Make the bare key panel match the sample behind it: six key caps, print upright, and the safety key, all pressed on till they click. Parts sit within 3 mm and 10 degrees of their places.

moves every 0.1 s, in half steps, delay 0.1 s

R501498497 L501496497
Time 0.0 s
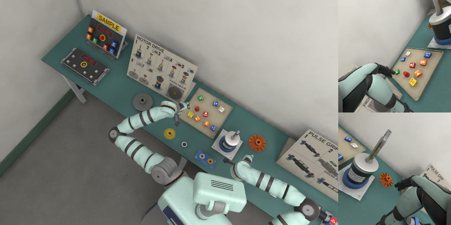C568 R605833312500600500575500566081t513490603i518589604m503590605e645771253 L527834381500600500425500434080t513510603i520411604m505411605e444814340

hold
Li501500500
Lm501500500
Li502500500m502500500
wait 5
B501495500
B503482500
R503496493 L503494493 B506467499
B508457499
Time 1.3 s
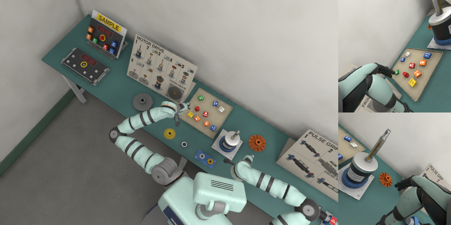C568 R606833311501600499575500566081t513490603i518589604m503590605e648771251 L528835380501600499425500434080t513510603i520411604m505411605e447814338

B508454499
B507460499
B505472500
hold
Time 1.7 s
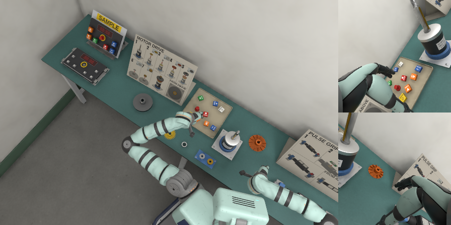C568 R624833297499600500575500566081t513490603i518589604m503590605e663771239 L547833366499600500425500434080t513510603i520411604m505411605e462814327

hold
hold
hold
hold
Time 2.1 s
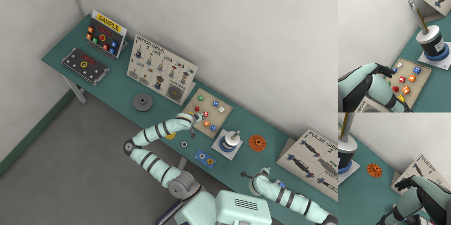C568 R623832297500600499575500566081t513490603i518589604m503590605e665770238 L546834366500600499425500434080t513510603i520411604m505411605e464814324

hold
hold
hold
hold
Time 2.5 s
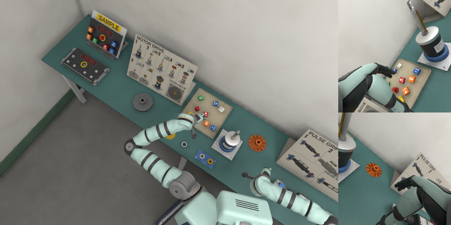C568 R625833296500600500575500566081t513490603i518589604m503590605e665770237 L548834365500600500425500434080t513510603i520411604m505411605e464814325

hold
L506510517500488500500t500497501i500506501m500503500
L512524542500476500500t500492501i500511501m500509500
L514534557500470500500t500489501i500514500m500512500
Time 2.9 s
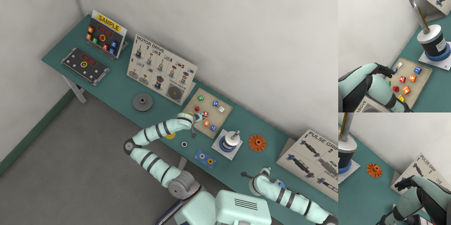C568 R624832296500600500575500566081t513490603i518589604m503590605e665770237 L547835367500600499427500431080t513510603i520413605m505411605e465813326

L513538567502464499500t500488500i500511500m500512500
L514538569502462499500t500489500i500505500m500512500
L515536566503462501500t500490500i500505500m500505500
Re501502502 L515532559503462501500t500494500i500504500m500505500e539468540
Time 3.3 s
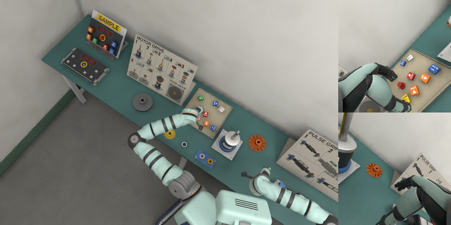C568 R624833296500600500575500566081t513490603i518589604m503590605e665770237 L550844381500600499447499415056t513496605i520428605m505426605e470809333

L513526551502460499500i500502500m500501500e540464539
L511520545502460499500t500492499i500504500m500505499e544462536
L509516544502462499500t500499500i500501500m500501500e545472535
Re502502503 L508516547502462499500t500493500i500505500m500505500e544508534
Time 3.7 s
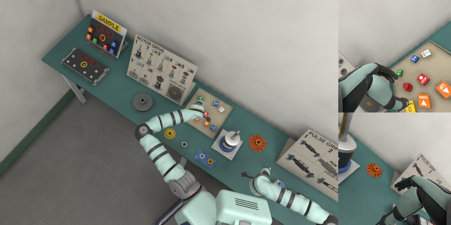C568 R624832296500600500575500566081t513490603i518589604m503590605e665770237 L554851394500600499474499403045t513489604i520431605m505431605e479801341

L510516550503460501500t500503500i500499500m500500501
L513520555502460499500i500499500
L516520560502462499500
L519522566503462501500m500499500
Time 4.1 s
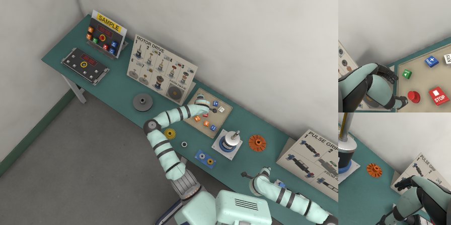C568 R624833296500600500575500566081t513490603i518589604m503590605e665770237 L556856405500600499503499400042t513488604i520433605m505433606e489807348

L519522566503464501500
L518518555503470501500
L513512539503476501500
L507506519
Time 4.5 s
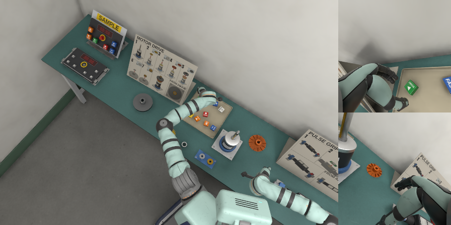C568 R624833296500600500575500566081t513490603i518589604m503590605e665770237 L560861420500600499529499404045t513489604i520432605m505432606e505818353

hold
hold
hold
hold
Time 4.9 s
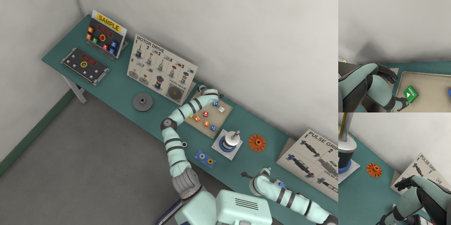C568 R624833296500600500575500566081t513490603i518589604m503590605e665770237 L561862423500600500534500406045t513489604i520432605m505432606e509820354

L501496497500498500500
L499510498
L498536497
L498546497500498500500
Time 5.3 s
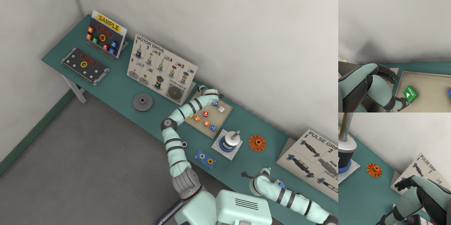C568 R624833296500600500575500566081t513490603i518589604m503590605e665770237 L561863423500600500535500406045t513489604i520432605m505432606e509820354

L497538499
L498528497
L500518496
L500510496
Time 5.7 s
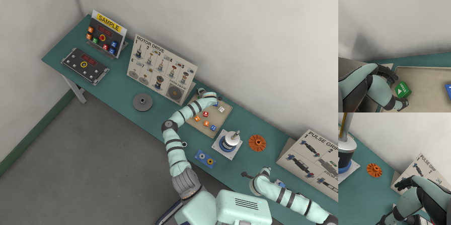C568 R624833296500600500575500566081t513490603i518589604m503590605e665770237 L560873423500600499536499407045t513489604i520432605m505432606e510825353

hold
hold
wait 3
L500492496
L501490494
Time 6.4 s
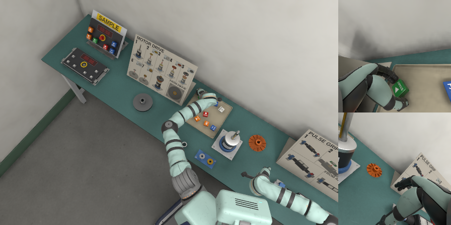C568 R624833296500600500575500566081t513490603i518589604m503590605e665770237 L560875423500600500536500407045t513489604i520432605m505432606e510825353

hold
hold
hold
Lt500495500i500505500m500506499
hold
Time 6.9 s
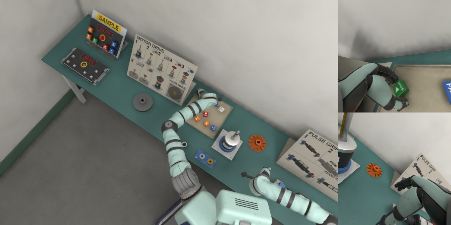C568 R624833296500600500575500566081t513490603i518589604m503590605e665770237 L560874422500600500536500407044t513489604i520432605m505432606e510825353

Lt500495500i500505500m500505500
Lt500496500i500505500m500505500
Lt500496500i500505500m500505500
Lt500496500i500505500m500505500
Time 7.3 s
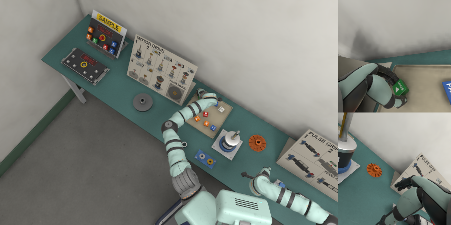C568 R624833296500600500575500566081t513490603i518589604m503590605e665770237 L560874422500600500536500407031t513484604i520439605m505439605e510825353

Lt500496500i500505500m500505500
Lt500501500i500501500m501500500
Lt500494499i500503499m500502499
Lt501486497i499506498m500505498
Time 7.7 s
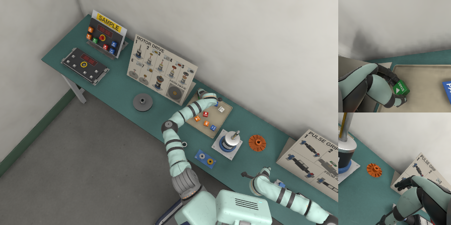C568 R624833296500600500575500566081t513490603i518589604m503590605e665770237 L560874422500600500536500407028t513483605i520442606m506442605e510825353

Lt502481495i499508498m499508497
Lt502483496
R504496483500496500500 L498490497t502483496i499509498m499509497
R509494461500486500500 L498480497
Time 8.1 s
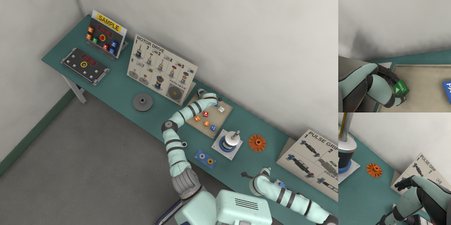C568 R624833296500600500575500567081t513490603i518589604m503590605e665770237 L560874422500600500536500407025t513480604i520443605m505443605e510825353

R512494448500482500500 L500464496
R513496445500482500500 L502450496t501483495
R509496461500488500500 L499440491500508500500
R503496482 L497432480500520500500
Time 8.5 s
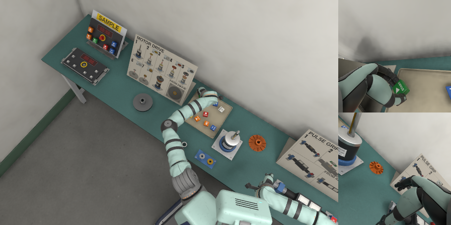C568 R627832286500600500566500575081t513490603i518589604m503590605e671770228 L561866422500600500535500406025t513481604i520443605m505443605e509822354

L494434475500528500500
R499498498 L495446473500532500500
L495454470500536500500
L497458469499536498500
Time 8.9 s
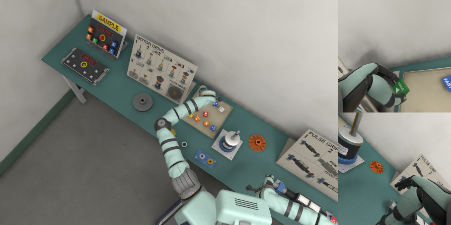C568 R627832285500600500565500576081t513490603i518589604m503590605e671770226 L560854417500600500514500401025t513480604i520443605m505443605e501815353

L495460470499534498500
L494462468498534501500
L494466468498536501500
L494468471499536498500
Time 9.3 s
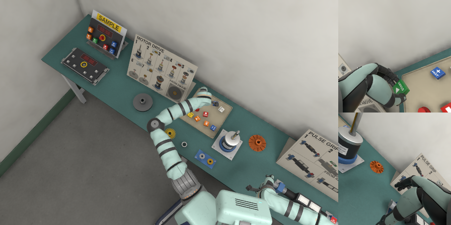C568 R627832285500600500565500576081t513490603i518589604m503590605e672770225 L559846411500600500487500401025t513480604i520443605m505443605e492807349

L491468470499534498500
L493470469500534500500
L493470469498536501500
L493472469498536501500
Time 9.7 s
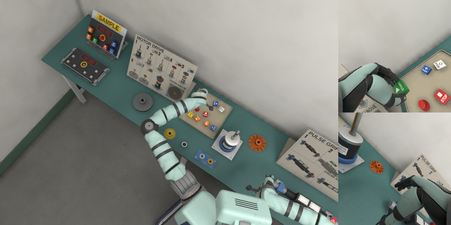C568 R627832285500600500565500576081t513490603i518589604m503590605e672770225 L558840405500600500461500408025t513480604i520443605m505443605e485799345

L493474469500534500500
L491474470500534500500
L491474470500534500500
L490474469500534500500
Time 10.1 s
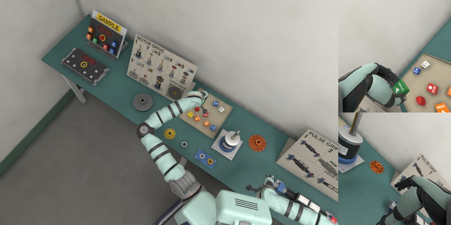C568 R627832285500600500565500576081t513490603i518589604m503590605e672770225 L556835399500600500438500421025t513480604i520443605m505443605e480801341

L492476472498532501500
L494482478498526501500
L497488483500516500500
Lt500483496
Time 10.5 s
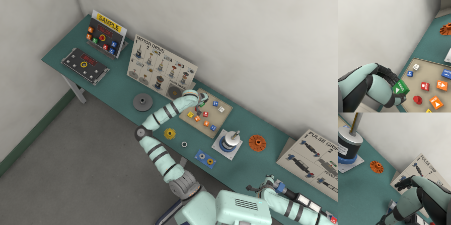C568 R627832285500600500565500576081t513490603i518589604m503590605e672770225 L554831394500600500423500436025t513480604i520443605m505443605e477805340

hold
L499496498498500501500
hold
hold
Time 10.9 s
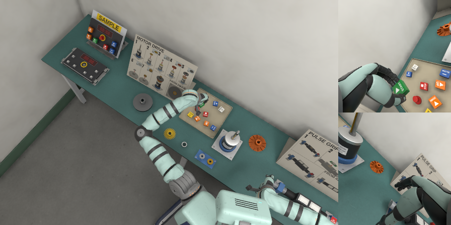C568 R627832285500600500565500576081t513490603i518589604m503590605e672770225 L554831394500600500422499438025t512481604i520443605m505443605e477806340

hold
hold
R500494496
L500496496
R500496496
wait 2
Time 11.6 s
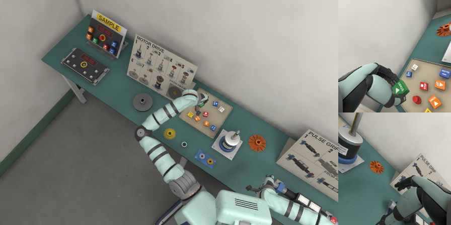C568 R627832285500600500565500576081t513490603i518589604m503590605e672770225 L554831394500600500422499437025t512481604i520443605m505443605e477806340

hold
B500502500
B499508501
R499498498500498500500 B499514503
B498520504
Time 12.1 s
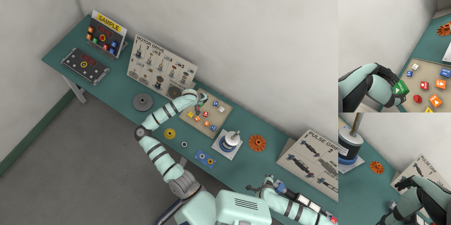C568 R626832286500600500565500576081t513490603i518589604m503590605e670770226 L553830395499600500422499437025t512481604i520443605m505443605e476806340

B497526505
L496498500 B497532507
B497537508
B496542508
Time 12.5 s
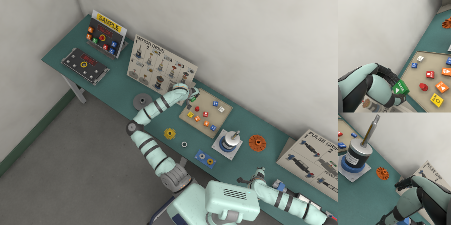C568 R616832296500600500563500578081t513490603i518589604m503590605e662770236 L540831403499600500423499436025t512481604i520443605m505443605e466806347

B495547509
B495552510
B495556511
B494560512
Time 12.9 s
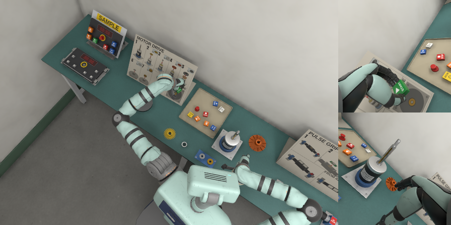C568 R598832312500600500561500579081t513490603i518589604m503590605e647770253 L519831417499600500425499434025t512481604i520443605m505443605e448806358

B493563513
B493565513
B493568513
B493570514
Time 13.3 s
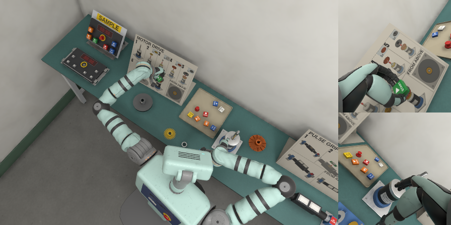C568 R573832333500600500558500582081t513490603i518589604m503590605e625770275 L491831435500600500428499431025t512481604i520443605m505443605e422806373

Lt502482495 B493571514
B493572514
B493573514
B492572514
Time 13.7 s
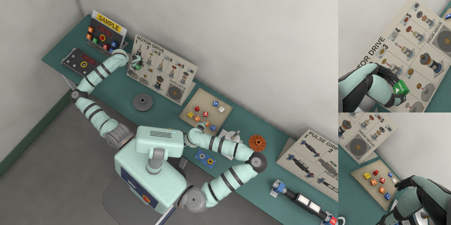C568 R545832356500600500554500584081t513490603i518589604m503590605e600770299 L458831454500600500431499428025t512481604i520443605m505443605e393806388

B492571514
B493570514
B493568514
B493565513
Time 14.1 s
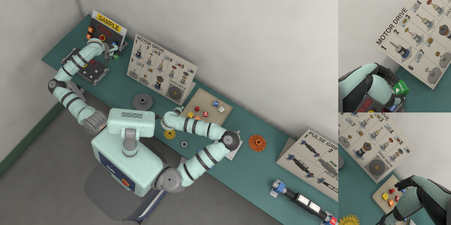C568 R516832376500600500550500586081t513490603i518589604m503590605e573770322 L425831470500600500434499425025t512481604i520443605m505443605e362806402

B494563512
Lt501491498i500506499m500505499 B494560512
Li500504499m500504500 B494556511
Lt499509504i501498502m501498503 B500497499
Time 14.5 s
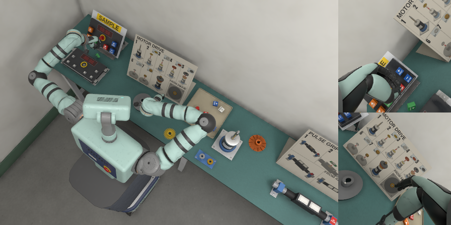C568 R490832393500600500547500588081t513490603i518589604m503590605e549770342 L395831484500600499437499422000t514463600i519453603m505452602e335806414

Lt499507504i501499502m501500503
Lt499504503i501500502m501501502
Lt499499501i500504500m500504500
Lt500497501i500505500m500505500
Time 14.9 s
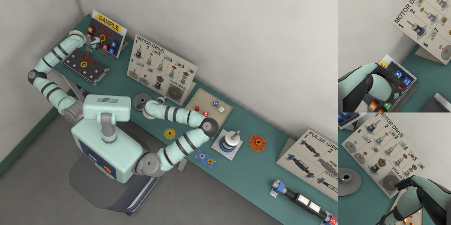C568 R499832386498600501548500588081t513490603i518589604m503590605e552771337 L405827478497600502436499423004t513469604i520452606m506453605e335803414

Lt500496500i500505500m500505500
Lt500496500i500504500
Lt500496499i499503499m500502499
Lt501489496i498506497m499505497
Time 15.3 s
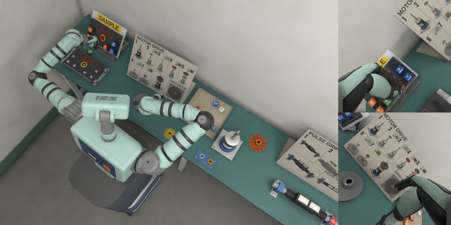C568 R491832393501600499547500588081t513490603i518589604m503590605e549770342 L397833484501600499437499423000t513466605i520457606m506458605e336806413

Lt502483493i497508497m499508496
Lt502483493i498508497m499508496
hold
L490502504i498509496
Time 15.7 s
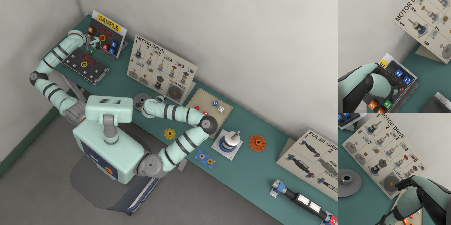C568 R495832390500600500548500588081t513490603i518589604m503590605e550770341 L401830482499600500436499423000t513463604i520458605m506460604e336806413

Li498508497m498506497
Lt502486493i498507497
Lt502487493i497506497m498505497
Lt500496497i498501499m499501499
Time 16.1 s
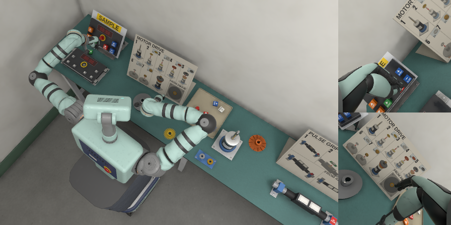C568 R494832391500600500548500588081t513490603i518589604m503590605e549770341 L400831482500600500437499423000t513461603i521460605m504460604e336806413

Lt500501500i500498501m500499501
B500502501
Lt501498499 B500511504
B498526507
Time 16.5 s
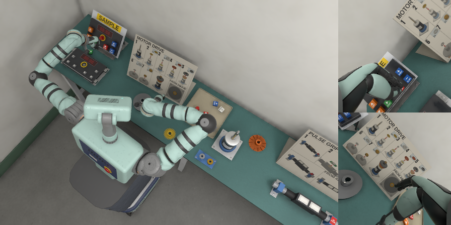C568 R493832391500600500547500588081t513490603i518589604m503590605e549770341 L399831482499600500437499423000t512464603i521458605m504459605e335806414

B496539510
B496545512
Lt500498500 B496542512
B497531509
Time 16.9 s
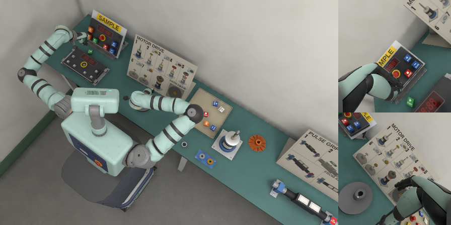C568 R475831402500600500545500590081t513490603i518589604m503590605e535770353 L378831491500600499439500421000t513464603i521458606m504459605e320806418

B499515504
Li499501499m501501499
hold
hold
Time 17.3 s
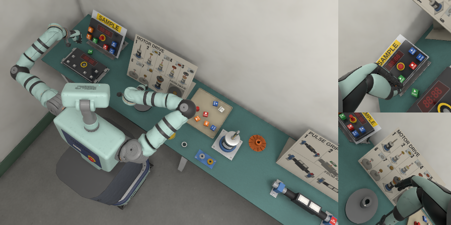C568 R471832405500600500544500590081t513490603i518589604m503590605e529770357 L373830492499600500440499420000t513464603i521458605m505459605e311805421

hold
hold
hold
hold
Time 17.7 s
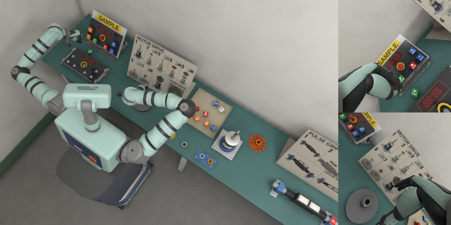C568 R469832406500600499543500590081t513490603i518589604m503590605e528770359 L371831493500600499440499420000t513464603i521458605m505459605e311806421

hold
Li500502500
L499498498
L499514506500510500500t500504500i501497501m500495501
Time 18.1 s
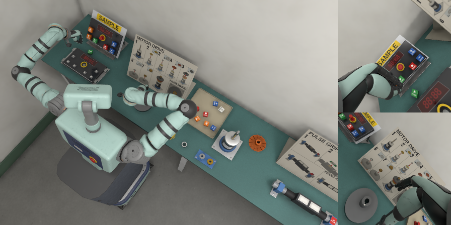C568 R470832405500600500544500590081t513490603i518589604m503590605e528770358 L372831493500600500440499420000t513464603i521457606m505459605e311806421

L502530511502522499500t499517501i501486501m500483501
L505542516502530499500t499525501i500476500m500477501
L504548518500534500500t500522500i499479499m500479500
L503544517500534500500i499486499
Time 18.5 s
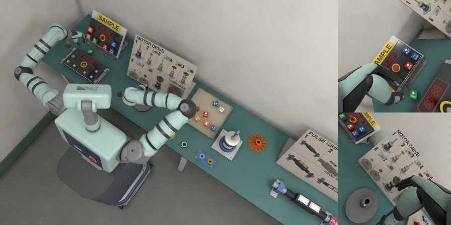C568 R470832405500600500544500590081t513490603i518589604m503590605e528770359 L373839496500600500427500432028t512482605i522441607m505440606e313810423

L503536512502536499500i499494499
L504528510503536501500t500502500
L504524507503536501500t500500501
L504522507500536500500
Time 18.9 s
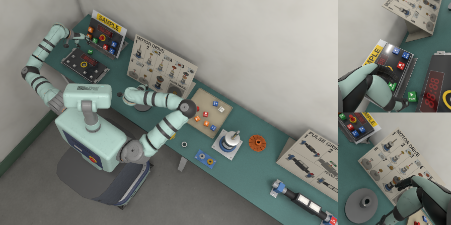C568 R470832405500600500544500590081t513490603i518589604m503590605e528770358 L374847499500600500411500454046t512490604i520432605m505432606e318817427

L504522510500536500500t500499500
L504528510500536500500
L505534511500536500500
L507540515503536501500
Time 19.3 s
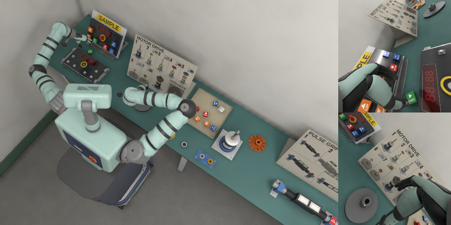C568 R470832405500600500544500590081t513490603i518589604m503590605e528770358 L374854502500600500402500481045t513489604i520432605m505432606e324822433

L508544516503534501500
L507538515500530500500
L505528509501522502500
L504514502501512502500
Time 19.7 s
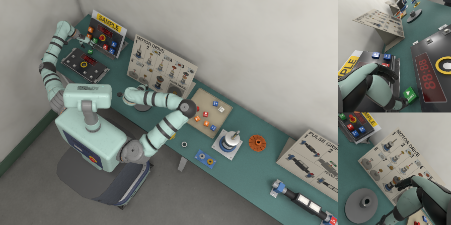C568 R470832406500600500544500590081t513490603i518589604m503590605e528770359 L376864506501600500400501506045t513489604i520432605m505431606e335826439

hold
hold
hold
hold
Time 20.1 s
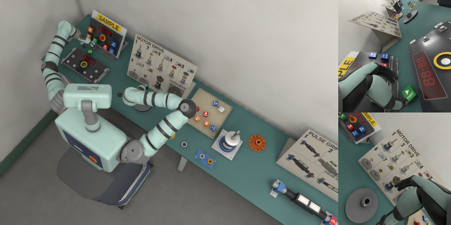C568 R470832405500600500544500590081t513490603i518589604m503590605e528770359 L376865506500600500400500509045t513489604i520432605m505431606e338827441

L499498498
hold
hold
hold
L497514495500496500500
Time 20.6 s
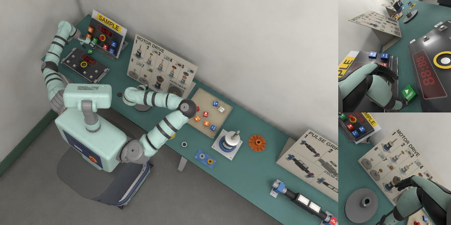C568 R470832405500600500544500590081t513490603i518589604m503590605e528770358 L376865506500600500400500509045t513489604i520432605m505431606e338827441

L497532495500494500500
L498534497
L500530496
L500522496
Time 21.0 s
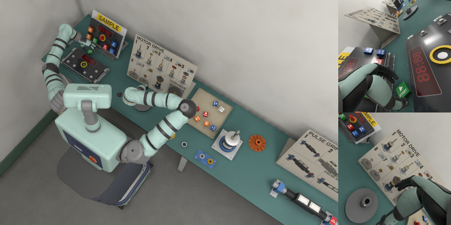C568 R470832405500600500544500590081t513490603i518589604m503590605e528770358 L375872506500600500400500506045t513489604i520432605m505431606e338829440

L501514497
hold
hold
hold
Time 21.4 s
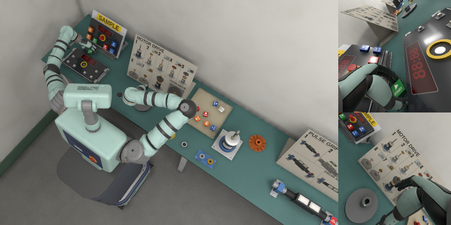C568 R470832405500600500544500590081t513490603i518589604m503590605e528770358 L375875506500600500400500506045t513489604i520432605m505431606e339831439

hold
Lt500497500i500503500m500503499
Lt500495500i500505500m500506499
Li500505500
Lt500496500i500505500m500505500
Lt500496500i500505500m500504500
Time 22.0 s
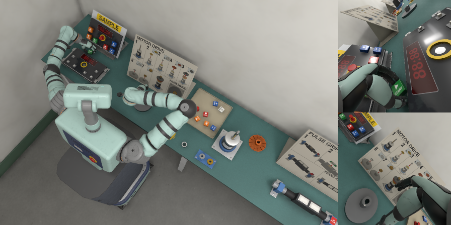C568 R470832405500600500544500590081t513490603i518589604m503590605e528770358 L375875506500600500400500506035t513485604i520437605m505437605e339831439

Lt500496500i500505500m500504500
Lt500496500i500505500m500504500
Lt500496500i500505500m500504500
Lt500499500i500501500m501500500
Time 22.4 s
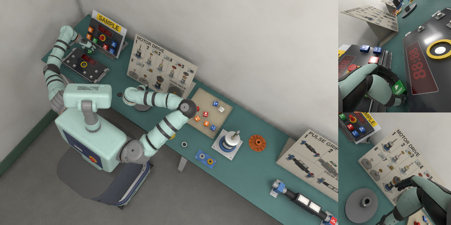C568 R470832405500600500544500590081t513490603i518589604m503590605e528770358 L375875506500600500400500506028t513482605i520442605m505441605e339831439

Lt501493499i499503499m500502499
Lt501486497i499506498m500505498
Lt502482495i499508497m499508497
Li499508498
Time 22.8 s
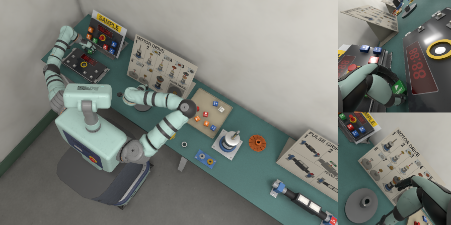C568 R470832405500600500544500590081t513490603i518589604m503590605e528770358 L375875506500600500400500506026t513481604i520443605m505442605e339831439

L500486496t501483496i499510498m500509498
L500472496
L501458497
L500446496500496500500
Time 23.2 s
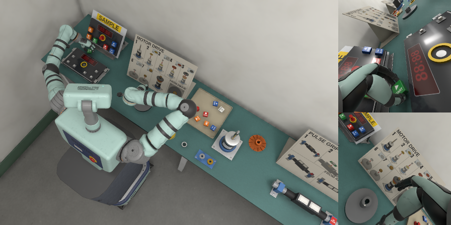C568 R470832405500600500544500590081t513490603i518589604m503590605e528770358 L375872506500600500400500506025t513481604i521443605m506443605e338830439

L496440490500486500500
L491442485500474500500t502482495i498508498m499508497
L489454479500466500500
L488468477500464500500
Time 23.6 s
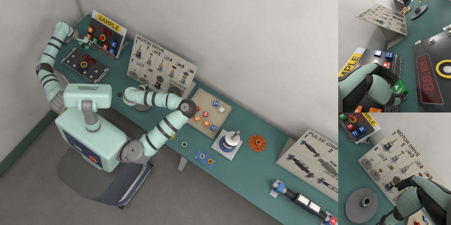C568 R470832405500600500544500590081t513490603i518589604m503590605e528770358 L374860504500600500400500492025t512481604i520443605m505443605e331825437

L487476475500464500500e460496466
L486480473499464498500e461496463
L480482468499464498500
L475484459500466500500
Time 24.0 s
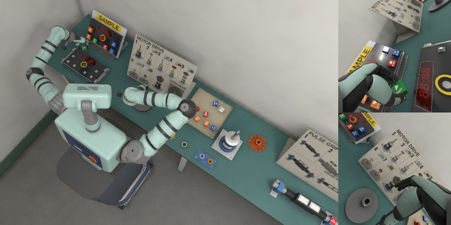C568 R470832405500600500544500590081t513490603i518589604m503590605e528770358 L371856499500600500407500464025t513480604i520443605m505443605e321823428

L471486450500466500500
L466490441499464498500
L464492442499464498500
L465494447500466500500
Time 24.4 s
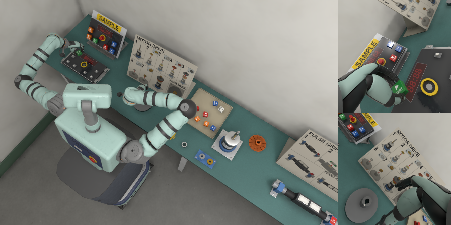C568 R470832405500600500544500590081t513490603i518589604m503590605e528770358 L364854488500600501420501440025t513480604i520443605m505443605e309820415

L467498450498466501500
L469500451498466501500e477506444
L475502459498470501500e485514453
L481502469500478500500e491508466
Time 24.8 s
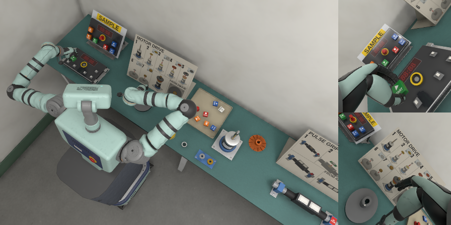C568 R470832405500600500544500590081t513490603i518589604m503590605e528770358 L357854478500600501438500422025t513480604i520443605m505443605e302820401

L489500483500490500500
hold
L501498497498500501500
hold
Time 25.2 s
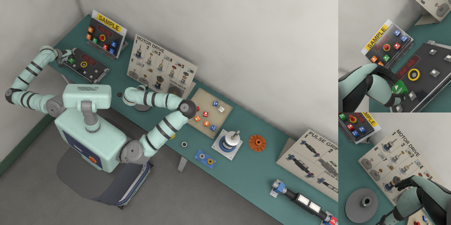C568 R470832405500600500544500590081t513490603i518589604m503590605e528770358 L355855475500600500444500417025t513480604i520443605m505443605e301822396

hold
L499530503500498500500
L497560507500496500500
L498552504
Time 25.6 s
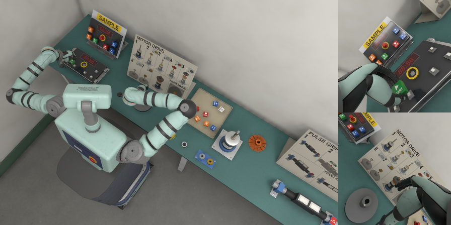C568 R470832405500600500544500590081t513490603i518589604m503590605e528770358 L355860476500600500445500417025t513480604i520443605m505443605e301823396

L500530500
L501518497
L501514497
L501506497
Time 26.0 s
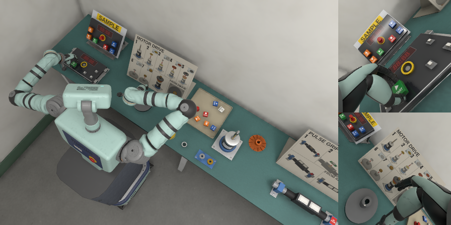C568 R470832405500600500544500590081t513490603i518589604m503590605e528770358 L354867476500600500445500416025t513480604i520443605m505443605e303827395

L501500497
hold
hold
L501508497
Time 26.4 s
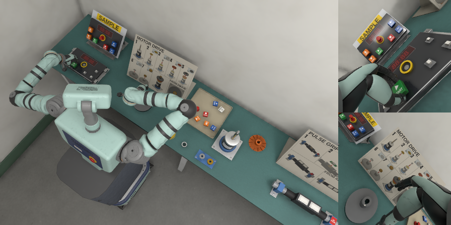C568 R470832405500600500544500590081t513490603i518589604m503590605e528770358 L354868476500600500445500416025t513481604i520443605m505443605e303828395

L501520497
L499524498
L499526498500500500500
L499522498
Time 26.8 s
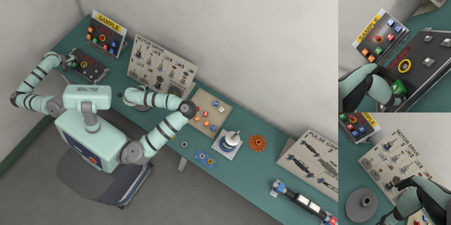C568 R470831405500600500544500590081t513490603i518589604m503590605e528770359 L355870476500600501445500416024t512481604i520444605m505444604e303830395

L497520499
L497506499
L497492499e499500498
L499484498
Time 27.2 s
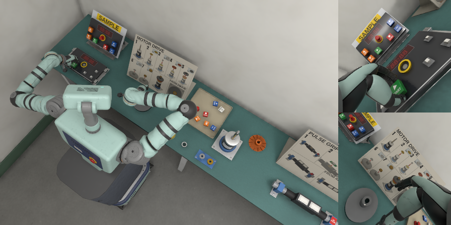C568 R470832405500600500544500590081t513490603i518589604m503590605e528770359 L354870476500600500445500416025t512481604i520444605m505444604e303829395

L499482498
L501482497
hold
hold
L501490497t500486497i499507498m500506498
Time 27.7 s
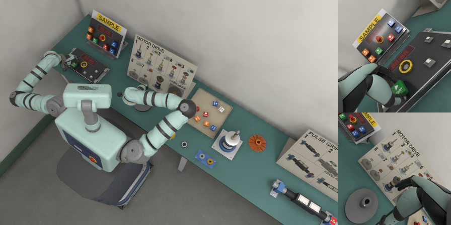C568 R470832406500600500544500590081t513490603i518589604m503590605e528770358 L354869476500600500445500416025t513481604i520443606m505443605e303829394

L502494499t500495499i500502499m500502499
Lt500501500i500499500m500499500
L501490497t500501500i500498500
L501480497t500501500i500498500m500498500
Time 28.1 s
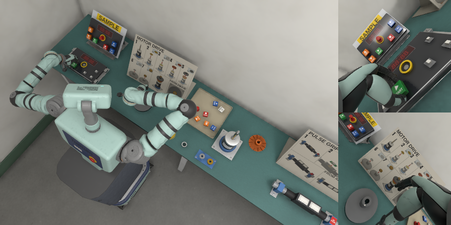C568 R470832405500600500544500590081t513490603i518589604m503590605e528770358 L354869476500600500445500416028t513483605i520443605m505442605e303829395

L499468498t500502500i500497500m500497500
L501454497t500505500i500493500m500494500
L504446495500502500500t500507500i500491500m500491500
L522440486500512500500t500505500
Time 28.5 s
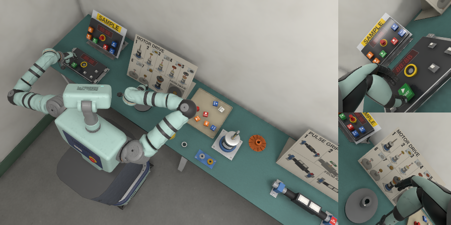C568 R470832405500600500544500590081t513490603i518589604m503590605e528770358 L354861476500600500445500416036t513486605i520437606m505437605e302825395

L545438477500522500500t500502500
L558448471500530500500e502474527
L564462470500532500500e506482529
L566468471500534500500e508482532
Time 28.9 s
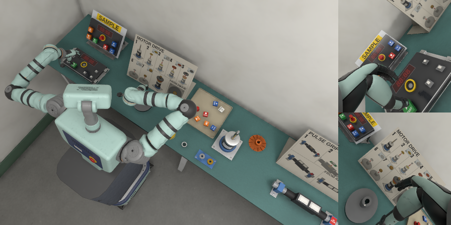C568 R470832405500600500544500590081t513490603i518589604m503590605e528770359 L364850472500600501431500427045t513490605i520432605m505432605e301818399

L565470472500534500500e510478536
L563472473499534498500e515482540
L563472473499534498500
L562472475499534498500
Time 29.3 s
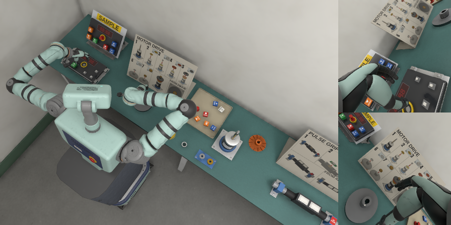C568 R470832405500600500544500590081t513490603i518589604m503590605e528770359 L379844466500600501415500447045t513490605i520432605m505432605e304814407

L562472478499534498500
L562470478500534500500
L558472480500532500500
L549476484499526498500
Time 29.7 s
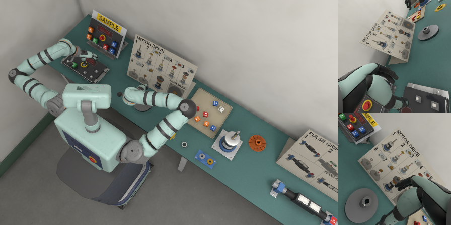C568 R470832405500600500544500590081t513490603i518589604m503590605e528770358 L392838462499600500404499471045t513490605i520432605m505432605e308806417

L537480487501520497500
L518488491
hold
hold
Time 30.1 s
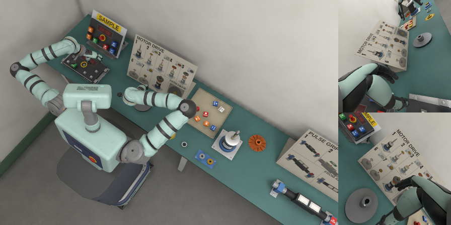C568 R470832405500600500544500590081t513490603i518589604m503590605e528769359 L398836460500600501402500482045t513490605i520432605m505432605e312800422

hold
L501496497 B500499495
B500498487
B500496478
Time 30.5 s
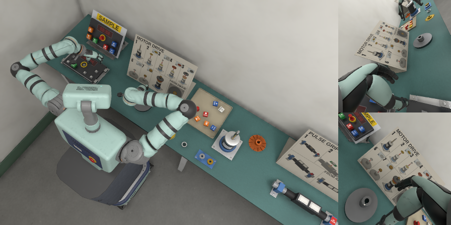C568 R471832405500600500545500590081t513490603i518589604m503590605e528770358 L400836460500600501401500483045t513490605i520432605m505432605e313800423

B500494469
B500493461
B501491453
B501489445
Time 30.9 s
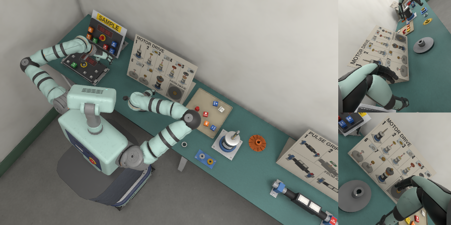C568 R481832397500600500554500584081t513490603i518589604m503590605e532770346 L416836459500600501400500493045t513490605i520432605m505432605e324800430

B500488439
B500488433
L499496494500502500500 B500487428
B500485424
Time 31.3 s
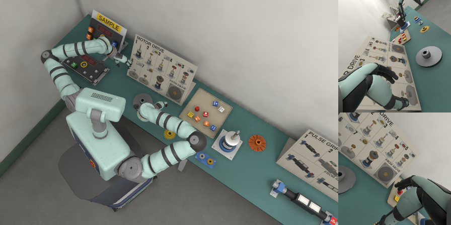C568 R497832379500600500569500573081t513490603i518589604m503590605e538770321 L445836453500600501401500513045t513490605i520432605m505432605e348800442

L498496497500500500500 B500485422
B500485421
B500485419
B500485420
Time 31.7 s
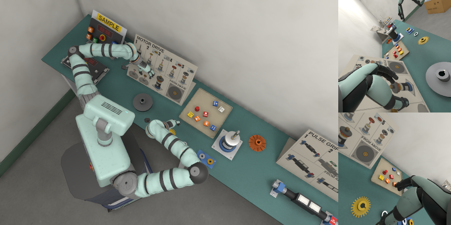C568 R512832354500600500584500554081t513490603i518589604m503590605e537770287 L479836437500600500407500537045t513490605i520432605m505432605e381800450

B500485422
B500485425
B500486428
B500488433
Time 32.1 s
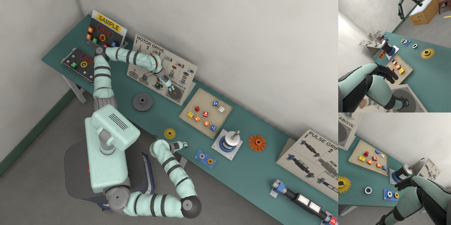C568 R520832325500600500595500533081t513490603i518589604m503590605e529769255 L508836415500600500418500558045t513490605i520432605m505432605e416800450

B500489439
B500490445
B500491453
B501492461
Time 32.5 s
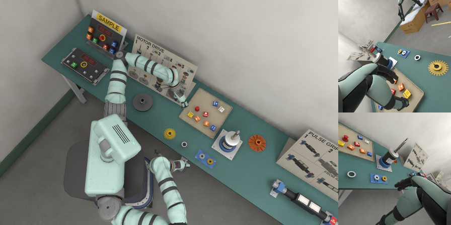C568 R522832303500600500599500515081t513490603i518589604m503590605e517769231 L526836393500600500430500571045t513490605i520432605m505432605e444800444

B501494469
B500496477
B500498487
hold
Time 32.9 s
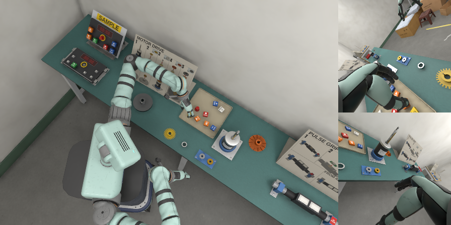C568 R521832292500600500600500506081t513490603i518589604m503590605e509770220 L533836382500600500436500577045t513490605i520432605m505432605e457800439

hold
hold
hold
hold
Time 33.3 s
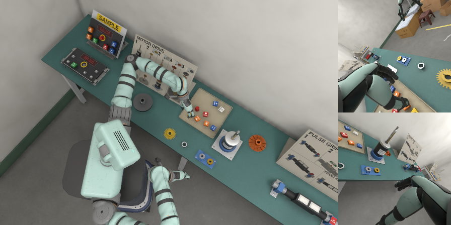C568 R521832293500600500600500506081t513490603i518589604m503590605e508769219 L533836382500600500437500577045t513490605i520432605m505432605e458800439

L507506493500512500500
L520518490500522500500
L530526491500528500500
Re500500500 L534530491500534500500e556526489
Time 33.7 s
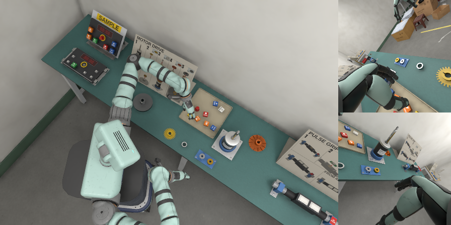C568 R521832293500600500600500506081t513490603i518589604m503590605e509770219 L536839381500600500446500584045t513490605i520432605m505432605e462799438

L537530487499536498500
L535530485499536498500
L534528486502536499500
L533528484502536499500
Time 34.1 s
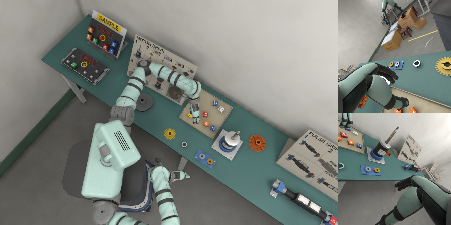C568 R521832293500600500600500506081t513490603i518589604m503590605e508769219 L545846378500600500471500596045t513490605i520432605m505432605e474808435

L533526484499536498500
L533526489501536497500
L536528494502536499500
L540530501502536499500
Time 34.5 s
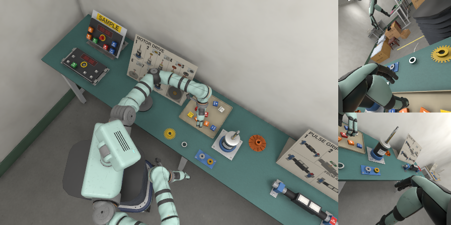C568 R521832293500600500600500506081t513490603i518589604m503590605e508769219 L553853376500600500499500600045t513490605i520432605m505432605e487817428

L549534510501536497500
L553538517502534499500
L546534517502528499500
L533524512502520499500
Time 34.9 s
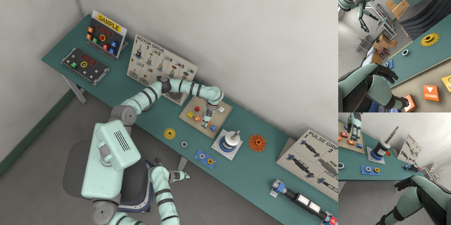C568 R521832293500600500600500506081t513490603i518589604m503590605e508769219 L564862378499600499526501597045t513490605i520432605m505432605e501822417

L516510507502512499500
hold
hold
hold
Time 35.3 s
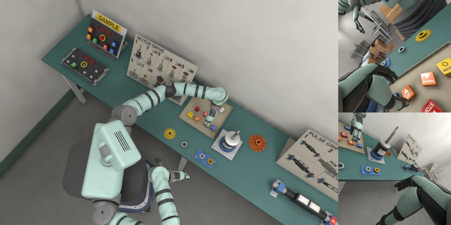C568 R521832293500600500600500506081t513490603i518589604m503590605e508769219 L568864380500600499533501594045t513490605i520432605m505432605e507823411

L498514497
L500532496500502500500
L498536497
L498530497501502497500
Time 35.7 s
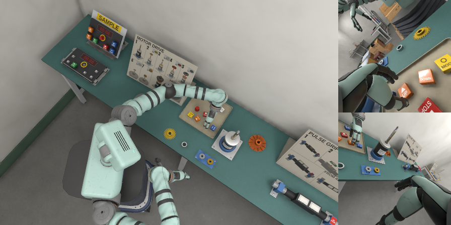C568 R521832293500600500600500506081t513490603i518589604m503590605e508769219 L568870380500600499534501594045t513490605i520432605m505432605e507825409

L496522498
L496514498
hold
hold
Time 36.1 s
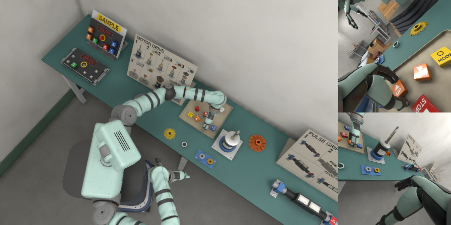C568 R521832293500600500600500506081t513490603i518589604m503590605e508769219 L568874379501600500534500594045t513490605i520432605m505432605e506828408

hold
L497496499
Lt500496500i500503500m500503500
Lt500494500i500505500m500505500
Li500505500m500505500
Lt500495500i500505500m500505500
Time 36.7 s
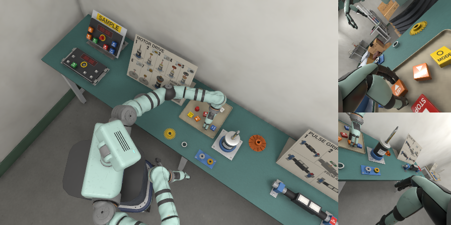C568 R521832293500600500600500506081t513490603i518589604m503590605e508769219 L568875380501600500534500594040t513487605i520434605m505434605e506828408

Lt500495500i500505500m500505500
Lt500495500i500505500m500505500
Lt500495500i500506500m500505500
Lt500499500i500501500m500501500
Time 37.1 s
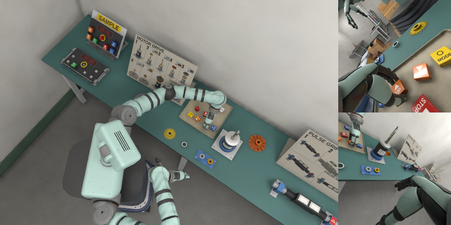C568 R521832293500600500600500506081t513490603i518589604m503590605e508769219 L568875380501600500534500594028t513481605i520440606m505440605e506828408

Lt500492498i499503499m500503499
Lt501485496i499506498m500506498
Lt501481495i499509498m500508497
L498486497i499509498m500509497
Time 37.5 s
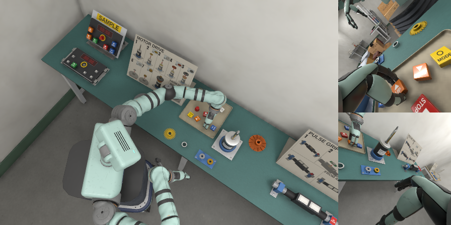C568 R521832293500600500600500506081t513490603i518589604m503590605e508769219 L568875380501600500534500594025t513479605i520442605m505441606e506828408

L496474498t501482495i499510498m499510497
L497458499
L496446498501498502500
L483432492501488502500
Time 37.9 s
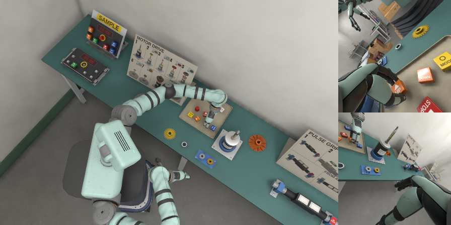C568 R521832293500600500600500506081t513490603i518589604m503590605e508769219 L568868379501600500534500594025t513479605i520442606m505442605e506826410

L467426485500478500500
L456438482497472499500
L452454480498468501500
L453464482498464501500
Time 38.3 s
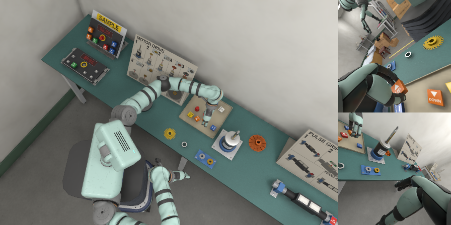C568 R521832293500600500600500506081t513490603i518589604m503590605e508769219 L561855376501600500518500598025t513479605i520442606m505442605e500820418

L457470484498464501500
L463472485498466501500
L464474484498466501500
L464476487498466501500
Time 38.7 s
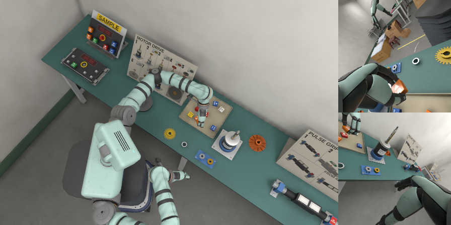C568 R521832293500600500600500506081t513490603i518589604m503590605e508769219 L552849373501600500491500600025t513479605i520442606m505442605e489816427

L466476491498466501500
L469478491498466501500
L471480492500466500500
L477482493500472500500
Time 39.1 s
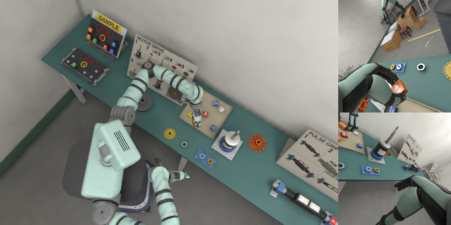C568 R521832293500600500600500506081t513490603i518589604m503590605e508769219 L546845371500600500465500594025t513479605i520442606m505442605e480809433

L484486493498480501500
L490490495
L494494499500498500500
hold
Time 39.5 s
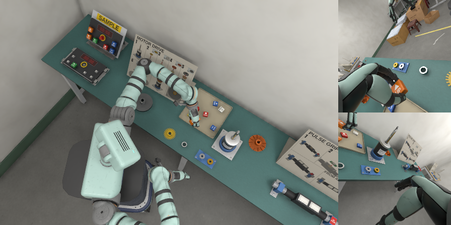C568 R521832293500600500600500506081t513490603i518589604m503590605e508769219 L543843370500600500454500589025t513479605i520442606m505442605e475803435

hold
hold
hold
L498498497
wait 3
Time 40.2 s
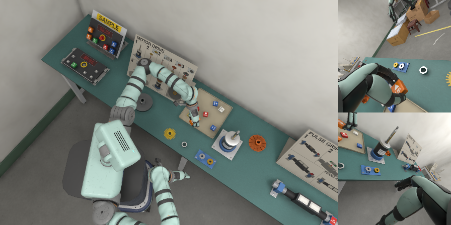C568 R521832293500600500600500506081t513490603i518589604m503590605e508769219 L543843370500600500454500589025t513479605i520442606m505442605e475803435

B500500501
B500501507
B499503515
B498505522
B498506530
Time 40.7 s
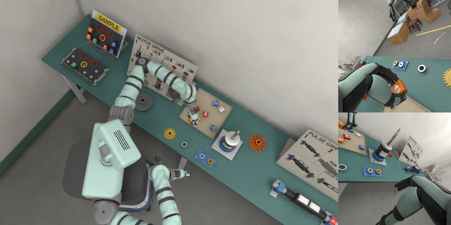C568 R521832296500600500600500509081t513490603i518589604m503590605e510769222 L541843374500600500451500587025t513479605i520442606m505442605e472803436

B498508538
B497509544
B496510551
B496512557
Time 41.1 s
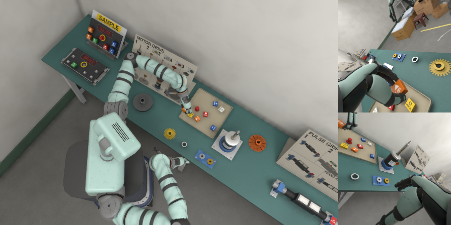C568 R521832312500600500598500521081t513490603i518589604m503590605e518769235 L530843392500600500441500581025t513479605i520442606m505442605e456803444

B496513562
B495514567
B495515572
B495515576
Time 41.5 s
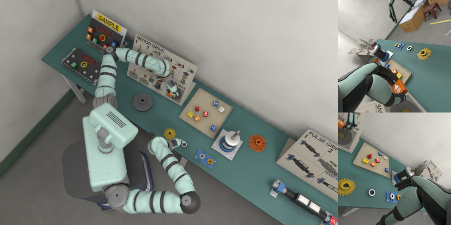C568 R516832336500600500592500540081t513490603i518589604m503590605e528769259 L510843416500600500426500567025t513479605i520442606m505442605e428803453

B494515578
B494516580
B494517582
B494517583
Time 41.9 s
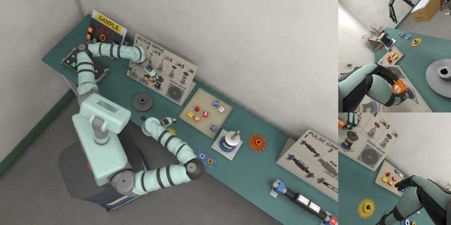C568 R504832364500600500579500561081t513490603i518589604m503590605e534769291 L478843440500600500412500548025t513479605i520442606m505442605e391803456

B494517582
B494516581
B494516580
B494516577
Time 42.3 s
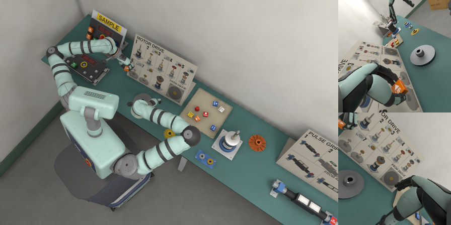C568 R484832389500600499562500579081t513490603i518589604m503590605e531769326 L440843456500600500403500524025t513479605i520442606m505442605e352803450

B494515574
B495514570
B495513566
B495512561
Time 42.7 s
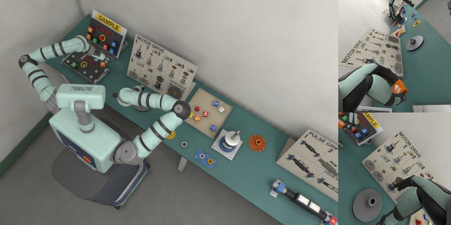C568 R462832406500600500543500590081t513490603i518589604m503590605e522769356 L404843462500600500400500502025t513479605i520442606m505442605e319803436

B496511555
B497510549
B497509542
B498508535
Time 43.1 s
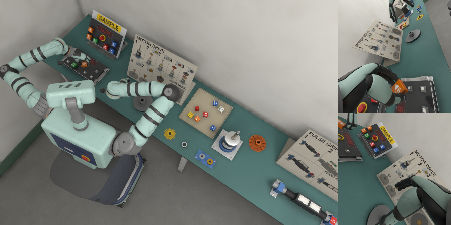C568 R444832415500600500527500596081t513490603i518589604m503590605e510769377 L377843461500600500401500486025t513479605i520442606m505442605e296803420

B499506528
B499504521
B499502513
hold
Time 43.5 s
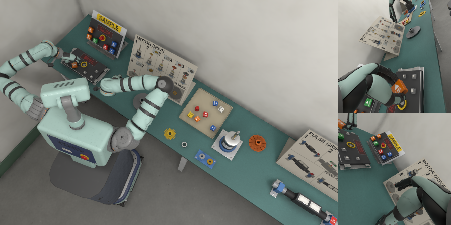C568 R434832419500600500520500598081t513490603i518589604m503590605e503769387 L365843460500600500402500478025t513479605i520442606m505442605e286804411

hold
hold
hold
hold
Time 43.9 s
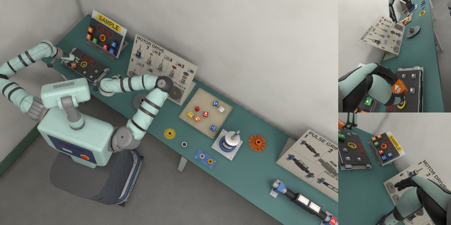C568 R434832419500600500519500598081t513490603i518589604m503590605e502769388 L365843459500600500403500478025t513479605i520442606m505442605e285804410

hold
hold
hold
L493504516500490500500
L484512536500478500500
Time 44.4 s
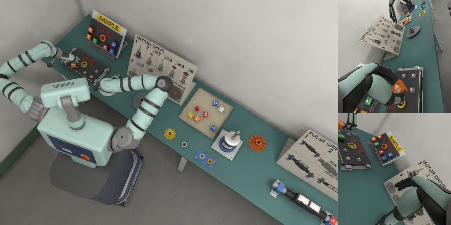C568 R434832419500600500519500598081t513490603i518589604m503590605e502769388 L364843459500600500403500478025t513479605i520442606m505442605e285803410

L481518549500468500500
L478522556500464500500
L478520556501464502500
L479518553503462501500
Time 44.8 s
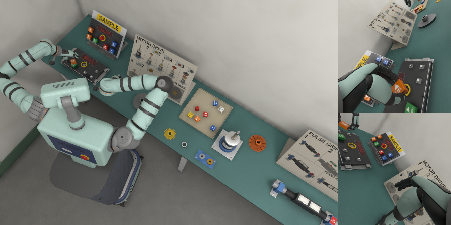C568 R434832419500600500519500598081t513490603i518589604m503590605e502769388 L360847470500600499410500457025t513479605i520442606m505442605e286806411

L477518554503462501500
L474520554501462502500
L475520555501462502500
L475520555503464501500
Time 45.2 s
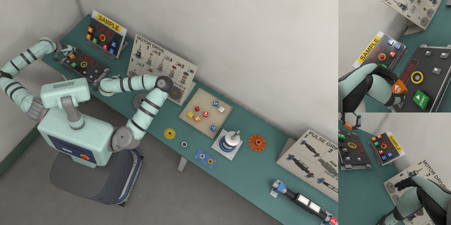C568 R434832419500600500519500598081t513490603i518589604m503590605e502769388 L355852482500600499425500434025t513479605i520442606m505442605e288809414

L478516549503470501500
L484510536503476501500
L492504517
L497498502501496502500
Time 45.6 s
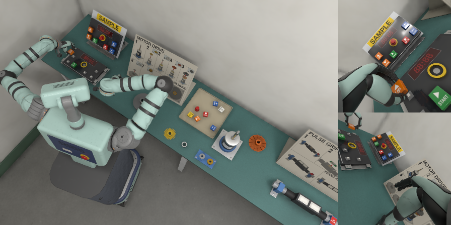C568 R434832419500600500519500598081t513490603i518589604m503590605e502769388 L351856492500600499440500420025t513479605i520442606m505442605e291812417

L501496497
hold
L501500497
L501522497502498499500
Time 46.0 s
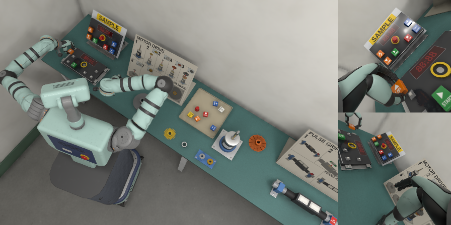C568 R434832419500600500519500598081t513490603i518589604m503590605e502769388 L350857494500600500443500418025t513479605i520442606m505442605e291812417

L501542497
L501540497
L501528497
L502522496
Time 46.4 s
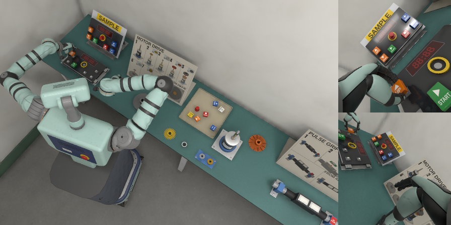C568 R434832419500600500519500598081t513490603i518589604m503590605e502769388 L350864494500600500444500417025t513479605i520442606m505442605e291816417

L502514496
L501506497
hold
hold
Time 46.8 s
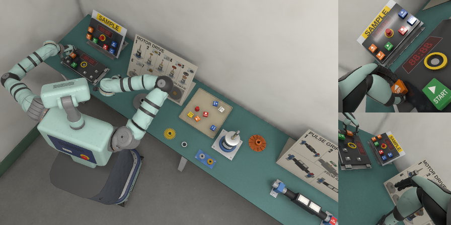C568 R434832419500600500519500598081t513490603i518589604m503590605e502769388 L350868494500600500444500417025t513479605i520442606m505442605e292818416

hold
L501508497
L501522497
L501528497
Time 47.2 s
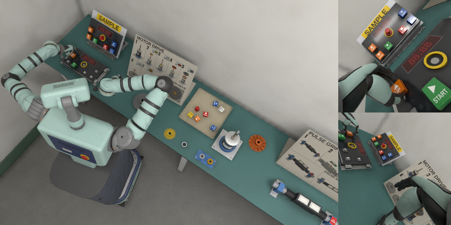C568 R434832418500600500519500598081t513490603i518589604m503590605e502769388 L350869494500600501444501417024t513480605i520442606m505442605e292819416

L501532497
L499532498
L499528498
L499512498
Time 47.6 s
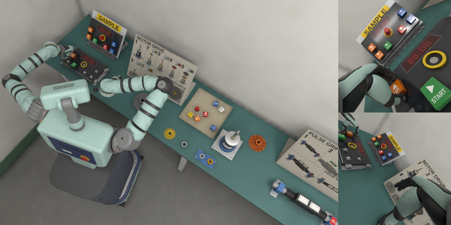C568 R434832418500600500519500598081t513490603i518589604m503590605e502769388 L350870494500600501444501417024t512480604i520443605m505443605e293820417

L499496498
L499486498
L500482496
L500482496500500500500
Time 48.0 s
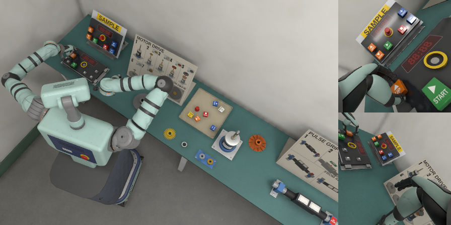C568 R434832419500600500519500598081t513490603i518589604m503590605e502770388 L350869494500600500444500417025t513480605i520443605m505443605e292819417

hold
hold
R517476489500496500500 L501492497t501486496i499507498m500507497
R533452484501490502500 L501496497t500495499i500502499m500502499
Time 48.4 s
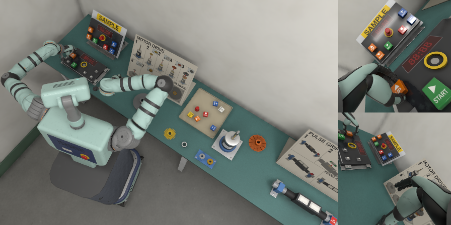C568 R434831419500600500519500598081t513490603i518589604m503590605e502769388 L350869494500600500444500417025t513480605i520442606m505442606e292818416

R542436481501486502500 L502496496t500501500i500499500m500499500
R548430482500484500500 L502492496t500501500i500499500m500499500
R549426481500484500500 L501480497t500502500i500498500m500498500
R548426479500484500500 L499466498t500502500i500498500m500498500
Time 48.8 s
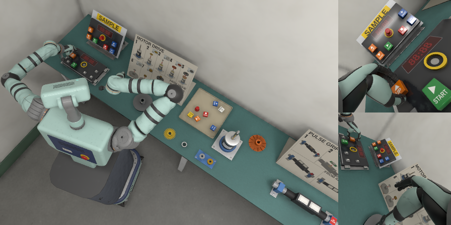C568 R444817415500600500508500600081t513490603i518589604m503590605e513765375 L350868494500600500444500417029t513482605i520441606m505441606e292818416

R549426477500484500500 L501454497t500505500i500495500m500495500
R548430475499486498500 L506448494t500508500i500492500m500492500
R541442475499488498500 L531448478500496500500t500506500
R530456479500492500500 L560452460500494500500
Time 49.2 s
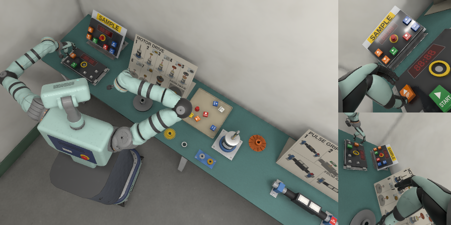C568 R454802411500600501496499600081t513490603i518589604m503590605e522763357 L351858493500600500445500417041t513488605i520434606m505434606e291814417

R517476489500496500500 L578464452500492500500
R507492496 L587478446500492500500
L588486445500492500500
L587486444499490498500
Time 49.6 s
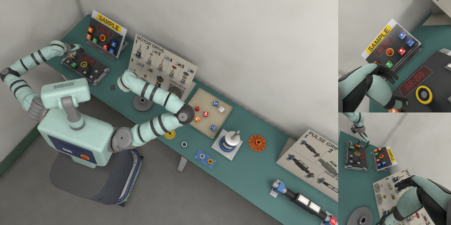C568 R457798409500600500494500600081t513490603i518589604m503590605e525763350 L369852482500600501450500414045t513490605i520432606m505432606e294812420

L586484442499490498500
L586482442498490501500
L587480444498490501500
L584478446499490498500
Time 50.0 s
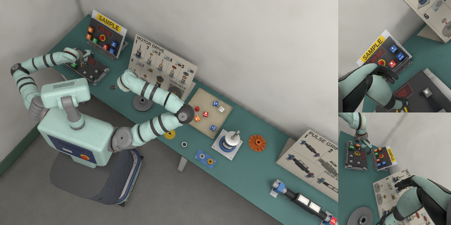C568 R457798409500600500494500600081t513490603i518589604m503590605e524762350 L388849470499600500457500410045t513490605i520432606m505432606e304814429

L569480452499490498500e567510536
L551486464500494500500
L527492479500498500500
hold
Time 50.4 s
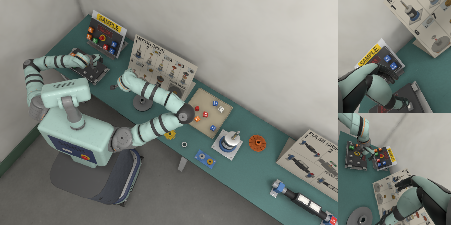C568 R457798409500600500494500600081t513490603i518589604m503590605e524762350 L401846462500600500462500408045t513490605i520432606m505432606e318816437

L499496498
hold
hold
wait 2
R497498499 L497498499
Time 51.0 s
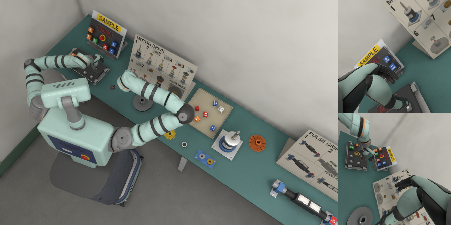C568 R457798409500600500494500600081t513490603i518589604m503590605e524762350 L402846462500600500462500407045t513490605i520432606m505432606e319816438

hold
hold
hold
B500499499
B500493492
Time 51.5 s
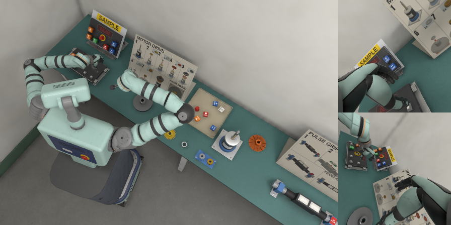C568 R457798409500600500494500600081t513490603i518589604m503590605e524762350 L401846462500600500462500407045t513490605i520432606m505432606e319816437

B500482480
B499470466
B498459452
B498449442
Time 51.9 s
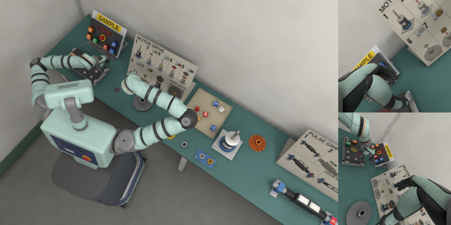C568 R467798404501600500500500600081t513490603i518589604m503590605e533763340 L415847459501600500457500410045t513490605i520432606m505432606e332816439

B497442434
L500496496 B496439430
B496438429
B496440431
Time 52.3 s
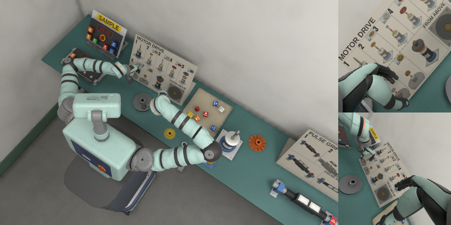C568 R504798378500600500519500598081t513490603i518589604m503590605e554762303 L463846443500600500440500420045t513490605i520432606m505432606e377816440

B497445436
B498452445
B498462456
R491496505 B499474470
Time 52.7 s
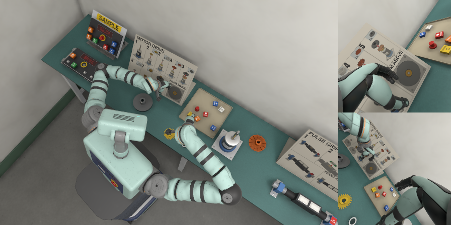C568 R533798345500600501538499593081t513490603i518589604m503590605e568762264 L506846417499600500426500433045t513490605i520432606m505432606e420816432

B500486485
hold
hold
hold
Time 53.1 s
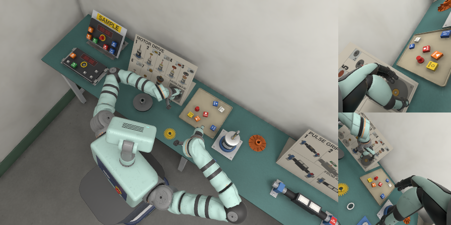C568 R540798335500600501543499590081t513490603i518589604m503590605e571762252 L517846408500600500422500438045t513490605i520432606m505432606e432816427

hold
hold
hold
hold
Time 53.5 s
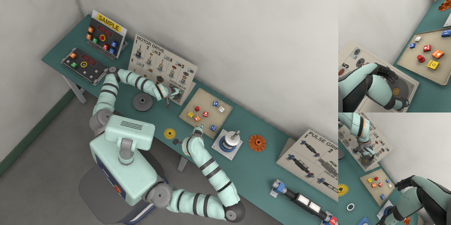C568 R540798335500600500543500590081t513490603i518589604m503590605e571762251 L517846409500600500422500437045t513490605i520432606m505432606e433816428

hold
L524502485500496500500
L555508468500492500500
L576514455500490500500
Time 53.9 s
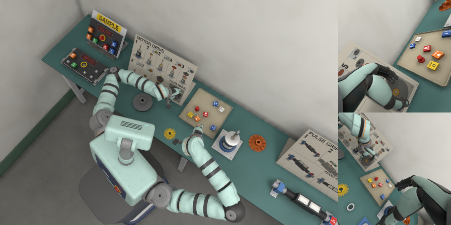C568 R540798336500600500543500590081t513490603i518589604m503590605e571762252 L519847408500600500423500436045t513490605i520432606m505432606e436816427

L586516449500490500500
L588516448502488499500
L587518446501484497500
L587522446501484497500
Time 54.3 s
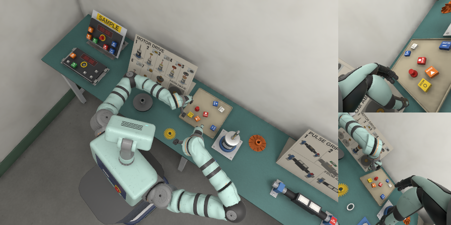C568 R540798335500600500543500590081t513490603i518589604m503590605e571762252 L537851398499600500428499430045t513490605i520432606m505432606e458818420

L585524447501484497500
L585526447501486497500
L584528446501488497500
L582530447501490497500
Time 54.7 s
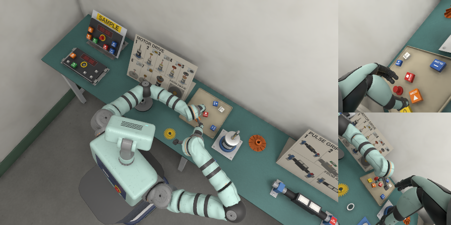C568 R540798335500600500543500590081t513490603i518589604m503590605e570762252 L557857386499600500437499422045t513490605i520432606m505432606e478820406

L579528449501492497500
L564522456501494497500
L547516466501496497500
L524508483
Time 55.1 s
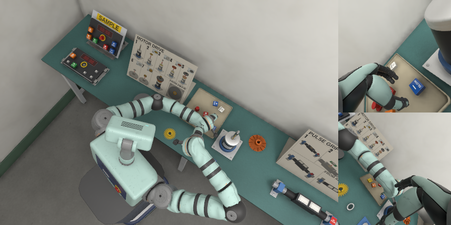C568 R540798335500600500543500590081t513490603i518589604m503590605e570762252 L574863376498600500443499418045t513490605i520432606m505432606e492820387

hold
hold
hold
L499514498
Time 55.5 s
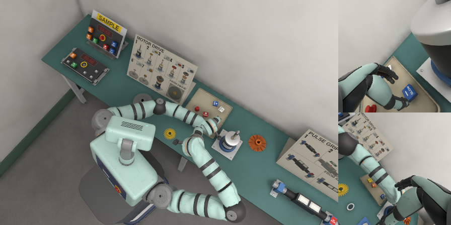C568 R540798335500600500543500590081t513490603i518589604m503590605e570762252 L578865373499600500443500418045t513490605i520432606m505432606e494819383

L500530496
L498534497500502500500
L496530500
L497522502
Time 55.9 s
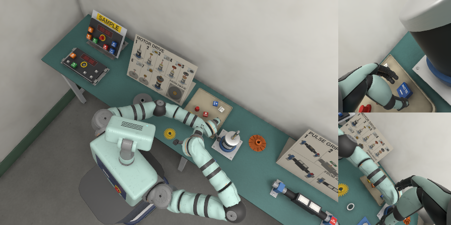C568 R540798335500600500543500590081t513490603i518589604m503590605e570762252 L578870373499600500443500418045t513490605i520432606m505432606e494822381

L497514499
L497506499
hold
hold
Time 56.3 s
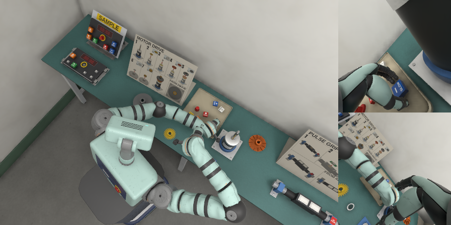C568 R540798335500600500543500590081t513490603i518589604m503590605e571762252 L578875373499600500442500418045t513490605i520432606m505432606e494824380

hold
L496496500
Lt500496500i500503500m500504500
Lt500494500i500505500m500506500
Li500505500
Lt500495500i500506500m500506500
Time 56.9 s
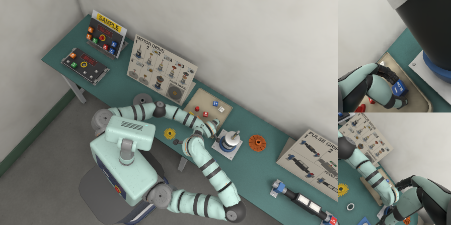C568 R540798335500600500543500590081t513490603i518589604m503590605e571762252 L578875373499600500442500418037t513486605i520435606m505436606e494824380

Lt500495500i500506500m500506500
Lt500495500i500506500m500506500
Lt500495500i500507500m501506500
Lt500498499i500502499m500502499
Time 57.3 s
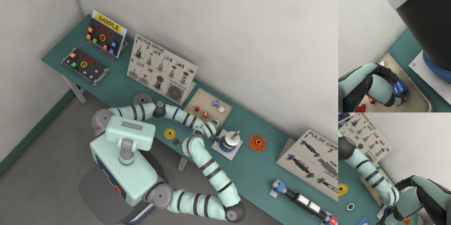C568 R540798335500600500543500590081t513490603i518589604m503590605e570762252 L578875373499600500442500418027t513482605i520442606m505442606e494824380

Lt500491498i499504499m500504498
Lt501484496i499506498m500506497
Lt502480495i499509498m500509497
L497486499
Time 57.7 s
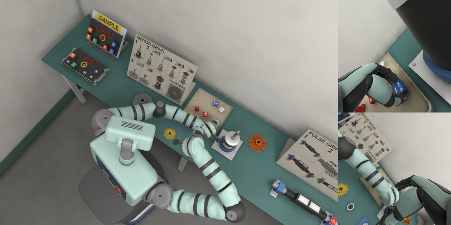C568 R540798335500600500543500590081t513490603i518589604m503590605e571762252 L578875373499600500442500418025t513481605i520443605m506443605e494824380

L496474500i499510498
L496458500
L492446503500502500500m499510496
L469444519500514500500e480484555
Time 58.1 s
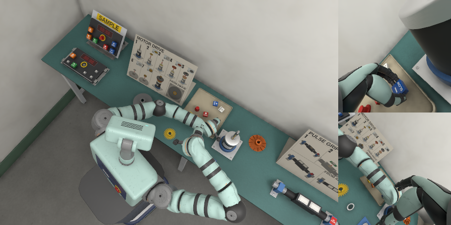C568 R540798335500600500543500590081t513490603i518589604m503590605e570762252 L578868373500600500442500418025t513480605i521443606m506443606e494822382

L445448536500526500500e454492589
L431460548500532500500e436500598
L426472551500536500500
L426480551498536501500
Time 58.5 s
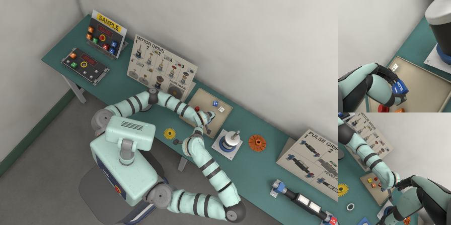C568 R540798335500600500543500590081t513490603i518589604m503590605e571762252 L566859381501600501427501431025t513481605i521443606m505443605e485820398

L426482548499536503500
L425482546499536503500
L424480545498536501500
L423478543498536501500
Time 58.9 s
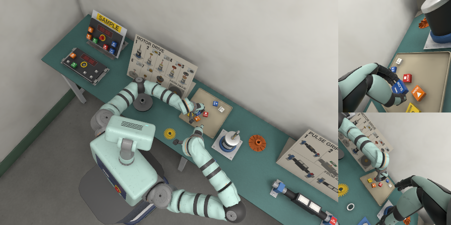C568 R540798335500600501543500590081t513490603i518589604m503590605e571762251 L551855391501600500411501454025t513481605i521443606m505443605e467821415

L424478540499538503500
L424476537501538502500i498509497m500509497
L423474536500536500500
L423472536498536501500
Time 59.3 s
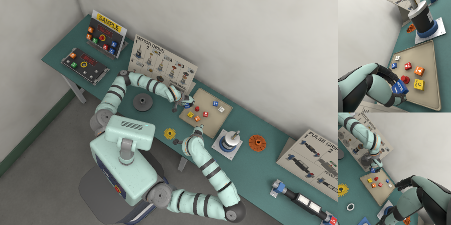C568 R540798335500600500543500590081t513490603i518589604m503590605e571762251 L534850400501600501402501480025t513481605i520443606m505443605e447819424

L427472534499536503500
L439474526499530503500
L453480520498522501500
L475490509498512501500
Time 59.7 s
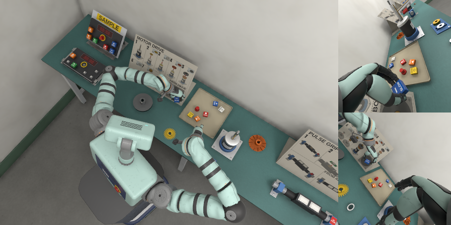C568 R540798336500600500543500590081t513490603i518589604m503590605e571762251 L520845406500600500400500504025t513481605i520443605m506443605e428814428

hold
hold
L499496498
hold
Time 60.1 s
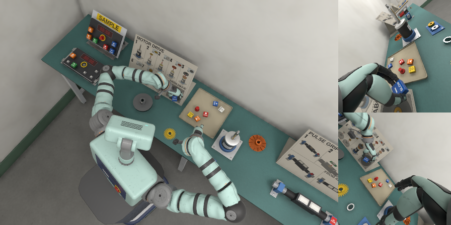C568 R540798336500600500543500590081t513490603i518589604m503590605e571762252 L518845407500600500400500507025t513481605i520443605m506443605e425813428

B500507503
B500518510
B499530517
B498542523
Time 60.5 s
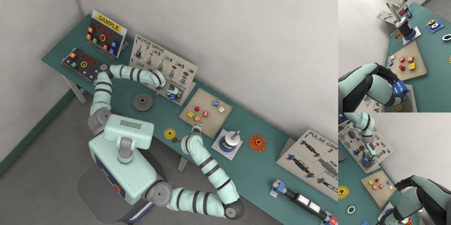C568 R537798340500600501541499591081t513490603i518589604m503590605e569762256 L513844411499600500400499505025t513481605i520443605m506443605e421813431

B498552528
B498558532
B497561534
B497562534
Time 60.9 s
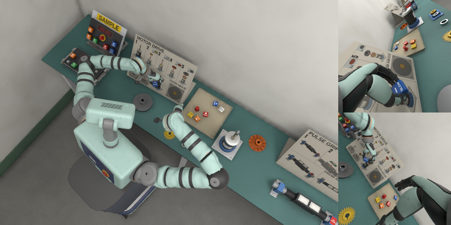C568 R514798365500600500533500595081t513490603i518589604m503590605e556762282 L485845434500600500400500496025t513481605i520443605m506443605e394813443

B497560533
B497555531
B498548527
B499538521
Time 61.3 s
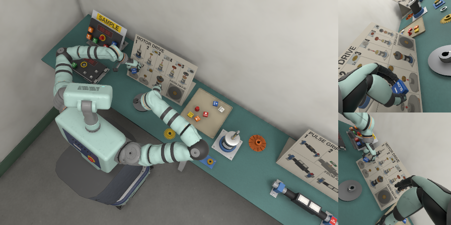C568 R489798389500600500523500597081t513490603i518589604m503590605e539762310 L453845455500600500401500486025t513481605i520443605m506443605e361813455

B499527514
B499514508
hold
hold
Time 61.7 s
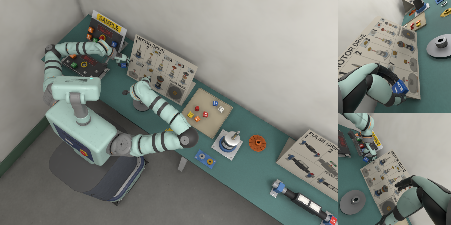C568 R478798398500600500520500598081t513490603i518589604m503590605e529763322 L440845462500600500402500483025t513481605i520443605m506443605e345813459

hold
hold
hold
hold
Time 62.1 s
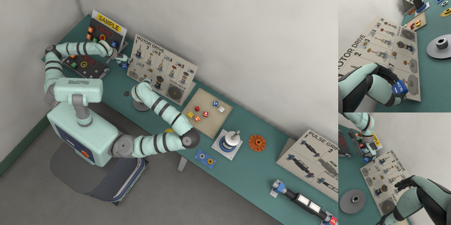C568 R480798397500600500520500598081t513490603i518589604m503590605e529762323 L441844461500600500402500483025t513481605i520443605m506443605e345813459

hold
hold
L472500494500510500500
L443506491500520500500
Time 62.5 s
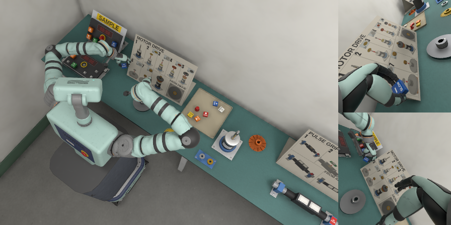C568 R479798397500600500520500598081t513490603i518589604m503590605e529762323 L440845461500600500401500484025t513481605i520443605m506443605e345813459

L421508490500526500500
L411510489500530500500
L413512488500532500500
L419514491498532501500
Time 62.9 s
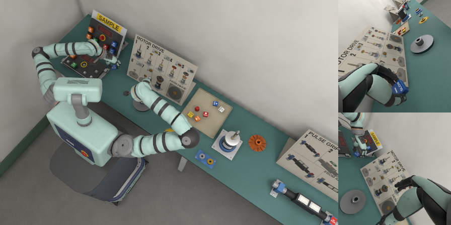C568 R479798397500600500520500598081t513490603i518589604m503590605e529762323 L423847459500600500400500504025t513481605i520443605m506443605e329810453

L425514492498534501500
L429514492498534501500
L426516491499532503500
L424518491499532503500
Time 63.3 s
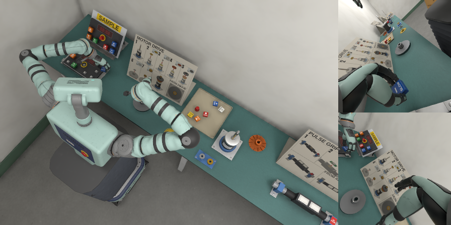C568 R479798397500600500520500598081t513490603i518589604m503590605e529763323 L406851458501600500404500529025t513481605i520443605m506443605e317805445

L420518488498532501500
L417518488500532500500
L430514489500528500500
L447510490499520503500e487484482
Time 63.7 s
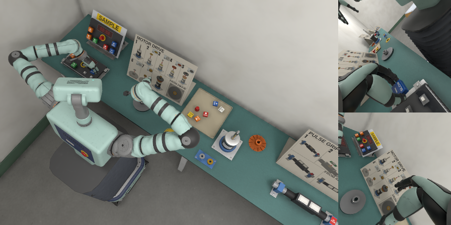C568 R479798397500600500520500598081t513490603i518589604m503590605e529763323 L389855456501600500413501550025t513481605i520443605m506443605e308797437

L472504494499512503500e493496493
L491500496
hold
L498496497
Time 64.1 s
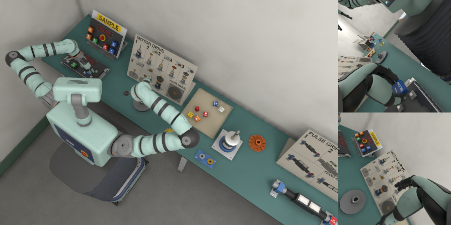C568 R479798397500600500520500598081t513490603i518589604m503590605e529762323 L384857455500600500417500557025t513481605i520443605m506443605e306794435

hold
L498500497
L498522497500502500500
L498542497500506500500
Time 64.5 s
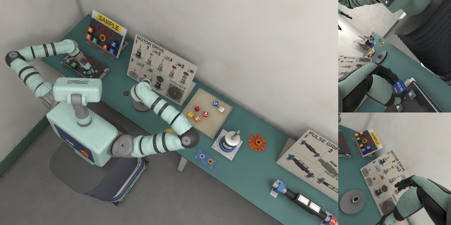C568 R479798397500600500520500598081t513490603i518589604m503590605e529762323 L384858455500600500418500557025t513481605i520443605m506443605e306794435

L499542498
L501530497
L500520496
L500512496
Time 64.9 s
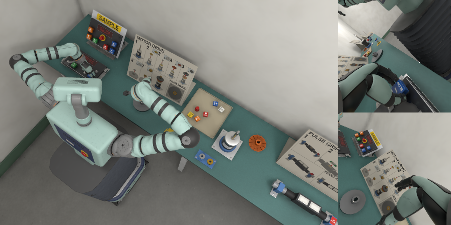C568 R479798397500600500520500598081t513490603i518589604m503590605e529762323 L384867455500600500419500559025t513481605i520443605m506443605e307803436

L499506498
Li500509498m499508498
hold
hold
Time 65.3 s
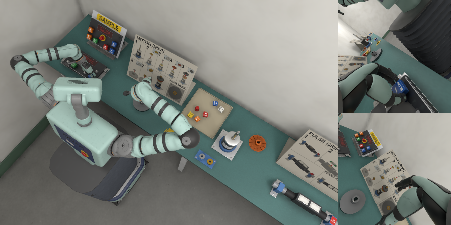C568 R479798397500600500520500598081t513490603i518589604m503590605e529762323 L384868455500600500419500559025t513481605i521443606m505443606e307805436

L500504496
L500512496
L499514498
L499516498
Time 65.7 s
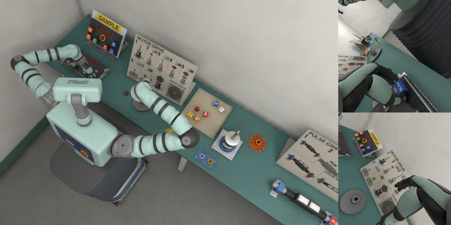C568 R479798397500600500520500598081t513490603i518589604m503590605e529762323 L384869455500600500419500559024t513481605i521444606m505443606e307806436

hold
Lt502481495i498509498m500509497
L496502498
L496492498
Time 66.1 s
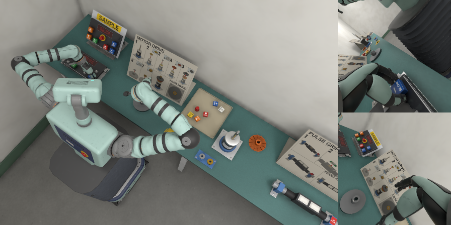C568 R479798397500600500520500598081t513490603i518589604m503590605e529762323 L384870455500600500419500559024t513481605i521444605m505444605e307807436

L499488498
L499486498
L498486497
hold
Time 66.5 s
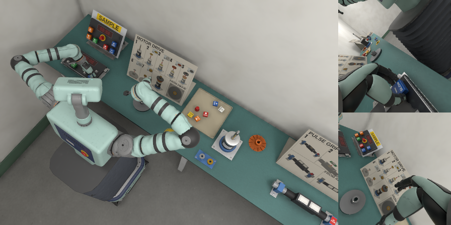C568 R479798397500600500520500598081t513490603i518589604m503590605e529762323 L384869455500600500419500559025t513480605i520443606m505443606e307805436

hold
hold
hold
Ri501500500m501500500
Ri502500500
Rm502500500
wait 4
Rt500502501i500495501m500497500 L500492496t501486497i499508498m500508497
Rt500508501i500489501m500492500 L500496496t500495499i500503499m500503499
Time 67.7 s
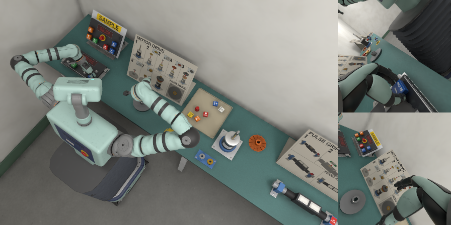C568 R479798397500600500520500598081t513490603i520589604m506590605e529762323 L384869455500600500419500559025t513480605i520443606m505443606e306805436

Rt500512501i500486501m500488500 Lt500501500i500499500m500499500
Rt500511501i500488500m500488500 L499492498t500501500i500498500m500498500
Rt500509500i500489500m500488500 L499480498t500501500i500498500m500498500
Rt500505499i500496500m500488500 L499466498t500502500i500498500m500498500
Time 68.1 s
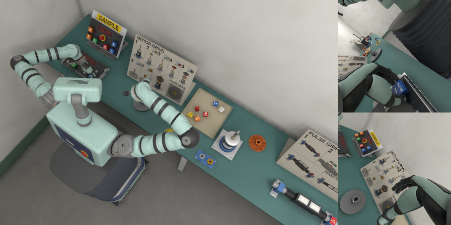C568 R479798397500600500520500598060t513502606i520573606m505576605e529762323 L384868455500600500419500559029t512483605i521441606m505441606e307805436

Rt500503498i500496500m500495500 L501456497t500505500i500494500m500495500
Rt500508499i500497500m500496500 L507448496t500508499i500490499m500491499
Rt500502500 L531448490500494500500t501506499i499493499
Rt500507500i500494499m500493499 L560456484500486500500t501503500
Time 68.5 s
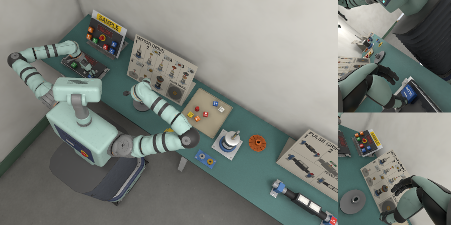C568 R479798397500600500520500598046t513509604i520567606m505568605e529762323 L386859455500600500419500558042t512488604i521433606m505434606e307799436

Rt500503500i500499500m500499500 L581474478500482500500m500499500
Rt500507500i500497500m500497500 L590490477499480498500
Rt500501500i500502500m500502500 L593496475501478497500
L593498475502478499500
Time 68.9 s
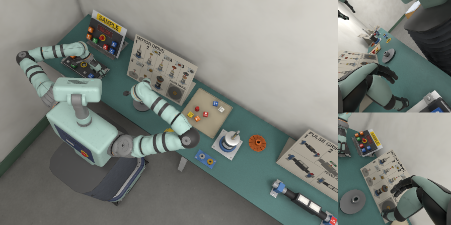C568 R479798397500600500520500598037t513514605i520564605m505564605e529762323 L403855451499600499411499546046t513490605i520432605m505432605e313805442

Rm500502500 L594498473501478497500
Rt500499500 L592498474501476497500
L575496477501480497500
L557496481501486497500
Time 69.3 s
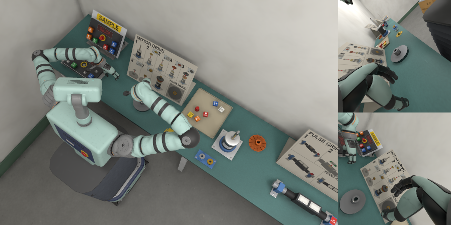C568 R479798397500600500520500598040t513513605i520566605m505566605e529762323 L423855446499600500405499531045t513490605i520432605m505432605e328814452

L530498488501492497500
L509498495
hold
L499496498500500500500
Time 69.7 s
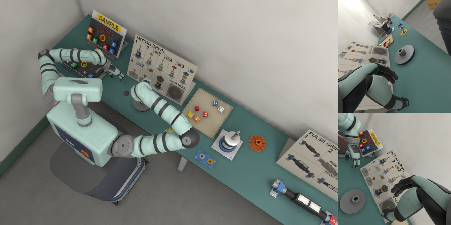C568 R479798397500600500520500598040t513513605i520566605m505566605e529762323 L429855444500600500403500526045t513490605i520432605m505432605e334817454

hold
hold
L499498498
R496498498499500503500
R487502498497500511500
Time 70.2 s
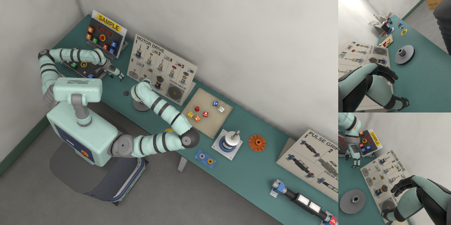C568 R479798397500600500520500598040t513513605i520566605m505566605e529762323 L429855444500600500403500526045t513490605i520432605m505432605e334817454

R473506498497502521500
R461508498494504532500e504508507
R448508499489506547500e504508507
R436504500486510561500e505514511
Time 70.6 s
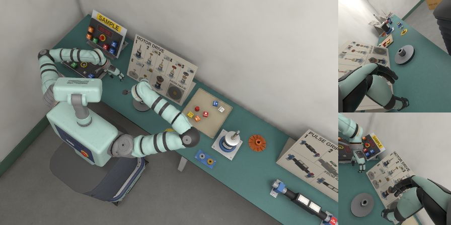C568 R473800397485599497521506598040t513513605i520566605m505566605e530764324 L429855444500600500403500526045t513490605i520432605m505432605e334817454

R426494499480516571500e508518514
R420482500476522583500e508522516
R419466506469528594500e511526514
R427448515459534605500e511530517
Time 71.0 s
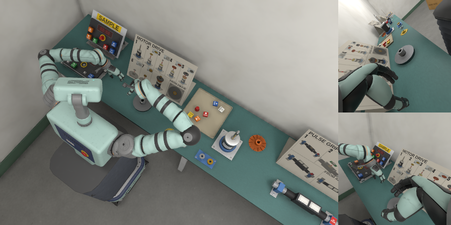C568 R456798397437577489522532592040t513513605i520566605m505566605e531767327 L429855444500600500403500526045t513490605i520432605m505432605e334817454

R440430528450542613500e512534519
R465416545440550620500e512538519
R495412564430554626500e512540516
R530422583421558631500e511544517
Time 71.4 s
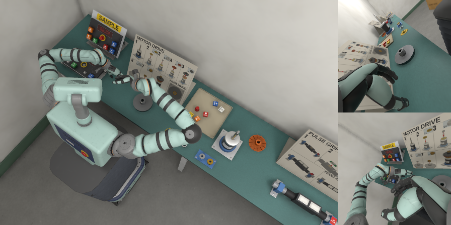C568 R442782404400502501503575567041t513513605i520566605m505566605e533773331 L429855444500600500403500526045t513490605i520432605m505432605e334817454

R566444598415560633500e512548516
R597476607409562634500
R621514608404564637500
R634552596404564637500
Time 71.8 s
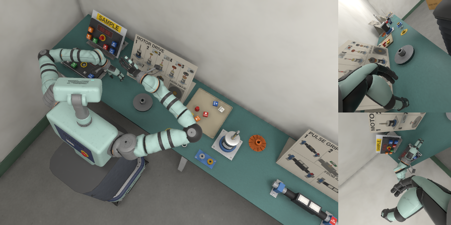C568 R456768427449440562441577525041t513513605i520566605m505566605e535782335 L429855444500600500403500526045t513490605i520432605m505432605e334817454

R632590573405564636500
R623616546410566636500e505556511
R605634517414568631500e504558510
R585640492419568623500e501552506
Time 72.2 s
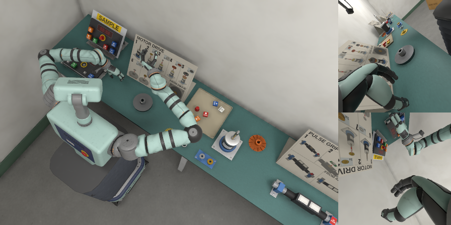C568 R487788445532495595406508532041t513513605i520566605m505566605e536792337 L429855444500600500403500526045t513490605i520432605m505432605e334817454

R560632472426566612500e501546502
R536618456433562598500e498542504
R520604448440558582500e498538501
R509588445446554569500e498534501
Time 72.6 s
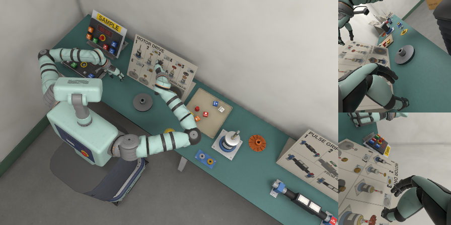C568 R502820440539575554446471579041t513513605i520566605m505566605e537803337 L429855444500600500403500526045t513490605i520432605m505432605e334817454

R501570448453546557500e497530502
R498552454460538546500e497526502
R497538462467530534500e497520502
R495526470476522522500e498514504
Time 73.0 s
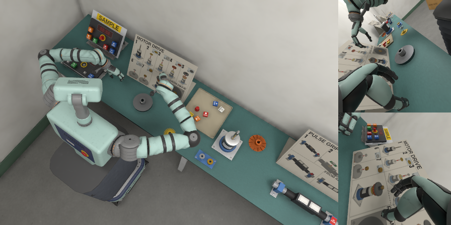C568 R502837428511599513487488599041t513513605i520566605m505566605e536809336 L429855444500600500403500526045t513490605i520432605m505432605e334817454

R495514480485514514500e498508504
R496504490e498504504
R498498497498502501500e498502504
hold
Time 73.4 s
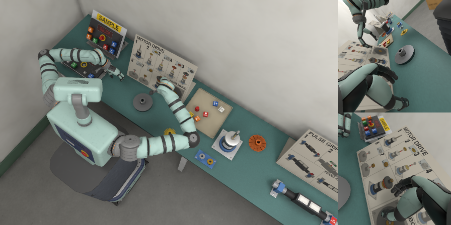C568 R501841423500600500499500600041t513513605i520566605m505566605e536811335 L429855444500600500403500526045t513490605i520432605m505432605e334817454

hold
hold
B502496496
B505485485
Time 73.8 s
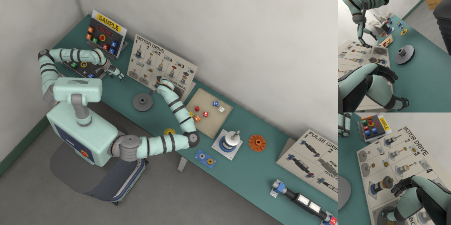C568 R501841423500600500500500600041t513513605i520566605m505566605e536811336 L429855444500600500403500526045t513490605i520432605m505432605e334817454

B509470472
B513458460
B516450453
B517447451
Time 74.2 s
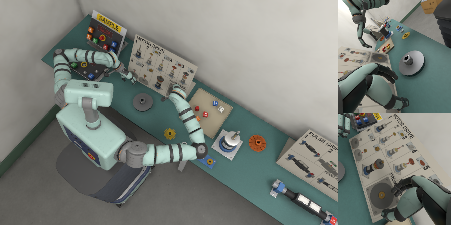C568 R523841409500600500510500600041t513513605i520566605m505566605e547811321 L453855437500600500406500535045t513490605i520432605m505432605e356817456

B515450453
B513458460
B510470471
B505485485
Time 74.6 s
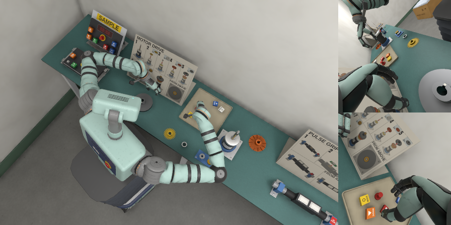C568 R553841384499600501523500597041t513513605i520566605m505566605e565811294 L487855421499600500412499547045t513490605i520432605m505432605e393817454

hold
R490494506
hold
hold
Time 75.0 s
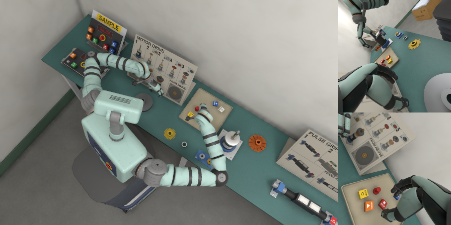C568 R554841383500600500524500597041t513513605i520566605m505566605e568811289 L489855421500600500412500548045t513490605i520432605m505432605e400817453

hold
hold
hold
hold
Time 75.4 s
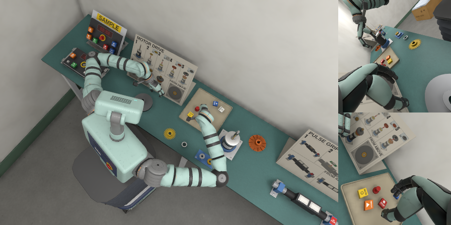C568 R555841382500600500524500597041t513513605i520566605m505566605e568811289 L490855420500600500412500548045t513490605i520432605m505432605e401817453

R515510521
R537526541
R549538557
R556544564
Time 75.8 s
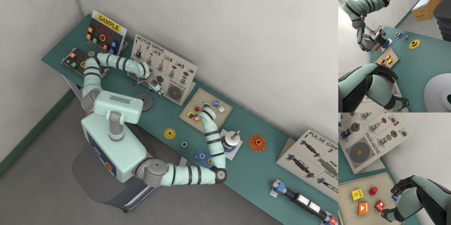C568 R560845389500600500524500597041t513513605i520566605m505566605e567814293 L490855420500600500412500548045t513490605i520432605m505432605e400817453

R560546566
R559546565
R558548563
R558548560
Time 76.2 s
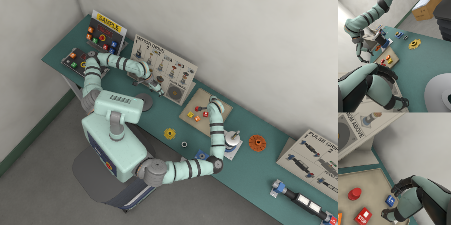C568 R573856403499600499524501597041t513513605i520566605m505566605e565820306 L490855420500600500412500548045t513490605i520432605m505432605e400817453

R549540549
R537528536
R519514519
hold
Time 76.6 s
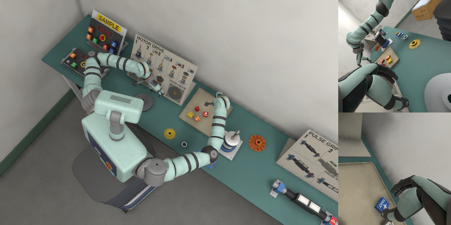C568 R583865413499600499524501597041t513513605i520566605m505566605e560823319 L490855420500600500412500548045t513490605i520432605m505432605e400817453

R499496498
hold
R499500498
R499514498500502500500
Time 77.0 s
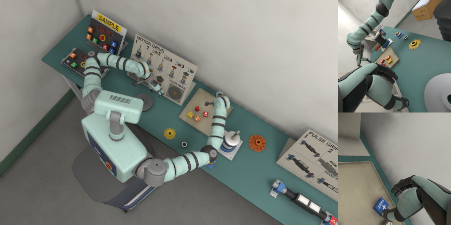C568 R583865414500600500524500597041t513513605i520566605m505566605e559823320 L490855420500600500412500548045t513490605i520432605m505432605e400817453

R501528497
R501532497
R501530497
R499522498
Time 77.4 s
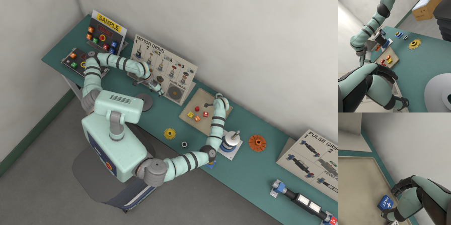C568 R584871414500600500525500597041t513513605i520566605m505566605e558826320 L490855420500600500412500548045t513490605i520432605m505432605e400817453

R498514497
R498506497
hold
hold
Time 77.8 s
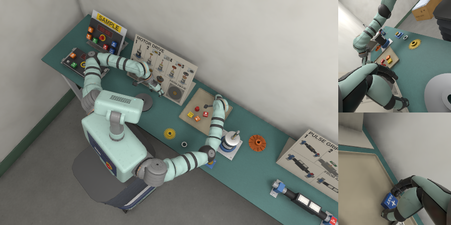C568 R584874414500600500525500597041t513513605i520566605m505566605e557828321 L490855420500600500412500548045t513490605i520432605m505432605e400817453

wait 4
R500496496
hold
hold
hold
Rt500505500i500495500m500495500
hold
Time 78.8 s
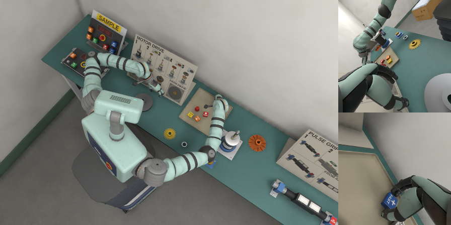C568 R584874413500600500525500597040t513513605i520566605m505566605e558828320 L490855420500600500412500548045t513490605i520432605m505432605e400817453

Rt500505500m500495500
Rt500505500i500496500m500495500
Rt500504500i500496500m500495500
Rt500504500i500496500m500495500
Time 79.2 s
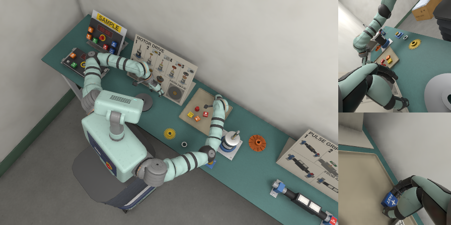C568 R584874413500600500525500597028t513519605i520560605m505559605e558828320 L490855420500600500412500548045t513490605i520432605m505432605e400817453

Rt500503499i500499500m500499499
Rt500510497i500497499m500497498
Rt501517495i499494498m500494497
Rt501518495i499492498m499492497
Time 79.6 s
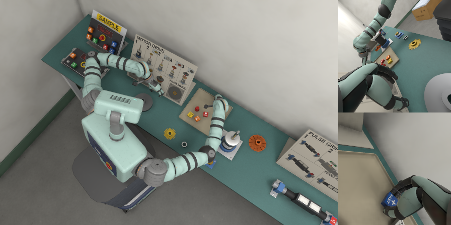C568 R584874413500600500525500597026t513520604i520559605m506559605e558828320 L490855420500600500412500548045t513490605i520432605m505432605e400817453

R499490498m499491497
R499480498t501516496
R498466497
R498452497
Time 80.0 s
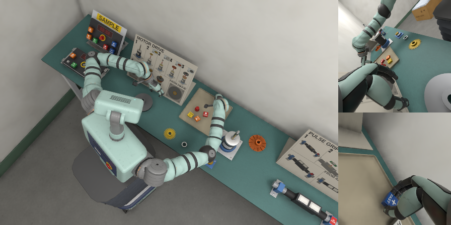C568 R584872414500600500525500597025t513521604i519559605m505558605e558827320 L490855420500600500412500548045t513490605i520432605m505432605e400817453

R491444485 L515498491
R474440462500498500500 L541498479500496500500
R460446440500496500500 L566496466500494500500
R452460426501496502500 L584496457502492499500
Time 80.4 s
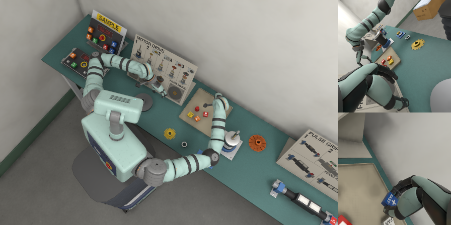C568 R580860408501600500524500597025t513521604i519559605m505558605e561823315 L496855418500600499412500547045t513490605i520432605m505432605e406819453

R451474417499494503500 L591498453502492499500
R455484412498494501500 L594496454500490500500
R460488409498494501500 L593496457502488499500
R465490406499494503500 L594496458501484497500
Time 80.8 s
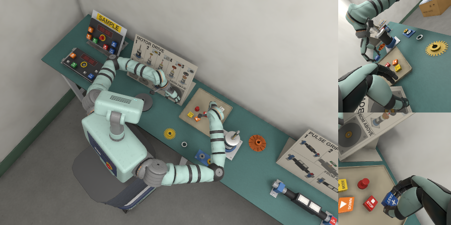C568 R570855391501600501520499598025t513521604i519559605m505558605e565821297 L516855408499600500409499541045t513490605i520432605m505432605e428822451

R469494404499494503500 L595500460501482497500
R473496404498494501500 L596506464501484497500e590514451
R479498412497494502500 L595512472501488497500
R485498430 L597518478501492497500
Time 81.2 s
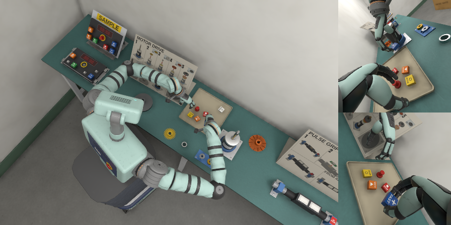C568 R564855370501600501516499599025t513521604i519559605m505558605e565817276 L538856400499600500405499530045t513490605i520432605m505432605e449824443

R490498457498498501500 L596524480501494497500
R494498483498498501500 L595526483501494497500
R497498495 L585522485501494497500
L565518488
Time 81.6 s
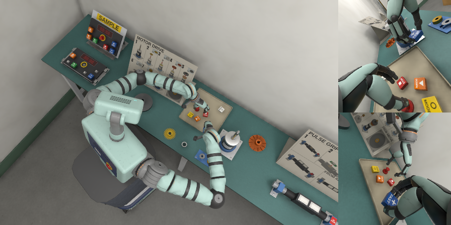C568 R563855362500600500515500599025t513521604i519559605m505558605e563814266 L559862396498600499403498526045t513490605i520432605m505432605e466824429

L540510492
L515502498
L501498502501498497500
L497496502501498497500
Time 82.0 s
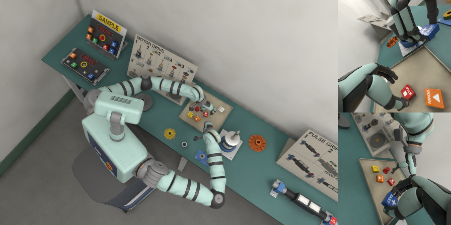C568 R563855362500600500515500599025t513521604i519559605m505558605e563813266 L567865395499600500403499525045t513490605i520432605m505432605e474823421

hold
hold
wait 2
R497496502
hold
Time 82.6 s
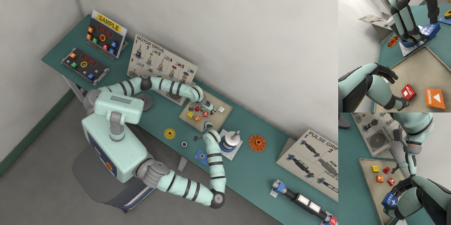C568 R563855362500600500515500599025t513521604i519559605m505558605e563813265 L567864395500600500403500524045t513490605i520432605m505432605e474824421

hold
hold
L499514498
L499530498
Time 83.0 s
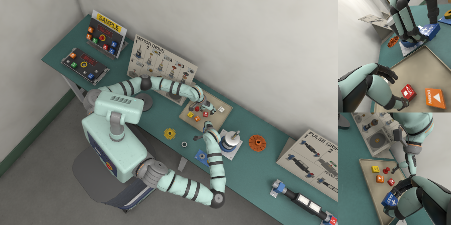C568 R563855362500600500515500599025t513521604i519559605m505558605e563813266 L567865395500600500403500524045t513490605i520432605m505432605e474824421

L497534499
L498530501
L497522499
L496514500
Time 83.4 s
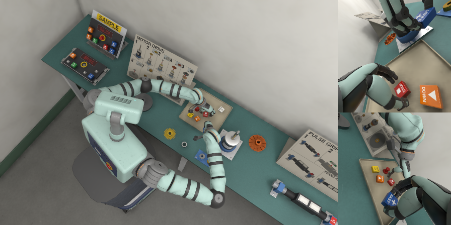C568 R563855362500600500515500599025t513521604i519559605m505558605e563813266 L567873395500600500403500524045t513490605i520432605m505432605e474827419

L496506500
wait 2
L497496499
Lt500497500i500503500m500503500
Lt500495500i500505500m500505500
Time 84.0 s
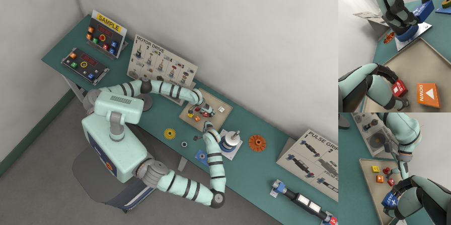C568 R563855362500600500515500599025t513521604i519559605m505558605e563813266 L567875395500600500403500524045t513490605i520432605m505432605e473828418

Li500505500m500505500
Lt499495500i500505500m500505500
Lt499495500i500504500m500505500
Li500504500m500505500
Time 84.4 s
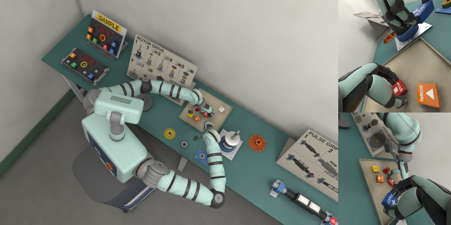C568 R563855362500600500515500599025t513521604i519559605m505558605e563813266 L567875395500600500403500524033t513484605i520438605m505438605e473828418

Lt500495500i500504500m500505500
Lt500495500i500504500m500506500
Lt500500499i500504500m500500499
Lt500494499i500501500m500503499
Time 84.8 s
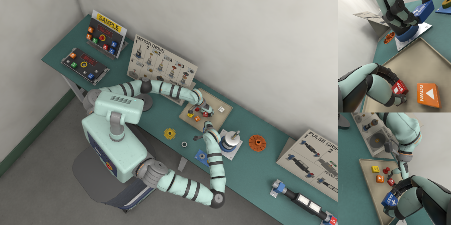C568 R563855362500600500515500599025t513521604i519559605m505558605e563813266 L567874395500600500403500524027t512482605i520442605m505442606e473828418

Lt501487497i500503499m500506498
Lt502480495i499506498m500509497
L497494499t502481495i499508498
L497486499m499510496
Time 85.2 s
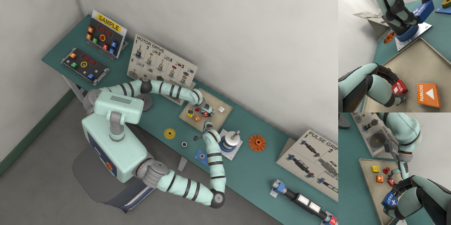C568 R563855362500600500515500599025t513521604i519559605m505558605e563813266 L567874395500600500403500524025t513480604i520442605m506442606e473828418

L496474500
L496458500i499508498
L493446500500502500500
L472440508500506500500
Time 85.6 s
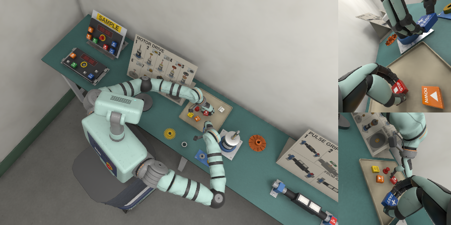C568 R563855362500600500515500599025t513521604i519559605m505558605e563813266 L567868395500600500403500524025t513480605i520442605m505443605e474826420

L448436518500512500500
Ri499491498m500492498 L429444523498516501500
L420456526498518501500
L414464528500520500500
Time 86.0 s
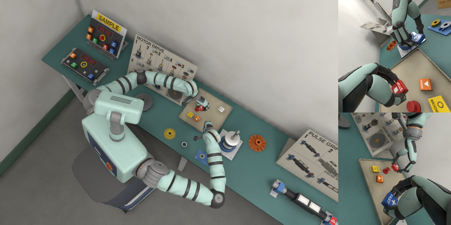C568 R563855362500600500515500599025t513521604i519558605m505558605e563813266 L556856399500600500406500533025t513480605i519442605m505443605e467823430

L414468528498522501500
L413472530499524503500
L414472532499526503500
L413474530499528503500
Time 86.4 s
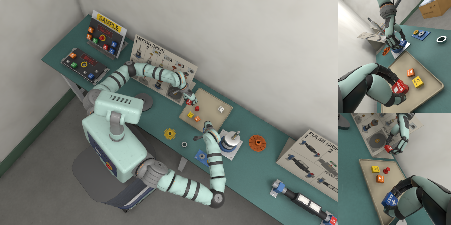C568 R563855362500600500515500599025t513521604i519558605m505558605e563813266 L537850405501600501412501548025t513480605i519442605m505443605e453822442

L416476531499530503500
L429480525499526503500
L448486518498520501500
L471492511498512501500t500482495m500509497
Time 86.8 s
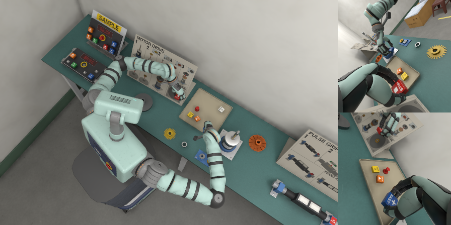C568 R563855362500600500515500599025t513521604i519558605m505558605e563813266 L521845411501600500423500564025t513480605i519442605m505443605e439820449

hold
hold
hold
B499502503
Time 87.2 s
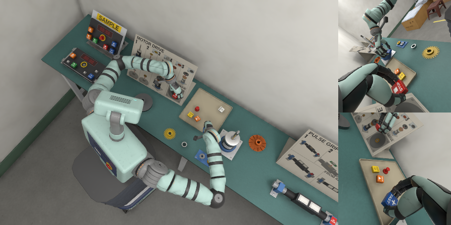C568 R563855362500600500515500599025t513521604i519558605m505558605e563813266 L519845412500600500426500567025t512480604i519442605m505443605e436820450

B495510510
R496496500 B489520521
B483530533
B478539543
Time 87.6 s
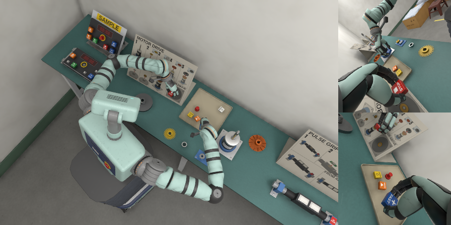C568 R555855370499600500510500599025t513521604i519558605m505558605e560813272 L510845417500600500423500564025t512480604i519442605m505443605e427820452

B474546551
B470551557
B468554561
B467555562
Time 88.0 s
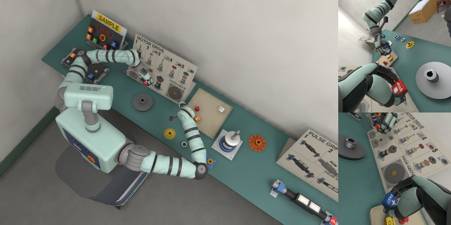C568 R522855396500600500494500600025t513521604i519558605m505558605e544813297 L469845435500600500414500550025t512480604i519442605m505443605e386820455

B468554562
B470552559
B473547553
B477540545
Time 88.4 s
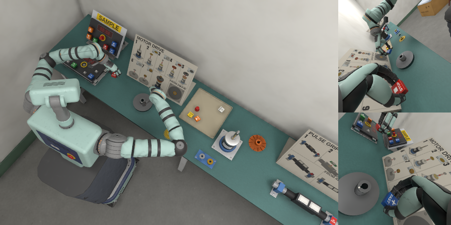C568 R480855417500600500476500597025t513521604i519558605m505558605e521813325 L421845446501600500406501534025t512480604i519442605m505443605e336820451

R505500497501500502500 B482532535
B487523525
R508500497 B493512514
hold
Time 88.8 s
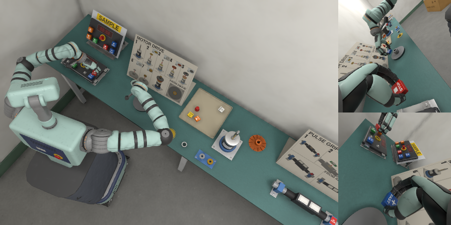C568 R457855425500600500466500594025t513521604i519558605m505558605e504814339 L395845448501600500403501524025t512480604i519442605m505443605e307820443

L506498499
hold
hold
hold
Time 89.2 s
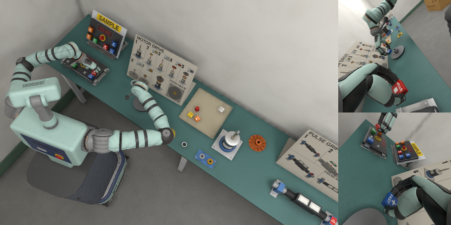C568 R458855425499600500466500594025t513521604i519558605m505558605e503814340 L396845448500600500403500524025t512480604i519442605m505443605e304820443

hold
hold
hold
L480508510500508500500
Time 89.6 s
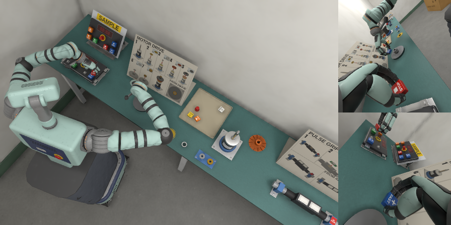C568 R457855425500600500466500594025t513521604i519558605m505558605e503814340 L395845448500600500403500524025t512480604i519442605m505443605e304820443

L458518524500518500500
L443526533500524500500
L438528536500528500500
L435528540500528500500t502482495
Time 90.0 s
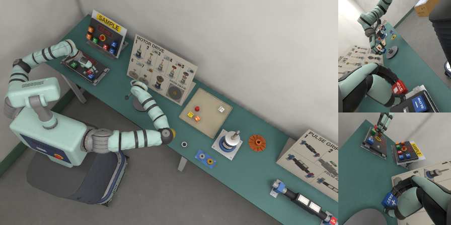C568 R458855425500600500466500594025t513521604i519558605m505558605e503814340 L386850454500600500407500538025t512480604i519442605m505443605e300822441

L437528539500526500500
L447522533501522502500
L461516524501518502500
L480508513
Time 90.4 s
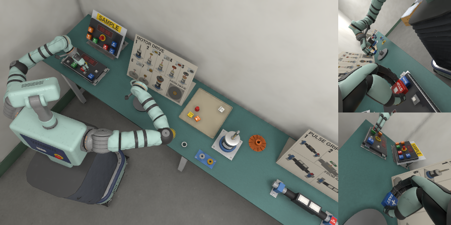C568 R458855425500600500466500594025t513521604i519558605m505558605e503814340 L374856462501600500416501554025t512480604i519442605m505443605e295823439

hold
hold
hold
L499522498500502500500
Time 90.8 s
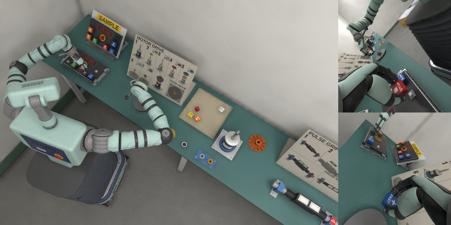C568 R458855425500600500466500594025t513521604i519558605m505558605e503814340 L373857463500600500417500556025t512480604i519442605m505443605e295824439

L501544497500504500500
L501542497
L499530498
L499520498
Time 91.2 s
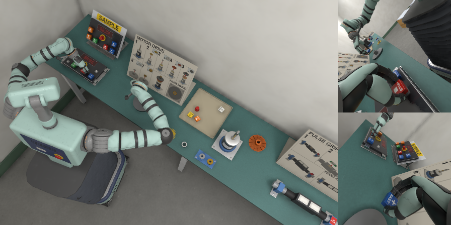C568 R458855425500600500466500594025t513521604i519558605m505558605e503814340 L373865463500600499418500558025t512480604i519442605m505443605e296828438

L498514497
L499506498
L499500498
hold
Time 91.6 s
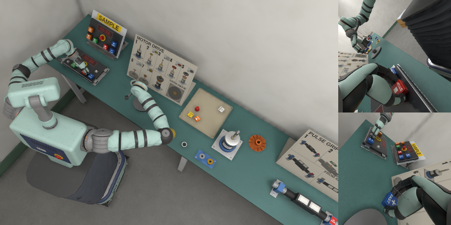C568 R458855425500600500466500594025t513521604i519558605m505558605e503814340 L373868463500600499418500558025t512480604i519442605m505443605e296830437

hold
L499506498
L499514498
L499516498
L499518498
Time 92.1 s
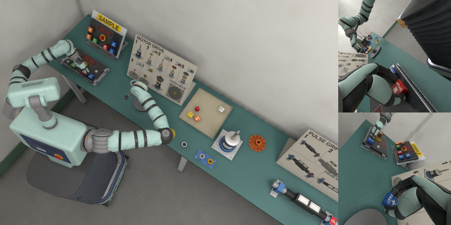C568 R457855425500600500466500594025t513521604i519558605m505558605e503814340 L373869463500600500418500558024t512480604i519442605m505443605e296830437

L499518498
L497514499
L497502499
L497492499
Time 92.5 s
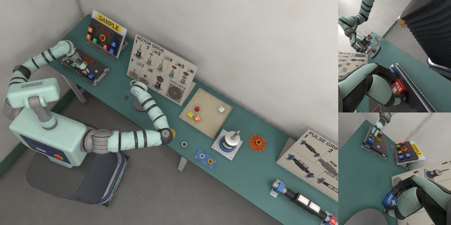C568 R458855425500600500466500594025t513521604i519558605m505558605e503814340 L373870463500600500418500558024t512481604i519443605m505444604e297831437

L499488498
L499484498
hold
hold
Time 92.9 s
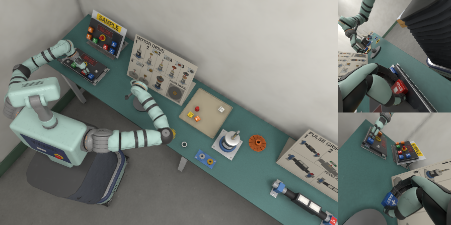C568 R458855425500600500466500594025t513521604i519558605m505558605e503814340 L373869463500600499418500558025t513480604i519442605m506443605e296830437

hold
L499492498t501486496i500507498m500508497
L499496498t500495499i500502499m500503499
Lt500501500i500499500m500499500
L499492498t500501500i499499500m500499500
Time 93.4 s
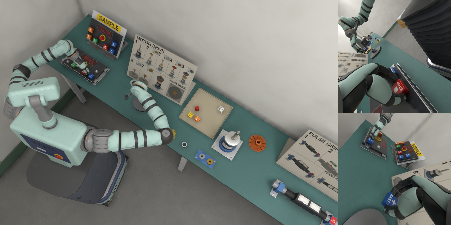C568 R458855425500600500466500594025t513521604i519558605m505558605e503813340 L373869463500600500418500558026t513481605i520442605m506442606e296830437

L499482498t500501500i500498500m500498500
L499468498t500502500i500497500m500498500
L498456497t500504500i500496500m500495500
L499446498t500503500
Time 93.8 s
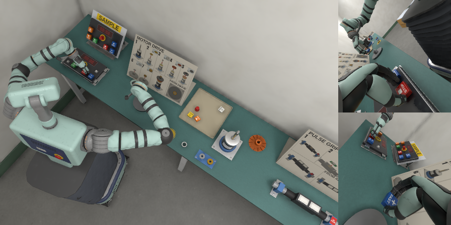C568 R458855425500600500466500594025t513521604i519558605m505558605e503814340 L373864463500600500418500558031t513483605i520439605m506440606e296828438

L512430504500490500500
L522420510500478500500
L529428513500470500500m499500500
R496496500 L533442515500466500500
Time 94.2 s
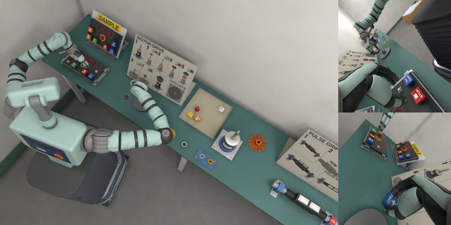C568 R458855425500600500466500594025t513521604i519558605m505558605e503814340 L376849465500600500412500548036t513485605i520436605m506436606e296820441

R473496514500494500500 L531452516499464498500
R450498529500488500500 L527458516501464497500
R430498539500486500500 L520462518502464499500
R420496545500484500500 L516464518500464500500
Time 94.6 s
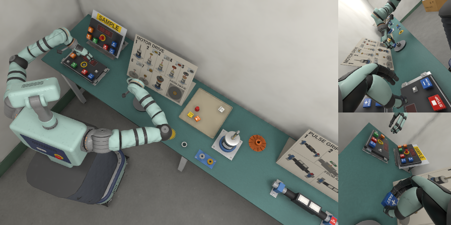C568 R450855430500600500461500592025t513521604i519558605m505558605e501816346 L383839469500600500403500523036t513485605i520436605m505436606e299814443

R416496550502482499500 L512464519499464498500
R416496550502480499500 L509466518502466499500
R416496547501478502500 L506468517502466499500
R415496545501476502500 L504468518502464499500
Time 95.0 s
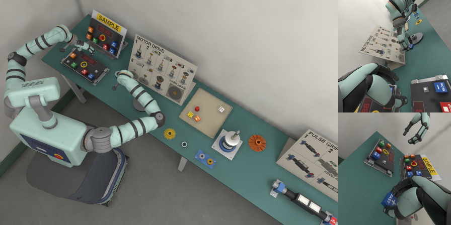C568 R432855441500600499448501585025t513521604i519558605m505558605e493821364 L386832473500600500400500496036t513485605i520436605m505436606e299809444

R415496545503472501500 L503466520502464499500
R416496547503472501500 L502468518500466500500
R416498547503474501500 L500470519500466500500
R416498547501476502500 L500470519500466500500
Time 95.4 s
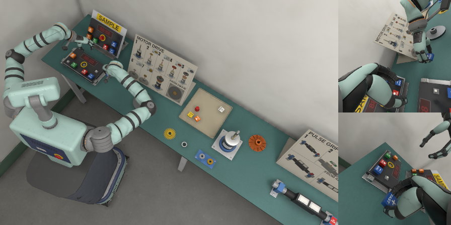C568 R414855452500600499432500573025t513521604i519558605m505558605e481823381 L387826478500600500405500469036t513485605i520436605m505436606e299803444

R417502549500476500500 L498474515500472500500
R421504547503478501500 L497480511502478499500
R433504537503482501500
R450502526503488501500 L501494497
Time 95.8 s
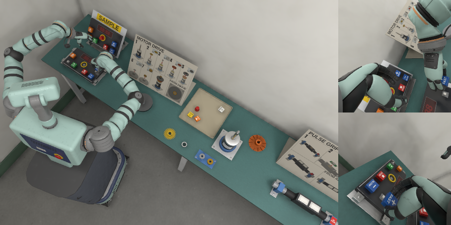C568 R396856462500600499420501560025t513521604i519558605m505558605e464822394 L386822482501600500413501451036t513485605i520436605m505436606e300799444

R475500513503494501500
hold
hold
hold
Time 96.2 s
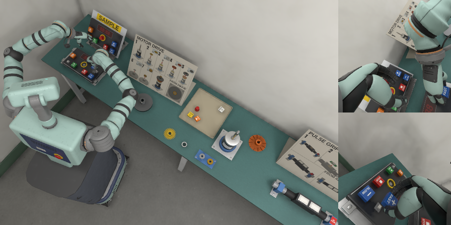C568 R391857465500600500417500556025t513521604i519558605m505558605e456822397 L386822482501600500413501451036t513485605i520436605m505436606e300798444

hold
hold
R500522500500498500500
R501544502
R502540499
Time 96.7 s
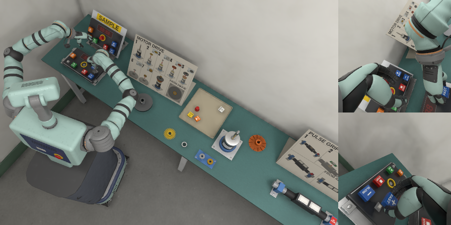C568 R391859465500600500417500556025t513521604i519558605m505558605e456823397 L386822482501600500413501451036t513485605i520436605m505436606e300798444

R502528496
R501520497
R501514497
Rt500515496
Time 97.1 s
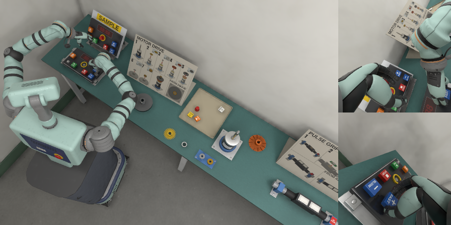C568 R391867466500600500417500556025t513521604i519558605m505558605e455828396 L386822482501600500413501451036t513485605i520436605m505436606e300798444

R501500497
hold
hold
R501506497
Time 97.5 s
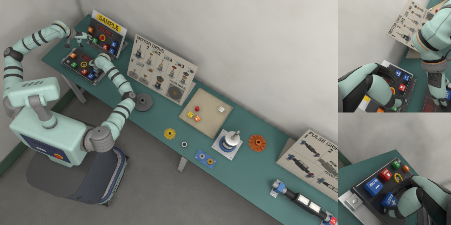C568 R391868466500600500417500556025t512521604i519558605m505558605e454828396 L386822482501600500413501451036t513485605i520436605m505436606e300798444

R501516497
R502518496
R503520498
Rt502517496i500493499
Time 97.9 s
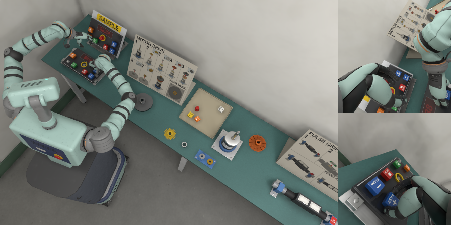C568 R391869466500600500417500556025t512520604i519558605m505558605e454829395 L386821481501600500413501451036t513485605i520436605m505436606e300798444

R502514499
R503502498
R503492498
R502486499
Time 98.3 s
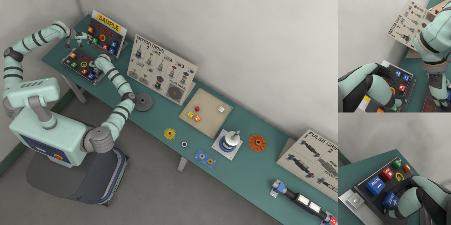C568 R391870466500600500417500556025t512520604i520558605m505558605e454829396 L386822482501600500413501451036t513485605i520436605m505436606e300799444

R501484497
R501484497
R501486497
hold
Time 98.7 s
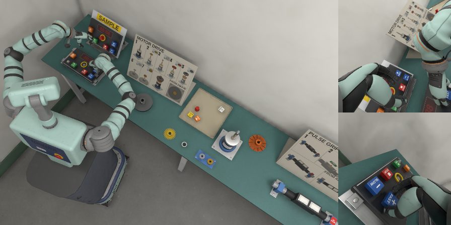C568 R391869466500600499417501556025t513521605i520558606m505558605e454829396 L386822482501600500413501451036t513485605i520436605m505436606e300798444

hold
R501492497t501513496i499494498m500493497
R501496497t500504499i500498499m500498499
Rt500499500i500501500m500501500
R501492497t500499500i500502500m500502500
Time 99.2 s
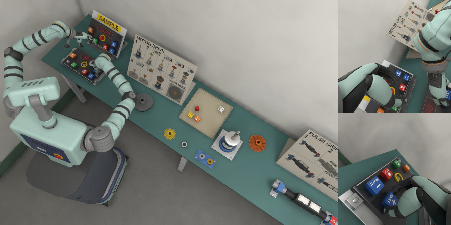C568 R391869466500600500417500556027t513520605i520559605m506559605e454829396 L386822482501600500413501451036t513485605i520436605m505436606e300798444

R501480497t500499500i500502500m500502500
R501468497t500498500i500503500m500503500
R501456497t500495500i500505500m500505500
R506448494500502500500t500492500i500508500m500507500
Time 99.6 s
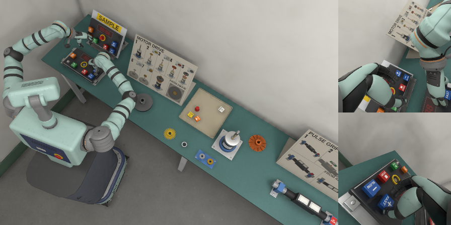C568 R391864466500600500417500556032t513517605i520562605m506562606e455827396 L386822482501600500413501451036t513485605i520436605m505436606e300798444

R532450480500512500500i500506500
R562458467500524500500i500503500
R580474458500532500500t500499500
R586490456498534501500e574506449
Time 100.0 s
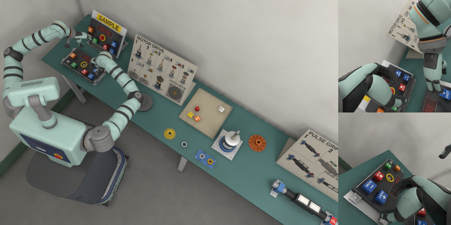C568 R400855461500600501425500566045t513511605i520568605m506568606e464822394 L386822482501600500413501451036t513485605i520436605m505436606e300798444

R586498456498536501500
R585500459498536501500
R583500463497536499500
R582502468499536498500
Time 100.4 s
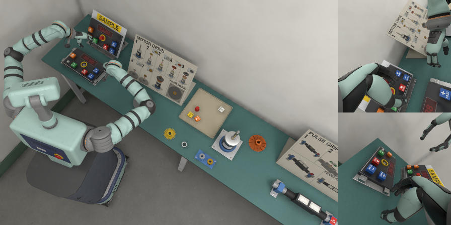C568 R418854453499600500445499584045t513511605i520568605m506568606e480823382 L386822482501600500413501451036t513485605i520436605m505436606e300799444

R580500474500534500500
R576498479500534500500
R563500484497528499500
R546500490497520499500
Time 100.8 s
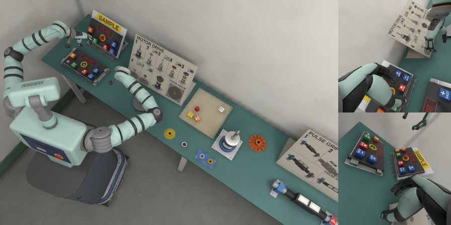C568 R435855448499600501468499595045t513511605i520568605m506568606e490821370 L386822482501600500413501451036t513485605i520436605m505436606e300799444

R523498495500512500500
R506496499
hold
hold
hold
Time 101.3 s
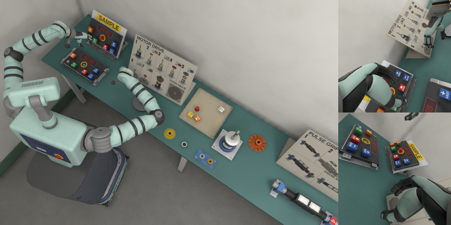C568 R440855447499600500475500597045t513511605i520568605m506568606e492820367 L386822482501600500413501451036t513485605i520436605m505436606e300799444

hold
B500499498
B502496490
B504492478
R505498497500500500500 B505488466
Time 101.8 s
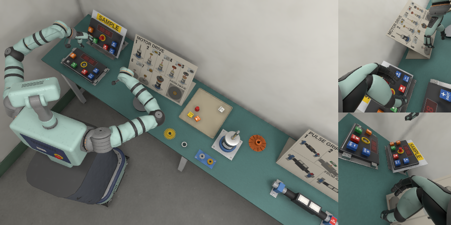C568 R442855446500600500477500597045t513511605i520568605m506568606e494820365 L388822481501600500412501452036t513485605i520436605m505436606e302799445

B507485456
B509481447
R501498497 B509478439
B510475432
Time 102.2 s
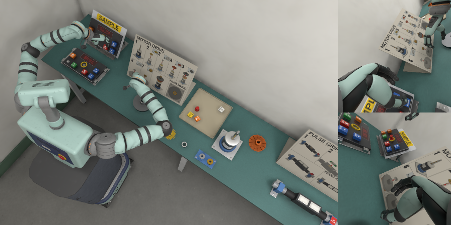C568 R464855436500600500489500599045t513511605i520568605m506568606e504820349 L415822478501600500407501464036t513485605i520436605m505436606e325799453

B511473427
B511472424
B511472423
B511473424
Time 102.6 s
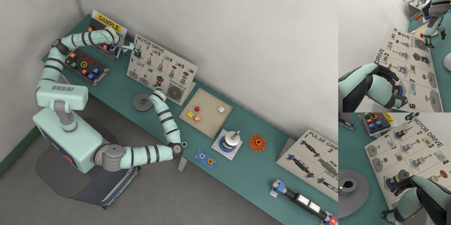C568 R497855412500600500511500599045t513511605i520568605m506568606e517820318 L459822463501600500401501485036t513485605i520436605m505436606e365799459

B511474427
B510475431
B509477437
R497496499 B508480445
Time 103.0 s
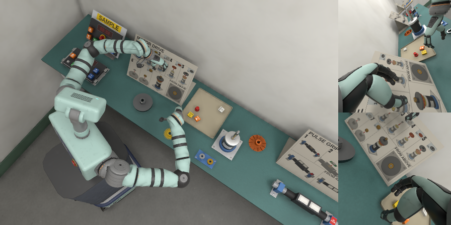C568 R524855380500600500533500594045t513511605i520568605m506568606e523820285 L499822439500600500400501508036t513485605i520436605m505436606e406798456

B507484455
L495496503500498500500 B506488465
B504492476
L495498503 B502496488
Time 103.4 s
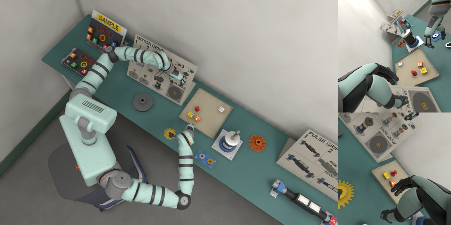C568 R538855357499600501546500589045t513511605i520568605m506568606e523820263 L521822419500600500402500521036t513485605i520436605m505436606e432798449

hold
hold
hold
hold
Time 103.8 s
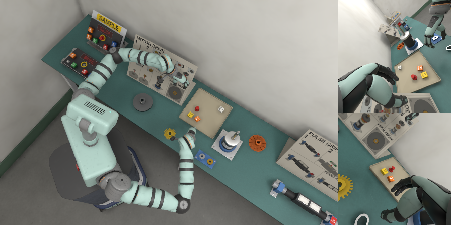C568 R539855354500600500548500588045t513511605i520568605m506568606e523820260 L524822416500600500403500523036t513485605i520436605m505436606e435798448

hold
R508498521500508500500
R518496545500518500500
R525496562500526500500
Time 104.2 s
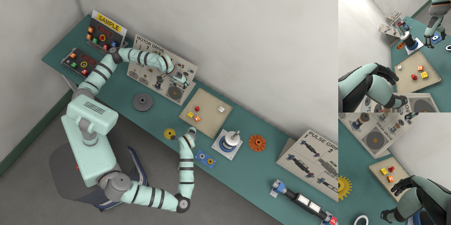C568 R540855356499600500550500586045t513511605i520568605m506568606e523820262 L524822416500600500403500523036t513485605i520436605m505436606e435798448

R527498570499528498500
R532500574501530497500
R532506574502530499500
R530522568502530499500
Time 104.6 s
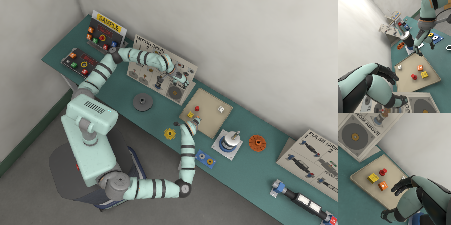C568 R547855371499600500567501574045t513511605i520568605m506568606e525820280 L524822416500600500403500523036t513485605i520436605m505436606e435798448

R528536560501530497500
R522534550501526497500
R516526537502518496500
R509514518502510496500
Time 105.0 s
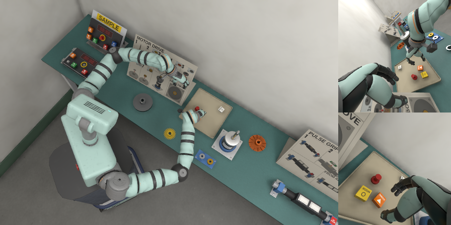C568 R553862385498600499581502559045t513511605i520568605m506568606e521822297 L524822416500600500403500523036t513485605i520436605m505436606e435798448

hold
hold
hold
hold
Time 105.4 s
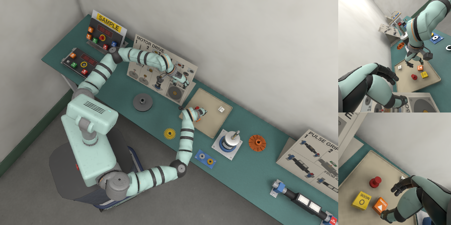C568 R554864387500600500584500555045t513511605i520568605m506568606e520822300 L524822416500600500403500523036t513485605i520436605m505436606e435798448

hold
hold
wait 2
R500514496
R499530494
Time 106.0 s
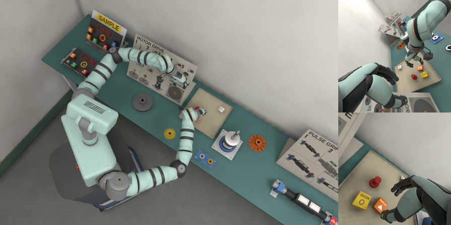C568 R554865387500600501583500555045t513511605i520568605m506568606e520823300 L524822416500600500403500523036t513485605i520436605m505436606e435798448

R497534495
R498532497
R499524498
R498514497
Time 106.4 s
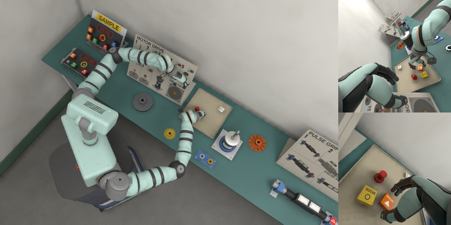C568 R554873387500600500583500555045t513511605i520568605m506568606e519826300 L524822416500600500403500523036t513485605i520436605m505436606e435798448

R498506497
hold
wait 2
Rt500505500i500495500m500495500
hold
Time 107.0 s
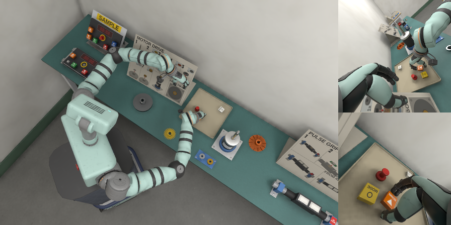C568 R554874387500600500583500555045t513511605i520568605m506568606e518827300 L524822416500600500403500523036t513485605i520436605m505436606e435798448

Rt500505500i500495500m500495500
Rt500505500i500495500m500494500
Rt500504500i500494500m500494500
Rt500505500i500494500m500494500
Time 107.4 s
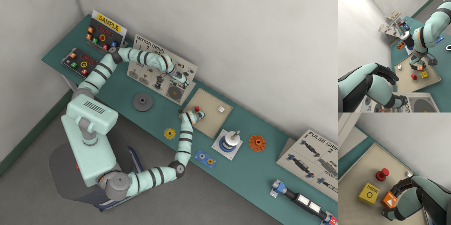C568 R554874387500600500583500555033t513516605i520562605m506562606e518827300 L524822416500600500403500523036t513485605i520436605m505436606e435798448

Rt500505500i500494500m500494500
Rt500503499i499498499m500498499
Rt501510498i499496499m499496498
Rt501517495i499493498m499493497
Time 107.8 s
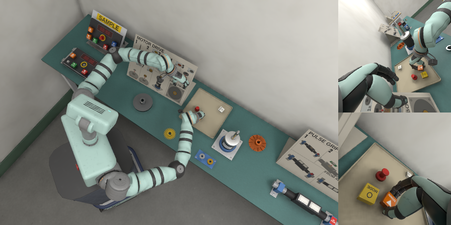C568 R554874387500600500583500555027t513518605i520557606m506557606e518827300 L524822416500600500403500523036t513485605i520436605m505436606e435798448

R497490499t502519495i499492498m499492497
R497480499t501519495i499490498m500491497
R498466497
R498454497
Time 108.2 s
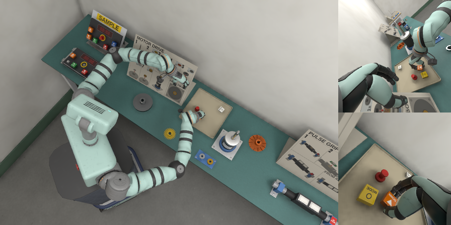C568 R554873387500600500583500555025t513520604i520558605m505557605e518827300 L524822416500600500403500523036t513485605i520436605m505436606e435798448

R495440489500494500500
R490428473500480500500
R486430462500468500500
R484442456498464501500
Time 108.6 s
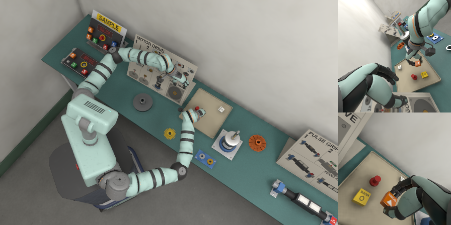C568 R554863386500600501581499558025t512520604i520557606m506557605e521822296 L524822416500600500403500523036t513485605i520436605m505436606e435798448

R483452454499462503500
R484456456501462502500e512480448
R484456456500462500500 L507508493500494500500
R482456455498462501500 L524528485500484500500
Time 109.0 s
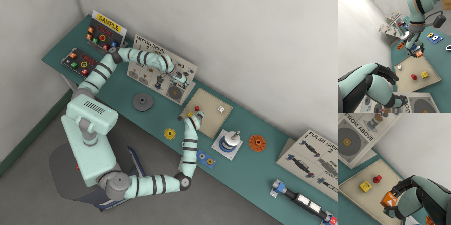C568 R550850375500600501560499580025t512520604i520557606m506557605e525818283 L524822416500600500403500523036t513485605i520436605m505436606e435798448

R480456453499462503500 L537546477500476500500
R480452453499462503500 L548558471500470500500
R480450453498462501500 L552562470502466499500
R479448454500462500500 L550562474502466499500
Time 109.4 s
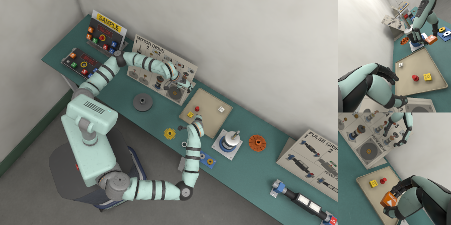C568 R546840366500600500535500594025t512520604i520557606m506557605e526814273 L532831412500600499400500507036t513485605i520436605m505436606e442802444

R477444455501462502500 L546562479502466499500
R476442454499462503500 L545562482501466497500
R478446457498464501500t503518495 L548566482501464497500
R482454467498472501500 L549572481502464499500
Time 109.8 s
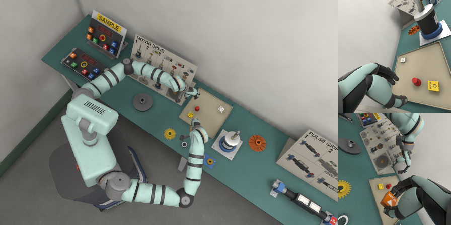C568 R542829356500600500507500600025t512520604i520557606m506557605e526808265 L543846407499600499402499481036t513485605i520436605m505436606e452808435

R487468480499482503500 L544568484502468499500
R492486491 L535556488501476497500
R496494498500498500500 L521534492501484497500
L507512496
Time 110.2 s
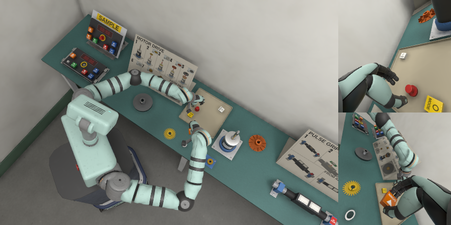C568 R540823351499600500493500600025t513520604i520557606m506557605e526805262 L553861404499600499409499459036t513485605i520436605m505436606e461814422

hold
hold
hold
hold
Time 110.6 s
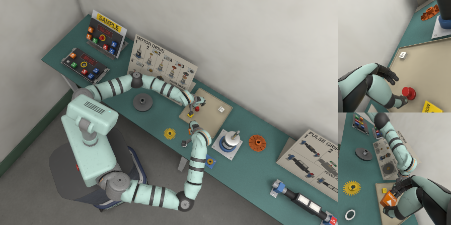C568 R540823351500600500492500600025t513520604i520557606m506557605e526805262 L554863403500600500410500456036t513485605i520436605m505436606e462815420

hold
R497498502
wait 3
L498514501
L499532503
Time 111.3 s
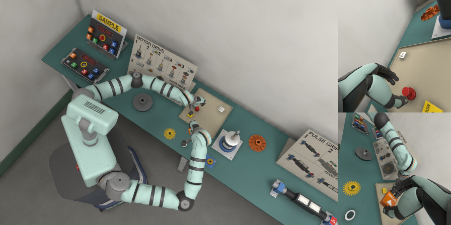C568 R539823351500600500492500600025t513520604i520557606m506557605e526805262 L554863403500600500410500456036t513485605i520436605m505436606e462815420

L497536502
L497530502
L496522500
L496514500
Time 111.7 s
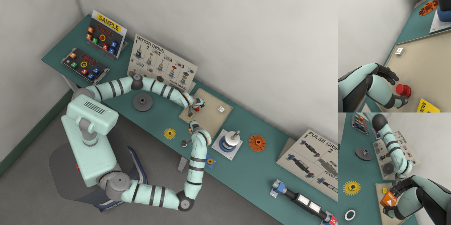C568 R540823351500600500492500600025t513520604i520557606m506557605e526805262 L554870404500600500410500456036t513485605i520436605m505436606e462818418

L497506499
hold
hold
hold
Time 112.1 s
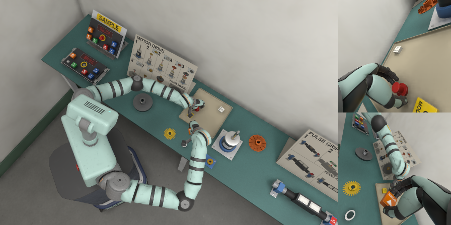C568 R539823351500600500492500600025t513520604i520557606m506557605e526805262 L554873404500600500410500456036t513485605i520436605m505436606e462820418

hold
hold
L496494500
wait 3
Lt500494500i500505500m500506500
hold
Lt500495500m500506499
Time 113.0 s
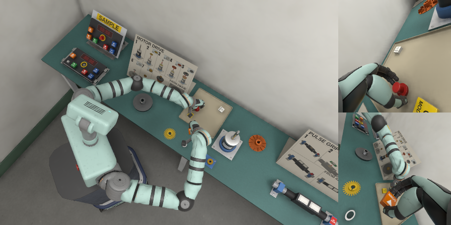C568 R539823351500600500492500600025t513520604i520557606m506557605e526805262 L554873404500600500410500456034t513484605i520437605m505437606e462820418

Lt500495500i500505500m500506499
Lt500495500m500506500
Lt500495500i500505500
Lt500495500i500505500m500505500
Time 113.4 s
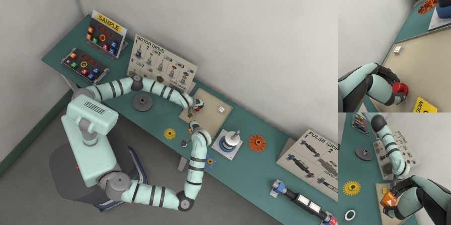C568 R539823351500600500492500600025t513520604i520557606m506557605e526805262 L554873404500600500410500456020t513478605i520444605m505445605e462820418

Lt500495500i500505500m500505500
Lt500495500i500505500m500505500
Lt500499500i500501500m500505500
Lt500493498i500503499m500503498
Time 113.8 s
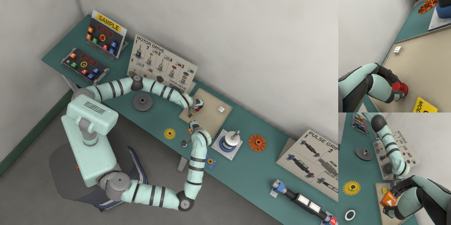C568 R539823351500600500492500600025t513520604i520557606m506557605e526805262 L554873404500600500410500456011t513473605i520449606m505450606e462820418

Lt501486495i499506498m500505497
Lt501483494i499507497m500506496
hold
R499490503500496500500 L496492500i499509497m500508496
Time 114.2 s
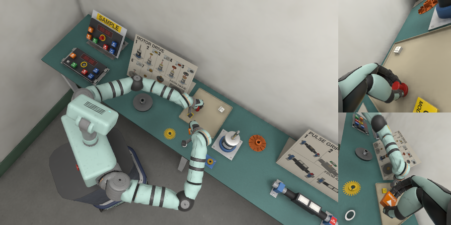C568 R539823351500600500492500600025t513520604i520557606m506557605e526805262 L554873404500600500410500456008t513471604i520449605m505451605e462820418

R503480508500488500500 L496480500t501485494
R507472512500482500500t501518495i499490497 L497466499
R514466510500478500500 L497452499
R515466505500478500500 L480444498500506500500
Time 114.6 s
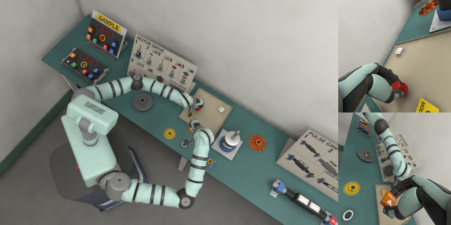C568 R541820352499600500484500599025t513520604i520557606m506557605e526804266 L554869404500600500410500456008t513471604i521450605m506451605e462818419

R513470502501480497500 L449442494500518500500e469476557
R509478499501488497500 L420450488500526500500t502484494
L404464486500532500500t502483494i497509497m499509496
L400474479499534503500
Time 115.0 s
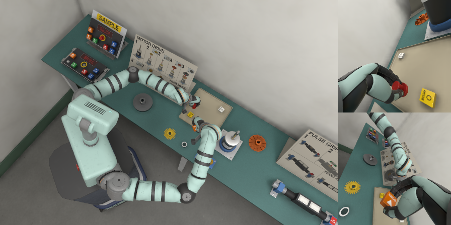C568 R544814353500600500471499596025t512520604i521557606m506557605e527801271 L545858402501600500406501467008t513471604i521450605m506451605e456814430

R497496499500500500500 L402478471499532503500
L404480463499530503500
L405478460499530503500
R497498499 L415480461499526503500
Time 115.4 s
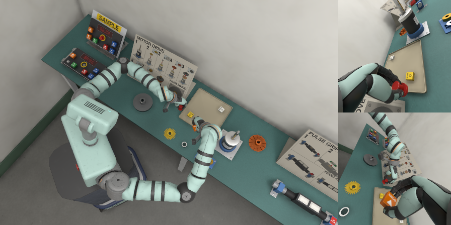C568 R544814353499600500470499596025t512520604i521557606m506557605e527800271 L524853396502600501401502490008t513471604i520449605m505452605e443812442

L432482467499520503500
L457488477498512504500
L481494488
hold
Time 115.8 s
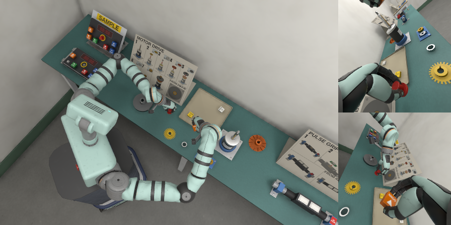C568 R544814353500600500470499596025t512520604i521557606m506557605e527800271 L510850390501600500400501505008t513471604i520449605m505452605e436810447

hold
hold
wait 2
R498496497 L499498498
hold
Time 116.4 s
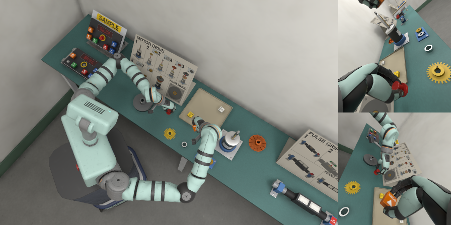C568 R544814353500600500470500596025t512520604i521557606m506557605e527800271 L509850389500600500400500505008t513471604i520449605m505452605e436810447

hold
hold
B500500501
B501501506
B502502512
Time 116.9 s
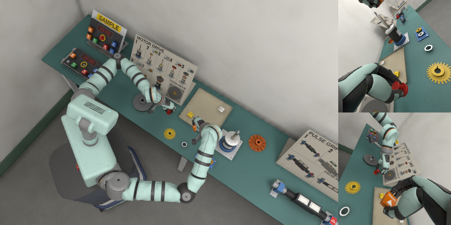C568 R544814353500600500470499596025t512520604i521557606m506557605e527800271 L509850389500600500400500505008t513471604i520449605m505452605e436810447

Rt503518495i498490497 B502503519
B503504526
B504505533
B504506539
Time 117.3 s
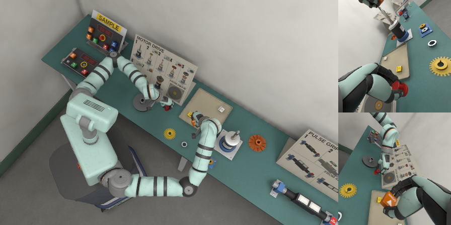C568 R543814362499600500465499594025t513519604i520557605m506557605e530800279 L506850396500600500400500500008t513471604i520449605m505452605e430810450

B505508544
B506509550
B506509555
Lt503483494i498510496 B506510560
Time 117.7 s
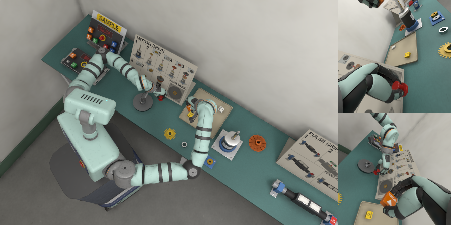C568 R536814383499600500453499588025t513519604i520557605m506557605e535800300 L495850413500600500401500486008t513471604i520449605m505452605e412810456

B507511565
B508511569
B508512573
B508513576
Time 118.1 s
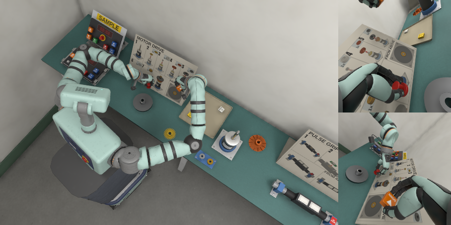C568 R521814413499600500436499577025t513519604i520557605m506557605e537800331 L475850434500600500406500467008t514471604i519449605m505452605e386810460

B508513578
B508513580
Lt500486495i499509497m500506497 B509514582
Lt500488497i499508498m500505498 B509514583
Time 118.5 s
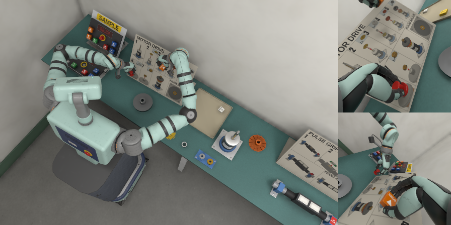C568 R496814445499600500420500560025t513519604i520557605m506557605e530800369 L446850454500600500416500446008t515471604i519449605m505453605e353810458

B509514584
Lt499488496 B509514584
Li499508497 B509514583
Rt501518496 B508514581
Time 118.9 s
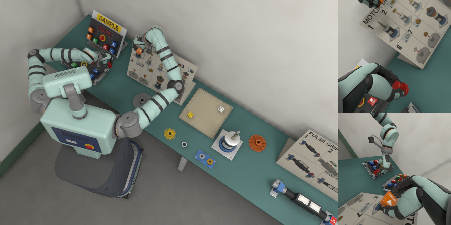C568 R461814471499600500407500537025t513519604i520557605m506557605e514800406 L411850467500600500433500426008t514472605i520449606m506452605e320810447

B508514580
B508513578
B508512575
B508512573
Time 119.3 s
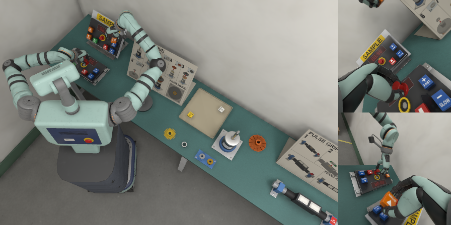C568 R423814487500600500401500514025t513519605i520556605m506556605e490800437 L375850471500600500453500412008t514472605i520450605m506452605e292810429

B508512569
B507511564
B506510560
B506509555
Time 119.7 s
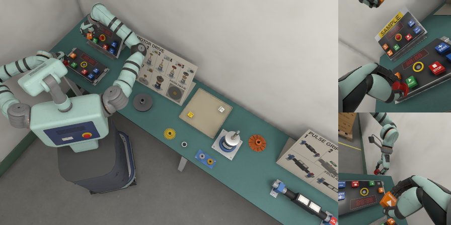C568 R387814493500600500400500492025t513519605i520556605m506556605e463800458 L344850467500600500472500404008t514472605i520450605m506452605e271810409

B506508549
B505507544
B504506538
B503505531
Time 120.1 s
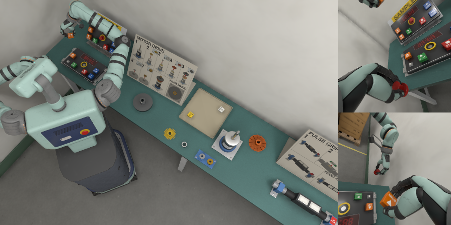C568 R361814492500600500403500477025t513519605i520556605m506556605e441800470 L322850460500600500488500401008t514472605i520450605m506452605e260810391

B503504525
B502503519
B501502512
B501501506
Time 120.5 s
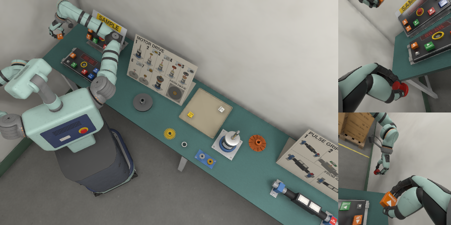C568 R347814490500600500405500469025t513519605i520556605m506556605e430800474 L311850455500600500496500400008t514472605i520450605m506452605e255810381

hold
Rt501519495m499493498
hold
hold
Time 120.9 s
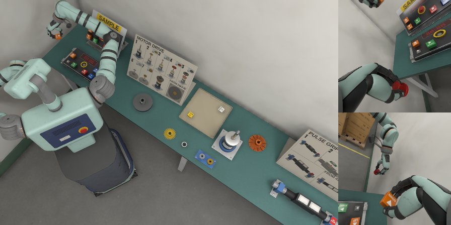C568 R346814490500600500405500468025t512519605i520556605m505557605e428800475 L310850454500600500497500400008t514472605i520450605m506452605e254810380

L531498509
L564502524
L587502533
L600504537t500487496m499506497
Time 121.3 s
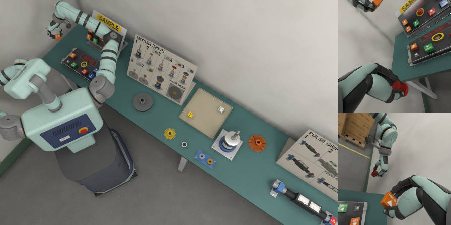C568 R345814490500600500405500468025t512519605i520556605m505557606e428800475 L316850457500600500497500400008t514472605i520450605m506452605e258811386

L605504536t501485495i499508497m499507496
L605504536502502499500t501483494i498509497
L603506537502504499500t501482494
L603506537502504499500
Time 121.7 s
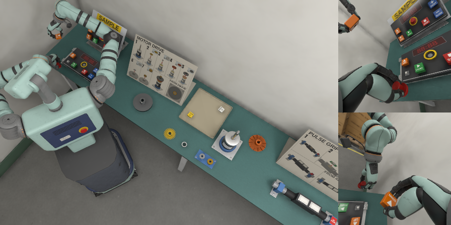C568 R346814490500600500405500468025t512519605i520556605m505557606e428800475 L339852466500600499496499400008t514472605i520450605m505453605e274812403

L602508536t501483494i498510496
L599508535502502499500
L583506531
L560506521502502499500
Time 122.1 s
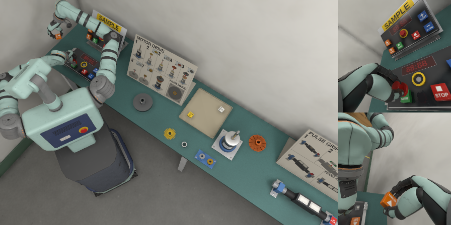C568 R346814490500600500405500468025t512519605i520556605m505557606e428800475 L361855475500600499494499400007t514471605i520449605m505452605e295813414

L530502510
L508498502
L499496498t500486495i499509497m500506497
Lt500489497i499508498m500505498
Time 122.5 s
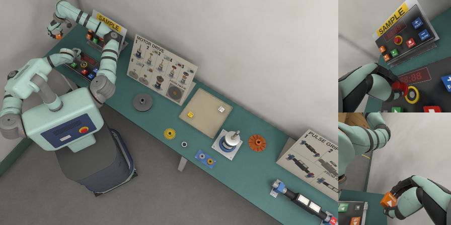C568 R346814490500600500405499468025t512519605i520556605m505557606e428800475 L370856478500600499493499400007t514471605i520449605m505452605e303813417

Lt500489496i499508497
hold
L498496497
L495496496
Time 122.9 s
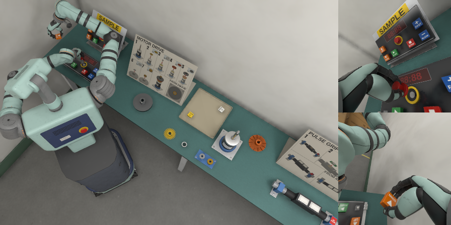C568 R346814490500600499405499468025t512519605i520556605m505557606e428800475 L370856478500600499493499400008t513471605i520449605m505452605e303813417

Rt503519495m500492497
hold
hold
L499522498
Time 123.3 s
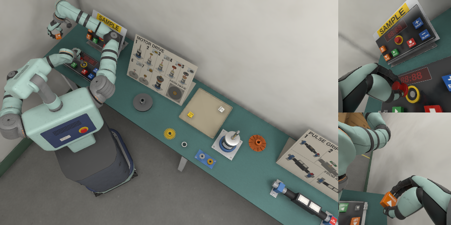C568 R346814490500600500405499468025t512519605i520556605m505557605e428800475 L369856478501600499493499400008t513472604i520450605m505452605e303814416

L499544498
L498540497503502501500
L498528497
L498522497500500500500
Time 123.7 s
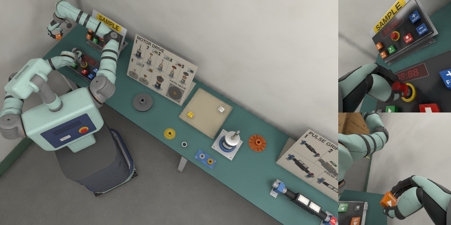C568 R346814490500600499405499468025t512519605i520556605m505557605e428800475 L369863478500600500493500400008t513472604i520450605m505452605e303818416

L501516497
L501508497
hold
hold
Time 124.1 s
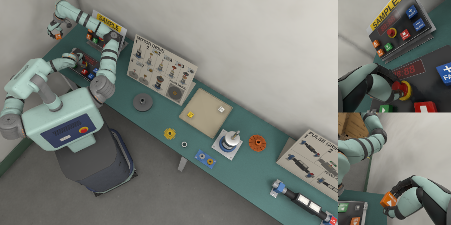C568 R346814490500600500405499468025t512519605i520556605m505557605e428800475 L369867478500600500493500400008t513472604i520450605m505452605e303820415

hold
L499504498
L499512498
L498514497t502486496
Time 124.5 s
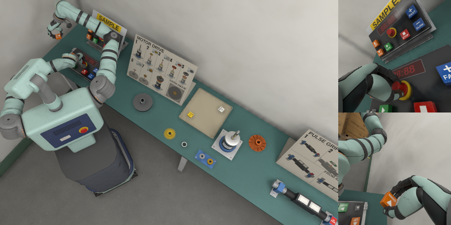C568 R346814490500600500405499468025t512519605i520556605m505557605e428800475 L369868478500600500493500400008t513472604i520450605m505452605e303821415

L498516497t502485495i498508497m500506497
L499516498t503483494i498509497m500507497
Lt502482494i498508498
L499508498
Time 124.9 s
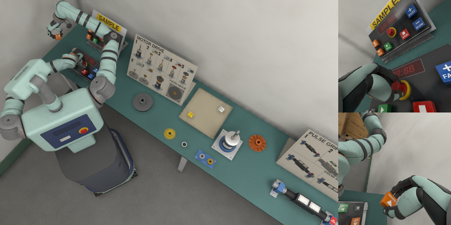C568 R346813490500600500405499468025t512519605i520556605m505557605e428800475 L369868478500600500493500400008t513472604i520450605m505452605e304821415

L499498498t502482493
L499492498
L499488498
L501488497
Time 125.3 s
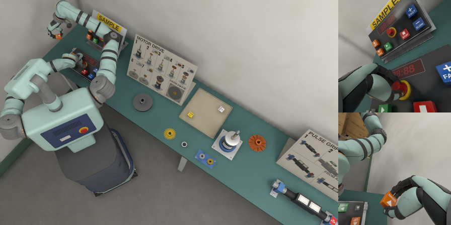C568 R346814490500600499405499468025t512519605i520556605m505557605e428801475 L369868478500600500493500400008t513472604i520450605m505452605e303821415

hold
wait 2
L499494498t501491497i499504498m500504498
L499496498t500501500i500501500m500501500
Li500499500m500499500
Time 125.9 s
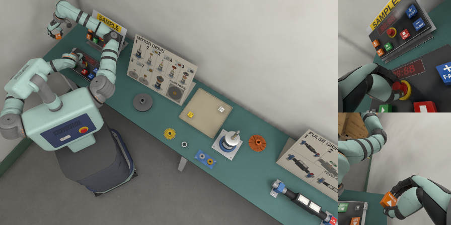C568 R346814490500600500405499468025t512519605i520556605m505557605e428800475 L369868478500600500493500400009t513472604i520449605m505452605e303821415

Lt500501500i500498500m500498500
Lt500501500i500497500m500497500
R498500497500498500500 Lt500502500i500497500m500497500
R499520494500490500500 Lt500508500i500492500m500490500
R496542490500482500500 L500494496t500513500i500488500m500486500
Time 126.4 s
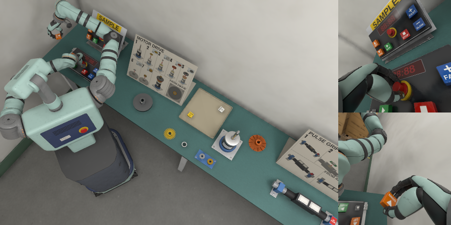C568 R346814490500600499405499468025t512519605i520556605m505557605e428800475 L369868478500600500493500400015t513475605i520446606m505449605e303821415

R494558487500474500500 L500484496t500513500i500487500m500485500
R493566485500470500500 L499470498i500492500
R495566484500468500500 L499456498
R495564484502468499500 L499448491t500501500
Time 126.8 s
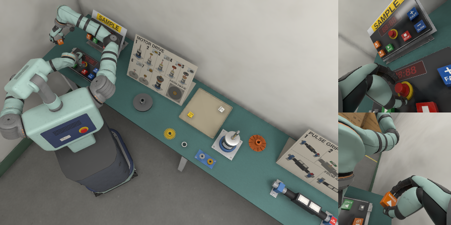C568 R345826488500600499413499451025t512519605i520556605m505557605e426808475 L369865478500600500493500400042t513488605i520433606m505433606e303819415

R493564485502468499500 L489450467500502500500e471472499
R493564485500468500500 L475458440
R492570484500468500500 L466478422500502500500
R492574484500468500500 L465498416
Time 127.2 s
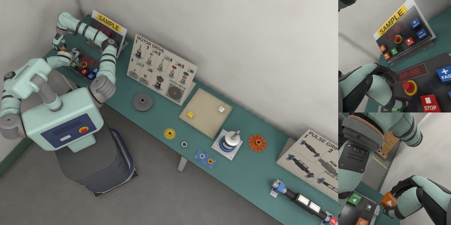C568 R344841486500600499427499431025t512519605i520556605m505557605e421817473 L366855472501600500492500400045t513489605i520432606m505432606e297813415

R496564486502474499500 L469504427498498501500
R497546488502482499500 L476500446498496501500
R499522491500490500500 L488500470
R500504496
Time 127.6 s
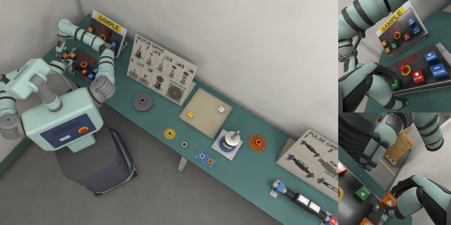C568 R343856483500600499443499418025t512519605i520556605m505557605e417824471 L360855457501600501493501400045t513489605i520432606m505432606e286814411

L500498496
hold
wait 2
R499496498
R496496498
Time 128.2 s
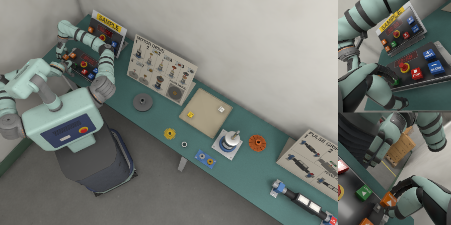C568 R342857483500600499444499417025t512519605i520556605m505557605e416824471 L359855456500600500493500400045t513489605i520432606m505432606e286814410

hold
hold
R501496497
hold
R501510497
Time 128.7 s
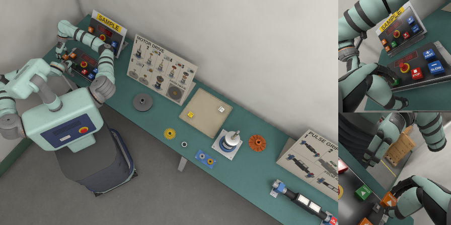C568 R342857483500600499444499417025t512519605i520556605m505557605e416824471 L359855456500600500493500400045t513489605i520432606m505432606e286814410

R499536498
R497546499
R500536500
R501524497
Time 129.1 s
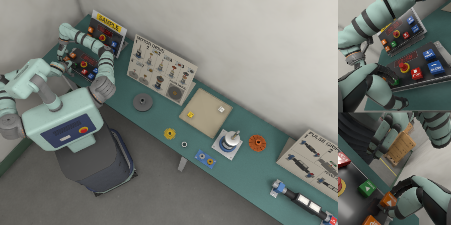C568 R342864483500600499444499417025t512519605i520556605m505557605e415828469 L359855456500600500493500400045t513489605i520432606m505432606e286814410

R501518497
R501510497
hold
hold
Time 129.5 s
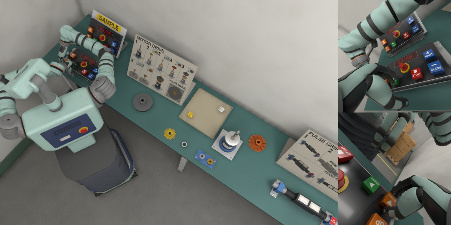C568 R342868483500600499444499417025t512519605i520556605m505557605e415830468 L359855456500600500493500400045t513489605i520432606m505432606e286814410

hold
R499506498
R499516498
R501520497
R501522497500498500500
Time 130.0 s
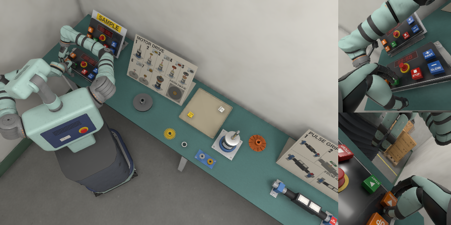C568 R342869483500600499444499417025t512519605i520556605m505556605e415831468 L359855456500600500493500400045t513489605i520432606m505432606e286814410

Ri499492498m500494499
R501516497m500492498
R501506497
R501496497
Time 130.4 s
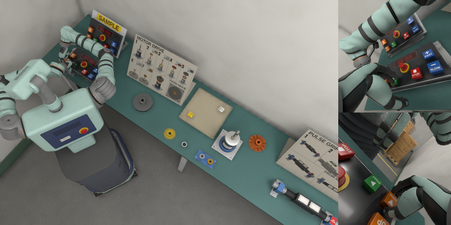C568 R342870483499600500444499417025t513518605i520555605m505555605e414831468 L359855455500600500493500400045t513489605i520432606m505432606e286814410

R501490497
R501486497
hold
hold
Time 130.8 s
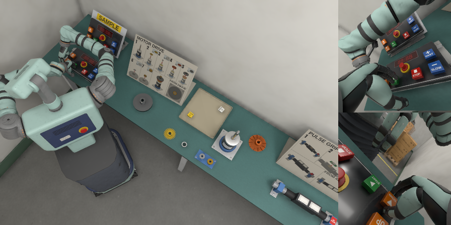C568 R342869483500600499444499417025t513519605i520556605m506556605e415830468 L359855456500600500493500400045t513489605i520432606m505432606e286814410

hold
R500494496t501514496i499493498m499493497 L496480479
R500498496t500505499i500498499m500498499 L491462459
Rt500499500i500501500m500501500 L487450445
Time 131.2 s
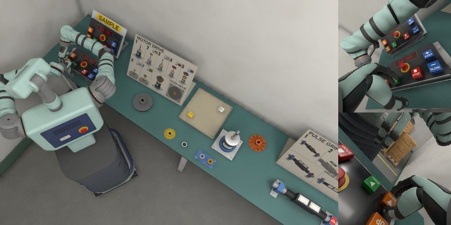C568 R342869483500600499444499417025t513518605i520556605m505556605e415830468 L359852453500600500493500400045t513489605i520432606m505432606e285812410

R501494497t500499500i500502500m500502500 L485442438
R501482497t500499500i500502500m500502500 L485436438
R501468497t500499500i500503500m500503500 L486440440
R501456497t500496500i500505500m500506500 L491458447
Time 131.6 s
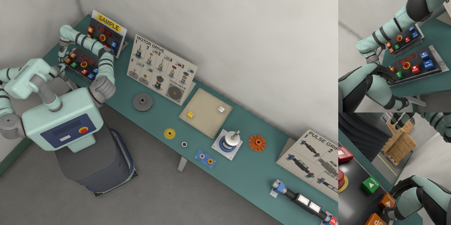C568 R342867483500600499444499417030t513516605i520559605m505558605e415830468 L356840441501600501493501400045t513489605i520432606m505432606e280802409

R502446499t500493500i500509500m500510500 L491478456
R508434502t500495500m500508500 L495490473
R517426508500502500500m500504500
R528426515
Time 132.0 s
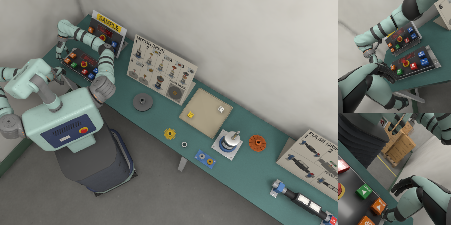C568 R343854484500600499444499417044t512511605i520567605m505568606e416824471 L354836433501600501493501400045t513489605i520432606m505432606e278794407

R538428519
R537428517
R533430515
R531448512
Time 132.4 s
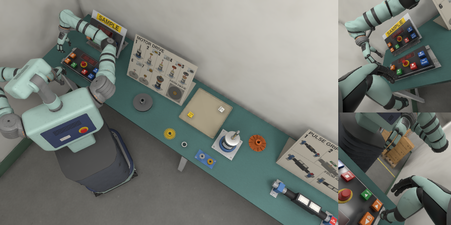C568 R350839488499600499444499417045t512510605i520568605m505568606e421814474 L354836433500600500493500400045t513489605i520432606m505432606e278794407

R526468508
R515482505
R504492500500498500500
hold
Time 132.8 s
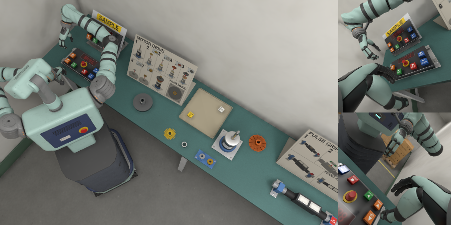C568 R355833490499600499444499417045t512510605i520568605m505568606e425809475 L354836433500600500493500400045t513489605i520432606m505432606e278794407

hold
hold
hold
hold
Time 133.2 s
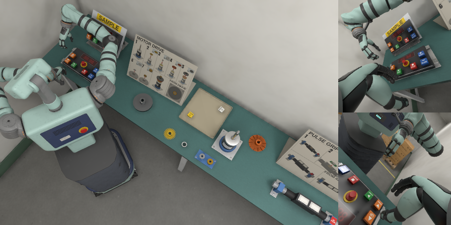C568 R355833490499600499444499417045t512510605i520568605m505568606e425808475 L354836433500600500493500400045t513489605i520432606m505432606e278794407

hold
hold
hold
hold
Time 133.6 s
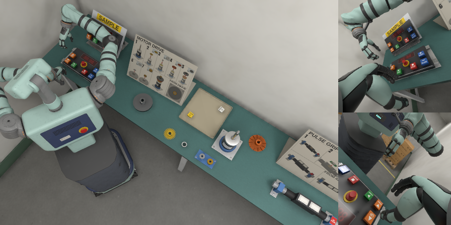C568 R355833490499600499444499417045t512510605i520568605m505568606e425808475 L354836433500600500493500400045t513489605i520432606m505432606e278794407

done
